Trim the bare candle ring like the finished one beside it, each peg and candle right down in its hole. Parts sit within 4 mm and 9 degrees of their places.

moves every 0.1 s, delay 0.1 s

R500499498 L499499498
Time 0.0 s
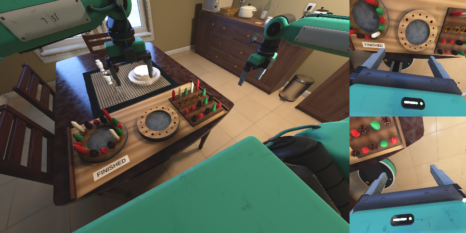C550 R592583375501600499589500545110e642525297 L461563348500600500589500545110e393520286 E474550

B498496502
B493485506
R501499499 L502499499 B487471511
R504500499 B482459516
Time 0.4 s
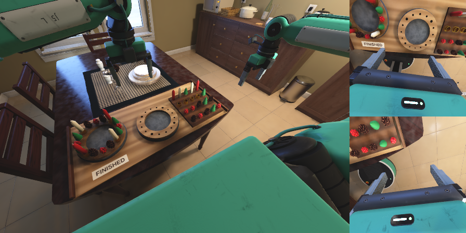C550 R593583375501600499589499545110e644525297 L462563348500600500589500545110e395520287 E474550

B479452519
L501499499 B478448521
B479451520
B482457518
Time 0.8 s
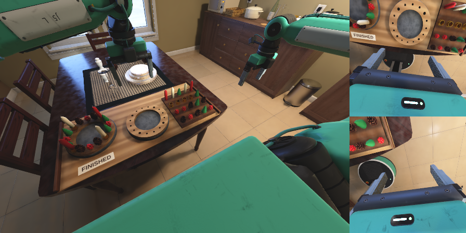C550 R592583375500600499589500545110e639525296 L462563348499600500589501545110e390520288 E474550

B486467513
B491480508
hold
hold
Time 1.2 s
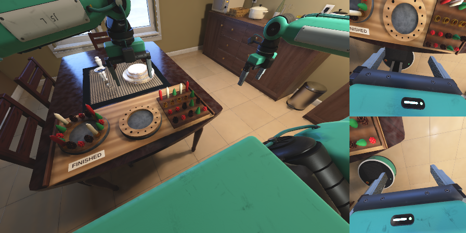C550 R591583375500600499589500545110e641526298 L461563347499600500589501545110e391520286 E474550

hold
hold
hold
hold
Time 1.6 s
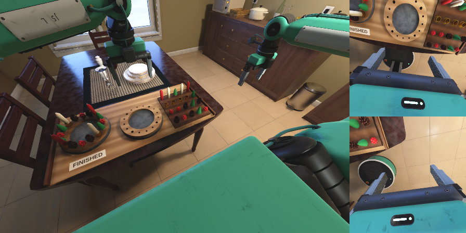C550 R592583375501600499589500545110e642525297 L462563348500600500589500545110e393520286 E474550

hold
hold
hold
hold
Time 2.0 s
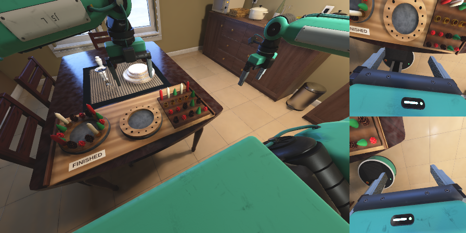C550 R592583375501600499589500545110e642525297 L461563348500600500589500545110e393520286 E474550

E505499
E526494
E555487
E578481
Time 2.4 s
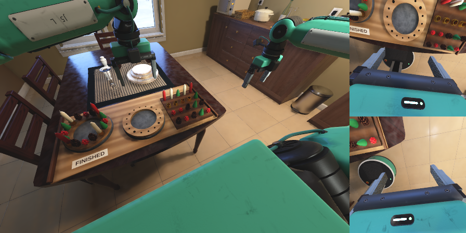C549 R605583366501600499593500537110e648526284 L472563350500600500593500537110e398520296 E479549

E582480
E563485
hold
hold
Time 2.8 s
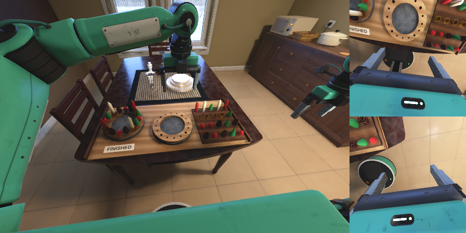C545 R639585329500600499600500508110e657527238 L508565352500600500600500509110e421522321 E496545

hold
hold
hold
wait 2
Re503510502
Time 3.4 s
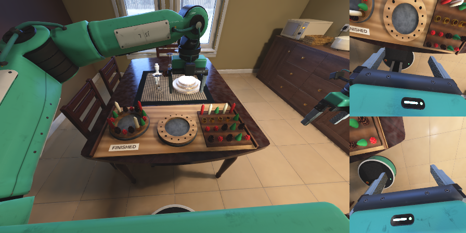C545 R641585326500600499600500506110e657527235 L510565352500600500600500507110e423522323 E497545

Re506521503
Re508530503
Re507529505
Re505525507
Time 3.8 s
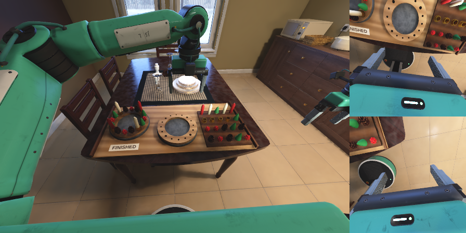C545 R641585326500600499600500506110e659534235 L510565352500600500600500507110e423522323 E497545

Re504523506
Re503521507
Re503520505
hold
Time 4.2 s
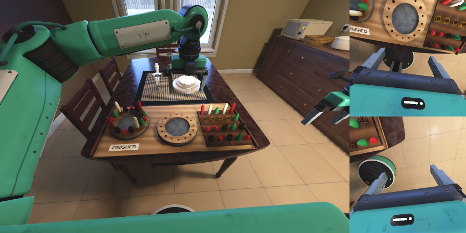C545 R641585326500600499600500506110e661545237 L510565352500600500600500507110e423522323 E497545

R499498499e501512507
Re502515506
hold
Re501508505
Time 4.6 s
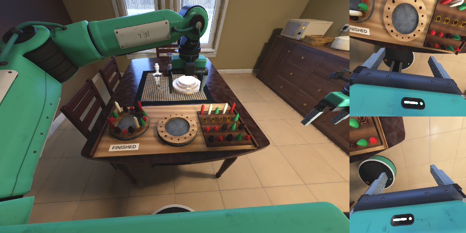C545 R641585326500600499600500506110e661550238 L510565352500600500600500507110e423522323 E497545

hold
Re501508505
hold
R499498499e501507505
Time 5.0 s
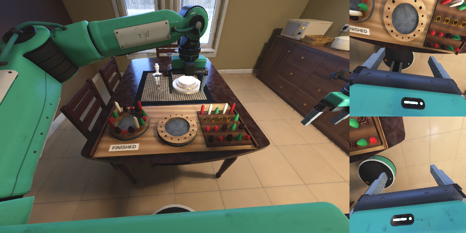C545 R641585326500600499600500506110e661551239 L510565352500600500600500507110e423522323 E497545

Re501507505
hold
R495500502500499500460 L496499499
R487504506501496500460 L489499498
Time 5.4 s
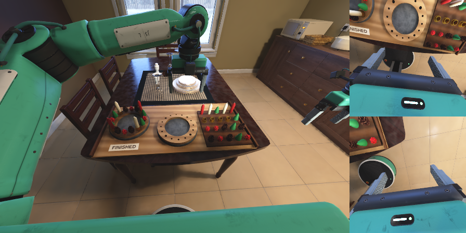C545 R640585327500600499600500507107e661553240 L510564352500600500600500507110e422522323 E497545

R476508512501492500460 L479499498
R465513518501489500460 L468499497
R457516522500487500474e497508534 L460499497
R454518523500486500500e495505538 L456500497e480501497
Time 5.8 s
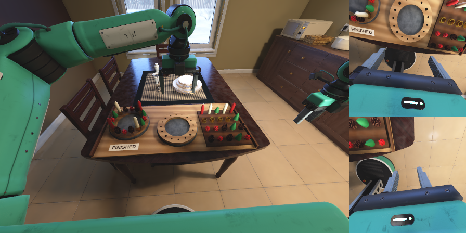C545 R627591334500600500598500522041e660556250 L498565351500600500600500507110e411523320 E497545

R454518523501486500500 L456500496e463504489
R455517524501485500500 L457499495e462505487
R454518523500485500500 L456498496e464505486
R455519523500486500500 L455499497e465506485
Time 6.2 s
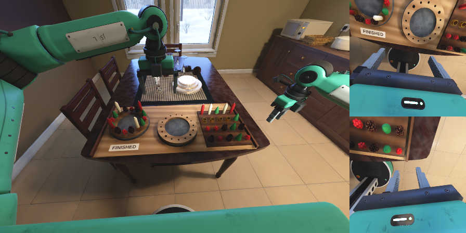C545 R611598343500600500592500540041e658558263 L481565350500600500600500507110e398524316 E497545

R455518523500486500500 L456500497e466508484
R456517523501486500500 L456499496e467507482
R455518523501486500500 L456499496e469507481
R456517522500486500500 L457499496e470507480
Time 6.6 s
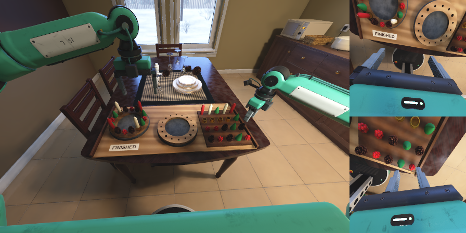C545 R589607355500600500579500561041e649563285 L460565348500600500600500507110e380527306 E497545

R456518523500486500500 L456499497e471507479
R456518523501486500500 L456499497
R455518523501486500500 L456499496
R456518523501486500500 L457499496
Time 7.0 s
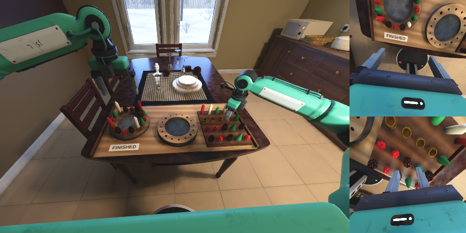C545 R573615364500600500567500575041e640566298 L444565347500600500600500507110e370530299 E497545

R457519522500486500500 L457499497
R458520522500486500500 L459500497
R463520519501488501500 L465500497e483505480
R473517514501492500500 L474499497
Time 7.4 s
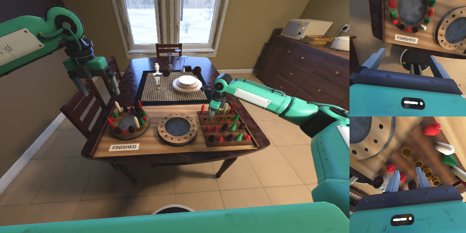C545 R553625376500600500548500588041e623573315 L424565346500600500600500507110e358534286 E497545

R485511508501496500500 L485498497
R495505503
L500499499
hold
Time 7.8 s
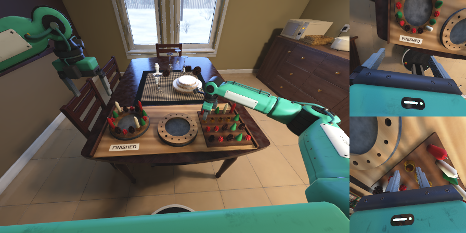C545 R548628378500600500544500590041e619574318 L420565346500600500600500507110e356535284 E497545

hold
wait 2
R501498498 L501498498
hold
hold
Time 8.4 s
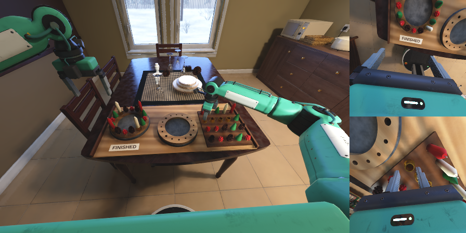C545 R549628378500600500545500589041e619574317 L420565346500600500600500507110e356535284 E497545

L501499499
hold
R500500499
R502511500
R504523502
R503524502e498506500
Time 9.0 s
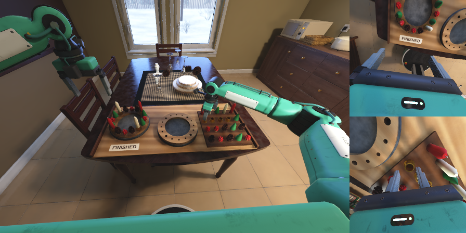C545 R549631378500600500545499590041e619576317 L420565346500600500600500507110e356535284 E497545

R502517501e497504501
R500506499500500500500
R500501498
hold
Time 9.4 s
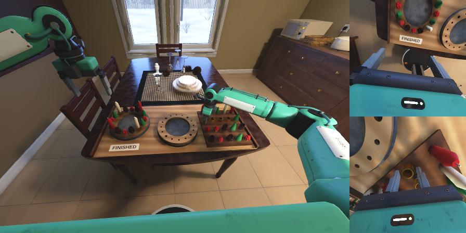C545 R550638379500600500545500590041e619577317 L420565346500600500600500507110e356535284 E497545

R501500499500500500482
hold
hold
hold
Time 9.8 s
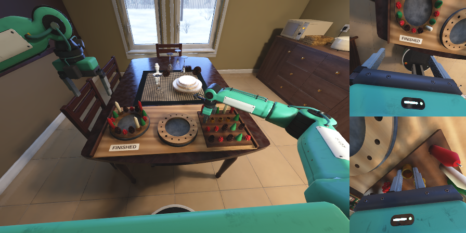C545 R550638379500600500544500590027e619578317 L420565346500600500600500507110e356535284 E497545

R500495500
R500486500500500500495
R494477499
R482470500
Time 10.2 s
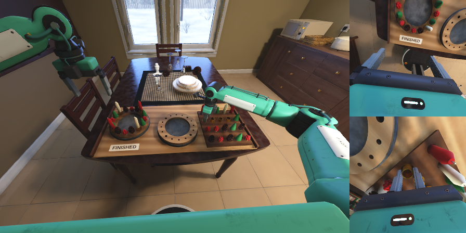C545 R549633379500600500545500590028e618576318 L420565346500600500600500507110e356535284 E497545

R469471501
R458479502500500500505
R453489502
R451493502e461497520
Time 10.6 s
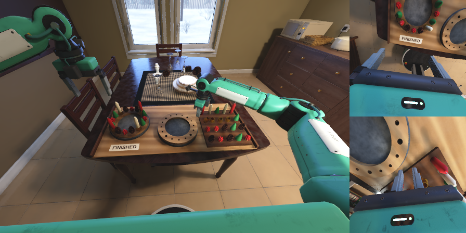C545 R535624380500600500545500589023e611573323 L420565346500600500600500507110e356535284 E497545

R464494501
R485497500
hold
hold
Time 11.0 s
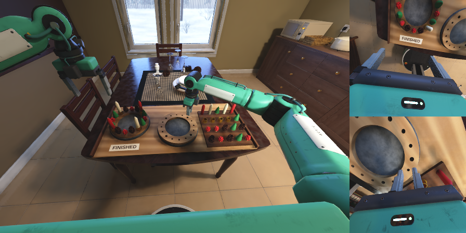C545 R523623380501600500545500589023e600572329 L420565346500600500600500507110e356535284 E497545

R509499499
R517500498500500501518
R531502497
R543503496
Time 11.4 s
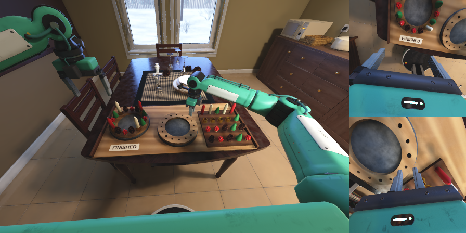C545 R530623380500600500545500589041e606573326 L420565346500600500600500507110e356535284 E497545

R547504497
R545506497
R532508497e520500487
R519509498
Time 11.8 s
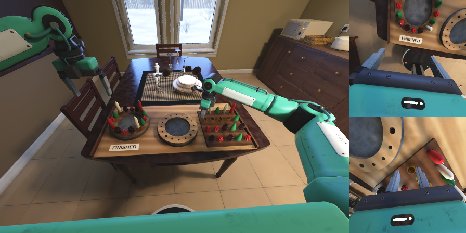C545 R547626379499600500545500589041e616574320 L420565346500600500600500507110e356535284 E497545

R508505499
R503502499
R500499499501500499500
hold
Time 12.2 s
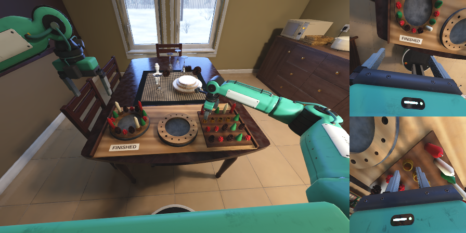C545 R550628379500600500545500590041e620574317 L420565346500600500600500507110e356535284 E497545

R500499499500500500500
R501501499
R500513499
R500524500
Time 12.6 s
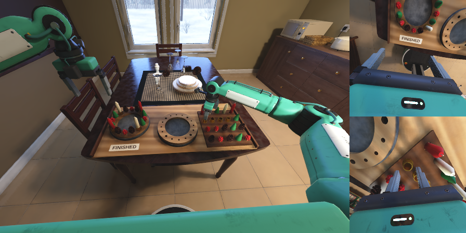C545 R550630379500600500545500590041e619575317 L420565346500600500600500507110e356535284 E497545

R500524500
R500515499
R500507499
hold
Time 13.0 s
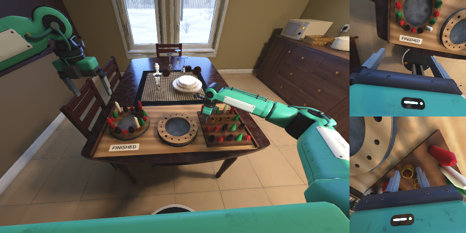C545 R550638379500600500545500590041e619578317 L420565346500600500600500507110e356535284 E497545

hold
R501499499500500500480
hold
hold
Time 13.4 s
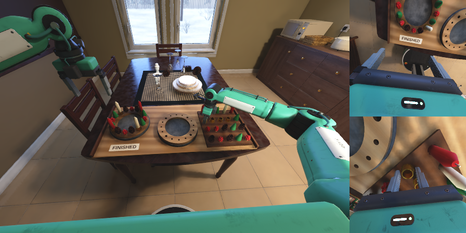C545 R550638379500600500545500590027e619578317 L420565346500600500600500507110e356535284 E497545

hold
R500497499
R500490499500500500493
R498481499
R487473500
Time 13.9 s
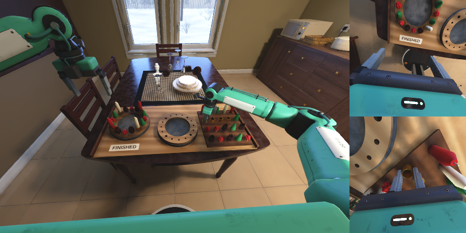C545 R550636379500600500545500590027e619577317 L420565346500600500600500507110e356535284 E497545

R474469501
R462475501e474488519
R455485502
R451491503
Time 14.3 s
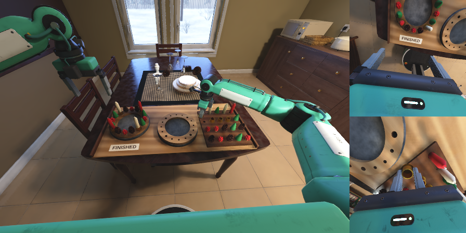C545 R537625380500600500545500590027e609572324 L420565346500600500600501507110e356535284 E497545

R450493502
R451494502
R451494502
R451494502
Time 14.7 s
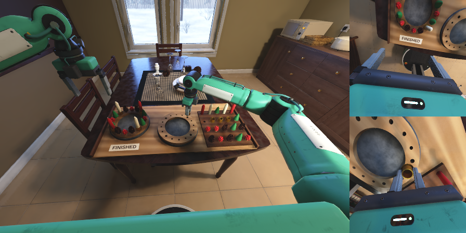C545 R519622381500600500545500589027e596572330 L420565346500600500600500507110e356535284 E497545

R452495502e454496512
R452496502e455495509
R454498502e454497507
R465502501e463501504
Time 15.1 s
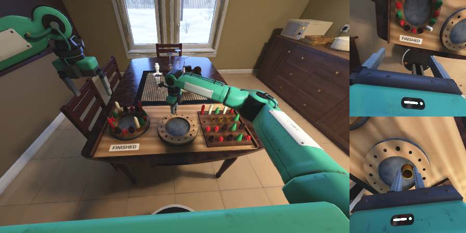C545 R494621383500600500545500590027e572571336 L420565346500600500600500507110e356535284 E497545

R478503500e477502501
R491502500
hold
hold
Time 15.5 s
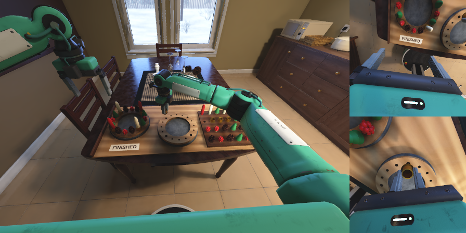C545 R486622383500600500545500589027e566571336 L420565346500600500600500507110e357535284 E497545

hold
hold
hold
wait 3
R504508498
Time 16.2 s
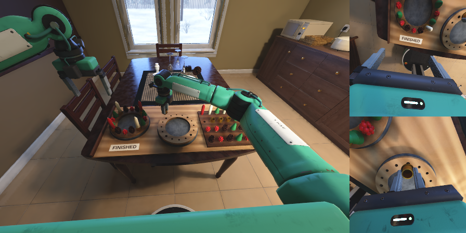C545 R486622383500600500545500590027e566571336 L420565346500600500600500507110e356535284 E497545

R506517497
R505518498
R502513499
R501512499
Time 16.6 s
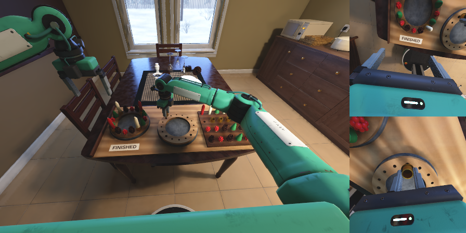C545 R487628383500600500545500590027e567575335 L420565346500600500600500507110e356535284 E497545

R501512499
R501509499
R501507499
R501503499
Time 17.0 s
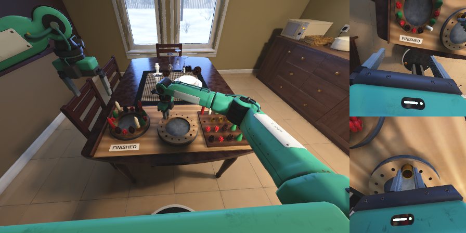C545 R487633383500600500545500590027e567578335 L420565346500600500600500507110e356535284 E497545

hold
hold
R501500499500500500510
hold
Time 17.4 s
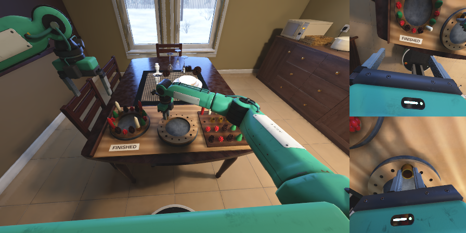C545 R487634383500600500545500590028e567578335 L420565346500600500600500507110e356535284 E497545

hold
hold
R501492499
R501482499
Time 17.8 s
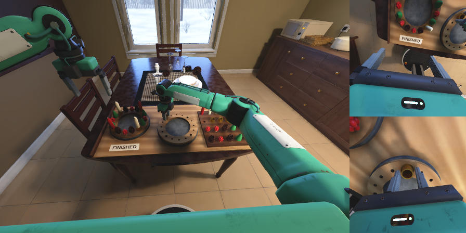C545 R487634383500600500545500590037e567578335 L420565346500600500600500507110e356535284 E497545

R511475499500498500504
R528474498500494500500e526486500
R544481498500490501500e540490497
R554492497500489500500e546496493
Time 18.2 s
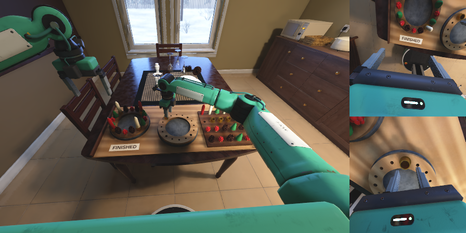C545 R493625383500600500541500591041e573573335 L420565346500600500600500507110e357535284 E497545

R557499497500489500500e548500489
R557501497500489500500e546501487
R556502497500489500500e544499485
R556503497500489500500
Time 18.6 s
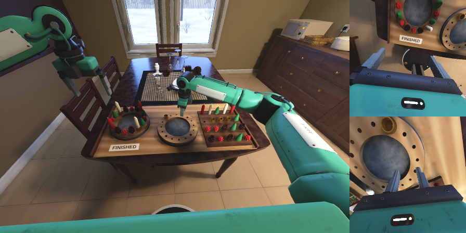C545 R519624382500600500523500597041e599572329 L420565346500600500600500507110e356535284 E497545

R556503497500489500500
R557503496500489499500
R557504496500489499500
R555505497500489500500
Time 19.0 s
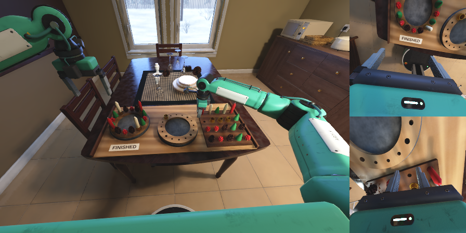C545 R544626380500600500506500600041e617572319 L420565346500600500600500507110e356535284 E497545

R548507498500491500500
R535508498500494500500e518499486
R521507498
hold
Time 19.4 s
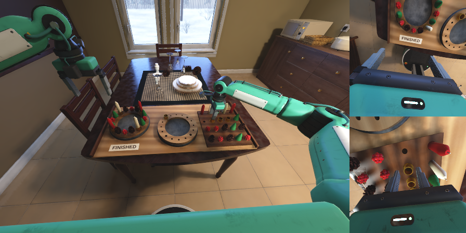C545 R562629380499600500494500600041e627572312 L420564346500600500600500507110e356535284 E497545

R501500499
hold
R500499499
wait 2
R499499499
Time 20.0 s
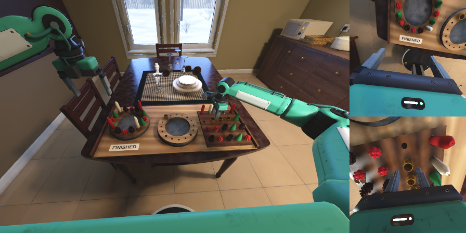C545 R563630379500600500494500600041e627572312 L420565346500600500600500507110e356535284 E497545

hold
hold
hold
R500511500
R499521500
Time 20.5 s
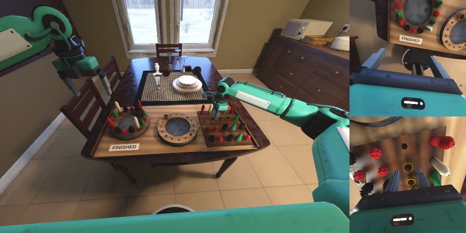C545 R563630380500600500494500600041e627573312 L420565346500600500600500507110e356535284 E497545

R499520499
R500512499
R501506499
hold
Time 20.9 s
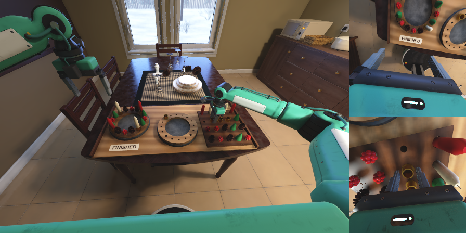C545 R562638380500600500494500600041e626576312 L420565346500600500600500507110e356535284 E497545

hold
R500499500500499500480
hold
hold
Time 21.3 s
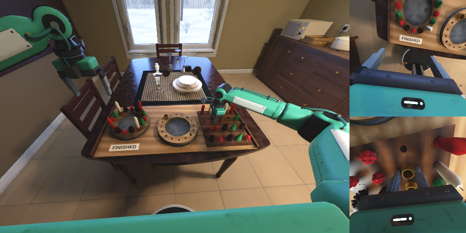C545 R562638380500600500493500600027e626576312 L420565346500600500600500507110e356535284 E497545

hold
R500497499500501500493
R500489499
R497481497
R484477492
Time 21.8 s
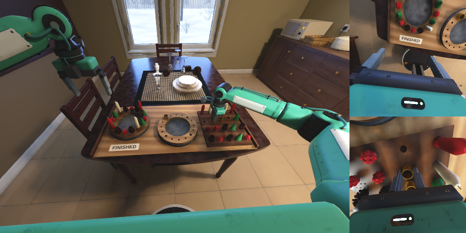C545 R562635380500600500494500600027e626574312 L420565346500600500600500507110e356535284 E497545

R468477485e489491511
R458482481
R454486479
R454490479
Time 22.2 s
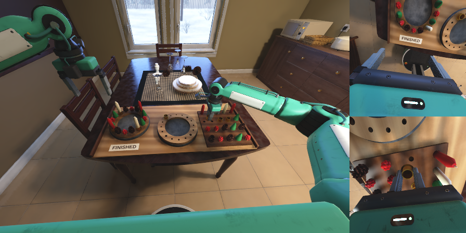C545 R551628375500600500494500600027e622572316 L420564346500600500600501507110e356535284 E497545

R453491478
R453492478
R454493479
R454493479e468499517
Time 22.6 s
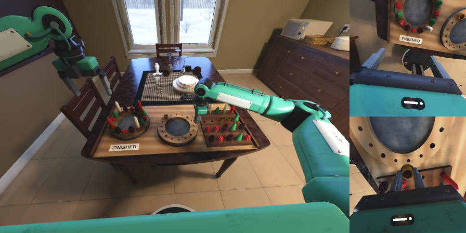C545 R528624365500600500494500600027e609573324 L420565346500600500600500507110e356535284 E497545

R454493478e465498517
R453493478e465501515
R454494478e463501514
R455496479
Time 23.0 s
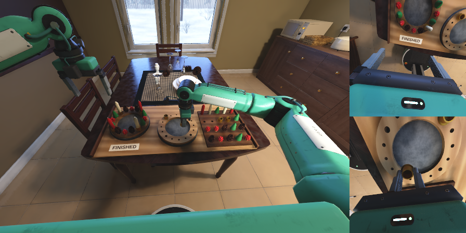C545 R508621356500600500494500600027e594573331 L420565346500600500600500507110e356535284 E497545

R457497479
R466500484
R478503489
R490503494
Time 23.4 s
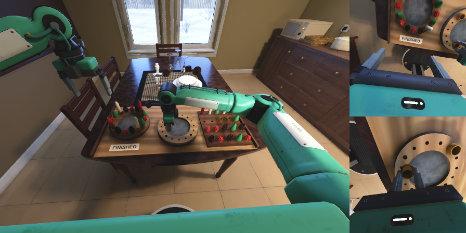C545 R491621348500600500494500600027e581574334 L420565346500600500600500507110e357535284 E497545

hold
hold
hold
hold
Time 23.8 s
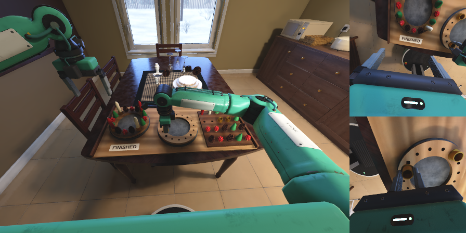C545 R489622348500600500494500600027e580574334 L420565346500600500600500507110e356535284 E497545

hold
hold
R502499500
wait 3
R501513500
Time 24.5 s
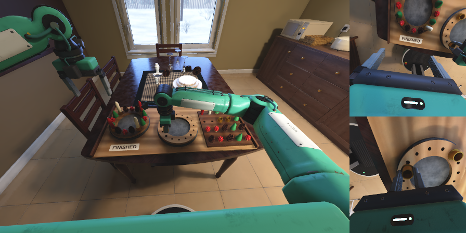C545 R489622348500600500494500600027e581574334 L420565346500600500600500507110e356535284 E497545

R502526500
R502526499
R501518499
R501512499
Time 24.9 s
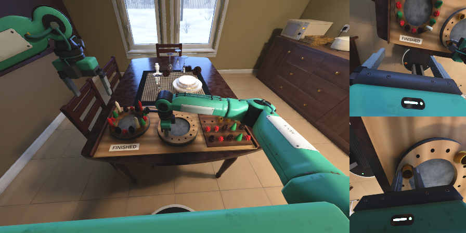C545 R490631348500600500494500600027e581580333 L420565346500600500600500507110e356535284 E497545

R502510499
hold
hold
hold
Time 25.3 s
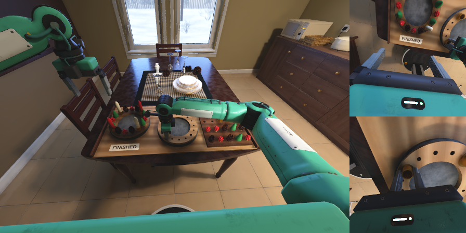C545 R490634348500600500494500600027e581581332 L420565346500600500600500507110e356535284 E497545

R502499499500500499510
hold
hold
hold
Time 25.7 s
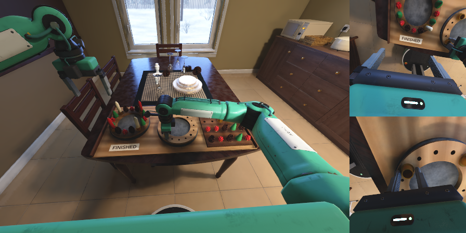C545 R490634348501600500494500600037e581581333 L420565346500600500600500507110e356535284 E497545

R500494499
R500484499
R509477503500500501504e506485502
R524476508
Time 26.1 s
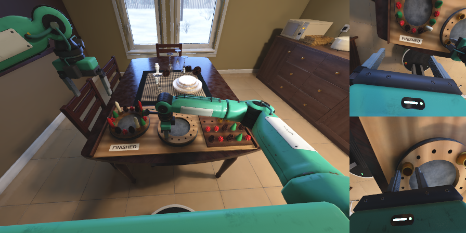C545 R491629349500600500494500600041e582578333 L420565346500600500600500507110e357535284 E497545

R537481513
R545490516
R549496518
R550499518
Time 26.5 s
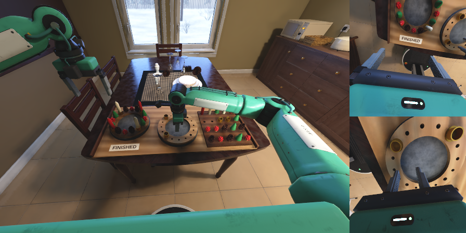C545 R509624355500600500494500600041e598574329 L420565346500600500600500507110e356535284 E497545

R550500518
R550501518
R549502518e531495484
R549502517
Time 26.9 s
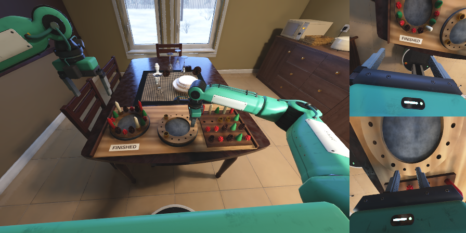C545 R530625364499600500494500600041e613573322 L420565346500600500600500507110e356535284 E497545

R548501517
R549501518
R549502518500500499500
R550503518
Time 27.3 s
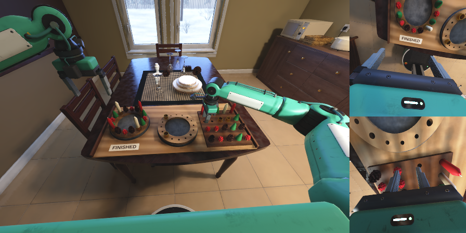C545 R551625371500600500494500600041e624572314 L420564346500600500600500507110e356535284 E497545

R549504518e517496486
R547505517e515496487
R541506515
R530507510
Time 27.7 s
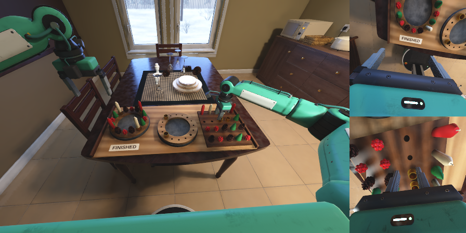C545 R571628379500600499494501600041e631571308 L420565346500600500600500507110e356535284 E497545

R517506505
R507503502
hold
R499498499
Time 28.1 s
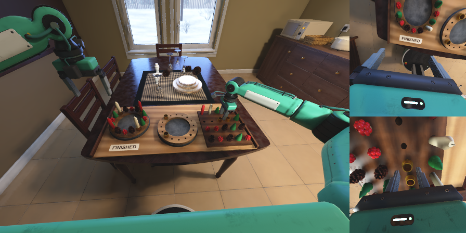C545 R576630381500600499494501600041e632571307 L420565346500600500600500507110e356535284 E497545

hold
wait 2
R499499499
hold
R499499499
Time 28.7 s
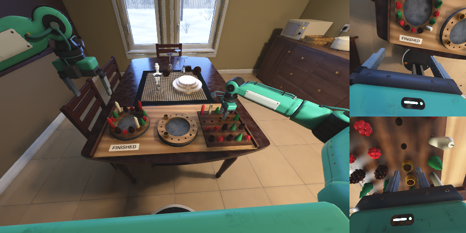C545 R575630381500600500494500600041e632571307 L420565346500600500600500507110e356535284 E497545

hold
hold
R500510499
R500520499
R500520498
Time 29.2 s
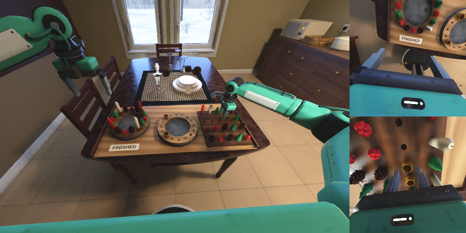C545 R575631381500600500494500600041e632572307 L420565346500600500600500507110e356535284 E497545

R500513498
R500505499501500500500
hold
hold
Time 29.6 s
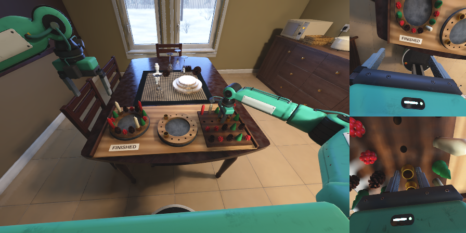C545 R575638381500600500494500600041e631575307 L420565346500600500600500507110e356535284 E497545

R500499499500500500480
hold
hold
hold
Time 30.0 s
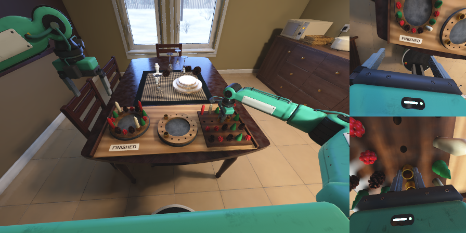C545 R575638381500600500494500600027e632575307 L420565346500600500600500507110e356535284 E497545

R500498499
R500491499500500500493
R498481499
R487473500
R473470502e486488516
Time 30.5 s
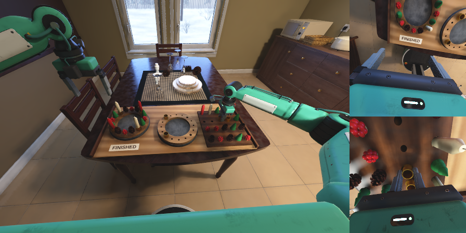C545 R574633380500600500494500600027e631572308 L420565346499600500600501507110e356535284 E497545

R461475503
R454482504
R451488503
R451491503
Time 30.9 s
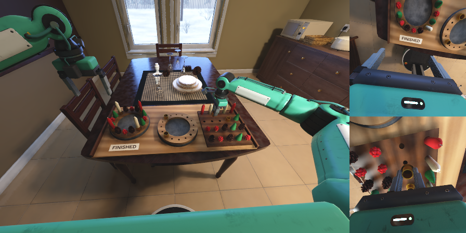C545 R557623382500600500494500600027e620570317 L420564346500600500600500507110e356535284 E497545

R451492503
R451492503e463498522
R451494503e463496520
R455496503
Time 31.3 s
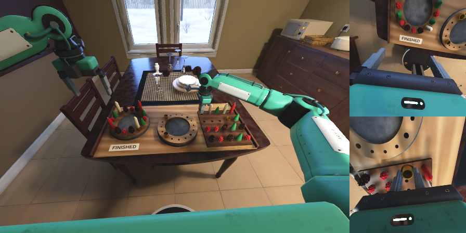C545 R536621384501600500494500600027e605569326 L420565346500600500600501507110e356535284 E497545

R465501502
R479504501
R491504500
hold
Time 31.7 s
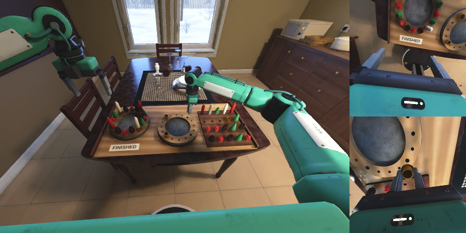C545 R522622385501600500494500600027e597570330 L420565346500600500600500507110e356535284 E497545

hold
hold
R500499499
hold
R500506499
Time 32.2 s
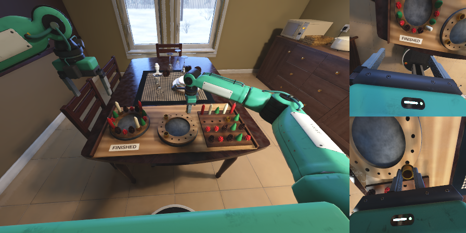C545 R522622385500600500494500600027e597570330 L420565346500600500600500507110e356535284 E497545

R500519498
R500526498
R501522499
R501515499
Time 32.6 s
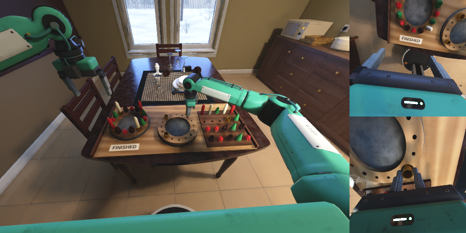C545 R522630385500600500494500600027e596575329 L420565346500600500600500507110e356535284 E497545

R501510499
R501506499
hold
R500500499
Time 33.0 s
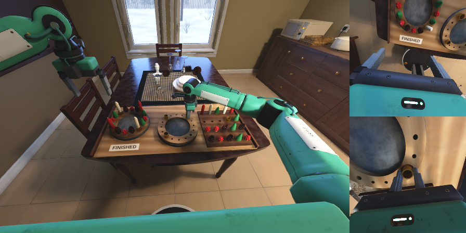C545 R522634385500600500494500600027e596576329 L420565346500600500600500507110e356535284 E497545

hold
hold
R501500499500500500510
hold
hold
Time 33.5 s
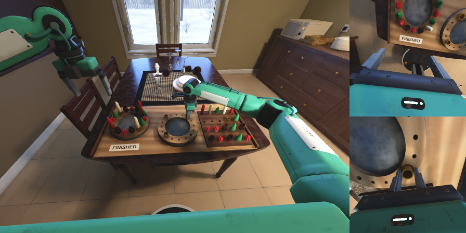C545 R522634385500600500494500600037e596576329 L420565346500600500600500507110e356535284 E497545

hold
R500494499
R500485499
R508477499500500500504
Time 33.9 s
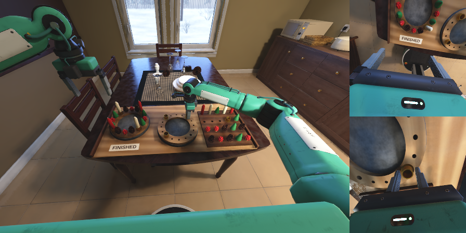C545 R522633385500600500494500600037e596576329 L420565346500600500600500507110e356535284 E497545

R522474498e517485496
R535478497
R546489496
R550498497
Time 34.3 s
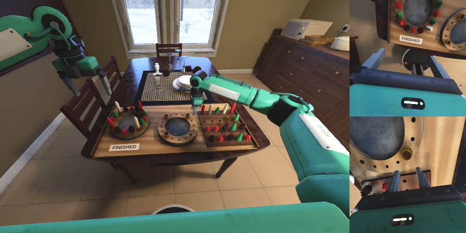C545 R535623384500600500494500600041e607570326 L420564346500600500600500507110e356535284 E497545

R552502497
R551503497
R552503496e531496479
R552503496
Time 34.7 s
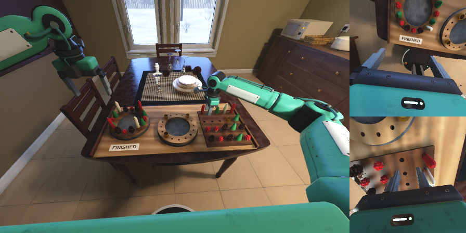C545 R555624383500600500494500600041e618571319 L420564346500600500600500507110e356535284 E497545

R552503496
R550505496
R550506497
R543506497
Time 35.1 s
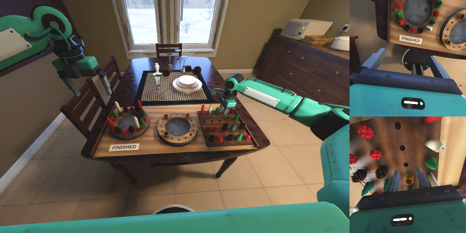C545 R580627382500600500494500600041e633570306 L420564346500600500600500507110e356535284 E497545

R530507498
R516506498
R506503499
hold
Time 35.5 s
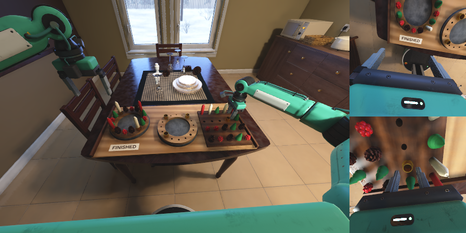C545 R588630381500600500494500600041e636570302 L420564346500600500600501507110e356535284 E497545

hold
hold
R500510499
R500520499e497505502
R500520499
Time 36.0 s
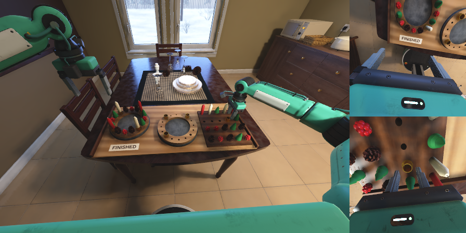C545 R588633381500600500494500600041e636572302 L420564346500600500600500507110e356535284 E497545

R500512500501500500500
R500506499
hold
hold
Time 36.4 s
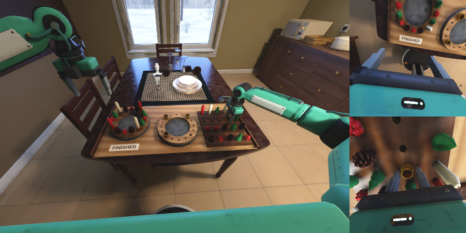C545 R588638381500600500494500600041e636573302 L420565346500600500600501507110e356535284 E497545

R499499499500500500480
hold
hold
hold
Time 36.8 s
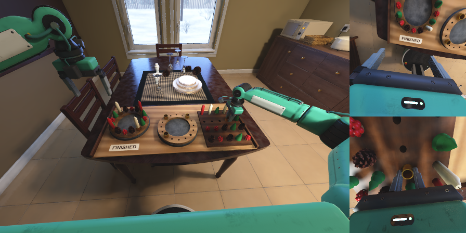C545 R588638381500600500494500600027e636573302 L420565346500600500600500507110e356535284 E497545

R500497499
R500488499500500500493
R497479498
R484473491
R469472484
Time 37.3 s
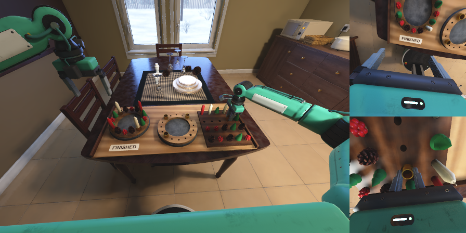C545 R587632381500600500494500600027e636571302 L420565346499600500600501507110e356535284 E497545

R459478479
R455484477e491495511
R453489476
R452491476
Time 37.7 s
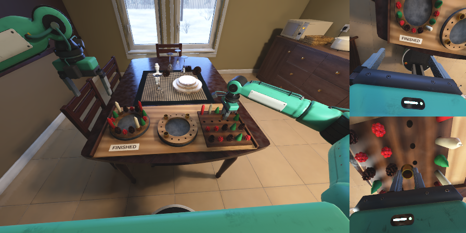C545 R572624373501600501494499600027e635569305 L420565346500600500600501507110e356535284 E497545

R452493475
R452494475
R452495475
R452495475e475502520
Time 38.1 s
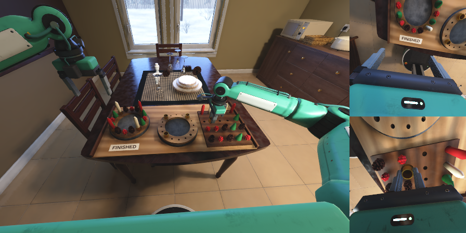C545 R551621363501600501494499600027e628570311 L420564346500600500600500507110e356535284 E497545

R453496476e474500520
R455498477
R465501481
R477503488
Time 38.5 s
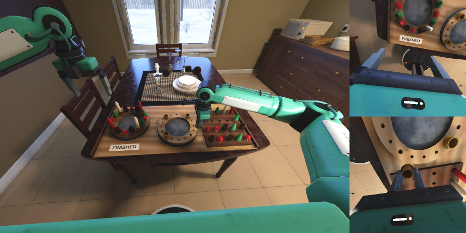C545 R529621352501600501494499600027e614571321 L420565346500600500600500507110e356535284 E497545

R489503493
hold
R501499499500500501500
hold
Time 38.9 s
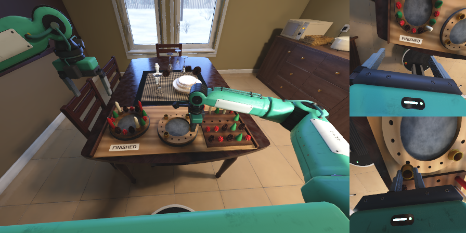C545 R524622350500600500494500600027e612572322 L420565346500600500600500507110e356535284 E497545

R501501500
R501513500
R501525499
R501525499
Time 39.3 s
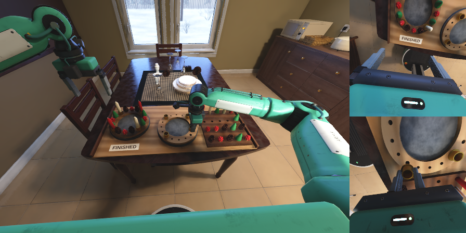C545 R524626350500600500494500600027e613575322 L420565346500600500600500507110e356535284 E497545

R500519499
R500513499
R501508499
R501503499
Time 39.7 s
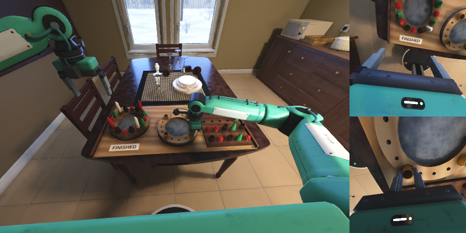C545 R524634350500600500494500600027e612579321 L420565346500600500600500507110e356535284 E497545

hold
hold
R501500499500500500510
hold
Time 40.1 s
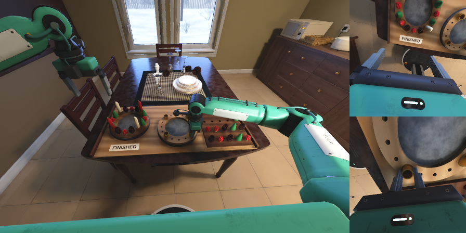C545 R524634350500600501494499600030e613579321 L420565346500600500600500507110e356535284 E497545

hold
R500499499
R500495499
R500487499
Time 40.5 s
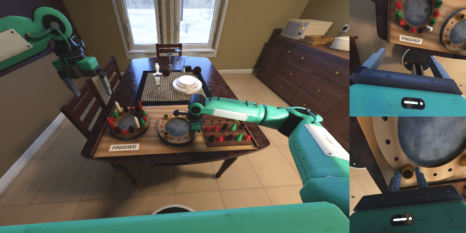C545 R524634350500600500494500600037e612578321 L420565346500600500600500507110e356535284 E497545

R506479501500500500504
R515474505
R527479510
R537490514e524489486
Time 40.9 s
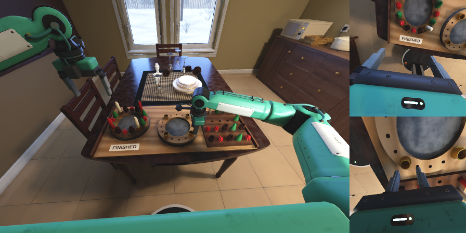C545 R531625352500600500494500600041e617574319 L420565346500600500600500507110e356535284 E497545

R543501516
R544507516
R536509513
R523510508
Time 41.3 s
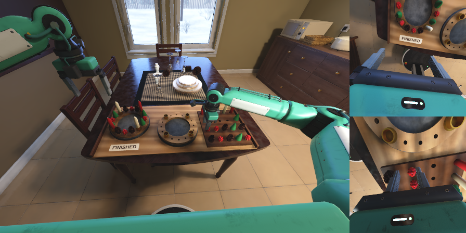C545 R546626358500600500494500600041e626572313 L420565346500600500600500507110e356535284 E497545

R512508504
hold
hold
hold
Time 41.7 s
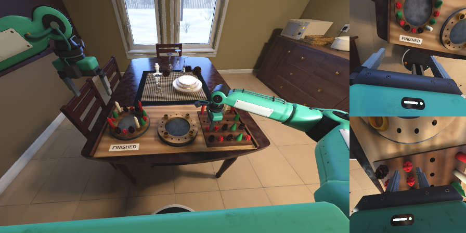C545 R551629360500600500494500600041e629573310 L420565346500600500600500507110e356535284 E497545

R501512499
R501523500
R501521500
R500514499
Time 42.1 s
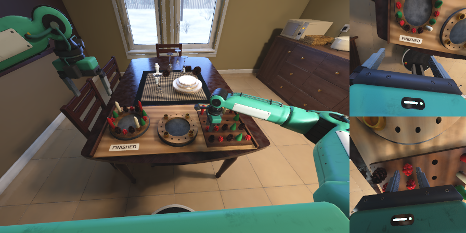C545 R551636360500600500494500600041e628576310 L420565346500600500600500507110e356535284 E497545

hold
R500501499
hold
R500499499500500500482
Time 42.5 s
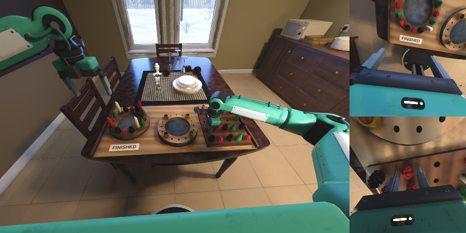C545 R551638360500600500494500600041e628577309 L420565346500600500600500507110e356535284 E497545

R500499499
hold
hold
R500494499
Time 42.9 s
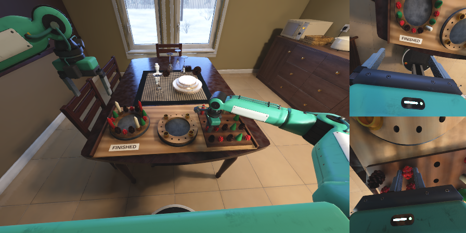C545 R551638360500600500494500600027e628577310 L420565346500600500600500507110e356535284 E497545

R500485499500500500495
R491477500e494489508
R475473501
R460476501
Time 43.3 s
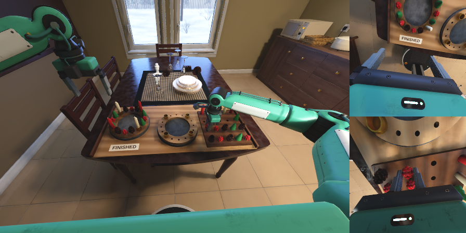C545 R546630361500600500494500600027e625573313 L420565346499600500600501507110e356535284 E497545

R451483502
R448488502
R448492502
R448494502e455498524
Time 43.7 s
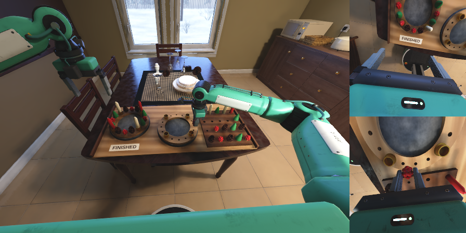C545 R524624362500600500494500600027e609573324 L420565346500600500600500507110e356535284 E497545

R448495502
R448495502
R447497501
R448498502
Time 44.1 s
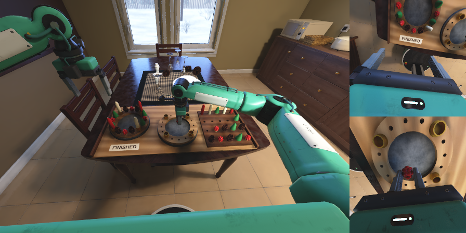C545 R501623363501600500494500600027e588573333 L420565346500600500600500507110e356535284 E497545

R449499502
R456500501
R469503501e468499504
R483504501
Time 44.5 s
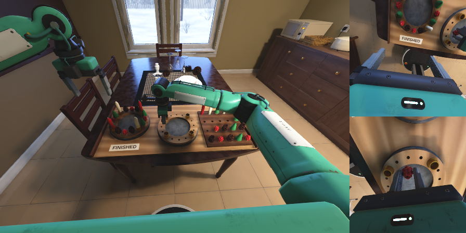C545 R484623364501600500494500600027e573573335 L420565346500600500600500507110e357535284 E497545

R495501500
hold
R501499499
hold
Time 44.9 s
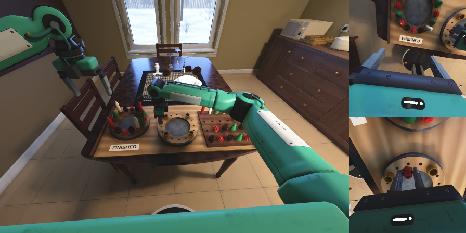C545 R481624365500600500494500600027e569573336 L420565346500600500600500507110e356535284 E497545

R501504499
R503512500
R503518501
R502518500
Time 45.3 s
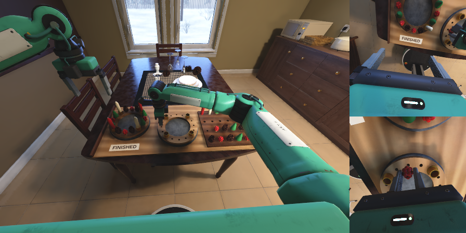C545 R481628365500600500494500600027e569574336 L420565346500600500600500507110e357535284 E497545

R501515499
R501510499
R501506499
hold
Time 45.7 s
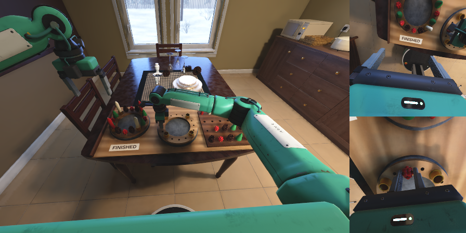C545 R481634365500600500494500600027e569578335 L420565346500600500600500507110e356535284 E497545

hold
R501499499
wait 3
R502499499
hold
R502499499
hold
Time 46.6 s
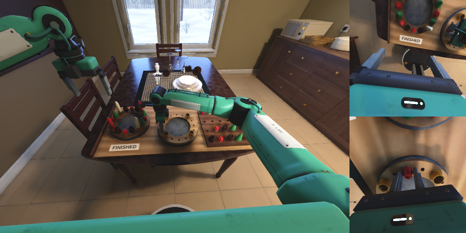C545 R481634365500600500494500600027e569578335 L420565346500600500600500507110e357535284 E497545

hold
R502499499500500500510
hold
hold
hold
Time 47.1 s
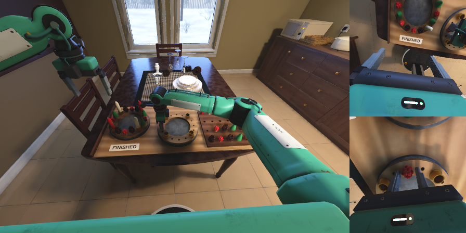C545 R482634365500600500494500600037e569578335 L420565346500600500600500507110e356535284 E497545

R500493499
R501483499
R503470499
R506457498e503477504
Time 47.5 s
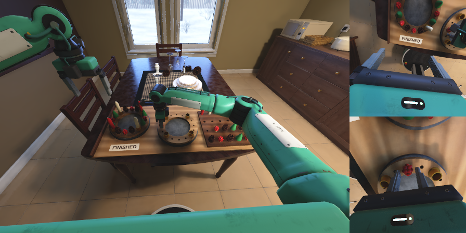C545 R482628365500600500494500600037e570575335 L420565346500600500600500507110e357535284 E497545

R518459495500500500504
R536476490
R549494486
R554501486
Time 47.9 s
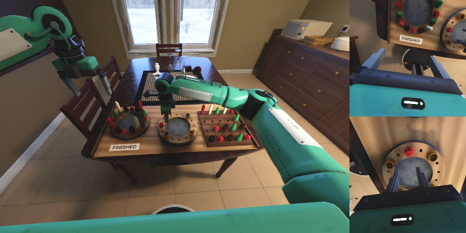C545 R495616361500600501494499600041e584570334 L420564346500600500600500507110e357535284 E497545

R554504486
R554506485e549503482
R553506485e549500479
R554505485
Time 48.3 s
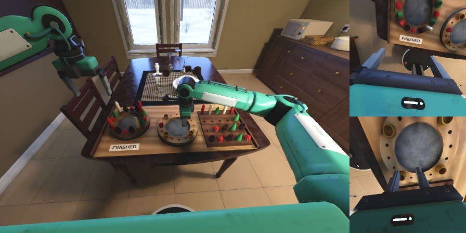C545 R515619356500600500494500600041e600571329 L420565346500600500600500507110e356535284 E497545

R554505485
R554505485
R553505486
R553505486
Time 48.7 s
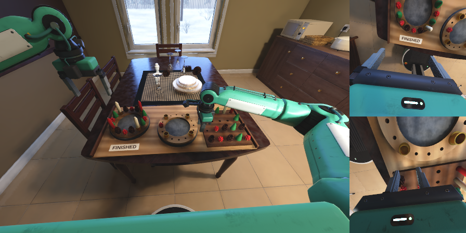C545 R541621349500600500494500600041e626572313 L420565346500600500600500507110e356535284 E497545

R552507485
R551510486e535496462
R543513488e528494467
R528516492e517499478
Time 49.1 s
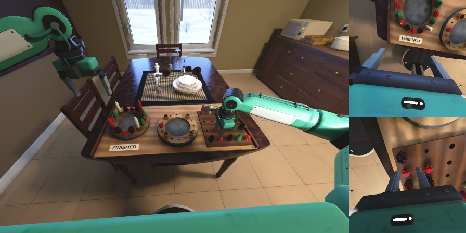C545 R562626344500600500494500600041e642570296 L420565346500600500600500507110e356535284 E497545

R514513496
R505506498
hold
R499499499
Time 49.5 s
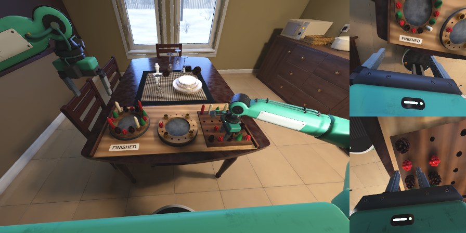C545 R566629343500600500494500600041e644570293 L420565346500600500600500507110e356535284 E497545

hold
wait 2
R499499499
hold
R499499499
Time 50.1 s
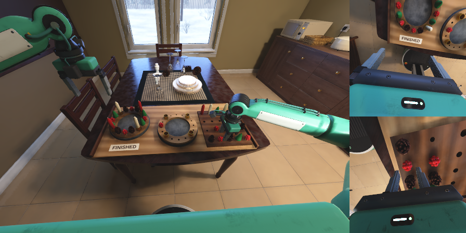C545 R565629343500600500494500600041e644571293 L420565346500600500600500507110e356535284 E497545

hold
hold
R499511499
R498522499
R499522499
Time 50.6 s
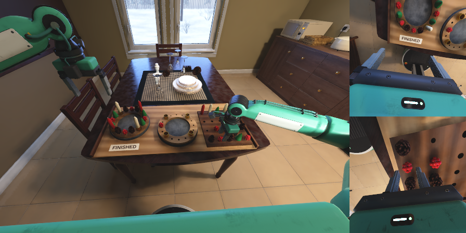C545 R565634343500600500494500600041e643573294 L420565346500600500600500507110e356535284 E497545

R500514499501500500500
R500506499
R500501499
hold
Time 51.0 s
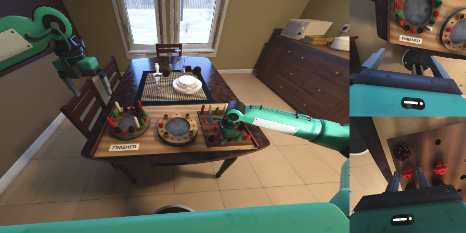C545 R565638343500600500494500600041e643574294 L420565346500600500600500507110e356535284 E497545

R500499499500500500482
hold
hold
hold
R500497499
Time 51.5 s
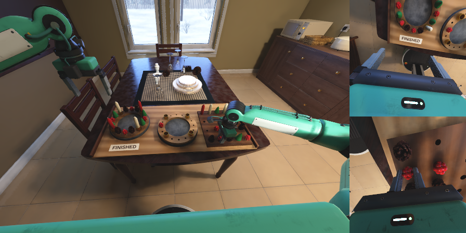C545 R565638343500600500494500600027e643574294 L420565346500600500600500507110e356535284 E497545

R500488500500500500495
R499477500
R494464504
R487456509
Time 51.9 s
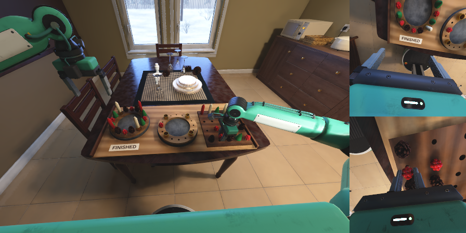C545 R564629344500600500494500600027e642571295 L420565346499600500600501507110e356535284 E497545

R476461518
R466472526
R460483531e462495541
R458492532
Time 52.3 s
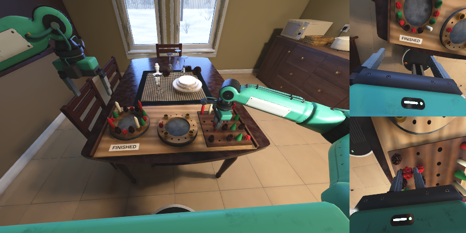C545 R550616354500600500494500600027e631568309 L420565346499600500600501507110e356535284 E497545

R458498532
R458502532
R458504533
R458506534
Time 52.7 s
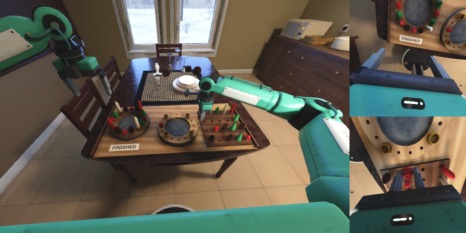C545 R532617369500600499494501600027e612569323 L420565346499600500600501507110e356535284 E497545

R458507534
R458507533e450501521
R459508532e448499519
R461509531
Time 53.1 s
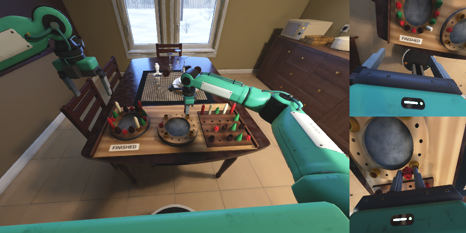C545 R514620384500600499494501600027e591570332 L420565346500600500600500507110e356535284 E497545

R470511524
R481510516501500500500
R492506508
hold
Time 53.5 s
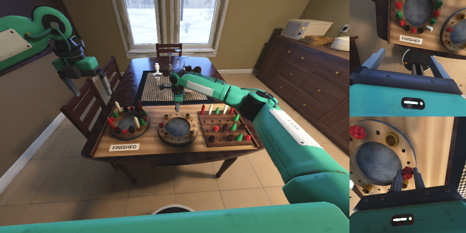C545 R504624391501600500494500600027e579570335 L420565346500600500600500507110e356535284 E497545

hold
hold
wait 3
R502499499
hold
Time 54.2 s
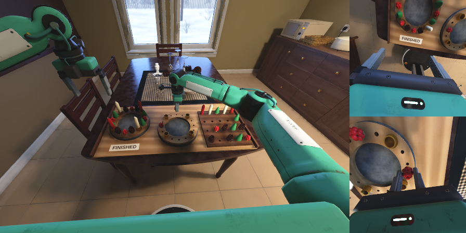C545 R504624392500600500494500600027e578571335 L420565346500600500600500507110e356535284 E497545

hold
hold
R502508499
R502517499
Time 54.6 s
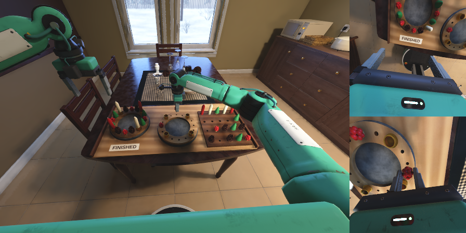C545 R504625392500600500494500600027e578571335 L420565346500600500600500507110e356535284 E497545

R502520499
R501516499
R501512498
R501511498
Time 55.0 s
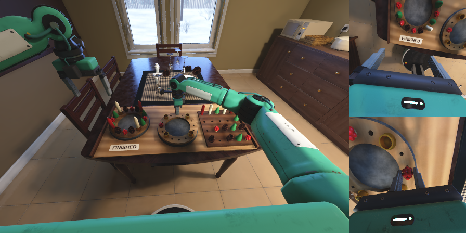C545 R504632392500600501494499600028e578575335 L420565346500600500600500507110e356535284 E497545

R502511499
hold
hold
hold
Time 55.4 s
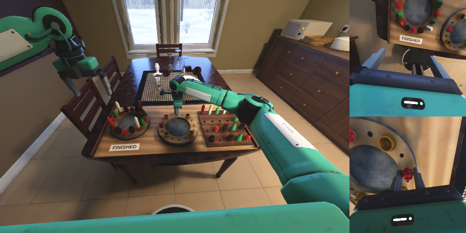C545 R504633392500600500494500600027e578576335 L420565346500600500600500507110e357535284 E497545

R503499499
R504494499
R503487499
R501483499
R500488499
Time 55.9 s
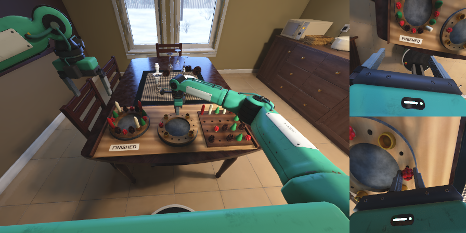C545 R505630391500600500494500600027e578574334 L420565346500600500600500507110e356535284 E497545

R500495499
hold
hold
R500503499500500504500e503502499
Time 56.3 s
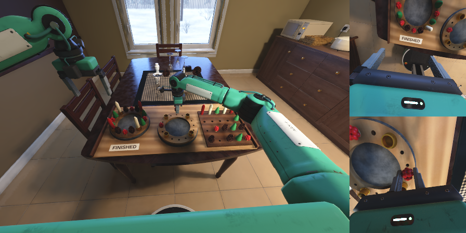C545 R505628392500600500494500600027e578573334 L420565346500600500600500507110e356535284 E497545

R500506499500500508500
R500508499499500510500
R499508499499500510500
R500504499500500506500
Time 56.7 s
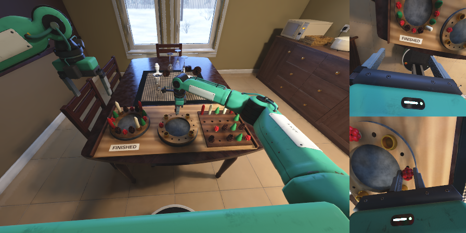C545 R504631392489599499494500600027e583577333 L420565346500600500600500507110e356535284 E497545

hold
hold
hold
R501500499
R501501499
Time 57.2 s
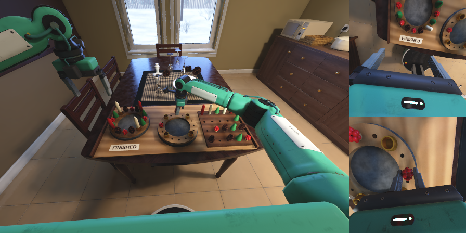C545 R504632391486599499494500600027e584578333 L420565346500600500600500507110e356535284 E497545

R501502499500500501500
R500501499
R501501499
R501502499
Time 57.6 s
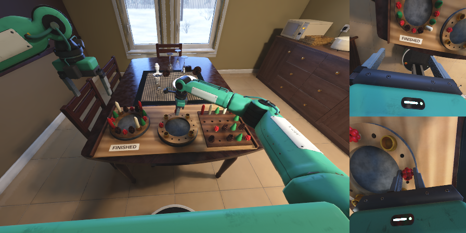C545 R504633391485599499494500600027e584579332 L420565346500600500600500507110e356535284 E497545

R501502499
R501501499
R501501499
R501502499
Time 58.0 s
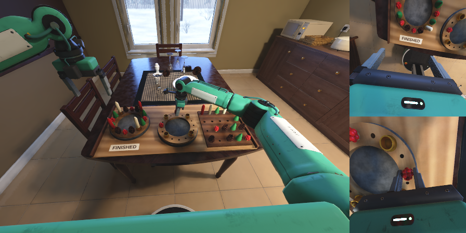C545 R504634391485599499494500600027e584579332 L420565346500600500600500507110e356535284 E497545

R501502499
R501502499
R501502499
hold
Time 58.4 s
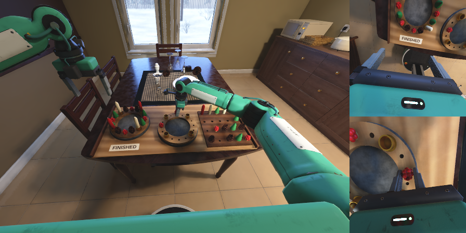C545 R504635392485599499494500600027e584580332 L420565346500600500600500507110e356535284 E497545

R501501499
hold
hold
hold
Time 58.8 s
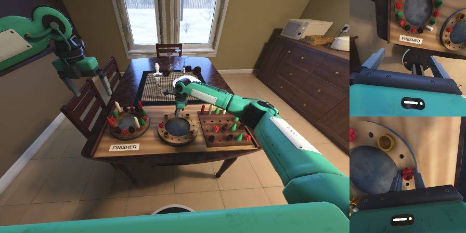C545 R504636391485599499494500600027e584580332 L420565346500600500600500507110e356535284 E497545

R500499499500500500510
hold
hold
hold
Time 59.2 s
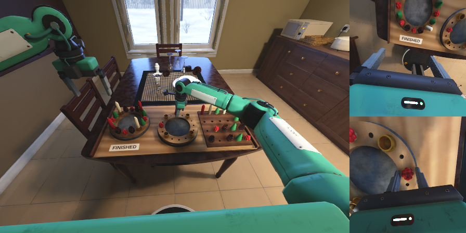C545 R504636391485599499494500600037e583580332 L420565346500600500600500507110e356535284 E497545

R501493499
R501483499
R507475496
R516470492500500499500
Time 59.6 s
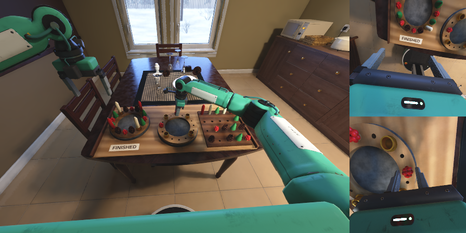C545 R505630391485599499494500600037e585578332 L420565346500600500600500507110e356535284 E497545

R529475486500500498500e526486496
R541487479500500497500
R548496475500500497500
R551499474500500497500
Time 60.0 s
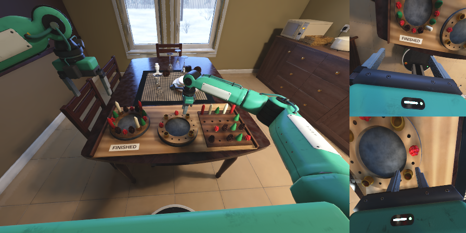C545 R518623385489599500494500600037e596574330 L420565346500600500600500507110e356535284 E497545

R550499474500500496500
R549499475500500496500
R549500475500500497500e540495475
R550501475500500497500
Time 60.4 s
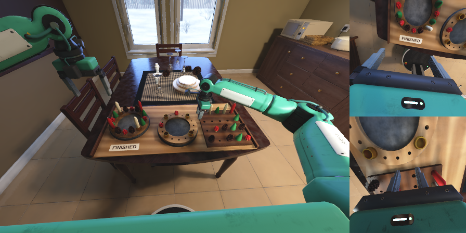C545 R542623372494600501494499600037e620573317 L420565346500600500600500507110e356535284 E497545

R550503474500500496500
R549505474499500496500
R539509480499500497500
R523514488500500498500
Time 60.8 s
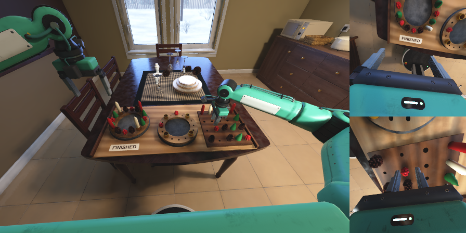C545 R561626363499600500494500600037e634572305 L420565346500600500600500507110e356535284 E497545

R509514495500500499504
R502507498
R500501499
hold
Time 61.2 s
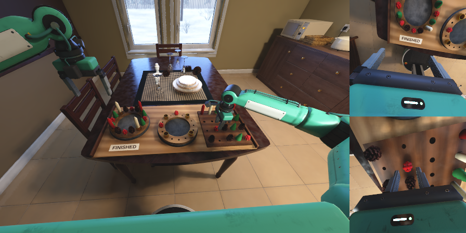C545 R564630361500600500494500600041e636573303 L420565346500600500600500507110e356535284 E497545

hold
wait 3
R499499499
hold
R499499499
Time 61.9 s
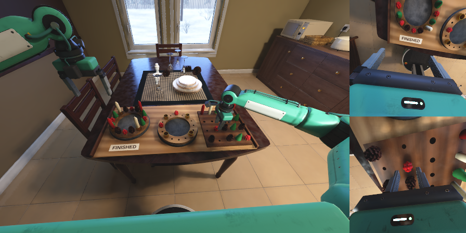C545 R564630361500600500494500600041e636573303 L420565346500600500600500507110e356535284 E497545

hold
hold
hold
R500510500
R501521500
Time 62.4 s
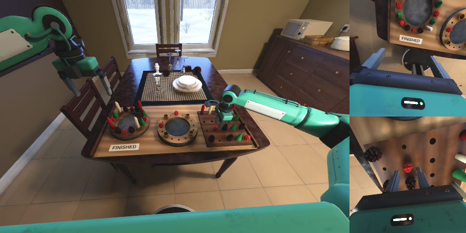C545 R563631361500600500494500600041e636574303 L420565346500600500600500507110e356535284 E497545

R501521499
R500513499
R500506499e498500502
hold
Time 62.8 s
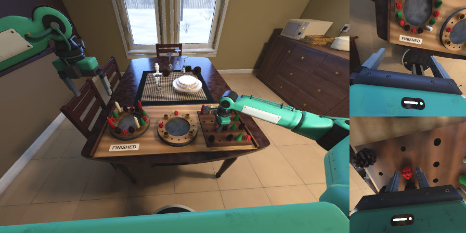C545 R563638361500600500494500600041e635576303 L420565346500600500600501507110e356535284 E497545

R500499499
R500499499500500500482
R500499499
hold
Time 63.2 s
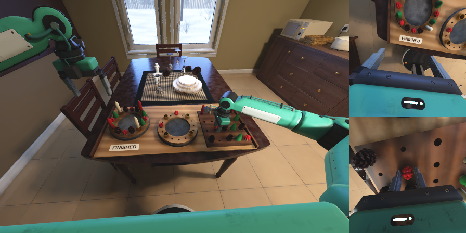C545 R564638361500600500494500600027e635576303 L420565346500600500600500507110e356535284 E497545

hold
hold
R500494499500500500495
R500488499
R500481499
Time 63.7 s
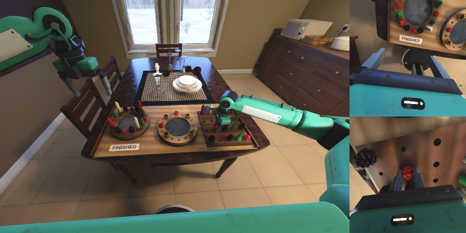C545 R563637361500600500494500600027e635575303 L420565346500600500600500507110e356535284 E497545

R497477498
R482474493
R465474487
R456480484
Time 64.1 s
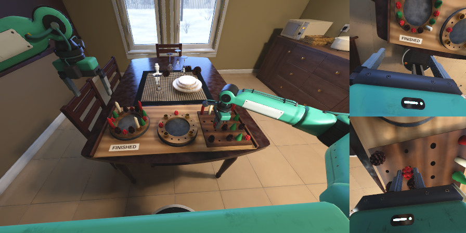C545 R556626359500600500494500600027e632572307 L420565346499600500600501507110e356535284 E497545

R452487482e474497525
R449491481
R450493482
R449495482
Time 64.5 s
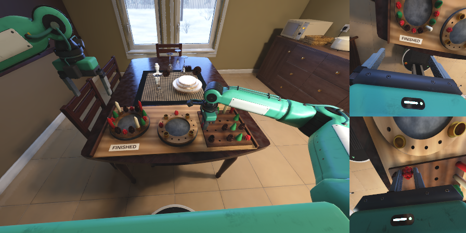C545 R534621351500600500494500600027e620572317 L420565346500600500600500507110e356535284 E497545

R450496482
R451499481
R452502482
R464507486
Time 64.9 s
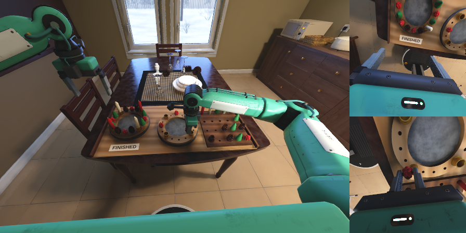C545 R515621345500600500494500600027e608574325 L420565346500600500600500507110e356535284 E497545

R479510491
R491507496
hold
R501499499
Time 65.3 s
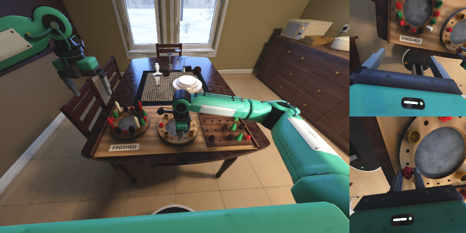C545 R507624342500600500494500600027e598577329 L420565346500600500600500507110e356535284 E497545

hold
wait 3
R502500500
hold
hold
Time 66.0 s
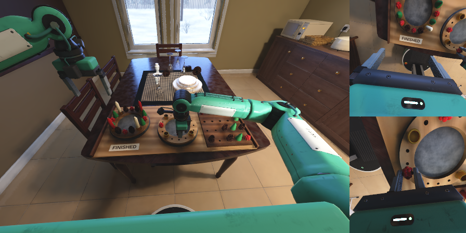C545 R507624342500600500494500600027e598577328 L420565346500600500600500507110e356535284 E497545

hold
R501508499
R501517499e501507498
R501520499e500507498
R501517499
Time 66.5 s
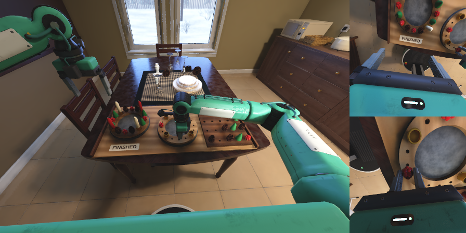C545 R507628342500600500494500600027e599578328 L420565346500600500600500507110e356535284 E497545

R501513499
R501509499
R501504499
hold
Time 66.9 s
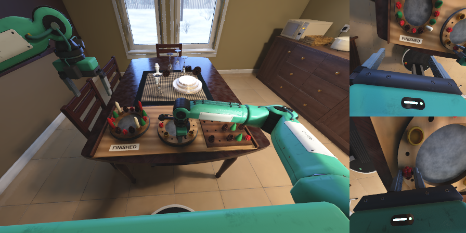C545 R507635342500600500494500600027e599581327 L420565346500600500600500507110e356535284 E497545

hold
R501500499500500500510
hold
hold
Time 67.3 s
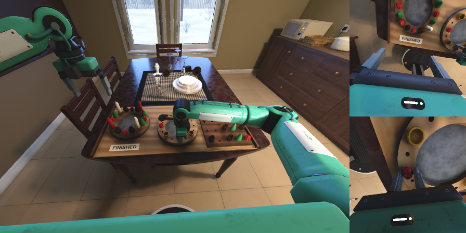C545 R507635342500600500494500600037e599581327 L420565346500600500600500507110e356535284 E497545

hold
R501494499
R501484499
R504473499
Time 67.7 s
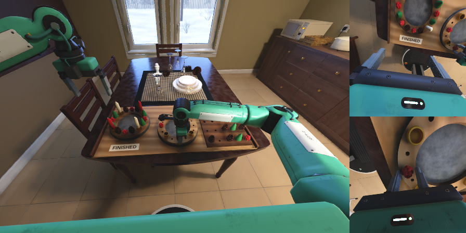C545 R508633342500600500494500600037e599581327 L420565346500600500600500507110e356535284 E497545

R511464500
R524466500500500500504
R540479500
R550492501
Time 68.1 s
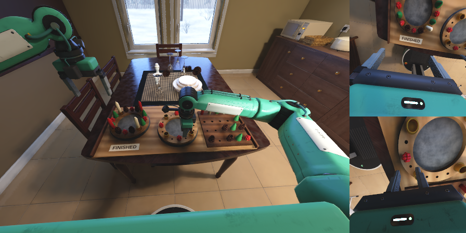C545 R515620342500600501494499600041e604575327 L420565346500600500600500507110e356535284 E497545

R553497502
R553499501e544493471
R553500501
R552501501
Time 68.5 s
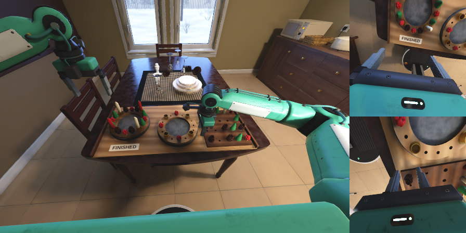C545 R537619343500600500494500600041e623572315 L420565346500600500600500507110e356535284 E497545

R553501501
R552501501
R553501502
R552501501
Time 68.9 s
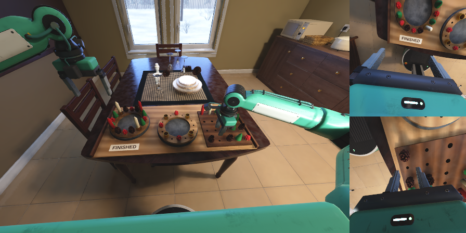C545 R563620344500600500494500600041e642569296 L420565346500600500600500507110e356535284 E497545

R553502501
R552503501e521489466
R552504502
R550507501
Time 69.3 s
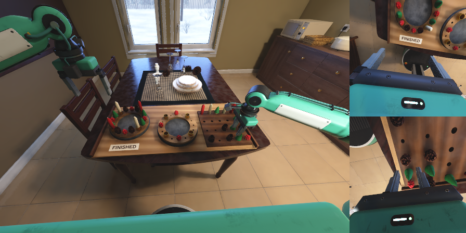C545 R586620345499600500494500600041e652565280 L420564346500600500600500507110e356535284 E497545

R549512501500500499500
R540515501
R525517500
R512513499
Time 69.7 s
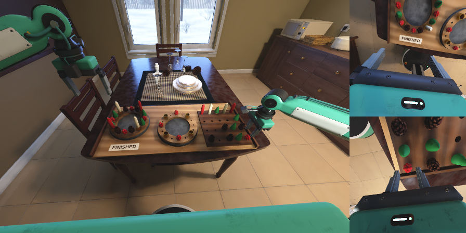C545 R603627345500600500494500600041e656564270 L420564346499600500600501507110e356535284 E497545

R504505499
hold
hold
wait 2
R498499499
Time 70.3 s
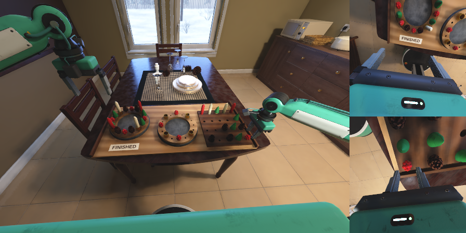C545 R604629345500600500494500600041e656564269 L420564346499600500600501507110e356535284 E497545

hold
hold
R499499499
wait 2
R499511499
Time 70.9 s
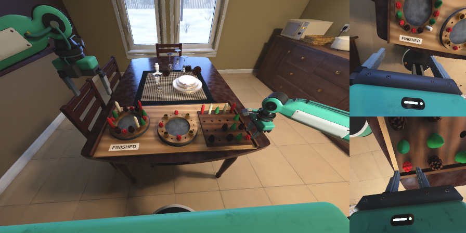C545 R603629345500600500494500600041e656564270 L420564346499600500600501507110e356535284 E497545

R498522498
R499521498
R500513499
R500506499
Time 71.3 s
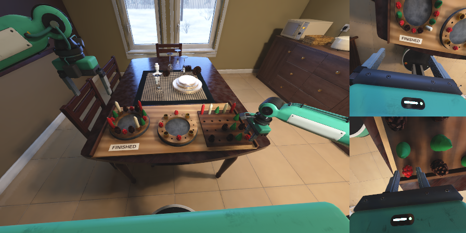C545 R603636345500600500494500600041e656566270 L420564346499600500600501507110e356535284 E497545

hold
hold
R500499499501500500482
hold
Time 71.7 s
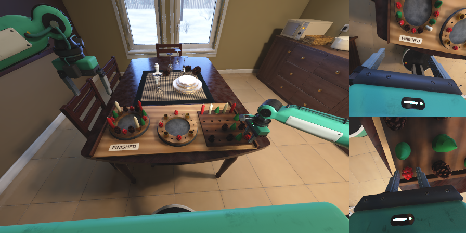C545 R603637345500600500494500600040e656566270 L420564346499600500600501507110e356535284 E497545

hold
hold
R499498499
R499494499500500500495
R500488499
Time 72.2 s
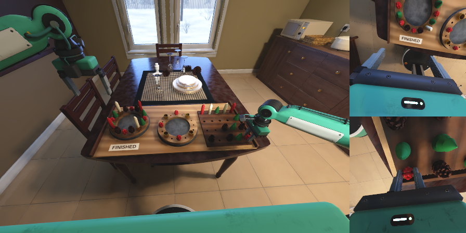C545 R603637345500600501494499600027e656566270 L420564346499600500600501507110e356535284 E497545

R500481499
R498474499
R493463501
R485455504e496491513
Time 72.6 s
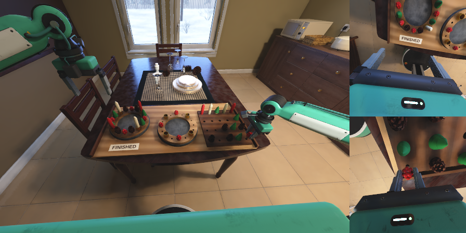C545 R603628345500600501494499600027e656564270 L420564346499600500600501507110e356535284 E497545

R472458508
R461468511
R452481514
R448491516
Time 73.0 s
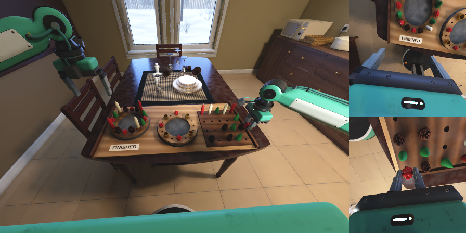C545 R592614348500600501494499600027e653563278 L420565346499600500600501507110e356535285 E497545

R447500516
R448505515
R448509515e468507541
R448510516
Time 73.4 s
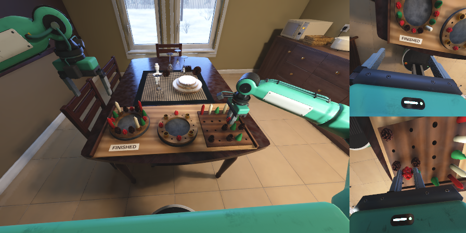C545 R567614356501600500494500600027e638567302 L420565346499600500600501507110e356535284 E497545

R448510516
R449511515
R450512515
R452513514500500501500
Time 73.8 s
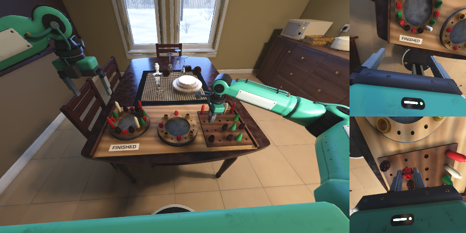C545 R547618363501600500494500600027e626570313 L420564346499600500600501507110e356535284 E497545

R463512510e467506521
R477510507
R489506503
hold
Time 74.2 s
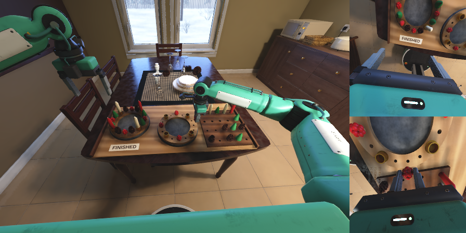C545 R531624368500600500494500600027e611573323 L420564346500600500600500507110e356535284 E497545

hold
hold
R500499499
hold
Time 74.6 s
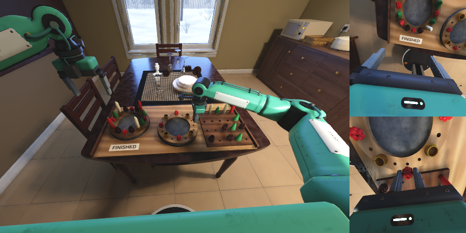C545 R530624368500600500494500600027e611573323 L420564346500600500600500507110e356535284 E497545

R501499499
hold
hold
hold
R500508499
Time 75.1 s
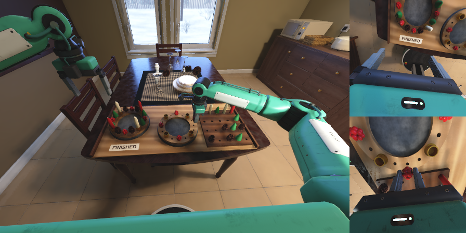C545 R530624368500600500494500600027e611573323 L420564346500600500600500507110e356535284 E497545

R500517498
R500520498
R501517499
R501512499
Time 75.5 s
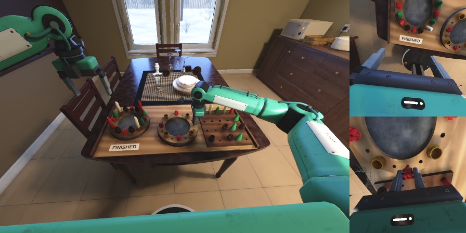C545 R530630368500600500494500600027e611576322 L420564346500600500600500507110e356535284 E497545

R501508499
R500504499
hold
hold
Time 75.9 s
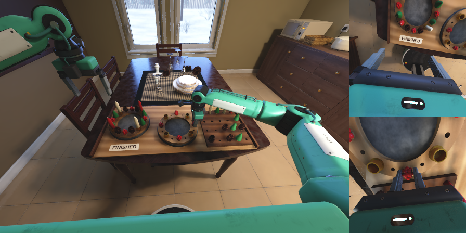C545 R530634368500600500494500600027e611578322 L420564346500600500600500507110e356535284 E497545

R501499499
hold
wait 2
R500499499500500500510
hold
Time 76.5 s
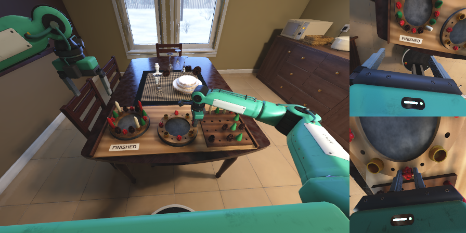C545 R530634368500600500494500600029e611578322 L420564346500600500600500507110e356535284 E497545

hold
hold
R501496499
R501487499
R502475501500499500500
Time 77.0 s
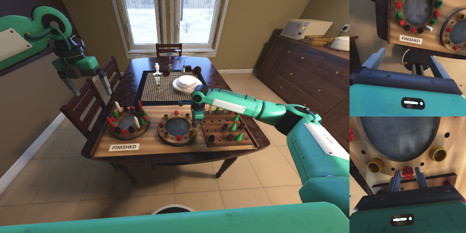C545 R531633368500600500494500600037e611578322 L420564346500600500600500507110e356535284 E497545

R506464504500496499500
R515462509500492499508
R527470518500486500500
R537481524500483500500
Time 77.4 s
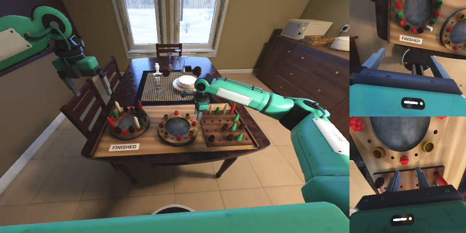C545 R537617373500600500481500598045e614570322 L420564346500600500600500507110e356535284 E497545

R541488528500482500500
R541490528500482500500e510489495
R541491528501482500500
R541492529501482500500
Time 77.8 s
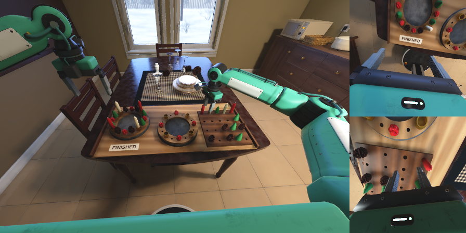C545 R552613383500600500459500591045e618567319 L420564346500600500600500507110e356534284 E497545

R542497528500481500500
R538506526501482499500
R532520522501482499500
R524530516501484500500
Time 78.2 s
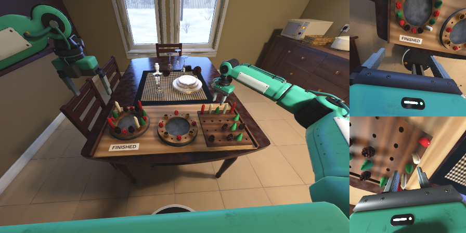C545 R571616397500600500433500574045e620566318 L420564346500600500600500507110e356535284 E497545

R512529508501489500500
R504521502501494499500
R500510499500497499500
hold
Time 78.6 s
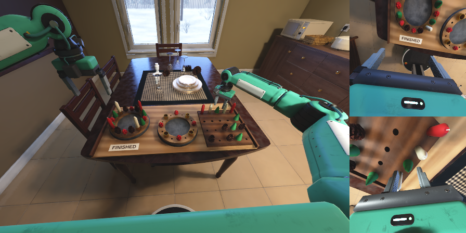C545 R574625399501600500425500566045e620570318 L420564346500600500600500507110e356535284 E497545

hold
R500512500e496503502
R501525501e494508503
R501527501
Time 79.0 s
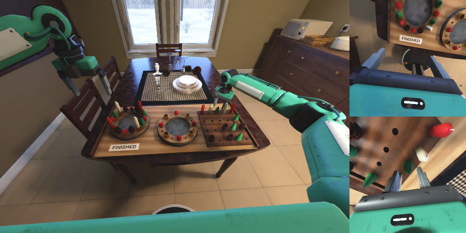C545 R574631400501600500425501566045e619572318 L420564346500600500600500507110e356535284 E497545

R501522500
R500513499
R500507498
hold
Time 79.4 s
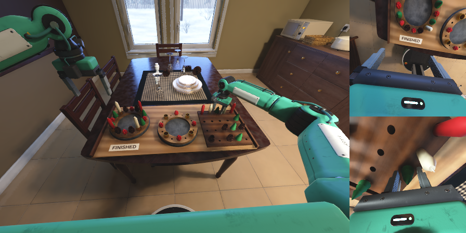C545 R574638400501600500425501566045e618575318 L420564346500600500600500507110e356535284 E497545

hold
R500499499501500500482
hold
hold
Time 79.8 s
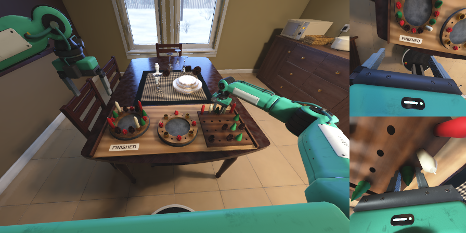C545 R574638400501600501425500566031e618575318 L420564346500600500600500507110e356535284 E497545

hold
R501498500
R501494499500500500496
R500488499
R500480499
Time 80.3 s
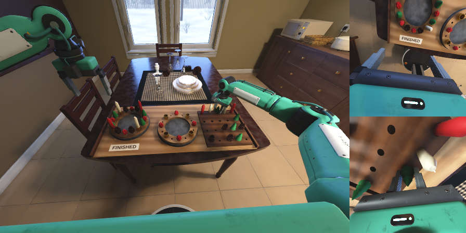C545 R574637400501600501425500566031e619575318 L420564346500600500600500507110e356535284 E497545

R499472499
R498460498
R495450497e499478504
R485451495
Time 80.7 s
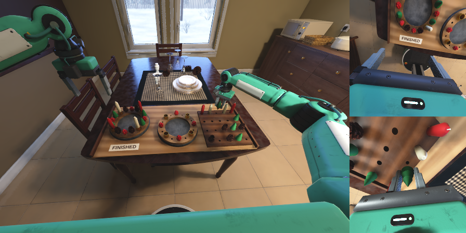C545 R573620399500600501425500566030e620567318 L420564346500600500600501507110e356535284 E497545

R472458491
R458472488499500500500
R451485486
R447496484e478500513
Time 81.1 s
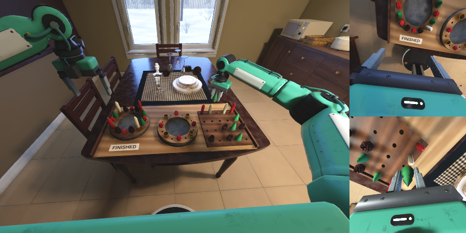C545 R560608396501600500425500566030e616563321 L420564346500600500600501507110e356535284 E497545

R447502484e476502513
R447507484e474506513
R448510484e471506514
R447511484e471507512
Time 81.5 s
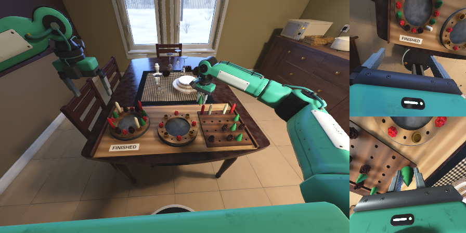C545 R537610389501600500425500566030e607564327 L420565346500600500600500507110e356534284 E497545

R448509485500500501500e467507513
R448510485e465508512
R448511485e463508511
R449511485e461508510
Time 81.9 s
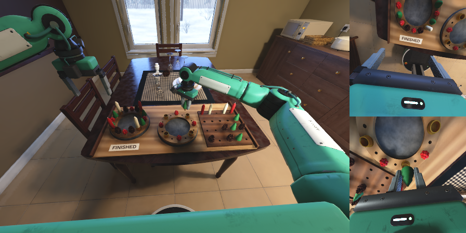C545 R511615382500600500425500566030e589567333 L420564346500600500600500507110e356535284 E497545

R449511484e459507509
R449512484e458508507
R452513485e459508505
R462513488
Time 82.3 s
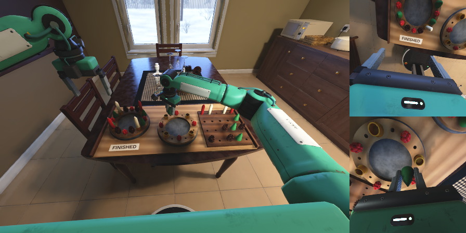C545 R489621376501600500425501566030e572570336 L420564346500600500600500507110e356535284 E497545

R475511492
R489507496
hold
hold
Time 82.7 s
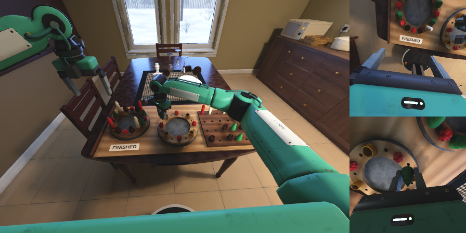C545 R482624374500600500425500566030e567572336 L420564346500600500600500507110e357535284 E497545

hold
R501505500
R501511502
R501513501
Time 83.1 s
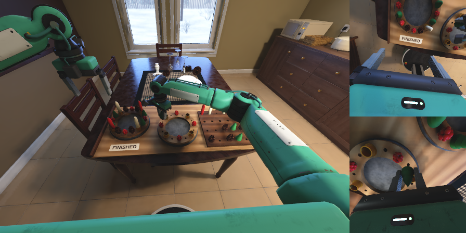C545 R482626375500600500425500566030e567573336 L420564346500600500600500507110e357535284 E497545

R502511500
R502512499
R501512499
R500510499
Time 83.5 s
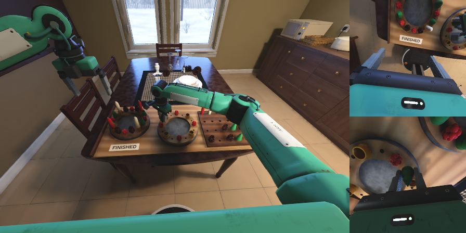C545 R482632375500600500425500566031e566576335 L420564346500600500600500507110e356535284 E497545

R501508499
R501503499
hold
R501499499
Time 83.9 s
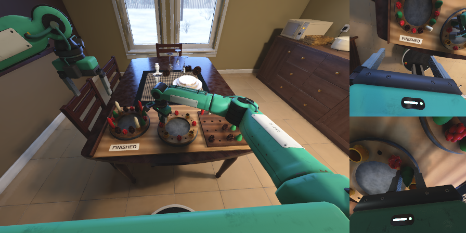C545 R482635375500600500425500566030e566578335 L420564346500600500600500507110e356535284 E497545

hold
hold
hold
R501499499500500500511
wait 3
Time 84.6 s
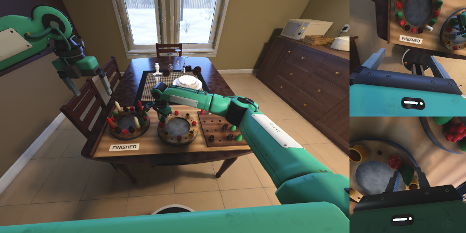C545 R482635375500600500425500566041e566578335 L420564346500600500600500507110e356535284 E497545

R501493499
R501482499
R502468499500502500500
R503456498500506500500e501476504
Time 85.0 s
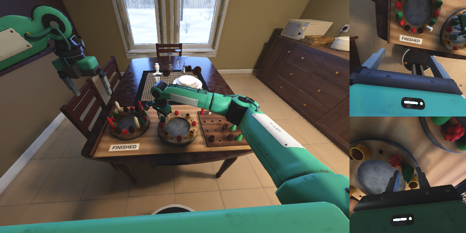C545 R482630375500600500425500566041e566574336 L420564346500600500600500507110e356535284 E497545

R513457495500511500504
R529468492500516500500
R542483489500518501500
R548495487500519500500
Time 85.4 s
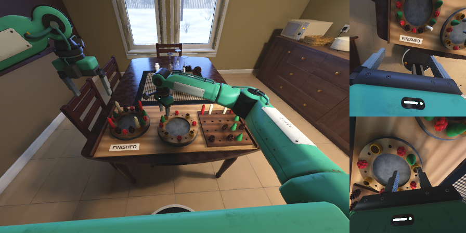C545 R491614373500600501439500579045e578568335 L420565346500600500600500507110e357535284 E497545

R550502485499519500500
R549503485499519500500
R549503486500519500500e546502484
R549503486500519500500
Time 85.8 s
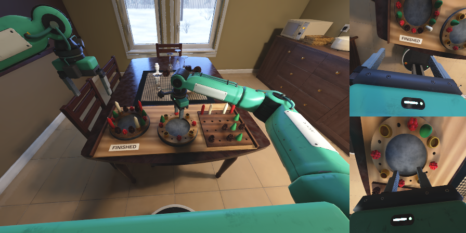C545 R509614368500600500461500592045e593570331 L420564346500600500600500507110e356535284 E497545

R550502486499519500500
R549503485499519500500
R549503486500519500500
R549503486500519500500
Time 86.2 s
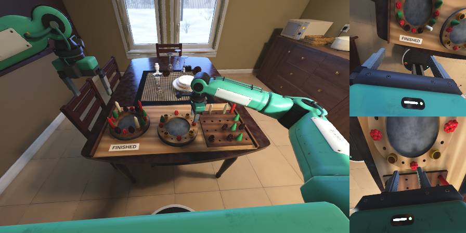C545 R532616361500600501492499600045e618572319 L420564346500600500600500507110e356535284 E497545

R549502486499519500500
R549502486499519500500e536497469
R549503485499519499500e534495468
R549503485500519499500e533497465
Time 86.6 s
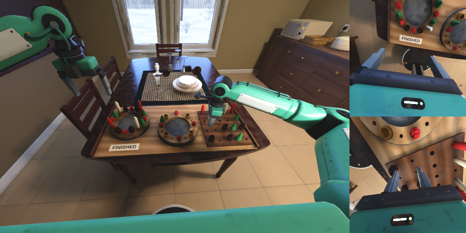C545 R551617356500600500518500598045e631571309 L420564346500600500600500507110e356535284 E497545

R548504486500519500500e530498464
R549504486500519500500e529495462
R549506486500519500500e526495461
R548508486500519500500e523495461
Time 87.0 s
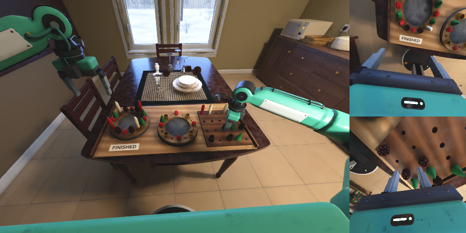C545 R575620349500600501548499588045e648569288 L420564346500600500600500507110e356535284 E497545

R541511488500516500500e518494467
R529513491500511500500
R516511495500506500500
R507505497
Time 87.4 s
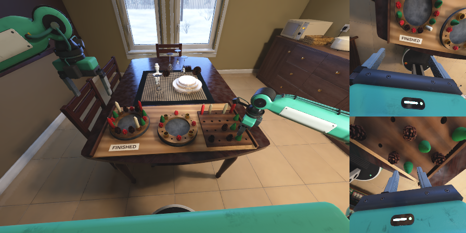C545 R590625345500600501566500576045e653567276 L420564346499600500600501507110e356535284 E497545

R501500499
hold
hold
hold
R498513497
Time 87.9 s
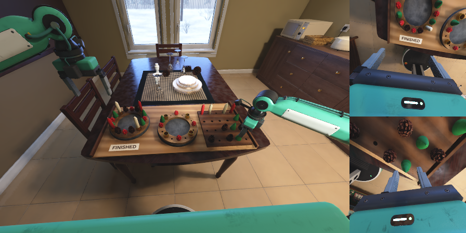C545 R591626345500600501566500575045e654567276 L420564346499600500600501507110e356535284 E497545

R497526496
R498527497
R499520498
R499513499
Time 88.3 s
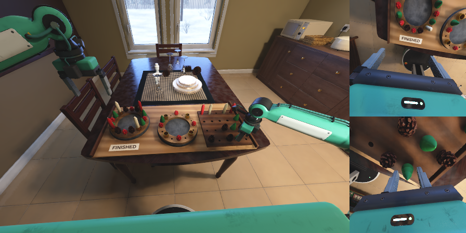C545 R590635344500600500566500575045e653570276 L420564346499600500600501507110e356535284 E497545

R499507499
hold
R500500499
R500499499500500500481
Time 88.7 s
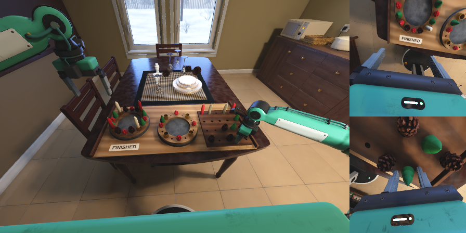C545 R590639344500600500566500575045e653571276 L420564346500600500600501507110e356535284 E497545

hold
hold
hold
hold
R500494499
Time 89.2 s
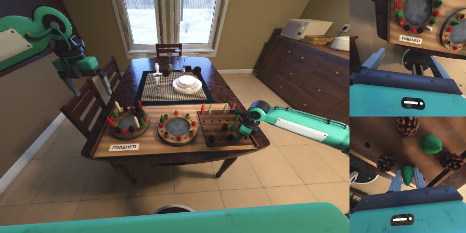C545 R590639344500600500566500575030e653571276 L420564346500600500600501507110e356535284 E497545

R500488499
R500481499
R498475499
R495465500
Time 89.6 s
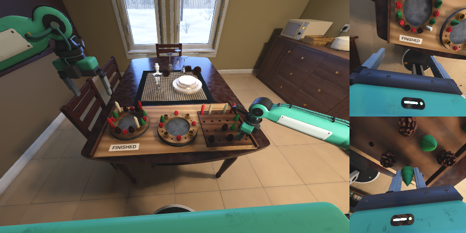C545 R590631344500600500566500575030e653569276 L420564346499600500600501507110e356535284 E497545

R488457501
R474463502
R460475503e483500534
R451488505e477503541
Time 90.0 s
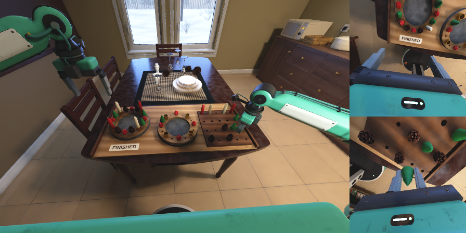C545 R579616345500600500566500575030e649567285 L420564346499600500600501507110e356535284 E497545

R448497505e473507542
R447502505e468509543
R449503504
R448502504
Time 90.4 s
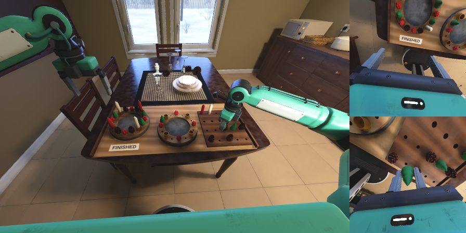C545 R557616347500600500566500575030e637571302 L420564346499600500600501507110e356535284 E497545

R448502505500500500500
R449503505
R449503505
R448502505e457504530
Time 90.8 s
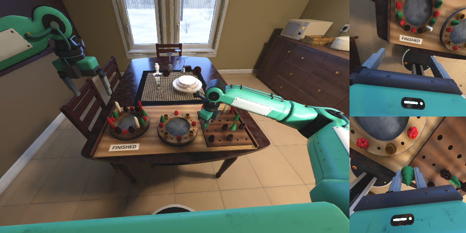C545 R537618350501600500566499575030e625574314 L420564346499600500600501507110e356535284 E497545

R449502505e456503527
R448502505e454503525
R449503504500500501500e455503521
R448503505
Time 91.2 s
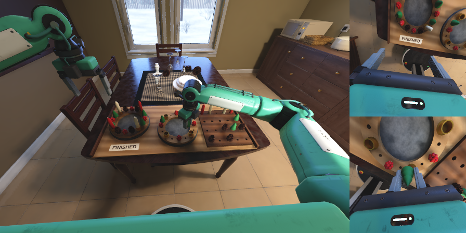C545 R512619353501600500566500575030e600575328 L420564346500600500600500507110e356535284 E497545

R449503505
R449505505
R452506504
R463508503
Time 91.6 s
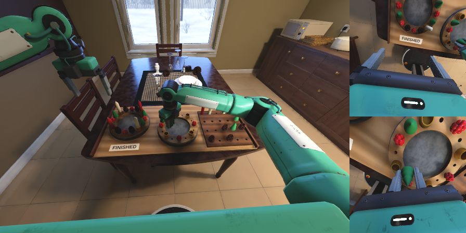C545 R490622355501600500566500575030e579577334 L420565346500600500600500507110e356535284 E497545

R477508502
R489504501
hold
R501499499
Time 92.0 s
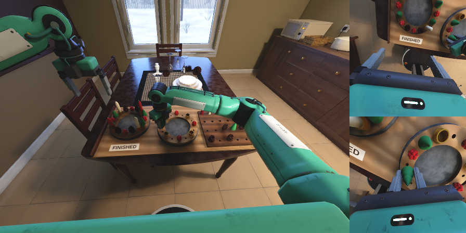C545 R483624356500600500566500575030e573578334 L420565346500600500600500507110e356535284 E497545

hold
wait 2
R502499499
hold
hold
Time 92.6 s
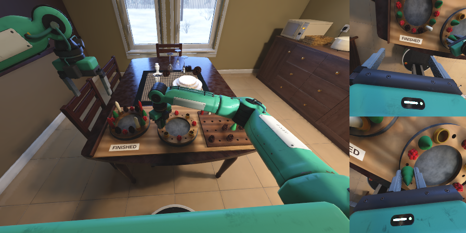C545 R483624356500600500566500575030e573578334 L420565346500600500600500507110e356535284 E497545

hold
R501509498
R501519497
R501521497
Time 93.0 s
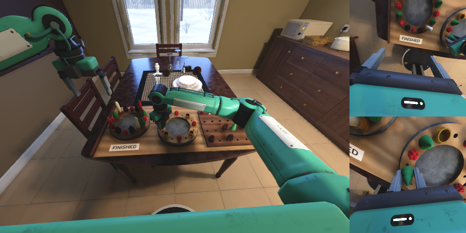C545 R483629356500600500566500575030e573580334 L420565346500600500600500507110e356535284 E497545

R501517498e499505499
R501512499e500504499
R501507500e499504499
R501504499
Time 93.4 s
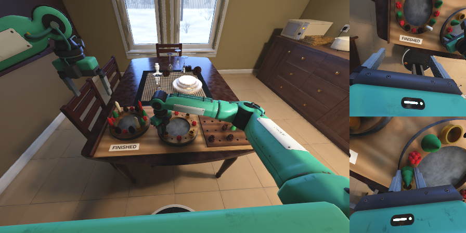C545 R483634355500600500566500575031e573582333 L420565346500600500600500507110e356535284 E497545

hold
hold
R501499499500500500511
hold
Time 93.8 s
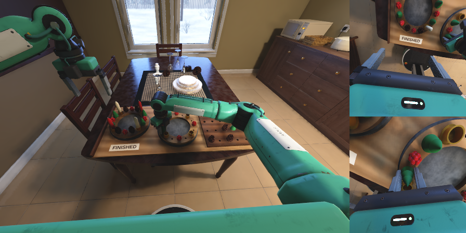C545 R483635355500600500566500575042e573583333 L420565346500600500600500507110e356535284 E497545

hold
R501499499
R501497499
R501490499
R501479499
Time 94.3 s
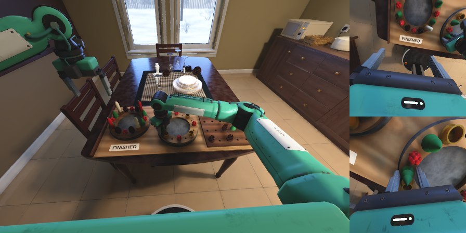C545 R483633355500600500566500575042e573582333 L420565346500600500600500507110e356535284 E497545

R503465499500497500500
R507457498500494500506
R522463495500489500500
R538475491500485500500
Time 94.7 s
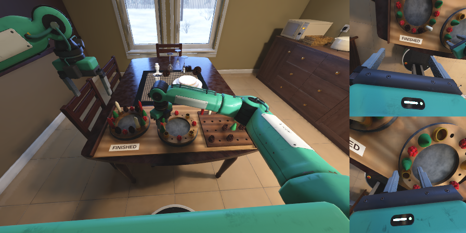C545 R486619355500600500561500579048e574577335 L420565346500600500600500507110e357535284 E497545

R548489490500483500500e544493492
R550500489500483500500e547497488
R551505489500483500500
R550506489500483500500
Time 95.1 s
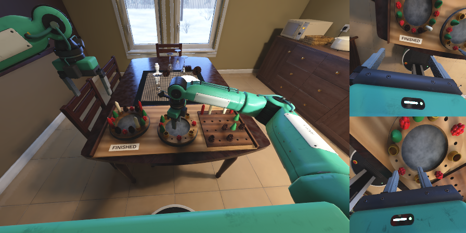C545 R508616350500600501536500593048e598573329 L420564346500600500600500507110e356535284 E497545

R550506489500482499500
R550506489500482499500
R550507489500483500500
R550508489500483500500
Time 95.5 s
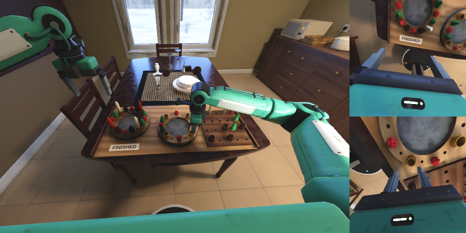C545 R530619345500600501510499599048e618574318 L420564346500600500600500507110e356535284 E497545

R549509490500483499500
R546509490500484499500e536495469
R536510492500489500500
R524509495500493500500
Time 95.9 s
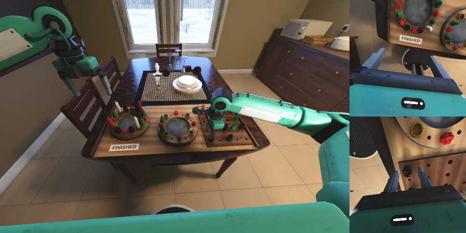C545 R549624342500600501488499599048e634573305 L420565346500600500600500507110e356535284 E497545

R511505497
hold
hold
hold
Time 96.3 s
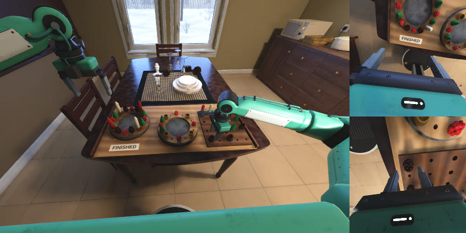C545 R552625341500600500485500599048e636573303 L420565346500600500600500507110e356535284 E497545

hold
hold
R500500499
R499500499
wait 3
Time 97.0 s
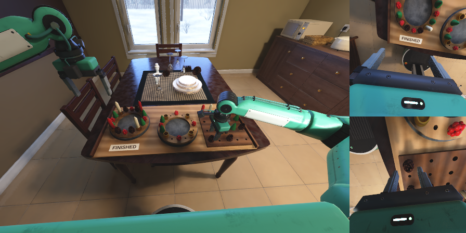C545 R551626341500600500485500599048e636573303 L420565346500600500600500507110e356535284 E497545

R501513500
R501526501
R501527501
R501520501
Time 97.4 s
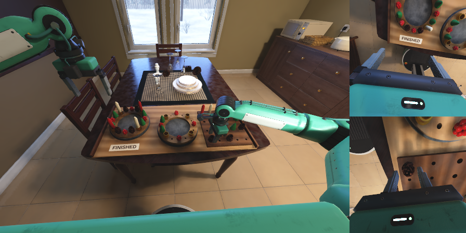C545 R552634342500600500485500599048e635577302 L420565346500600500600500507110e356535284 E497545

R501513499
R500508499
hold
hold
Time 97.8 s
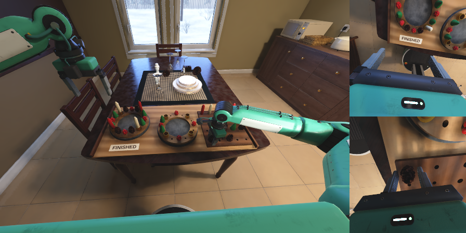C545 R552638342500600500485500599048e635579302 L420565346500600500600500507110e356535284 E497545

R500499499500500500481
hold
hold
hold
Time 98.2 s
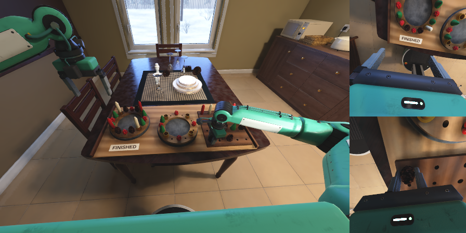C545 R552638342500600500485500599033e635579302 L420565346500600500600500507110e356535284 E497545

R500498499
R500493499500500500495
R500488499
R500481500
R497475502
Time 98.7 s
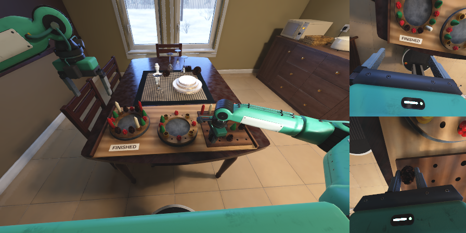C545 R552635342500600500485500599033e635578302 L420565346500600500600500507110e356535284 E497545

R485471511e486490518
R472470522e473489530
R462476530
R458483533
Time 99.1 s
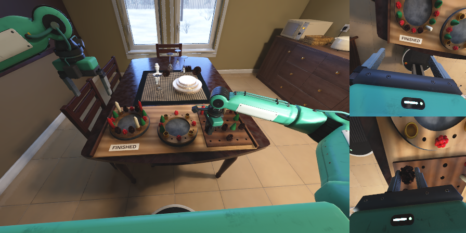C545 R541622351500600500485500599034e625573313 L420565346499600500600501507110e356535284 E497545

R457489533
R457492534
R457494535
R457495535
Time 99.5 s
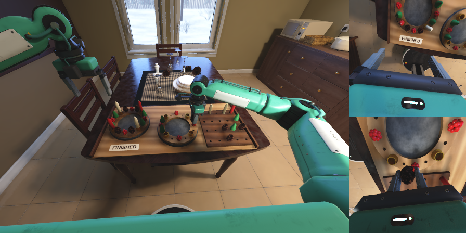C545 R522618366501600499485501599033e605572326 L420565346500600500600501507110e356535284 E497545

R457497535
R457499535e447493519
R458503534
R460507533
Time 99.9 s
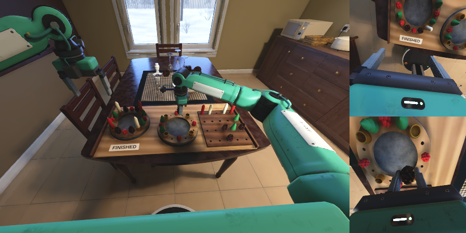C545 R504618381501600499485501599033e583569334 L420564346500600500600500507110e356535284 E497545

R471513524
R484516514
R495511506
hold
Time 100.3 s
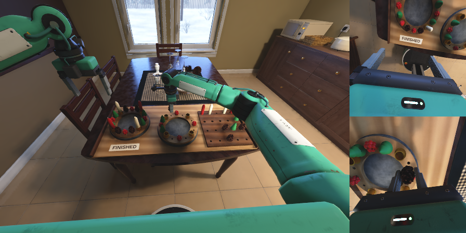C545 R495623389501600500485500599033e571571336 L420564346500600500600500507110e357535284 E497545

hold
hold
hold
hold
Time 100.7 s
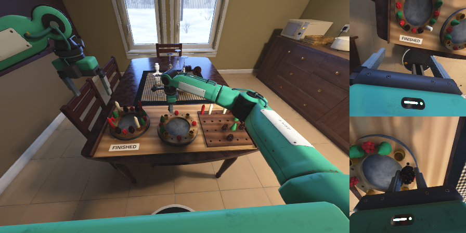C545 R495624389500600500485500599033e571571336 L420564346500600500600500507110e356535284 E497545

hold
R502499499
hold
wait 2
R502509499
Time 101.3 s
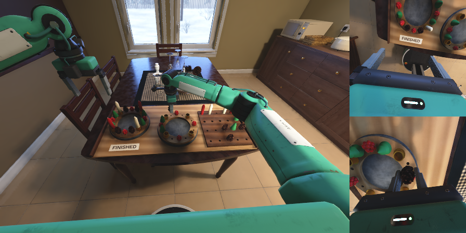C545 R495624389500600500485500599033e571571336 L420564346500600500600500507110e356535284 E497545

R502518500
R502520500
R501516500
R501512499
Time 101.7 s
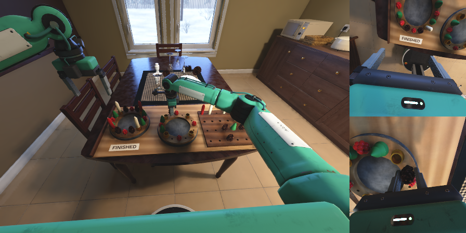C545 R495631389500600500485500599033e571575335 L420564346500600500600500507110e356535284 E497545

R502511498
R502510499
hold
R502505500
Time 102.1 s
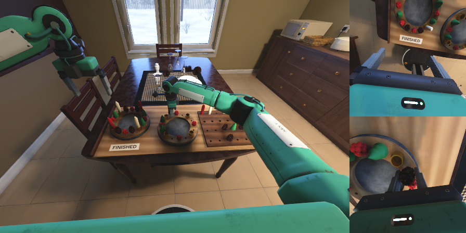C545 R495633389500600500485500599033e571577335 L420565346500600500600500507110e357535284 E497545

hold
hold
R503499499
R503494499
R502487500
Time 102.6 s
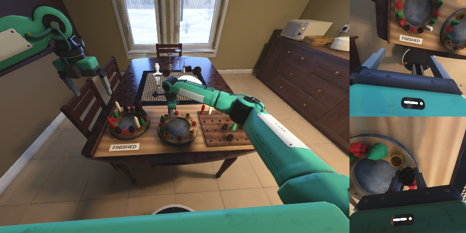C545 R495633389500600500485500599033e571576335 L420565346500600500600500507110e357535284 E497545

R500482499
R500487498
hold
hold
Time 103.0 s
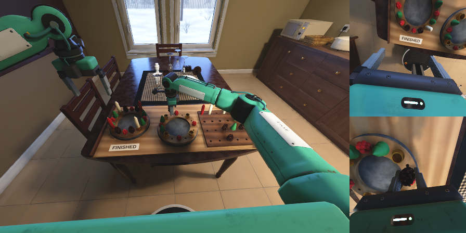C545 R495628389500600500485500599033e571574335 L420564346500600500600500507110e356535284 E497545

hold
R501507499498500505500
R500512498496500510500e507510498
R501509499e505507498
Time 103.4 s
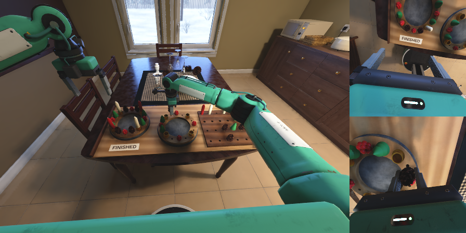C545 R495630389496600498485501599033e573576335 L420564346500600500600500507110e357535284 E497545

R501502499499500503500
hold
hold
hold
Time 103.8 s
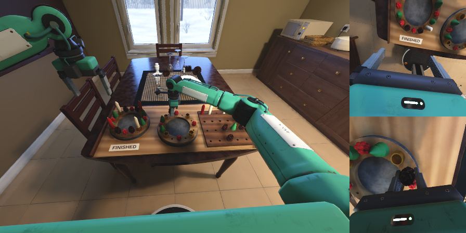C545 R495632389491600496485503599033e574577334 L420564346500600500600500507110e356535284 E497545

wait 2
R500500499
R500501499
R501502499
R501502499
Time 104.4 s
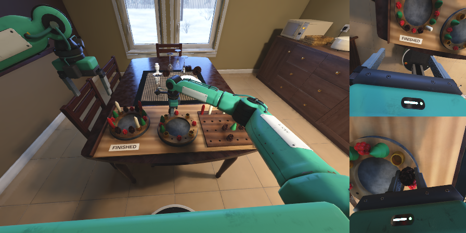C545 R495632389491600496485503599033e574577334 L420564346500600500600500507110e356535284 E497545

R501502499
R501501499
R501501499
R501502499
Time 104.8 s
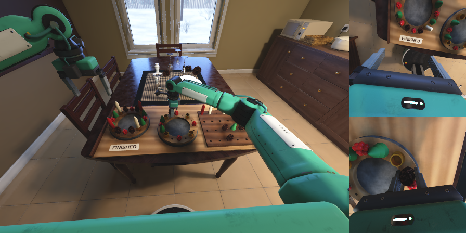C545 R495633389491600496485503599033e574578334 L420564346500600500600500507110e356535284 E497545

R501503499
R501502499
R501501499
R501501499
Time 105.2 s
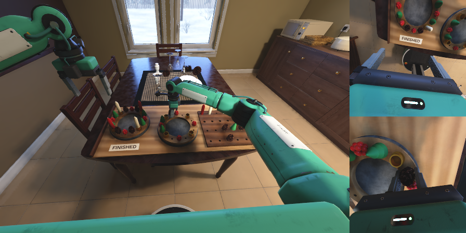C545 R495635389491600496485503599033e574579334 L420565346500600500600500507110e356535284 E497545

R501501499
R501501499
hold
hold
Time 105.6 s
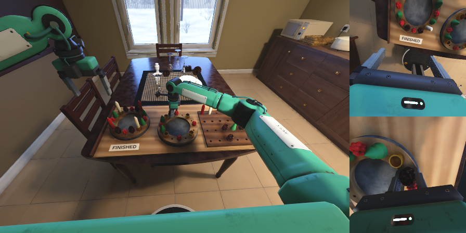C545 R495635389491600496485503599033e573579334 L420564346500600500600500507110e356535284 E497545

hold
R501499499500500500511
hold
hold
hold
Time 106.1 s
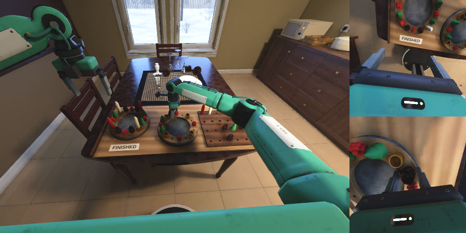C545 R495636389491600496485503599043e573579334 L420564346500600500600500507110e356535284 E497545

R501493499
R501484499
R504473498
R510464494501501500500
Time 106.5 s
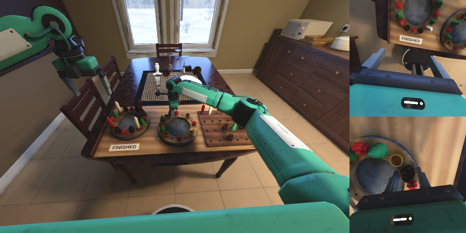C545 R495631389491600496485503599043e574577334 L420565346500600500600500507110e356535284 E497545

R521465488501502499500
R535475481500502499500e536490495
R544488476500502499500e545496490
R547494475500502499500e547500486
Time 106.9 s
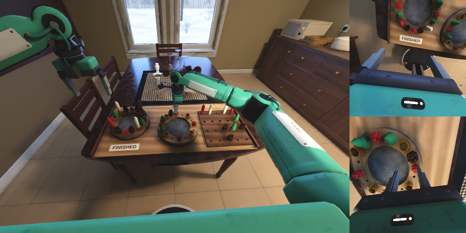C545 R504619384492600497487502599043e585572333 L420565346500600500600500507110e357535284 E497545

R547496474500503498500e545500484
R546497474499503498500e543499482
R546498474499502498500
R548499474500502498500
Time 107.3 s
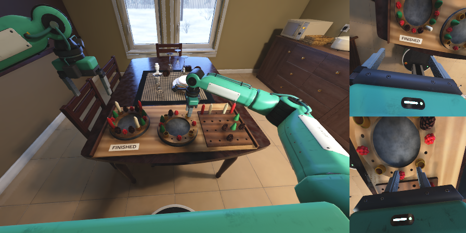C545 R525617372494600498492501600043e610571324 L420564346500600500600500507110e356535284 E497545

R547500474500503499500
R547500473500503499500
R547500474500503498500
R547501474500503498500
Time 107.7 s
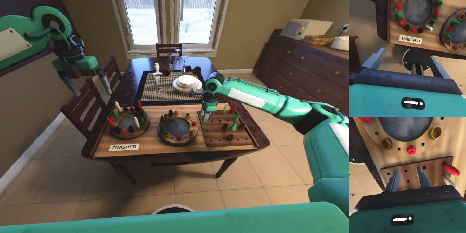C545 R543617362496600499495501600043e624572315 L420564346500600500600500507110e356535284 E497545

R546502474500502498500
R546503474500502498500e534493463
R545504475500503499500e532491461
R545507475500503499500
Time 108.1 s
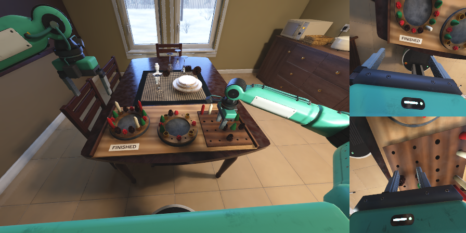C545 R565618350499600500500500600043e643569294 L420564346500600500600500507110e356535284 E497545

R535511480500502498500
R519516489
R507515496500501499504
hold
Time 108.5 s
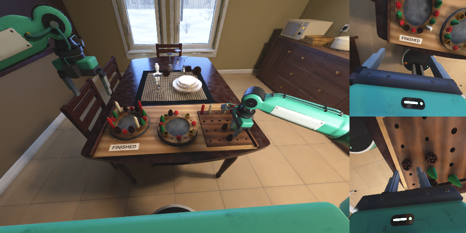C545 R577623344500600500502500600043e649568285 L420564346500600500600501507110e356535285 E497545

R500501499500500500500
hold
hold
hold
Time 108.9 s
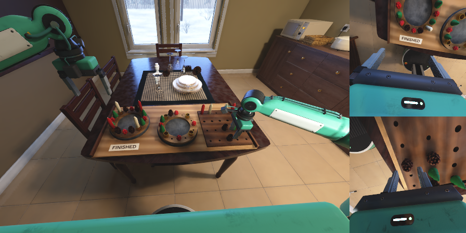C545 R578625343500600500503500600047e649569284 L420564346500600500600501507110e356535284 E497545

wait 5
R499499499
hold
hold
hold
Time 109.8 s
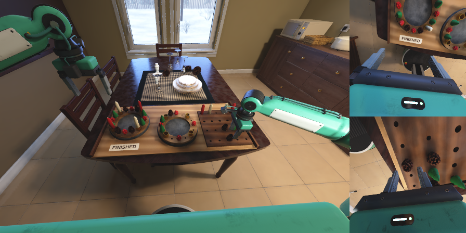C545 R578625343500600500503500600047e649569285 L420564346500600500600500507110e356535284 E497545

R499512499
R499525499
R500527499
R500521499
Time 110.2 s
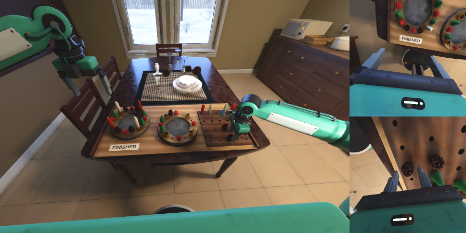C545 R577632343500600500503500600047e649571285 L420564346500600500600500507110e356535284 E497545

R499513499
R500507499
hold
R500500499
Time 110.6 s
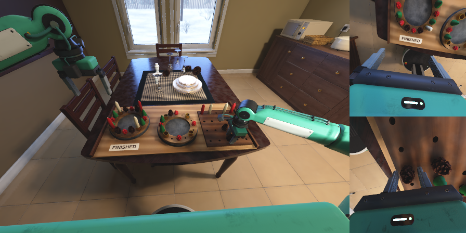C545 R578638343500600500503500600047e649573285 L420564346500600500600500507110e356535284 E497545

R499499499500500500481
hold
R500499499
hold
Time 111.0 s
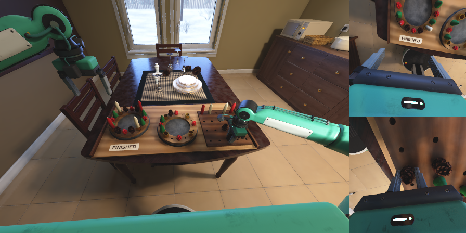C545 R577638343500600500503500600033e649573285 L420564346500600500600500507110e356535284 E497545

R500498499
R500494499500500500495
R500488499
R499482499
R496478499
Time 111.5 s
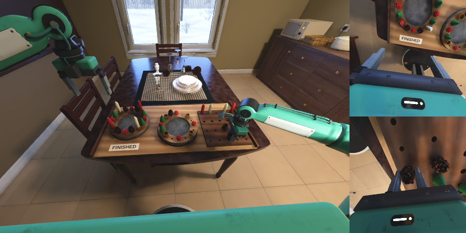C545 R577633343500600500503500600033e649572285 L420564346500600500600501507110e356535284 E497545

R481474499
R465474499e483498528
R454479499e478500535
R450485499e471503539
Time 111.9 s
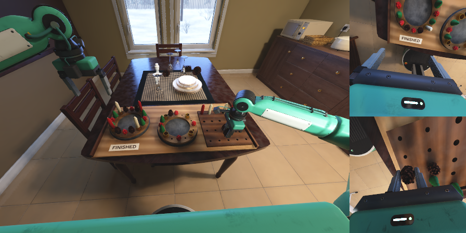C545 R567624343500600500503500600033e645571291 L420564346499600500600501507110e356535284 E497545

R448489499e467505540
R447491499
R447493498
R448494498
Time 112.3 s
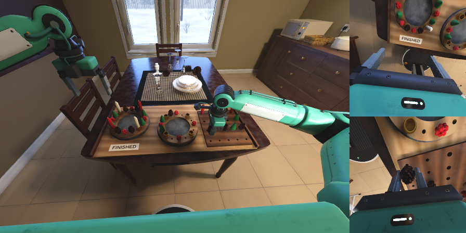C545 R544620343501600500503500600033e632572307 L420564346499600500600501507110e356535284 E497545

R449494499
R448494499
R447496499e454499528
R448498499
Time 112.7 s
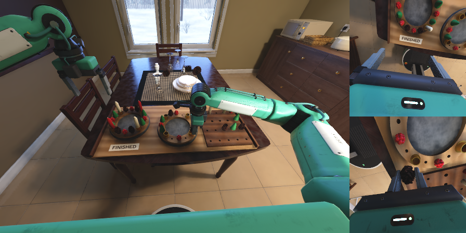C545 R519618343501600500503500600033e608574324 L420564346500600500600500507110e356535284 E497545

R449502498500500501500
R453507498
R466512499
R481514499
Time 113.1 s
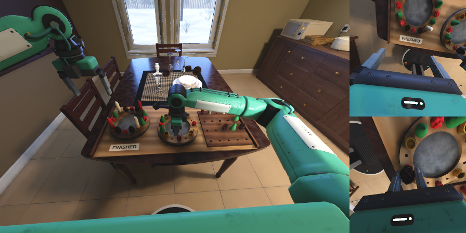C545 R501620343501600500503500600033e593575331 L420564346500600500600500507110e356535284 E497545

R493509499
hold
hold
hold
hold
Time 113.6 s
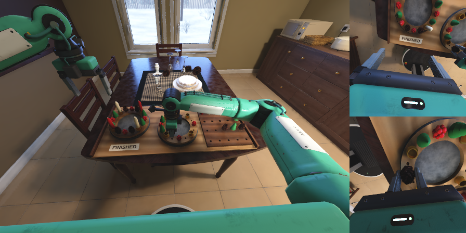C545 R497623343500600500503500600033e589578332 L420564346500600500600500507110e356535284 E497545

hold
R502499499
R503499499
hold
hold
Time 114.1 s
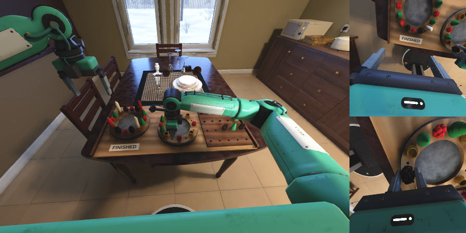C545 R498623343500600500503500600033e589578331 L420564346500600500600500507110e356535284 E497545

hold
R500507500
R500514500
R501514499
R501510499
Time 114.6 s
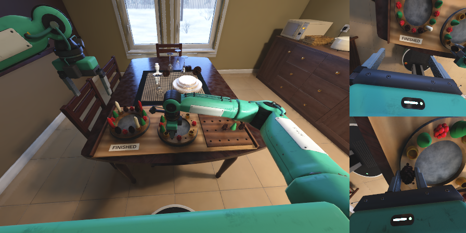C545 R498627343500600500503500600033e589580331 L420564346500600500600500507110e356535284 E497545

R501507499
R501504499
R501503500
R501503500
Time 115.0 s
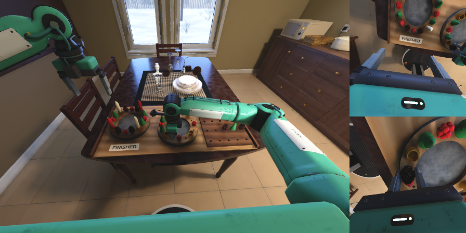C545 R498630343500600500503500600033e589582330 L420564346500600500600500507110e356535284 E497545

R501505499
R501507499
R501508499
R501505499
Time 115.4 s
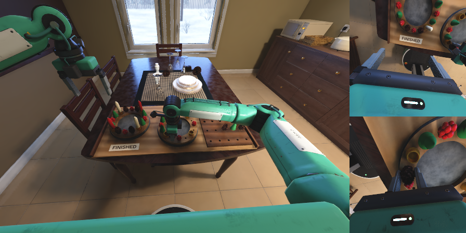C545 R498633343500600500503500600033e589583330 L420564346500600500600500507110e356535284 E497545

hold
R501500499
hold
hold
R501500499500500500510
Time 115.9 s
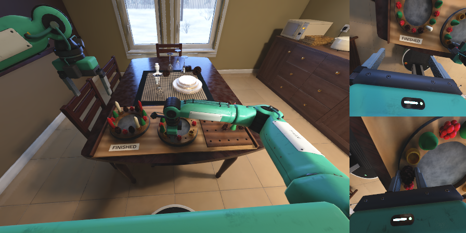C545 R498634343500600500503500600033e589583330 L420564346500600500600500507110e356535284 E497545

hold
hold
hold
R501494499
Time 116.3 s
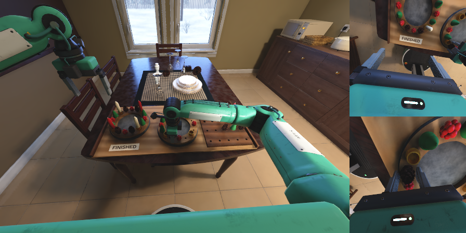C545 R498634343500600500503500600043e589583330 L420564346500600500600500507110e356535284 E497545

R501484499
R501472499
R503460499
R513459502500500500504e510477502
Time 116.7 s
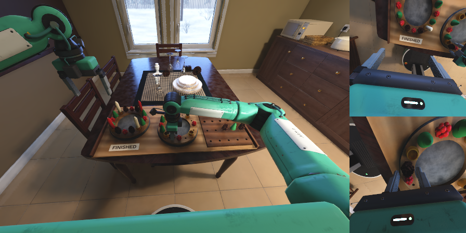C545 R498626343500600500503500600043e589581331 L420564346500600500600500507110e356535284 E497545

R531468507
R544482510
R550495511
R551502511
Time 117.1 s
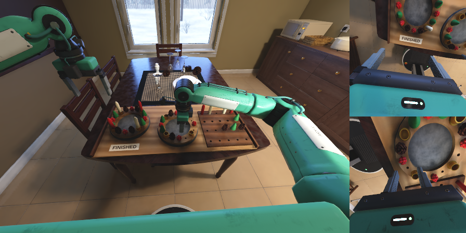C545 R514615347500600500503500600047e604573327 L420565346500600500600500507110e356535284 E497545

R550505511
R549505511
R550506511
R550506511e535496475
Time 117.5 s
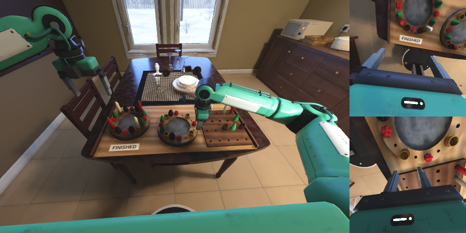C545 R536617352500600500503500600047e621573317 L420565346500600500600500507110e356535284 E497545

R550505511
R550505511
R549507511
R548507511
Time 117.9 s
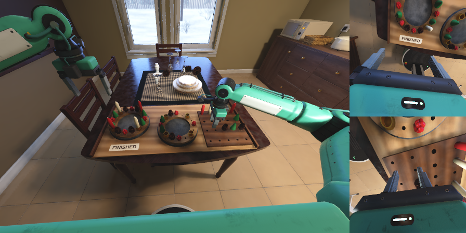C545 R557620357500600500503500600047e634572305 L420564346500600500600500507110e356535284 E497545

R548508511
R541509509
R530510506501500499500
R517507503
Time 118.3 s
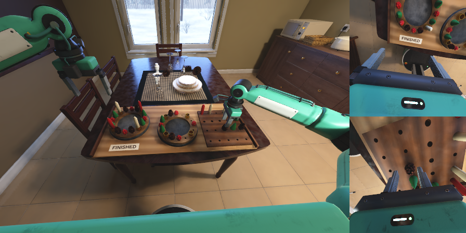C545 R575624361500600500503500600047e641572297 L420564346500600500600500507110e356535284 E497545

hold
hold
R499499499
hold
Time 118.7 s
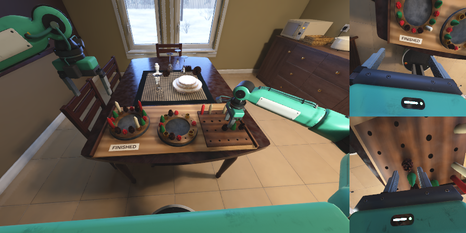C545 R577625362500600500503500600047e642572296 L420564346500600500600500507110e356535284 E497545

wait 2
R499499499
R498499499e499498502
Re499497502
hold
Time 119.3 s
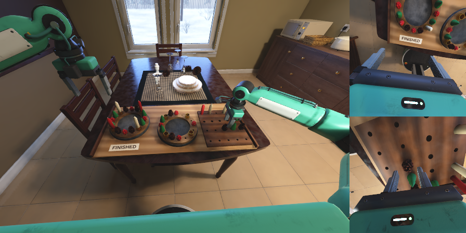C545 R576625362500600500503500600047e642571296 L420564346500600500600501507110e356535284 E497545

hold
R501513499
R501526499
R500528499
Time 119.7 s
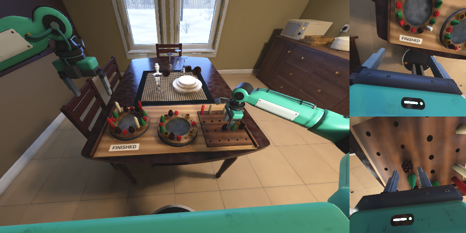C545 R576631362500600500503500600047e641573296 L420565346500600500600500507110e356535284 E497545

R500521499
R500513499
R500507499
hold
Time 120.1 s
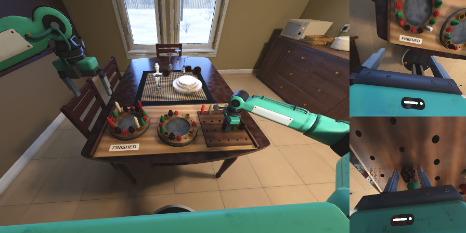C545 R576638362501600500502500600047e641576296 L420565346500600500600500507110e356535284 E497545

hold
R500499499500500500482
hold
hold
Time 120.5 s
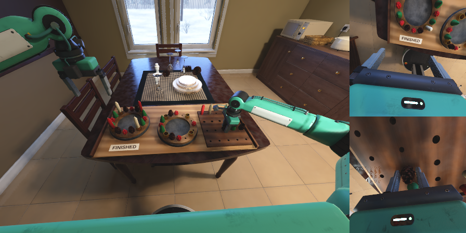C545 R576638362501600500502500600033e641576296 L420565346500600500600500507110e356535284 E497545

hold
R500498499
R500493499500500500495
R500488500
R500483500
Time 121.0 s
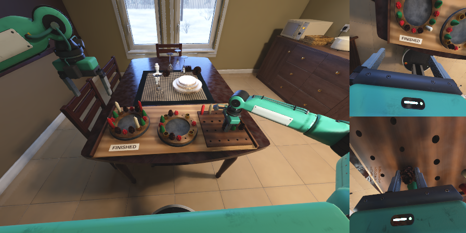C545 R576636362500600500502500600033e641575296 L420565346500600500600501507110e356535284 E497545

R497479500
R482478506
R466479514e477497529
R456484519500500500500e470497535
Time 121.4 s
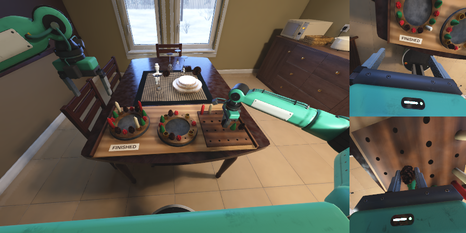C545 R571628364500600500503500600033e639574299 L420564346499600500600501507110e356535284 E497545

R454487520
R453490520
R453492519
R453493519
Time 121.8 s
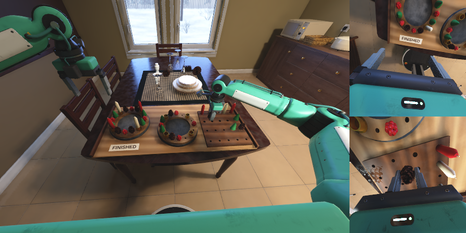C545 R551623373501600500503500600033e625573313 L420564346499600500600501507110e356535284 E497545

R454493520
R453494520
R454496520
R454498520e453496521
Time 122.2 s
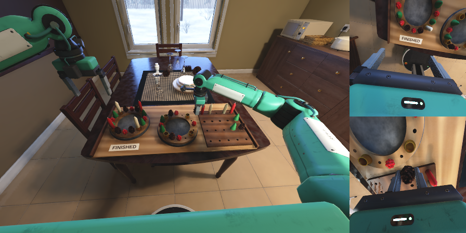C545 R531621382501600499503501600033e607573325 L420564346500600500600501507110e356535284 E497545

R457501519
R469506513
R481508508
R492506503
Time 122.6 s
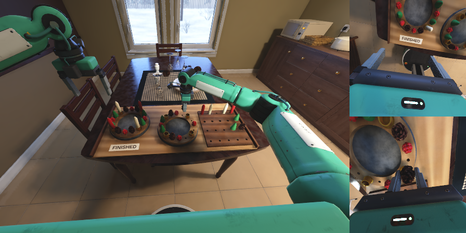C545 R514623390501600500503500600033e587573333 L420565346500600500600500507110e357535284 E497545

hold
hold
hold
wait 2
R502499499
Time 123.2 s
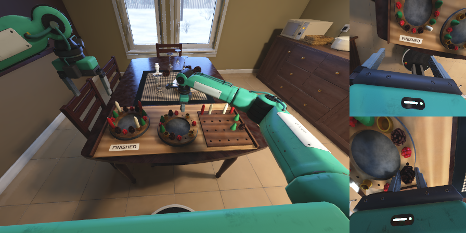C545 R514623390501600500503500600033e587573333 L420564346500600500600500507110e356535284 E497545

hold
R502499499
hold
hold
hold
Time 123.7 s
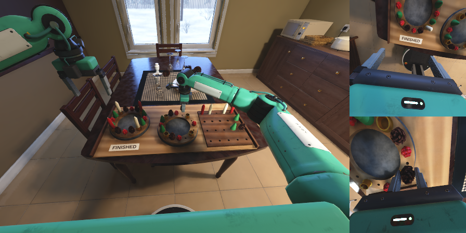C545 R514623390501600500503500600033e587573333 L420564346500600500600500507110e356535284 E497545

R501500499
R501502499
R501504499
R500505499
R500505499
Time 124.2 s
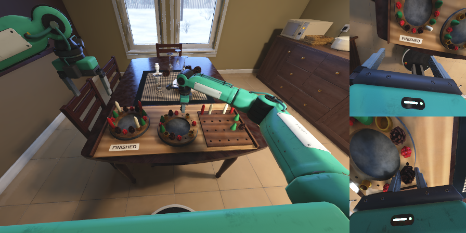C545 R514625390500600500503500600033e587574333 L420564346500600500600500507110e356535284 E497545

R501505499
R501505499
R501505499
R501505499
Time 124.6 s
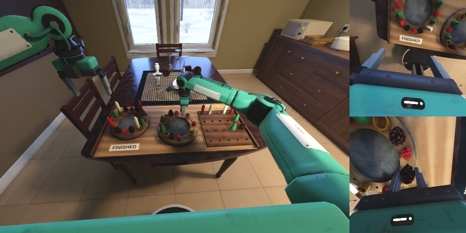C545 R514628390501600500503500600033e587575332 L420564346500600500600500507110e356535284 E497545

R500504499
R500504499
R501503499
R501503499
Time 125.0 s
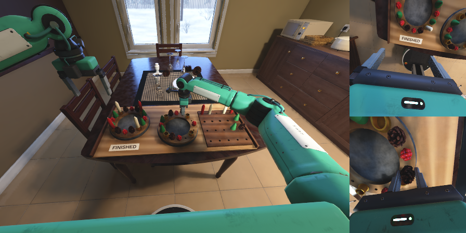C545 R514630390501600500503500600033e587576332 L420564346500600500600500507110e356535284 E497545

R501503499
R501503499
R501504499
R501504499
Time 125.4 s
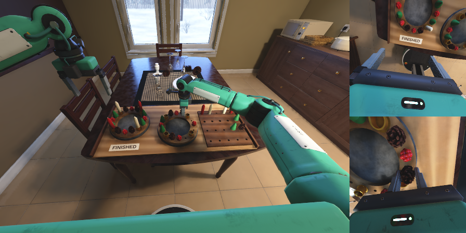C545 R514632390500600500503500600033e586577332 L420564346500600500600500507110e356535284 E497545

R501504499
R501504499
hold
R500500499
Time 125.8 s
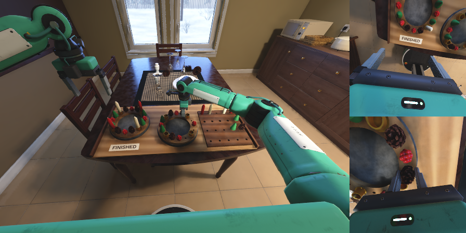C545 R514634390500600500503500600033e586578332 L420564346500600500600500507110e356535284 E497545

hold
hold
R501500499500500501510
hold
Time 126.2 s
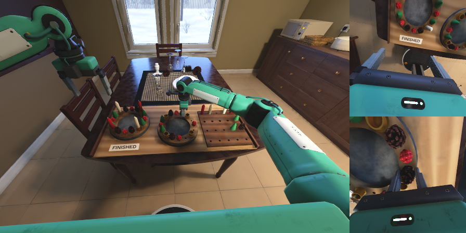C545 R514634390501600500503500600033e586578332 L420564346500600500600500507110e356535284 E497545

hold
hold
R501493499
R501484499
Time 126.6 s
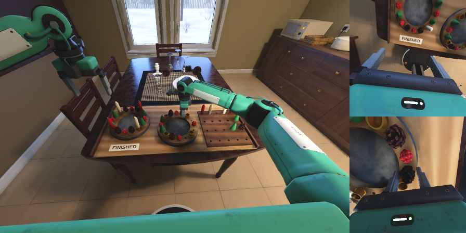C545 R514633390500600500503500600043e587578332 L420564346500600500600500507110e356535284 E497545

R501471499e499483504
R502458498500499500500
R512456496500498500504
R528468491500498500500
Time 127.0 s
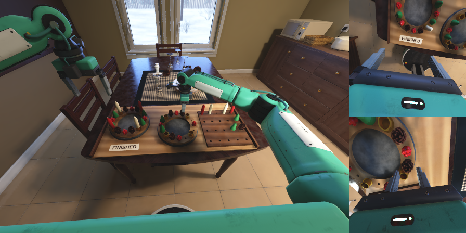C545 R516618390500600500501500600043e590570333 L420565346500600500600500507110e357535284 E497545

R541483487500498500500
R548496485500497500500
R550503485499497500500
R550505485499498500500e539501480
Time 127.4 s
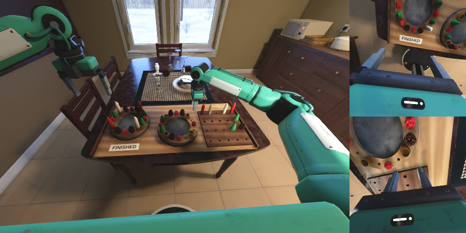C545 R532614385500600501498499600047e602569328 L420564346500600500600500507110e356535284 E497545

R550505484500498500500
R551504484500497500500
R550504484500497500500
R550505484500497499500
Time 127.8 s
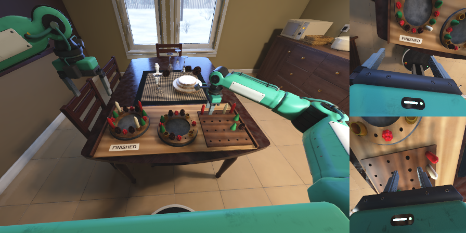C545 R557617377500600500494500600047e625570314 L420565346500600500600500507110e356535284 E497545

R550505485500497499500
R550505485500498500500e530495471
R550505484500498500500
R549504484500497500500
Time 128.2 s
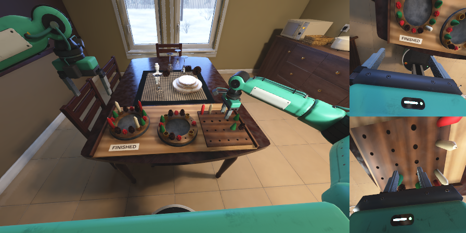C545 R578619371500600501490499599047e639569300 L420564346500600500600500507110e356535284 E497545

R550505484500497500500
R549507485500498500500
R541509487500498500500
R529510491
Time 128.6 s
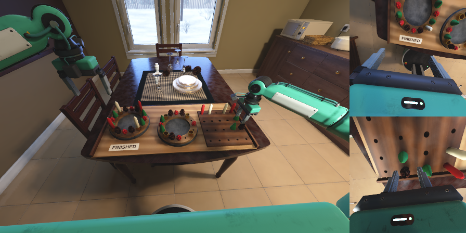C545 R598622365499600500486499599047e648568286 L420564346500600500600500507110e356535284 E497545

R516508495500499499500
hold
hold
hold
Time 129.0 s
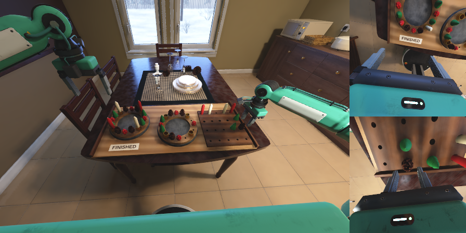C545 R603625363500600500485500599047e650568283 L420564346499600500600501507110e356535284 E497545

hold
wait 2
R499499499
R498499499
hold
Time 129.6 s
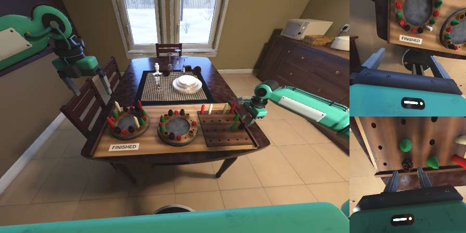C545 R602625364500600500485500599047e650568284 L420564346499600500600501507110e356535284 E497545

hold
hold
R500512499
R499525499
R499527499
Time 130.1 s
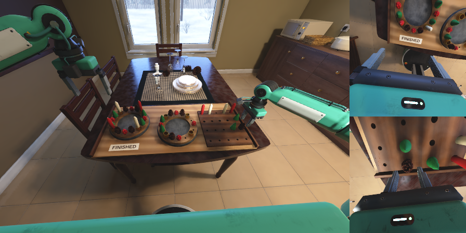C545 R602627364500600500485500599047e650569284 L420564346500600500600500507110e356535284 E497545

R500521499
R500513499
R500507499e498500503
hold
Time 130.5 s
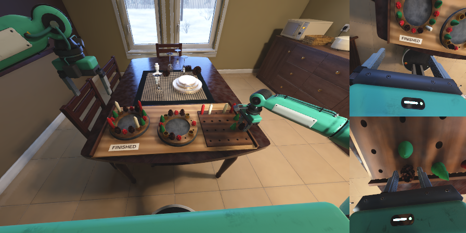C545 R602637363500600500485500599047e649571284 L420564346499600500600501507110e356534284 E497545

R499500499
hold
R500499499500500500482
hold
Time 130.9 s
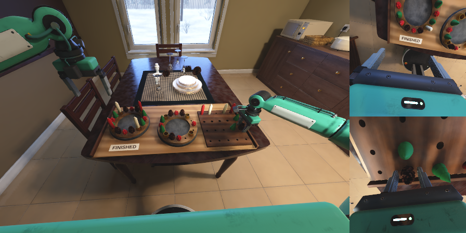C545 R602638363500600500485500599047e649572284 L420565346499600500600501507110e356535284 E497545

hold
hold
R499496500
R499491500500500500495
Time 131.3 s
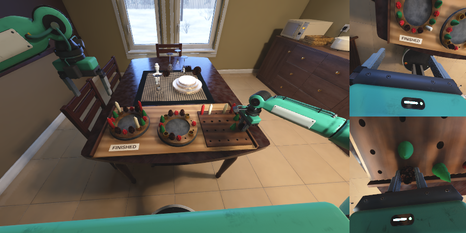C545 R602638363500600500485500599033e649572284 L420565346499600500600501507110e356535284 E497545

R499484499
R500478498
R497468498
R490457497
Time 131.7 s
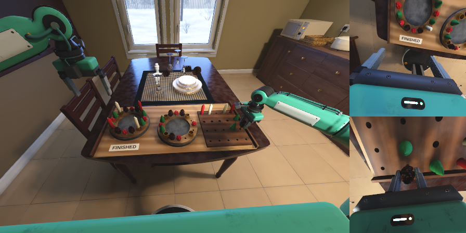C545 R602629363500600500485500599033e650569284 L420565346499600500600501507110e356535284 E497545

R479454495
R466461491
R456474489e489495520
R450485488e486498523
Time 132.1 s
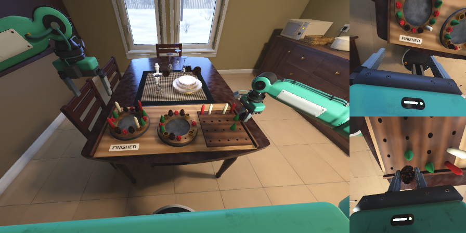C545 R591613361500600501485500599033e648567287 L420565346499600500600501507110e356535284 E497545

R447494488e483501526
R447501487
R447505487
R448507487
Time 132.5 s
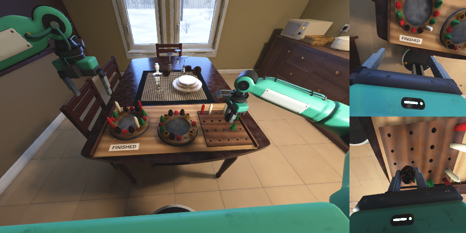C545 R566612355501600500485500599033e639567300 L420564346500600500600500507110e356535284 E497545

R447508487
R447508487500500501500
R447509487e468509528
R449509487e464507528
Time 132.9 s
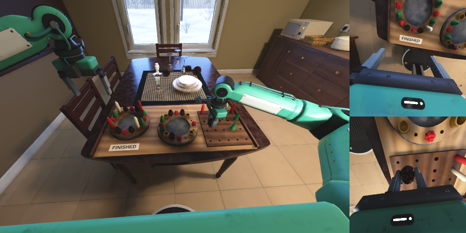C545 R545615351500600500485500599033e630570310 L420564346500600500600501507110e356535284 E497545

R449509487e462508527
R449511487e461510525
R456511489
R468511492
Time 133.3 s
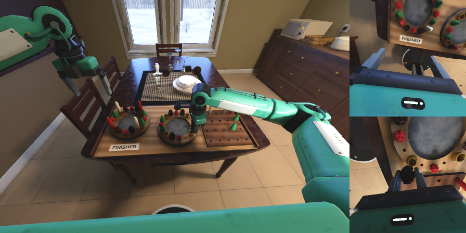C545 R523620346500600500485500599033e614574321 L420564346500600500600500507110e356535284 E497545

R482508495
R494503497
hold
R501499499
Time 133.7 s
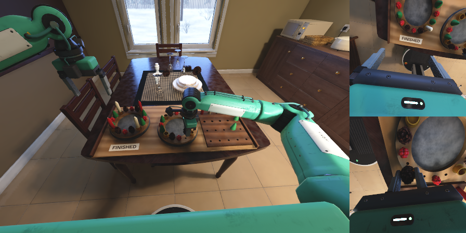C545 R516623344500600500485500599033e606577325 L420564346500600500600500507110e356535284 E497545

hold
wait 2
R502499500
hold
hold
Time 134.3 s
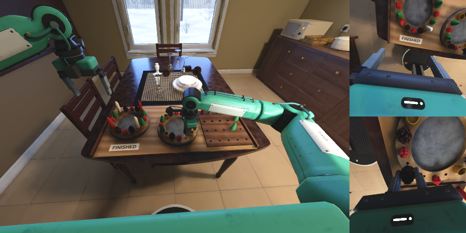C545 R517623344500600500485500599033e607577325 L420564346500600500600500507110e356535284 E497545

hold
R501507499
R501514499
R501515499
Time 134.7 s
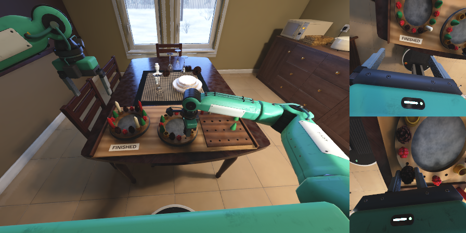C545 R517626344500600500485500599033e607578324 L420564346500600500600500507110e356535284 E497545

R501511499
R501506499
R500504499
R500503499
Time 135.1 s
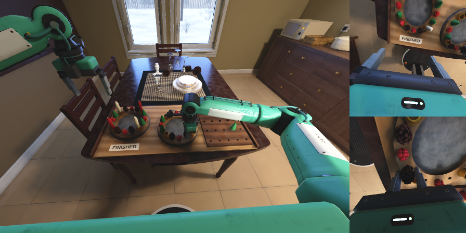C545 R517630344500600500485500599033e607580324 L420564346500600500600500507110e356535284 E497545

R500504499
R501505500
R501506500
R501506499
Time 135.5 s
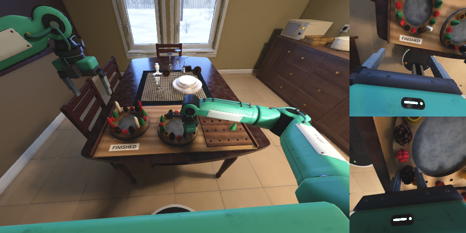C545 R517632344500600500485500599033e607581323 L420564346500600500600500507110e356535284 E497545

R501505499
hold
hold
hold
R500500499500500500510
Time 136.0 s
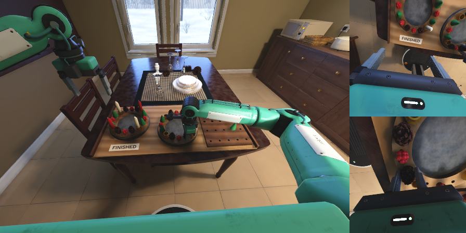C545 R517634344500600500485500599033e607582323 L420564346500600500600500507110e356535284 E497545

hold
hold
hold
R501493499
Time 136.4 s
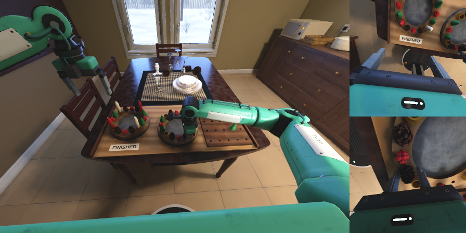C545 R517634344500600500485500599043e607582323 L420564346500600500600500507110e356535284 E497545

R501483499
R502469500500502500500
R505457501500506500500
R518459503500510500503
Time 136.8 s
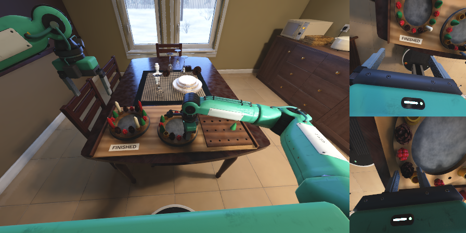C545 R517625345500600500487500599043e607577324 L420564346500600500600500507110e356535284 E497545

R536474507500515500500e529484487
R549489511499518500500
R554498513499519500500
R554501513500519500500
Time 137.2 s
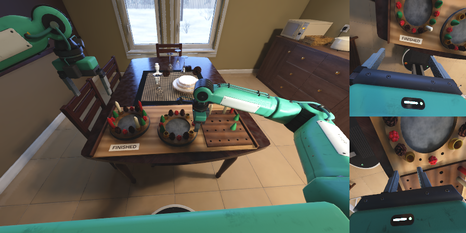C545 R530615348500600500507500600046e618572319 L420564346500600500600500507110e356535284 E497545

R553501513500519500500
R554501513500519500500
R554502513500519500500
R553503512500518499500e525493474
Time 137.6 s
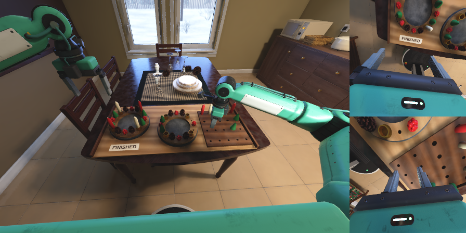C545 R556616354499600500538500592046e636571303 L420564346500600500600500507110e356535284 E497545

R553504512500518499500
R551507512501518500500
R551511512500519500500
R542515510500516499500
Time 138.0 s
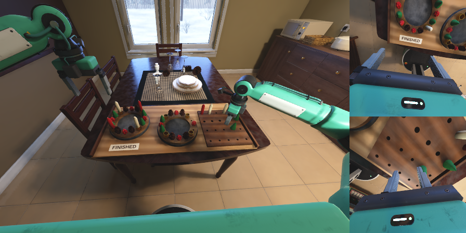C545 R579619360500600500562500578046e645569292 L420564346500600500600500507110e356535284 E497545

R527518506500510499500
R512515502500505500500
R503506500501502500500
hold
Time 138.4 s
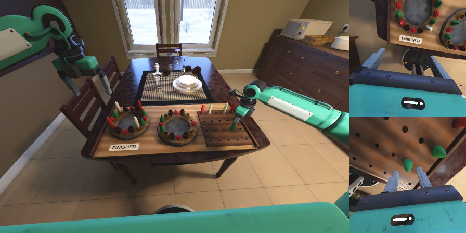C545 R589625363500600499573501569046e646571289 L420564346500600500600501507110e356535284 E497545

hold
R500499500
R500506499
R499519498
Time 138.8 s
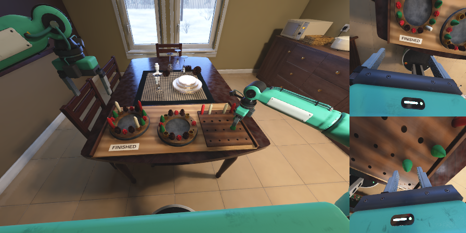C545 R589626363500600500573500569046e646571289 L420564346500600500600501507110e356535284 E497545

R499526498
R500524499
R500517499
R499510499
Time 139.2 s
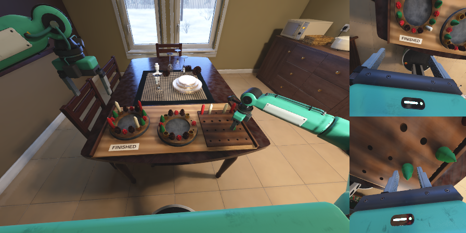C545 R589636362500600500573500569046e646575289 L420564346500600500600501507110e356535284 E497545

R499504499
hold
hold
R500499499500500500481
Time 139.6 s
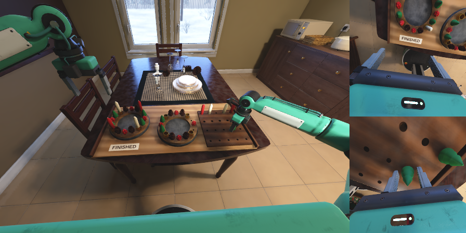C545 R589638362500600500573500569046e646575289 L420564346500600500600501507110e356535284 E497545

hold
hold
hold
hold
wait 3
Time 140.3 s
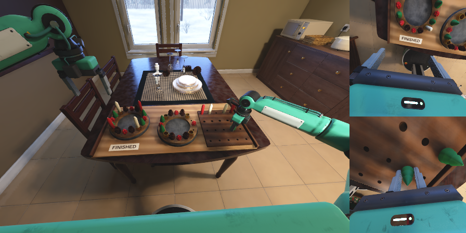C545 R589638362500600500573500569031e646575289 L420564346500600500600501507110e356535284 E497545

R500498499500500500495
R500494499e499494503
R500488499e500493502
R499481499
R495477500
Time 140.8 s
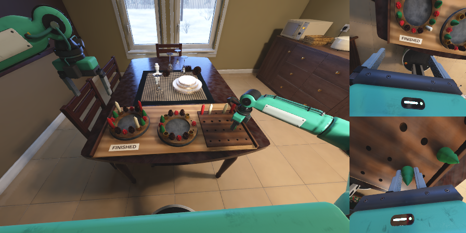C545 R589634362500600500572500569031e646573289 L420564346499600500600501507110e356535284 E497545

R479476505
R461479509
R451485512
R448490512
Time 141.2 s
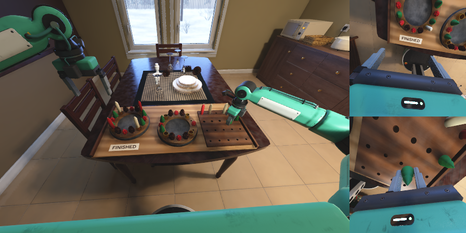C545 R575625366500600500573500569031e639573299 L420564346499600500600501507110e356535284 E497545

R447493512
R447494512e464503535
R447495512e462500534
R448495512
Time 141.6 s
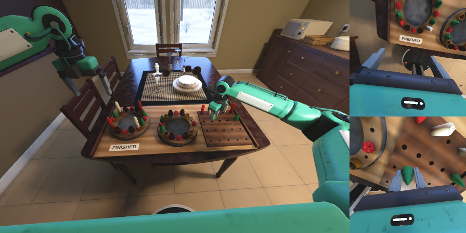C545 R552623372500600500573500569031e624574314 L420564346499600500600501507110e356535284 E497545

R447497512
R450499511
R461501509
R474503506
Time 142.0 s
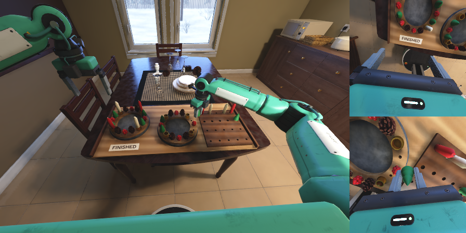C545 R531623377501600500572500569031e607576324 L420564346500600500600500507110e356535284 E497545

R489503502
hold
R501499499
hold
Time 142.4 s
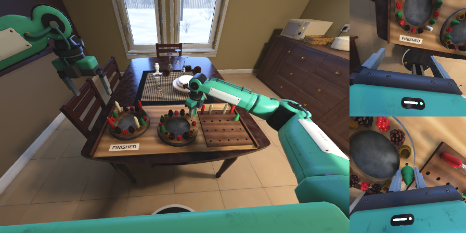C545 R528624378500600500573500569031e605576326 L420564346500600500600500507110e356535284 E497545

R500500499
R501506498
R500513497
R500514497
R501510498
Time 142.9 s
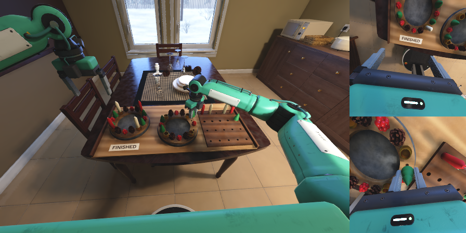C545 R528627377500600500573500569031e605578325 L420564346500600500600500507110e356535284 E497545

R501506499
R501504499
R500503499
R500504499e498499501
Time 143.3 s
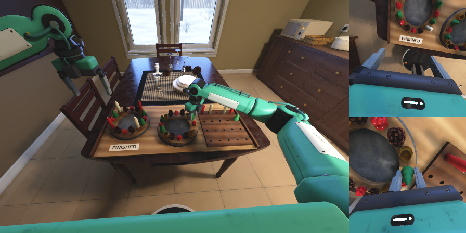C545 R528630377500600500572500569031e605580325 L420564346500600500600500507110e356535284 E497545

R501505499
R501506500
R501506499
R501505499
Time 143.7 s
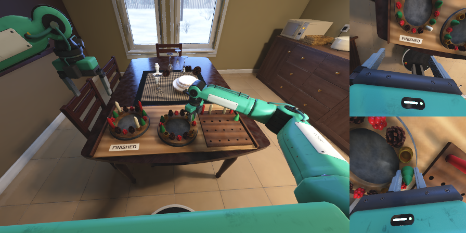C545 R528633377500600500572500569031e605580325 L420565346500600500600500507110e356535284 E497545

hold
hold
R500500499500500500511
hold
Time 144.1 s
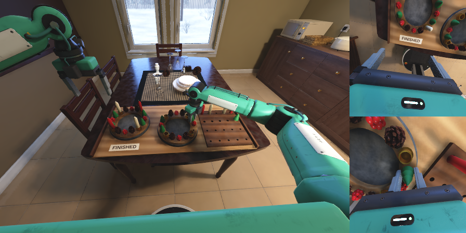C545 R528634377500600500572500569031e605581325 L420565346500600500600500507110e356535284 E497545

hold
hold
R501497499
R501489499
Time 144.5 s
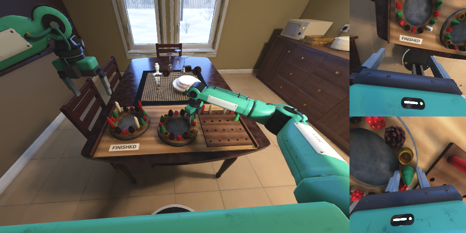C545 R528634377500600500572500569042e605581325 L420565346500600500600500507110e356535284 E497545

R501478499
R501467499500497500500
R504461500500493500500
R510465500500487500500
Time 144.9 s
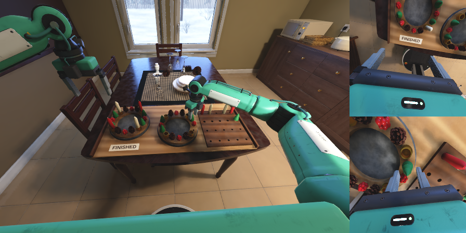C545 R528624377500600500570500571042e605577325 L420564346500600500600500507110e356535284 E497545

R518474500500483500504
R524483500500482500500
R529489501500482500500
R530494501500482500500e518491491
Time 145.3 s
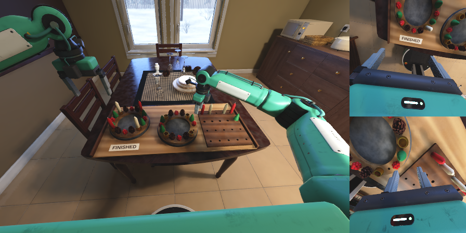C545 R536614378500600500550500586046e610572324 L420564346500600500600500507110e356535284 E497545

R531496502500482500500e518493490
R531498502500482500500
R531500501500481500500
R530501501500481500500
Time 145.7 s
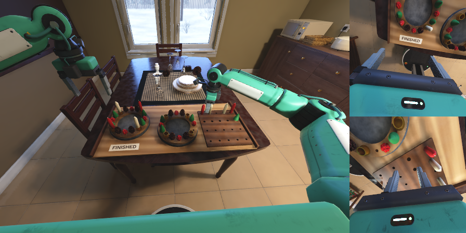C545 R551613379500600500521500598046e620569318 L420564346500600500600500507110e356535284 E497545

R531502501501482500500
R531503501501482500500
R531503501500482499500
R530504501500482499500
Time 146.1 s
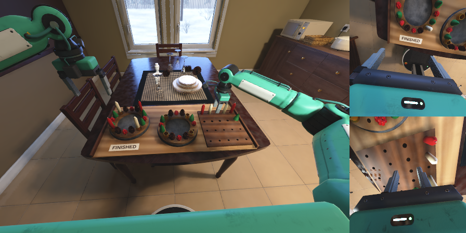C545 R565614380500600500494500600046e627569312 L420564346500600500600500507110e356535284 E497545

R530504501500481500500
R530504501500482500500
R530504501501482500500e511495490
R530505501501482500500e512496488
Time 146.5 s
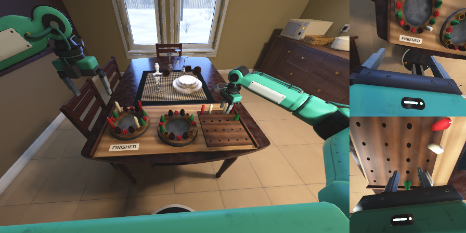C545 R578617380500600500466500594046e633568306 L420564346500600500600500507110e356535284 E497545

R530505501500482500500
R530506501500481499500
R529506501500481499500
R529508501500482500500
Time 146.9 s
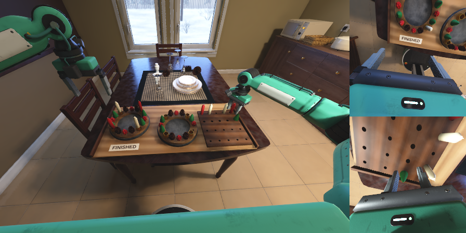C545 R591620381500600499441501581046e638568301 L420564346500600500600500507110e356535284 E497545

R528509501501483500500
R523511500501486500500
R517512500500490500500
R508508500
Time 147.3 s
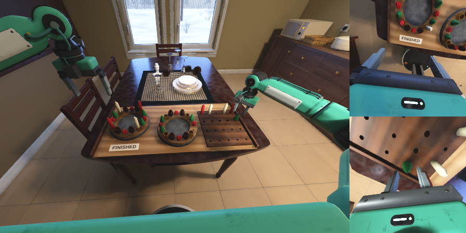C545 R601625382500600500426500567046e640569298 L420564346499600500600501507110e356535284 E497545

hold
hold
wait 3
R499499498
hold
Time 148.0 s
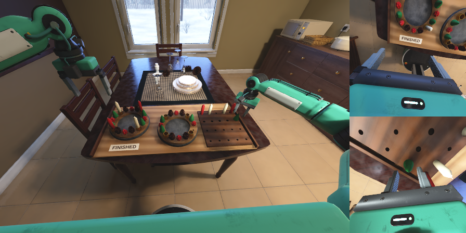C545 R601626382500600500425500566046e641569298 L420564346499600500600501507110e356535284 E497545

hold
hold
R499512500
R499525501
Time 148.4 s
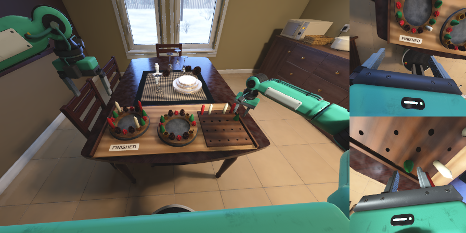C545 R601628382500600500425500567046e641570298 L420564346500600500600500507110e356535284 E497545

R500527501
R500521500
R499514499
R500507499
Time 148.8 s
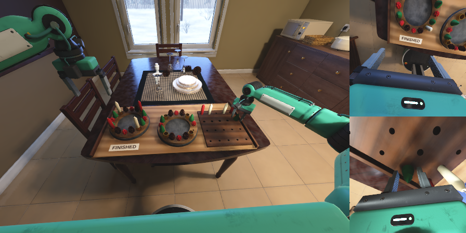C545 R601638382500600500425500566046e639574298 L420564346499600500600501507110e356535284 E497545

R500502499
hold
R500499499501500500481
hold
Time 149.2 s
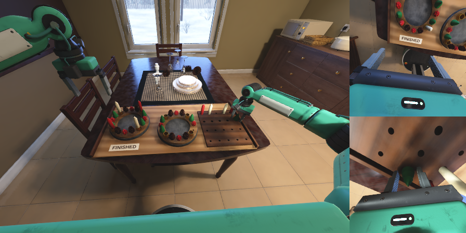C545 R601638382500600500425500566038e640574298 L420564346500600500600501507110e356535284 E497545

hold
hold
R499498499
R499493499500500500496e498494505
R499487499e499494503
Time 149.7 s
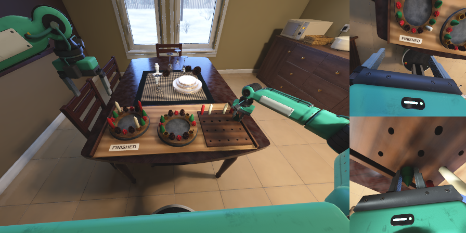C545 R601638382500600500425500566031e640573298 L420564346499600500600501507110e356535284 E497545

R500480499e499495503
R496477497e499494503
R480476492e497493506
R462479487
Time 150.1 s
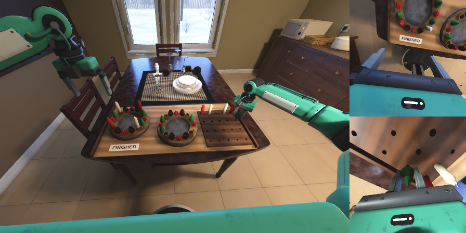C545 R597629381500600500425500567031e640570298 L420564346499600500600501507110e356535284 E497545

R451486483
R448492482
R448495481
R447495481e483503518
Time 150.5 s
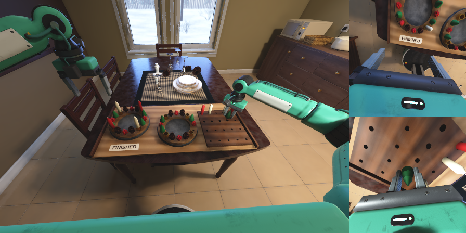C545 R576625374500600501425500566030e636571303 L420564346500600500600501507110e356535284 E497545

R447495481e481501520
R448495482e479501521
R448496482
R447496481
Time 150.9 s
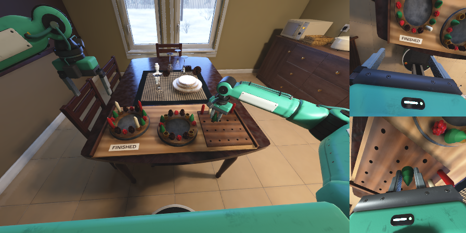C545 R553623366500600501425500567030e628571311 L420564346500600500600500507110e356535284 E497545

R447498481
R450499482
R461502485499499500500
R474504490
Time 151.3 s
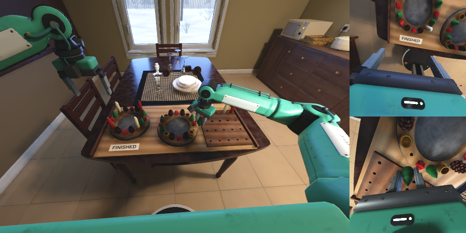C545 R532623359501600500425500566030e616574320 L420564346500600500600500507110e356535284 E497545

R488503495
R497501498
hold
R501499499
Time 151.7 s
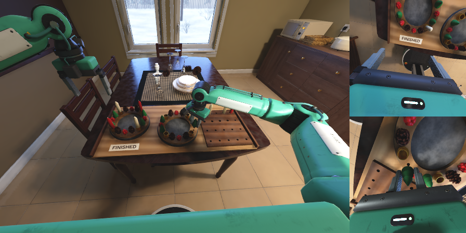C545 R529624358500600500425500566030e613575321 L420564346500600500600500507110e356535284 E497545

hold
hold
hold
R502499500
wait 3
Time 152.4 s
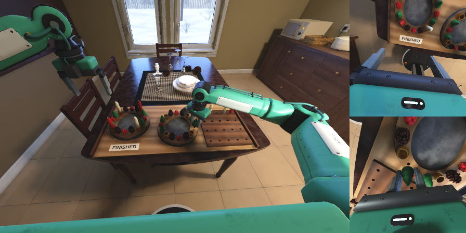C545 R529624358500600500425500566030e614575321 L420564346500600500600500507110e356535284 E497545

R500504499
R500509500
R500512501
R500511501
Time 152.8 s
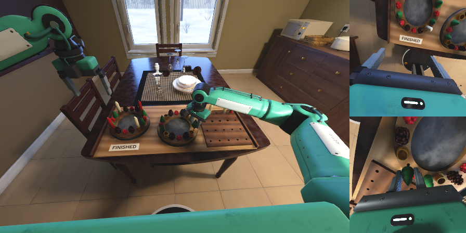C545 R529627359501600500425501566030e613577321 L420564346500600500600500507110e356535284 E497545

R501506499
R501501499
hold
hold
hold
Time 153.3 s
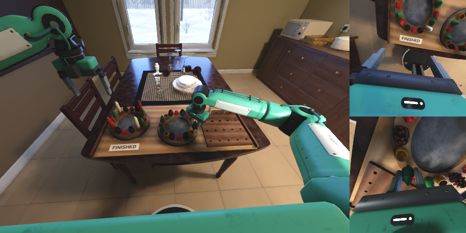C545 R529629359500600500425500566030e613577321 L420564346500600500600500507110e356535284 E497545

R500500499
R500502499
hold
R501502500
R501502500
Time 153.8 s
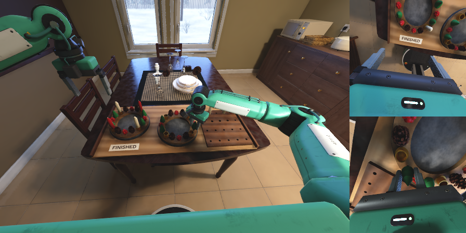C545 R529630359500600500425500566030e613578321 L420564346500600500600500507110e356535284 E497545

R501502499
R501499499
hold
hold
hold
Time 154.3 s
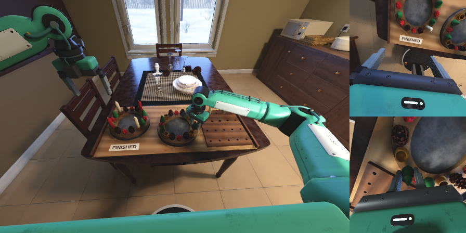C545 R529630359500600500425500566030e613578321 L420564346500600500600500507110e356535284 E497545

hold
hold
R500500499
R500501499
R500502499
hold
R501502499
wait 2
R500502500
hold
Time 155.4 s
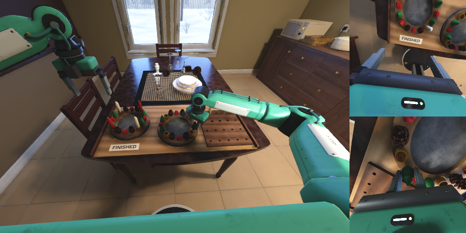C545 R529630359500600500425500566030e613578321 L420564346500600500600500507110e356535284 E497545

R502502500501501500500
R501500499
R500500499
hold
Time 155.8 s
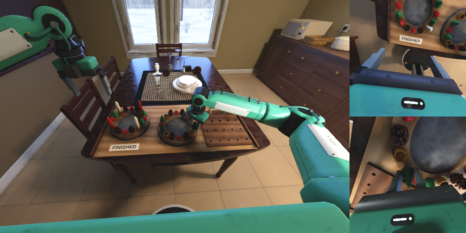C545 R529631359500600501425500566031e613579320 L420564346500600500600500507110e356535284 E497545

R500501499
R500502499
R501502499
R501502499
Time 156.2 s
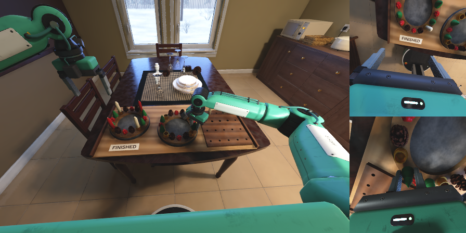C545 R529632359500600500425500566030e613579320 L420564346500600500600500507110e356535284 E497545

R501502499
R500502499499500500500
R500502499
R500503499
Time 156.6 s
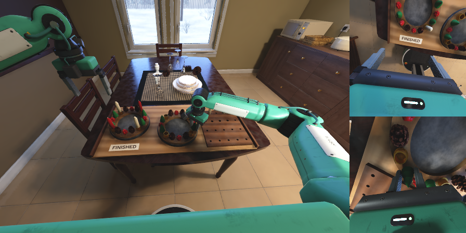C545 R529633359501600500425501567031e613579321 L420564346500600500600500507110e356535284 E497545

hold
R501502499
hold
hold
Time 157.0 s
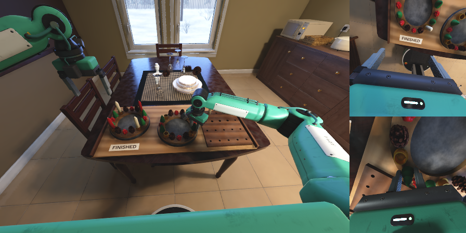C545 R529633359500600500425501566031e613580321 L420564346500600500600500507110e356535284 E497545

R501502500500500499500
hold
R501501499
R501500500
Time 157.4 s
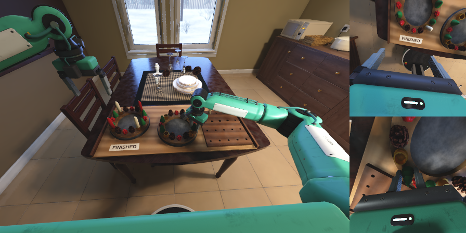C545 R529633359501600499425501566030e613580321 L420564346500600500600500507110e356535284 E497545

hold
hold
hold
hold
R501500499500500500511
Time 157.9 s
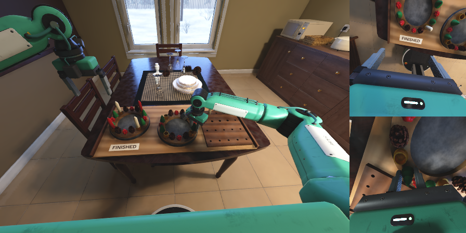C545 R529633359501600499425501566030e613580321 L420564346500600500600500507110e356535284 E497545

hold
R500499499
R500492499501500500500
R500482499502500501500
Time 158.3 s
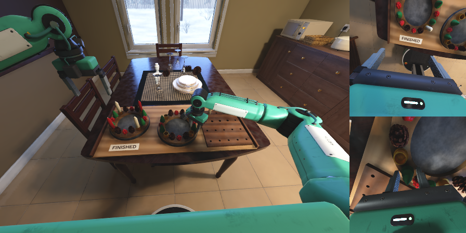C545 R529633359501600499425501566041e613579321 L420564346500600500600500507110e356535284 E497545

R502469502501502501500
R505459505500504500492
R514463516500508500500
R525476529500512500500
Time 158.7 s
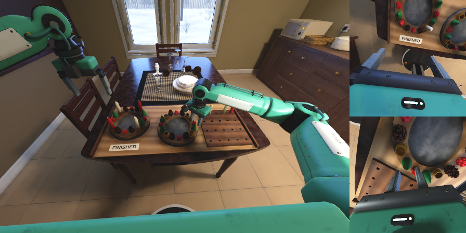C545 R532618362500600501430500571033e614573321 L420564346500600500600500507110e356535284 E497545

R532488537500514500500
R533494539500515500500
R534497540500515500500
R533500539501515500500e500494501
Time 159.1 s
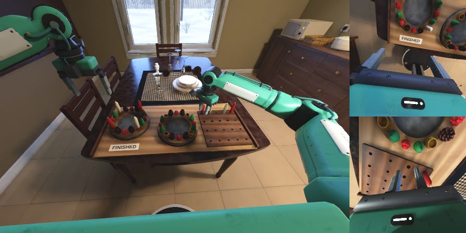C545 R544615377500600500445500583033e616571320 L420564346500600500600500507110e356535284 E497545

R533502539501515500500
R533503539501514500500
R526505531501511500500
R518507521501507500500
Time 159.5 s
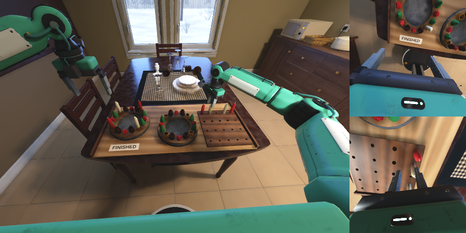C545 R559616395500600500465500594033e615569321 L420564346500600500600500507110e356535284 E497545

R509506511
R503502503500501499500
hold
R500499499
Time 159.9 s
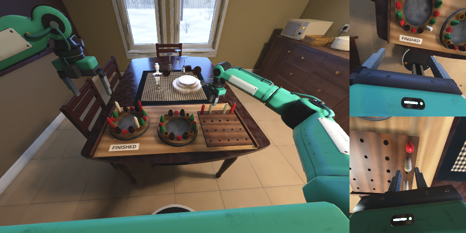C545 R561618398500600500468500595033e614570322 L420564346500600500600500507110e356535284 E497545

hold
R501509500
R501521500501500501500
R501526499
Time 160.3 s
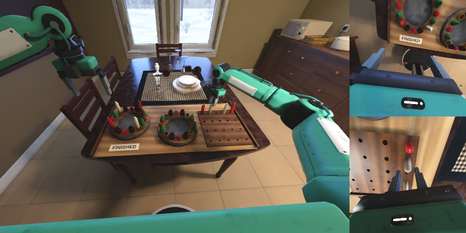C545 R561622399500600500468500595033e614572322 L420564346500600500600500507110e356535284 E497545

R501523499
R500515499
R500509499
R500503499
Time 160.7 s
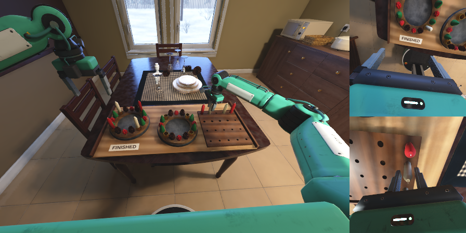C545 R561630399500600501468499595033e614575321 L420564346500600500600500507110e356535284 E497545

hold
R500499499500500500481
hold
hold
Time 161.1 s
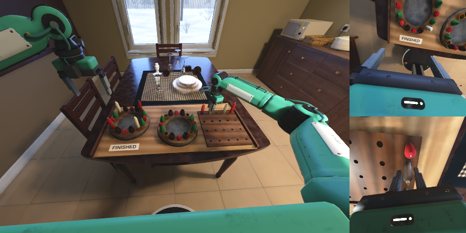C545 R561630399500600501468499595020e613576321 L420564346500600500600500507110e356535284 E497545

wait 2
R500497499500500500494
R500495499
R500492499
R501489499
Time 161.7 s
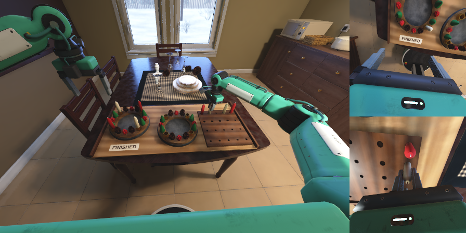C545 R561629399500600500468500595019e613575321 L420564346500600500600500507110e356535284 E497545

R501484499
R500478499e499487503
R499468498e499485503
R499457498e498481504
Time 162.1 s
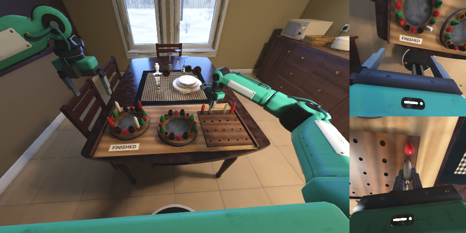C545 R561622399500600500468500595019e614570322 L420564346500600500600500507110e356535284 E497545

R491453497
R480455495
R468465492
R458476490
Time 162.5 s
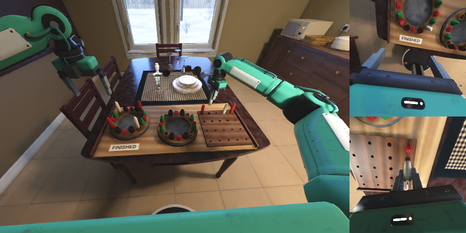C545 R556603397500600501468499595019e610563325 L420564346500600500600501507110e356535284 E497545

R452487489
R450495489
R450500488e470499513
R451504488
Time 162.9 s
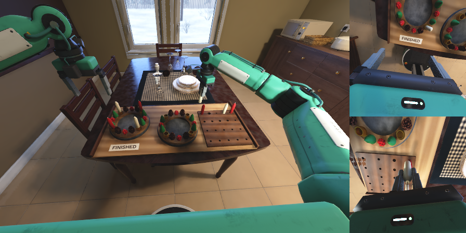C545 R535598393500600500468500595019e599562330 L420564346500600500600500507110e356535284 E497545

R451506488
R450507489
R451507489
R451508489
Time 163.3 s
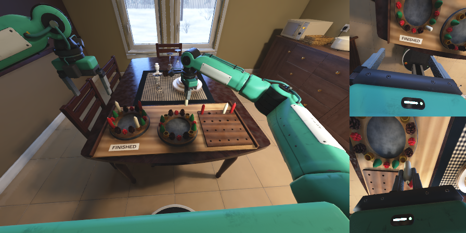C545 R513601389500600500468500595019e584563334 L420564346500600500600500507110e356535284 E497545

R452509489e461503507
R453510489e462502505
R462510490e469502503
R475510493e477504502
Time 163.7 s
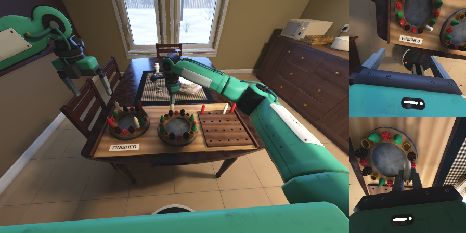C545 R492606384500600501468500595019e569565337 L420565346500600500600500507110e356535284 E497545

R488506496e488506500
R496502498e493504500
Re497500500
R501499499
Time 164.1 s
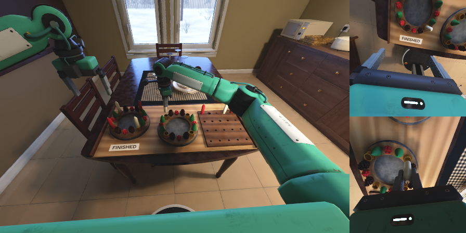C545 R487608383500600501468499595019e566566337 L420564346500600500600500507110e356535284 E497545

hold
R502501499
R502503499
R501504499
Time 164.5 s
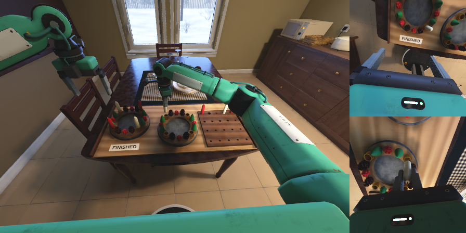C545 R487609383500600501468499595019e567566337 L420564346500600500600500507110e357535284 E497545

R501504499
R501504499
R501505499
R501505499
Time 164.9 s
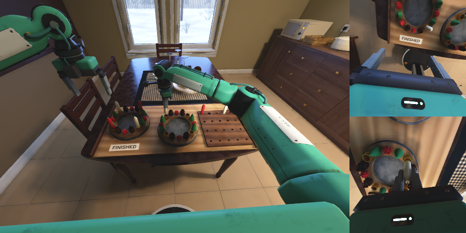C545 R487611383500600501468499595019e567567337 L420564346500600500600500507110e357535284 E497545

R501505499
R501505499
R501505499
R501504499
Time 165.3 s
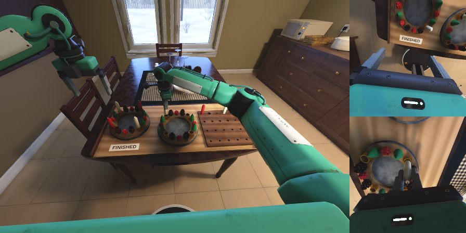C545 R487614383500600501468499595019e567569336 L420564346500600500600500507110e356535284 E497545

R501504499
R501504499
R501503499
R501502499
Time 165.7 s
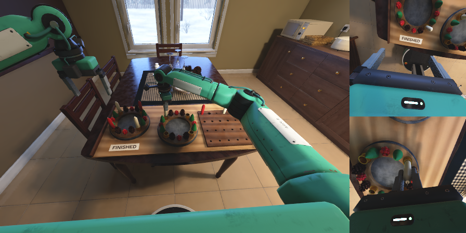C545 R487616383500600501468499595019e567570336 L420564346500600500600500507110e356535284 E497545

R501502499
R501503499
R501504499
R501505499
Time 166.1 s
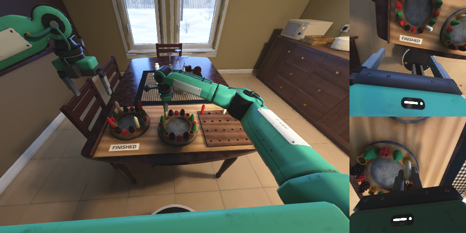C545 R487618383500600501468499595019e567571336 L420564346500600500600500507110e356535284 E497545

R501505499
R501504499
R501504499
R501504499
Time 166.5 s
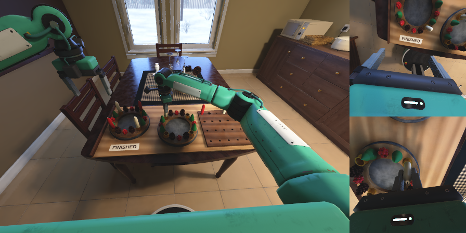C545 R487620383500600501468499595019e567572336 L420564346500600500600500507110e356535284 E497545

R501504499
hold
hold
R501500499500500500510
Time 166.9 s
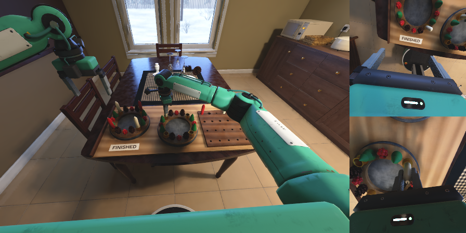C545 R487622384500600501468499595019e567573336 L420564346500600500600500507110e356535284 E497545

hold
hold
hold
R501494499
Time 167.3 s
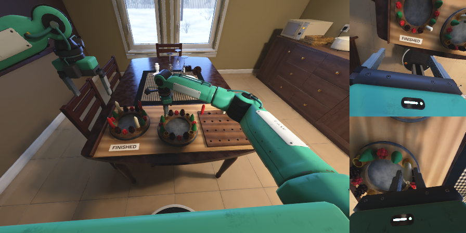C545 R487622383500600501468499595029e567573336 L420564346500600500600500507110e356535284 E497545

R501484499
R502470499500501500500
R504457499500503500500
R514459502500506500504e507478502
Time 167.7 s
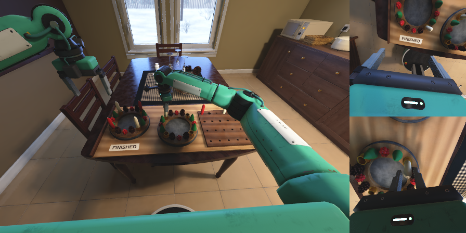C545 R487613383500600501469499595029e567567336 L420564346500600500600500507110e356535284 E497545

R532478506500509500500
R547497510500511500500
R554507512499512501500
R554509512500512500500
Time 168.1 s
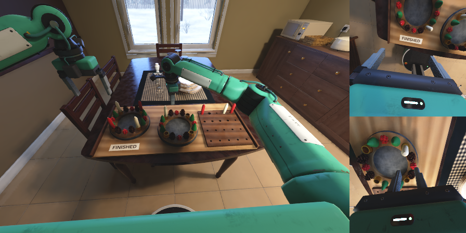C545 R502605387500600501483499599033e581566335 L420564346500600500600500507110e357535284 E497545

R553510511500512500500e536503491
R552509511500512500500e532503491
R553510511500512500500e530506490
R553512511500512500500e528508489
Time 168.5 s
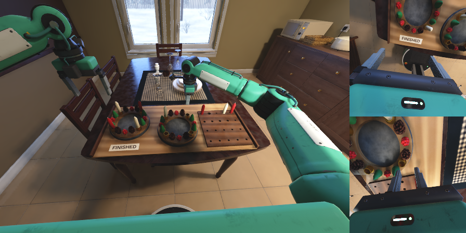C545 R522609392500600501499499600033e593567332 L420564346500600500600500507110e356535284 E497545

R553513512500512500500e526506489
R545513510500510500500
R533512506500507500500
R520509503500504499500
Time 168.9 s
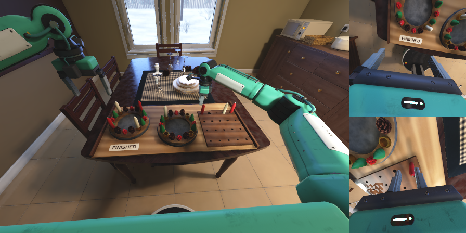C545 R543615397500600500516500599033e604570327 L420564346500600500600500507110e356535284 E497545

hold
R501500500
hold
hold
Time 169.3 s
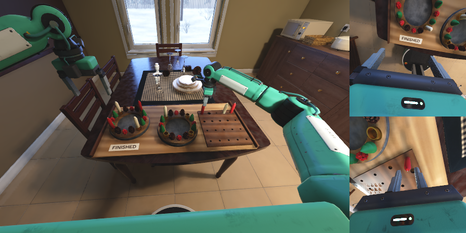C545 R549618398501600500520500598033e607571326 L420564346500600500600500507110e356535284 E497545

R500512499
R500525499
R500527499
R500521500
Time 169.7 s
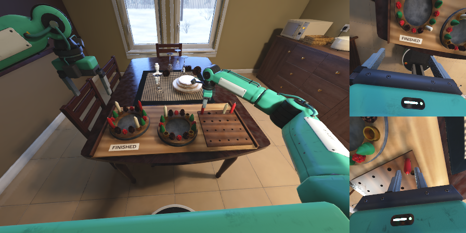C545 R549625398501600500520500598033e606575325 L420564346500600500600500507110e356535284 E497545

R500513499
R500507498
R500502499501500501500
R501500499
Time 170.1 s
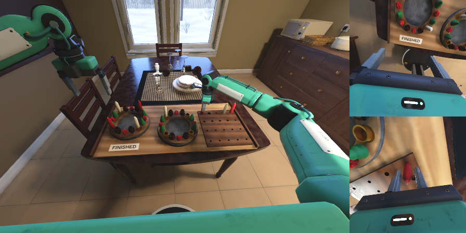C545 R548630398500600500520500598033e606577325 L420564346500600500600500507110e356535284 E497545

R501499499
R500499499500500500481
R500499499
hold
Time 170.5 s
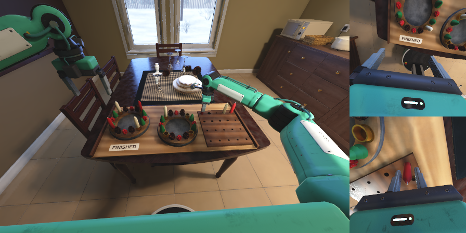C545 R548630398500600501520499598030e606577325 L420564346500600500600500507110e356535284 E497545

hold
hold
R501497499500500500494
R501494499
R500490499
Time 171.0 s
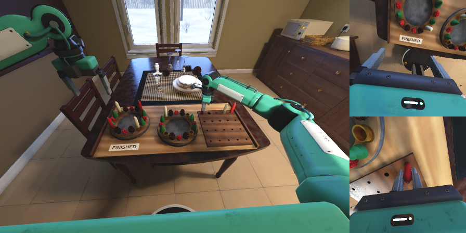C545 R549630398500600501520499598019e606577325 L420564346500600500600500507110e356535284 E497545

R500487499
R500482499e498490503
R499475498e499486503
R493464492
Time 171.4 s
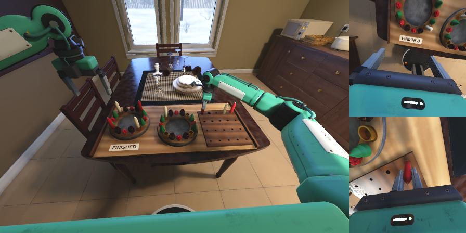C545 R548623398500600501520499598019e607573325 L420564346500600500600500507110e356535284 E497545

R486457486
R476460478
R468469472
R462480467
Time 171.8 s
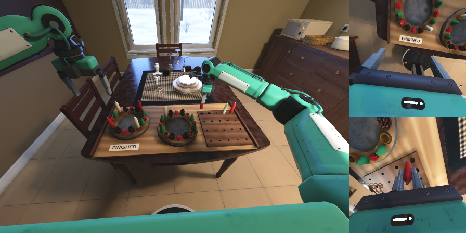C545 R540607391500600501520499598019e606567327 L420564346500600500600500507110e356535284 E497545

R460487466
R460493465e485498507
R460496464
R460498464
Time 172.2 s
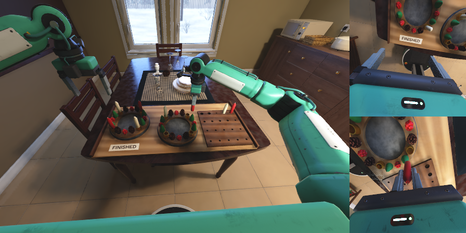C545 R523602376500600501520499598019e600566329 L420564346500600500600500507110e356535284 E497545

R459500464e477496509
R459501465e477488509
R459502465e473493509
R460504464
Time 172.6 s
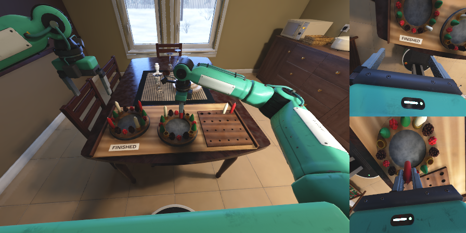C545 R505603361500600501520499598019e590564333 L420564346500600500600500507110e356535284 E497545

R462507466
R472510474
R483511484
R493507492
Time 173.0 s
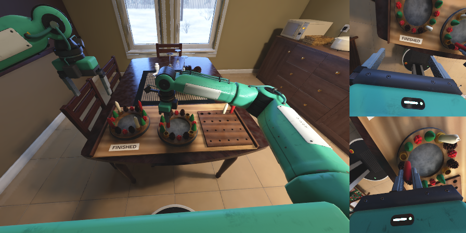C545 R491607349500600501520499598019e580567335 L420564346500600500600500507110e357535284 E497545

hold
hold
hold
hold
R501501499
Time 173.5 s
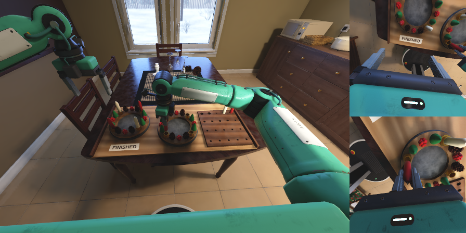C545 R489608348500600501520499598019e580567335 L420564346500600500600500507110e356535284 E497545

R501504499
R501505499
R501505499
R501505499
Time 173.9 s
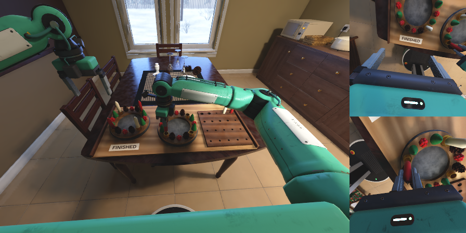C545 R489610348500600501520499598019e580569335 L420564346500600500600500507110e356535284 E497545

R501505499
R501505500
R501504500
R501504499
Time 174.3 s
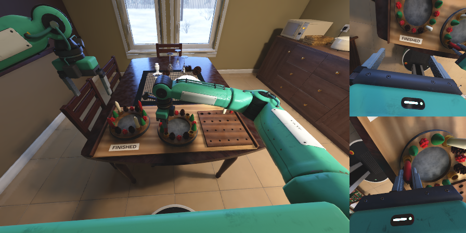C545 R489613348500600501520499598019e580570335 L420564346500600500600500507110e356535284 E497545

R501505499
R501505499
R501505499
R501504499
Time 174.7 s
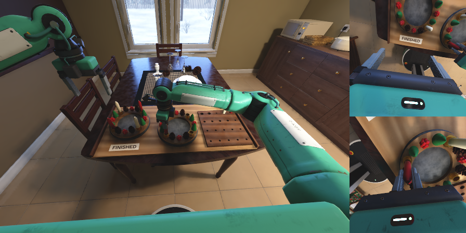C545 R489616348500600501520499598019e580571335 L420564346500600500600500507110e356535284 E497545

R501504499
R501503499
R501502499
R501502499
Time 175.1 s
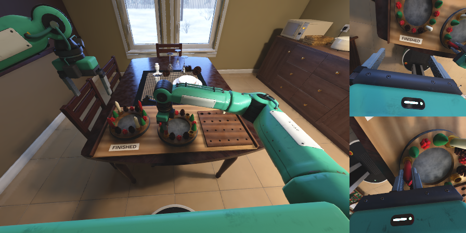C545 R489617348500600501520499598019e580572334 L420564346500600500600500507110e356535284 E497545

R501504499
R501505499499500500500
R501505499
R501504499
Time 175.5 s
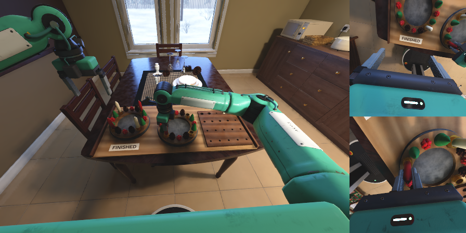C545 R489619348500600500520500598019e580573334 L420564346500600500600500507110e356535284 E497545

R501504499
R501504499
R501504499
hold
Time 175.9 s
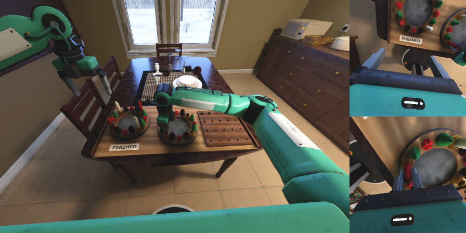C545 R489622348500600500520500598019e580575334 L420564346500600500600500507110e356535284 E497545

hold
R501499499
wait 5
R501499499500500500510
hold
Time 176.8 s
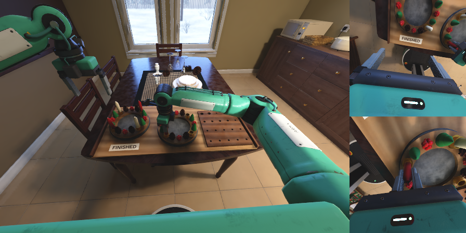C545 R489621348500600500520500598019e580575334 L420564346500600500600500507110e356535284 E497545

hold
hold
R500493500
R500482499501500500500
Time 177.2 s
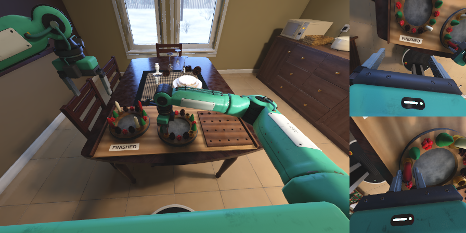C545 R489621348500600500520500598029e580574334 L420564346500600500600500507110e356535284 E497545

R501468499
R501455498
R511456504500500500504
R529471513
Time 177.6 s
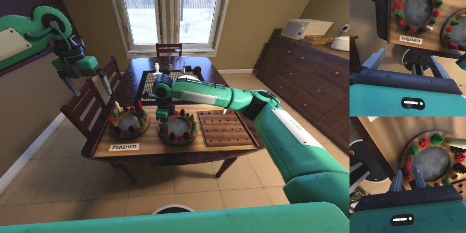C545 R489609348500600501520499598029e580568335 L420564346500600500600500507110e356535284 E497545

R545487520
R551497523
R552503523e540499487
R550505523
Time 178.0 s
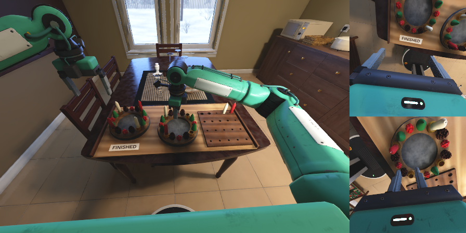C545 R508601357500600500520500598033e597565331 L420564346500600500600500507110e356535284 E497545

R550505523
R550506523
R550506523
R550507523
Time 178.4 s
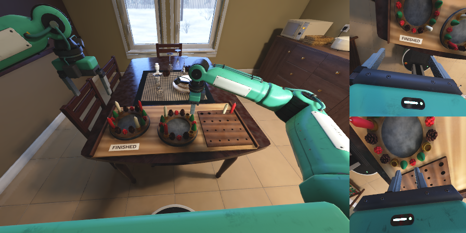C545 R527604366500600500520500598033e609565326 L420564346500600500600500507110e356535284 E497545

R550507523e524500485
R551506523e523497485
R550506523
R550506523
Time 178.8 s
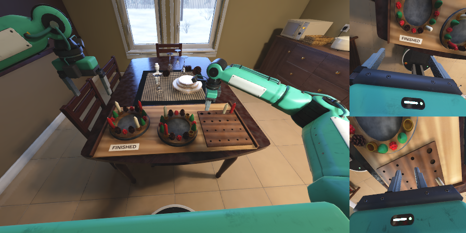C545 R548607376500600500520500598033e620565319 L420564346500600500600500507110e356535284 E497545

R550506523
R549506522
R549507523
R549507523
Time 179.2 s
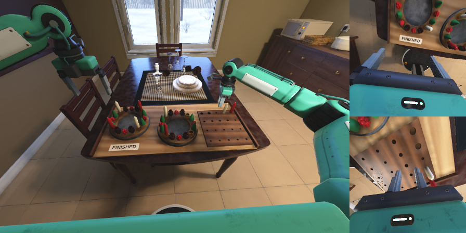C545 R572610388500600500520500598033e627566313 L420564346500600500600500507110e356535284 E497545

R549508523e503498497
R549509522
R542510519
R531510514
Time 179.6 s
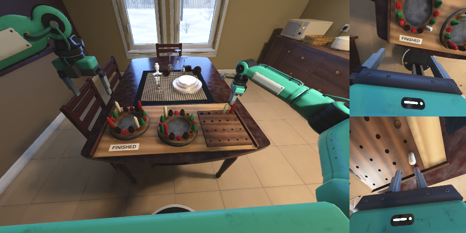C545 R594615398500600500520500598033e628566312 L420564346500600500600501507110e356535284 E497545

R518507508
R506503502
hold
hold
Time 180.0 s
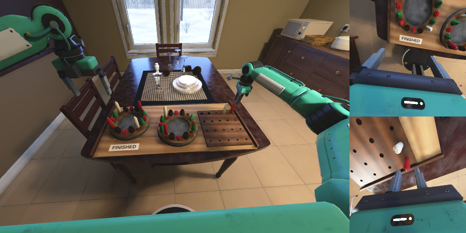C545 R600617401500600500520500598033e627567312 L420564346500600500600501507110e356535284 E497545

R500499499
R500506499
R499519498
R498526497
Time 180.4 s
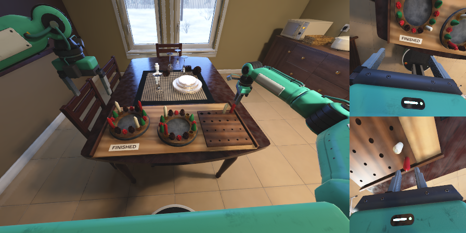C545 R600620401500600500520500598033e627569312 L420564346500600500600500507110e356535284 E497545

R499523498501500500500
R499517499
R500510499
R500504499
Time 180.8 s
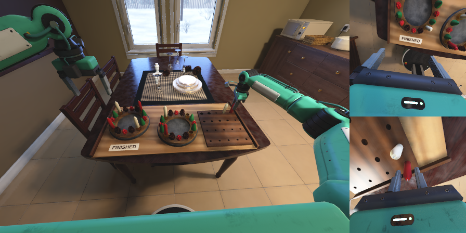C545 R600629401500600501520499598033e627572311 L420564346500600500600501507110e356535284 E497545

R500500499
R499499499500500500481
hold
hold
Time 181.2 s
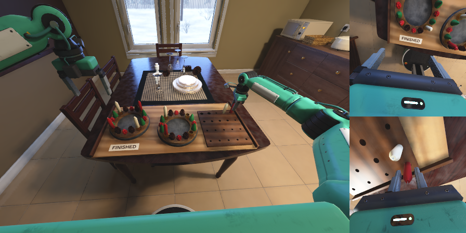C545 R600630401500600500520499598020e627573311 L420564346500600500600501507110e356535284 E497545

hold
R500498499
R500496499500500500494
R500494499
R500491499e498494503
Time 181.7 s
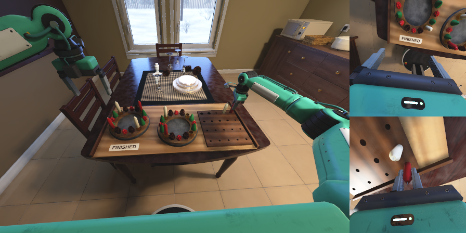C545 R600629401500600500520500598019e627572311 L420564346500600500600501507110e356535284 E497545

R500487499
R500481499
R500476498
R499463499
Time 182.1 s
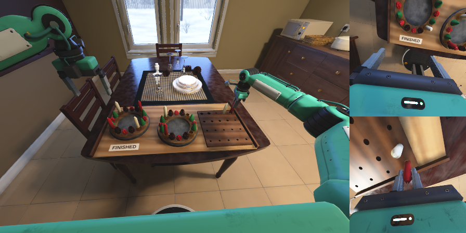C545 R600623401500600500520500598019e628569311 L420564346500600500600501507110e356535284 E497545

R496453498
R485452496
R473457493e492484508
R462468491e490487509
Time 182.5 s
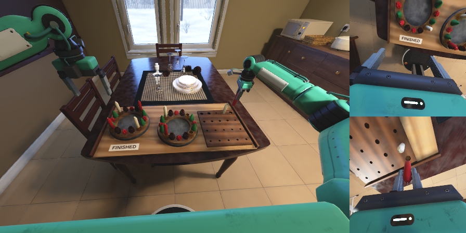C545 R597607400500600501520499598019e627563312 L420564346499600500600501507110e356535284 E497545

R453480490e486493512
R449491489e484498513
R449498489
R448503488
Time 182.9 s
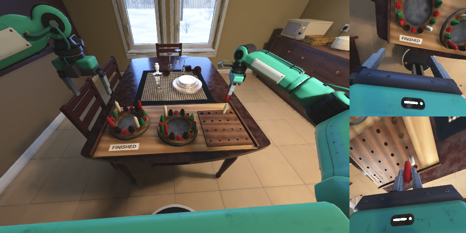C545 R579597397501600501520499598019e623559316 L420564346500600500600500507110e356534284 E497545

R448505488
R448507489
R449507489
R449507489e473504515
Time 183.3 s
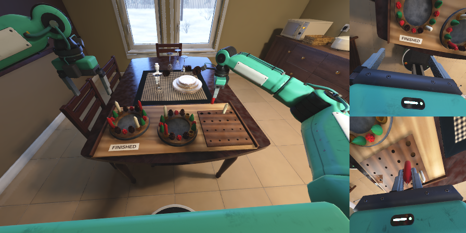C545 R553600392501600500520499598019e612562324 L420564346500600500600500507110e356535284 E497545

R449508489e473502514
R450509488
R453510489
R464509492
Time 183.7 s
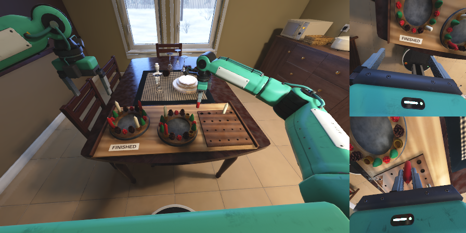C545 R534604388501600501520499598019e604563328 L420564346500600500600500507110e356535284 E497545

R476510494
R490506497
hold
R501499499
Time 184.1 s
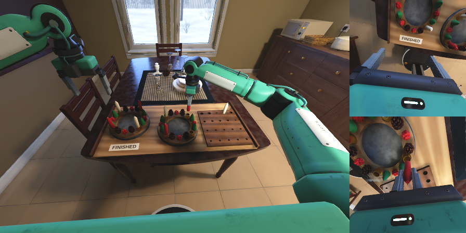C545 R522608385501600501520499598019e596566331 L420564346500600500600500507110e356534284 E497545

hold
hold
R501501499
R501504499
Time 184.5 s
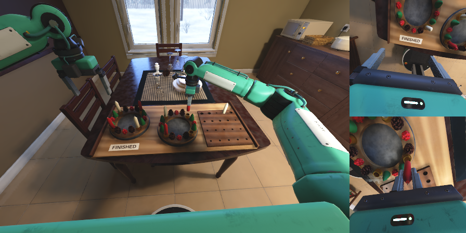C545 R522608385500600501520499598019e596566331 L420564346500600500600500507110e356534284 E497545

R501505499
R501505498
R501505498
R501505499
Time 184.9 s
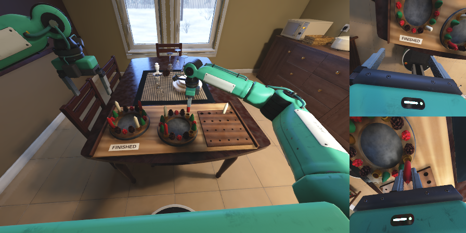C545 R522611385500600501520499598019e596567331 L420564346500600500600500507110e356534284 E497545

R500505499
R500505499
R501504499
R501504499
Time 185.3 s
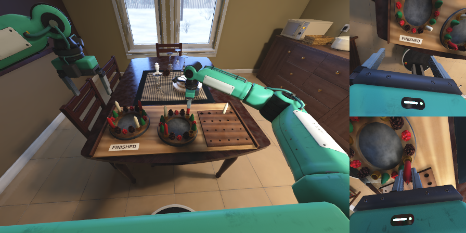C545 R522613385500600501520499598019e596569330 L420564346500600500600500507110e356534284 E497545

R501504498
R500505498
R501504499
R501504500
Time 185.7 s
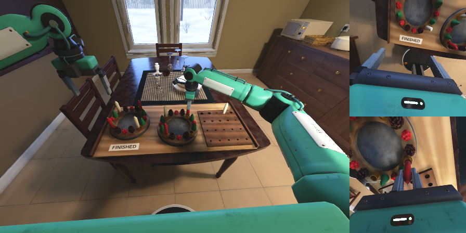C545 R522615385500600501520499598019e597569330 L420564346500600500600500507110e356534284 E497545

R501503499
R500503499
R500502499
R501503499
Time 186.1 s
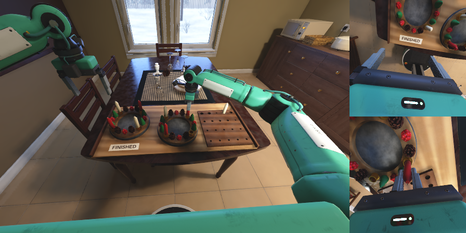C545 R522617385500600501520499598019e596571330 L420564346500600500600500507110e356534284 E497545

R501504499
R501505499
R500505499
R500504499
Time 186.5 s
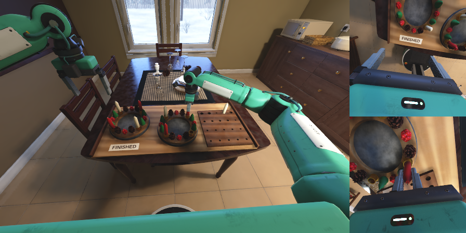C545 R522619385500600501520499598019e597572330 L420564346500600500600500507110e356534284 E497545

R501504499
R501503499
hold
hold
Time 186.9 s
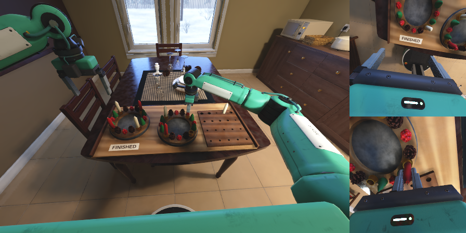C545 R522621385500600501520499598019e596573330 L420564346500600500600500507110e356534284 E497545

R501501499500500500510
hold
hold
hold
R500496499e498496501
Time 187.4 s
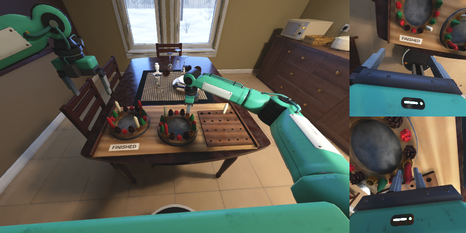C545 R522622385501600500520499598029e596573330 L420564346500600500600500507110e356534284 E497545

R500488499e498491502
R501478499
R503465499500498500500
R507458500500496500504
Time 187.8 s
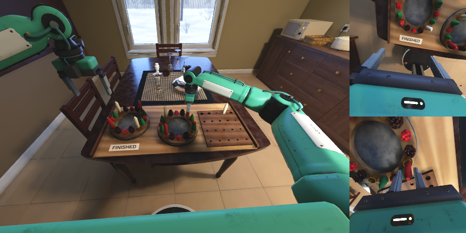C545 R522615385501600501520499598029e597568330 L420564346500600500600500507110e356535284 E497545

R522463504500493500500
R537476507500491500500
R547490510500490500500
R549501510500489500500e524498489
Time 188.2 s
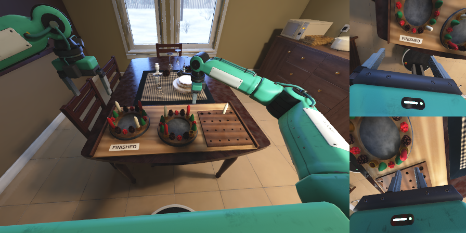C545 R533602388500600501508499600033e605563328 L420564346500600500600500507110e356535284 E497545

R550507511500489500500e525500487
R549509510500490500500e522501488
R548511510500490500500
R547512510501490500500
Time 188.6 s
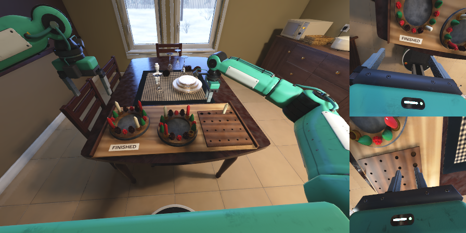C545 R554605392500600500492500600033e615563322 L420564346500600500600500507110e356535284 E497545

R548514510501490499500
R547514510500489499500
R546515509500489500500
R542515508500491500500
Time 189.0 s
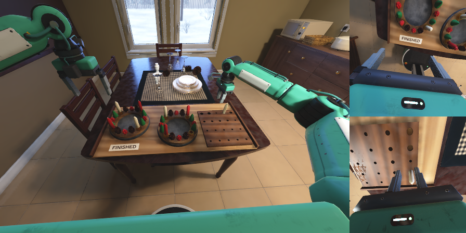C545 R575612397500600500476500597033e622566316 L420564346500600500600500507110e356535284 E497545

R531513506501494500500
R520511504501496499500e502502498
R509506501e499500501
R502500500500500500500e497499503
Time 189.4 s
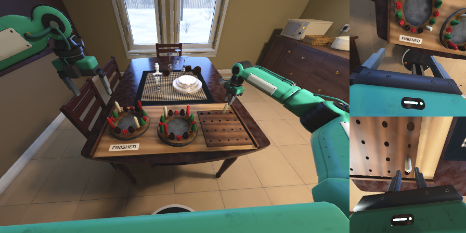C545 R587618400500600500468500595033e624567314 L420564346499600500600501507110e356535284 E497545

R500499499
hold
hold
hold
R499499498
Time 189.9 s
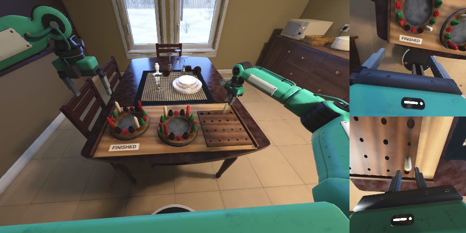C545 R587618400500600500468500595033e625567314 L420564346500600500600500507110e356535284 E497545

hold
R499499499
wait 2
R500501499
R500512500
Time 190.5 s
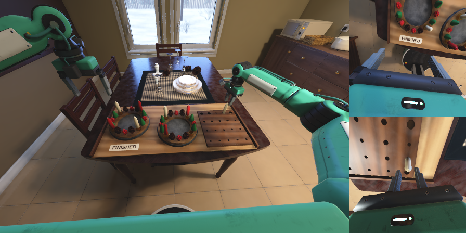C545 R587618400500600500468500595033e625567315 L420564346500600500600500507110e356535284 E497545

R500524500
R500526500
R500520500
R500513499
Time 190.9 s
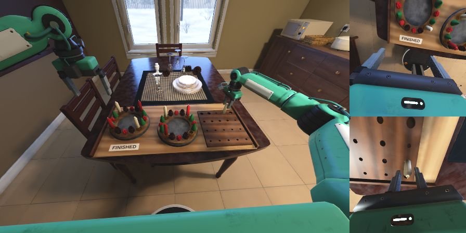C545 R587626400500600500468500595033e624571315 L420564346500600500600500507110e356535284 E497545

R500506499
R500502499
R500500499
R500499499500500500481
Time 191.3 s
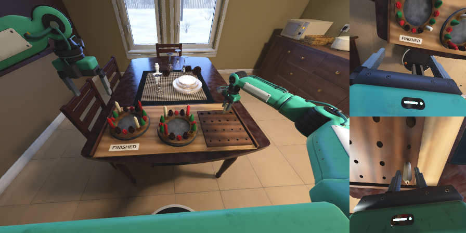C545 R587630400500600500468500595033e623573315 L420564346500600500600500507110e356535284 E497545

hold
hold
hold
hold
R500496499500500500494
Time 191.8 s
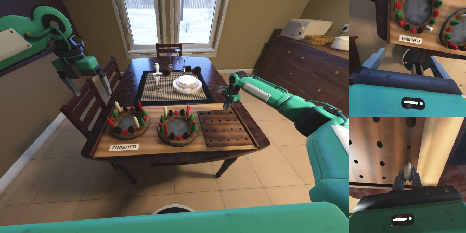C545 R587630400500600500468500595019e623573315 L420564346500600500600500507110e356535284 E497545

R500494499
R500491499
R500488498
R500482498
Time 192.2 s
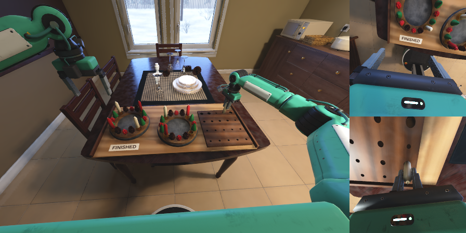C545 R587627400500600500468500595019e624571315 L420564346500600500600500507110e356535284 E497545

R497476496
R485471487e503487499
R473469478
R466473472
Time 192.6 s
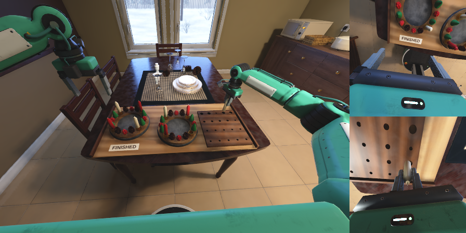C545 R581616395500600500468500595019e626566314 L420564346499600500600501507110e356535284 E497545

R462480468
R460485467
R459487467
R459488466e494498505
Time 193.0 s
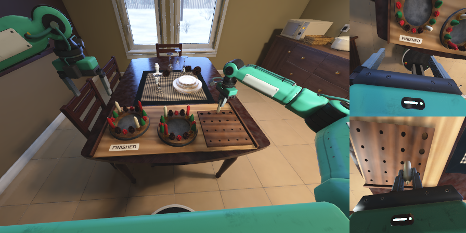C545 R564609382501600500468500595019e626566314 L420564346500600500600500507110e356535284 E497545

R459489466e493498506
R458490465e489499509
R459492466e486499511
R458493466
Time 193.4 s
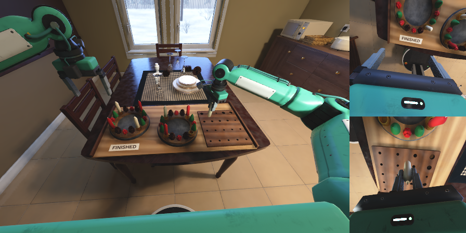C545 R548605369501600501468500595019e624565316 L420565346500600500600500507110e356535284 E497545

R459495465
R459498466
R462503468
R472510476
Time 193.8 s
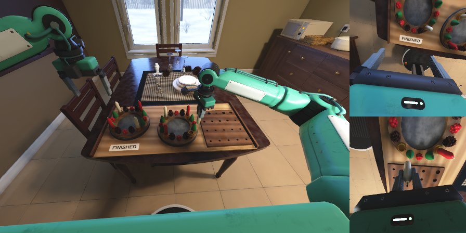C545 R529604353501600501468500595019e614566322 L420565346500600500600500507110e356535284 E497545

R484513486
R494509494
R499502498
hold
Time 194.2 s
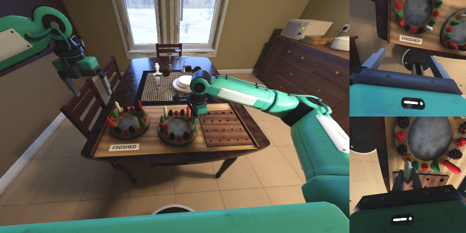C545 R524608350501600500468500595019e611568323 L420565346500600500600500507110e356535284 E497545

hold
R501501499
R501503499
R500504499
R500505500
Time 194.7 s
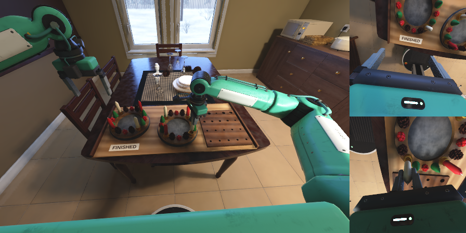C545 R524609350500600500468500595019e612569323 L420565346500600500600500507110e356535284 E497545

R500505500
R501505499
R501505499
R500505499
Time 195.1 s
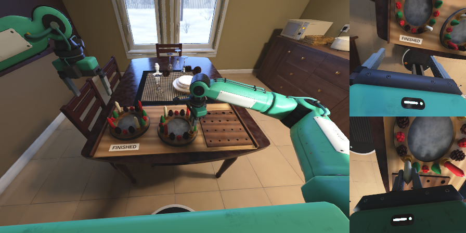C545 R524612350500600500468500595019e612570323 L420565346500600500600500507110e356535284 E497545

R500505499
R501505499
R501505499
R500505499
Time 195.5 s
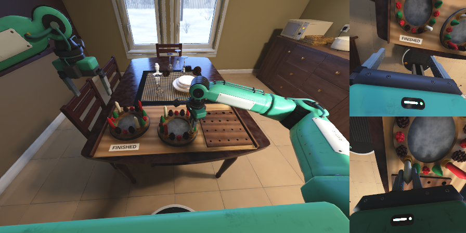C545 R524615350500600500468500595019e612571323 L420565346500600500600500507110e356535284 E497545

R500504499e501500500
R500504499
R501503499
R501503499
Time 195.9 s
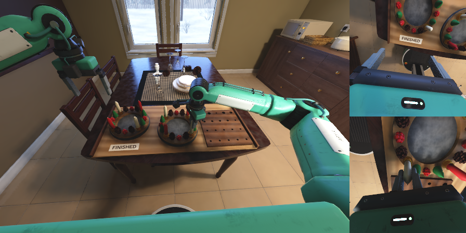C545 R524617350500600500468500595019e612571323 L420564346500600500600500507110e356535284 E497545

R501502499
R500503499
R500504499
R501505499
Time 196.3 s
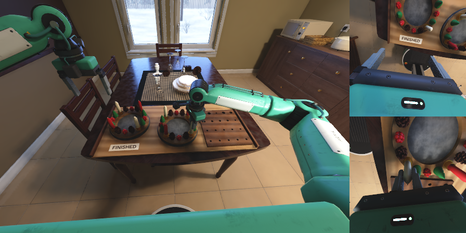C545 R524618350500600500468500595019e612572323 L420564346500600500600500507110e356535284 E497545

R501505499
R500505499
R500504500
R501504500
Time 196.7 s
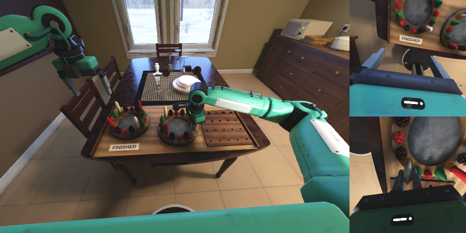C545 R524621350500600500468500595019e612573322 L420564346500600500600500507110e356535284 E497545

R501503499
R501499499
hold
hold
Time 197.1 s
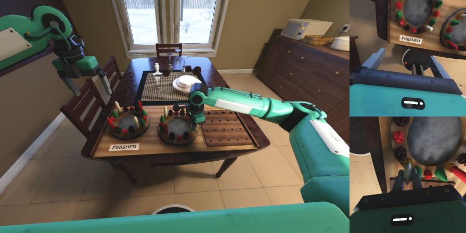C545 R524621350500600500468500595019e612574322 L420564346500600500600500507110e356535284 E497545

hold
hold
hold
R500499499500500500510
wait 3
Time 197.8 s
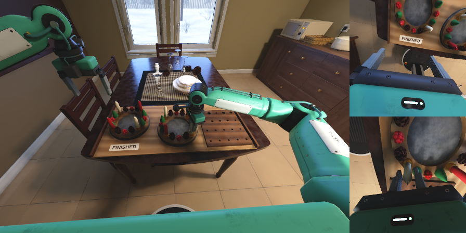C545 R524621350500600500468500595029e612574322 L420564346500600500600500507110e356535284 E497545

hold
R501494499
R501486498500500500540
R500474499501500501540
R501462499501500501539
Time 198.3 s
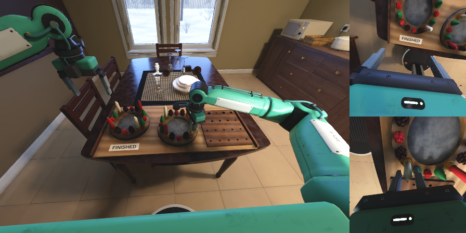C545 R524618350500600500468500595052e612571323 L420564346500600500600500507110e356535284 E497545

R506455502500500500500
R513456506
R522462512
R531471517e517475490 Le501501502
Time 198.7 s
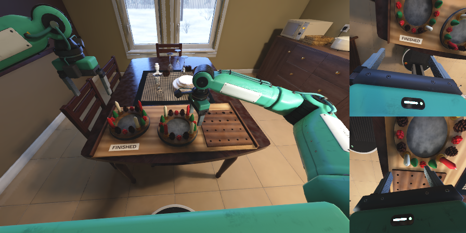C545 R528599352500600501468499595080e615563322 L420564346500600500600500507110e356535284 E497545

R537479521e522474487
R539486521e521485485
R534493518
R525497514
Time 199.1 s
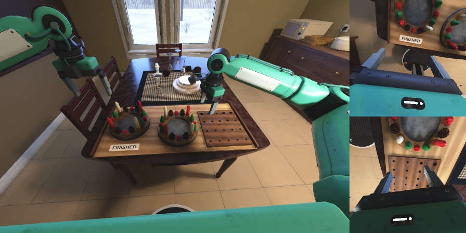C545 R543591361500600500468500595080e623555316 L420564346500600500600500507110e356535284 E497545

R513499508
R505499502
R501499499
hold
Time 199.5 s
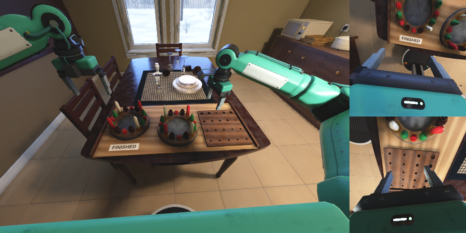C545 R548591364500600500468500595080e625555315 L420564346500600500600500507110e356535284 E497545

hold
hold
hold
hold
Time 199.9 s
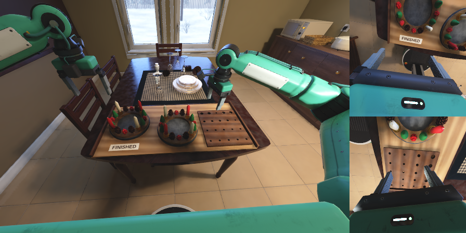C545 R548591364500600500468500595080e625555315 L420564346500600500600500507110e356535284 E497545

hold
hold
hold
hold
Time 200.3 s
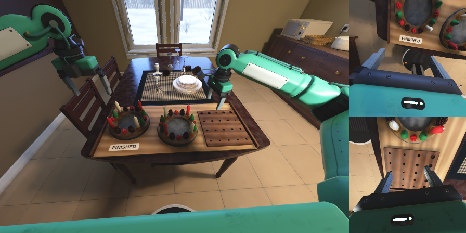C545 R548591364500600500468500595080e625555315 L420564346500600500600500507110e356535284 E497545

done
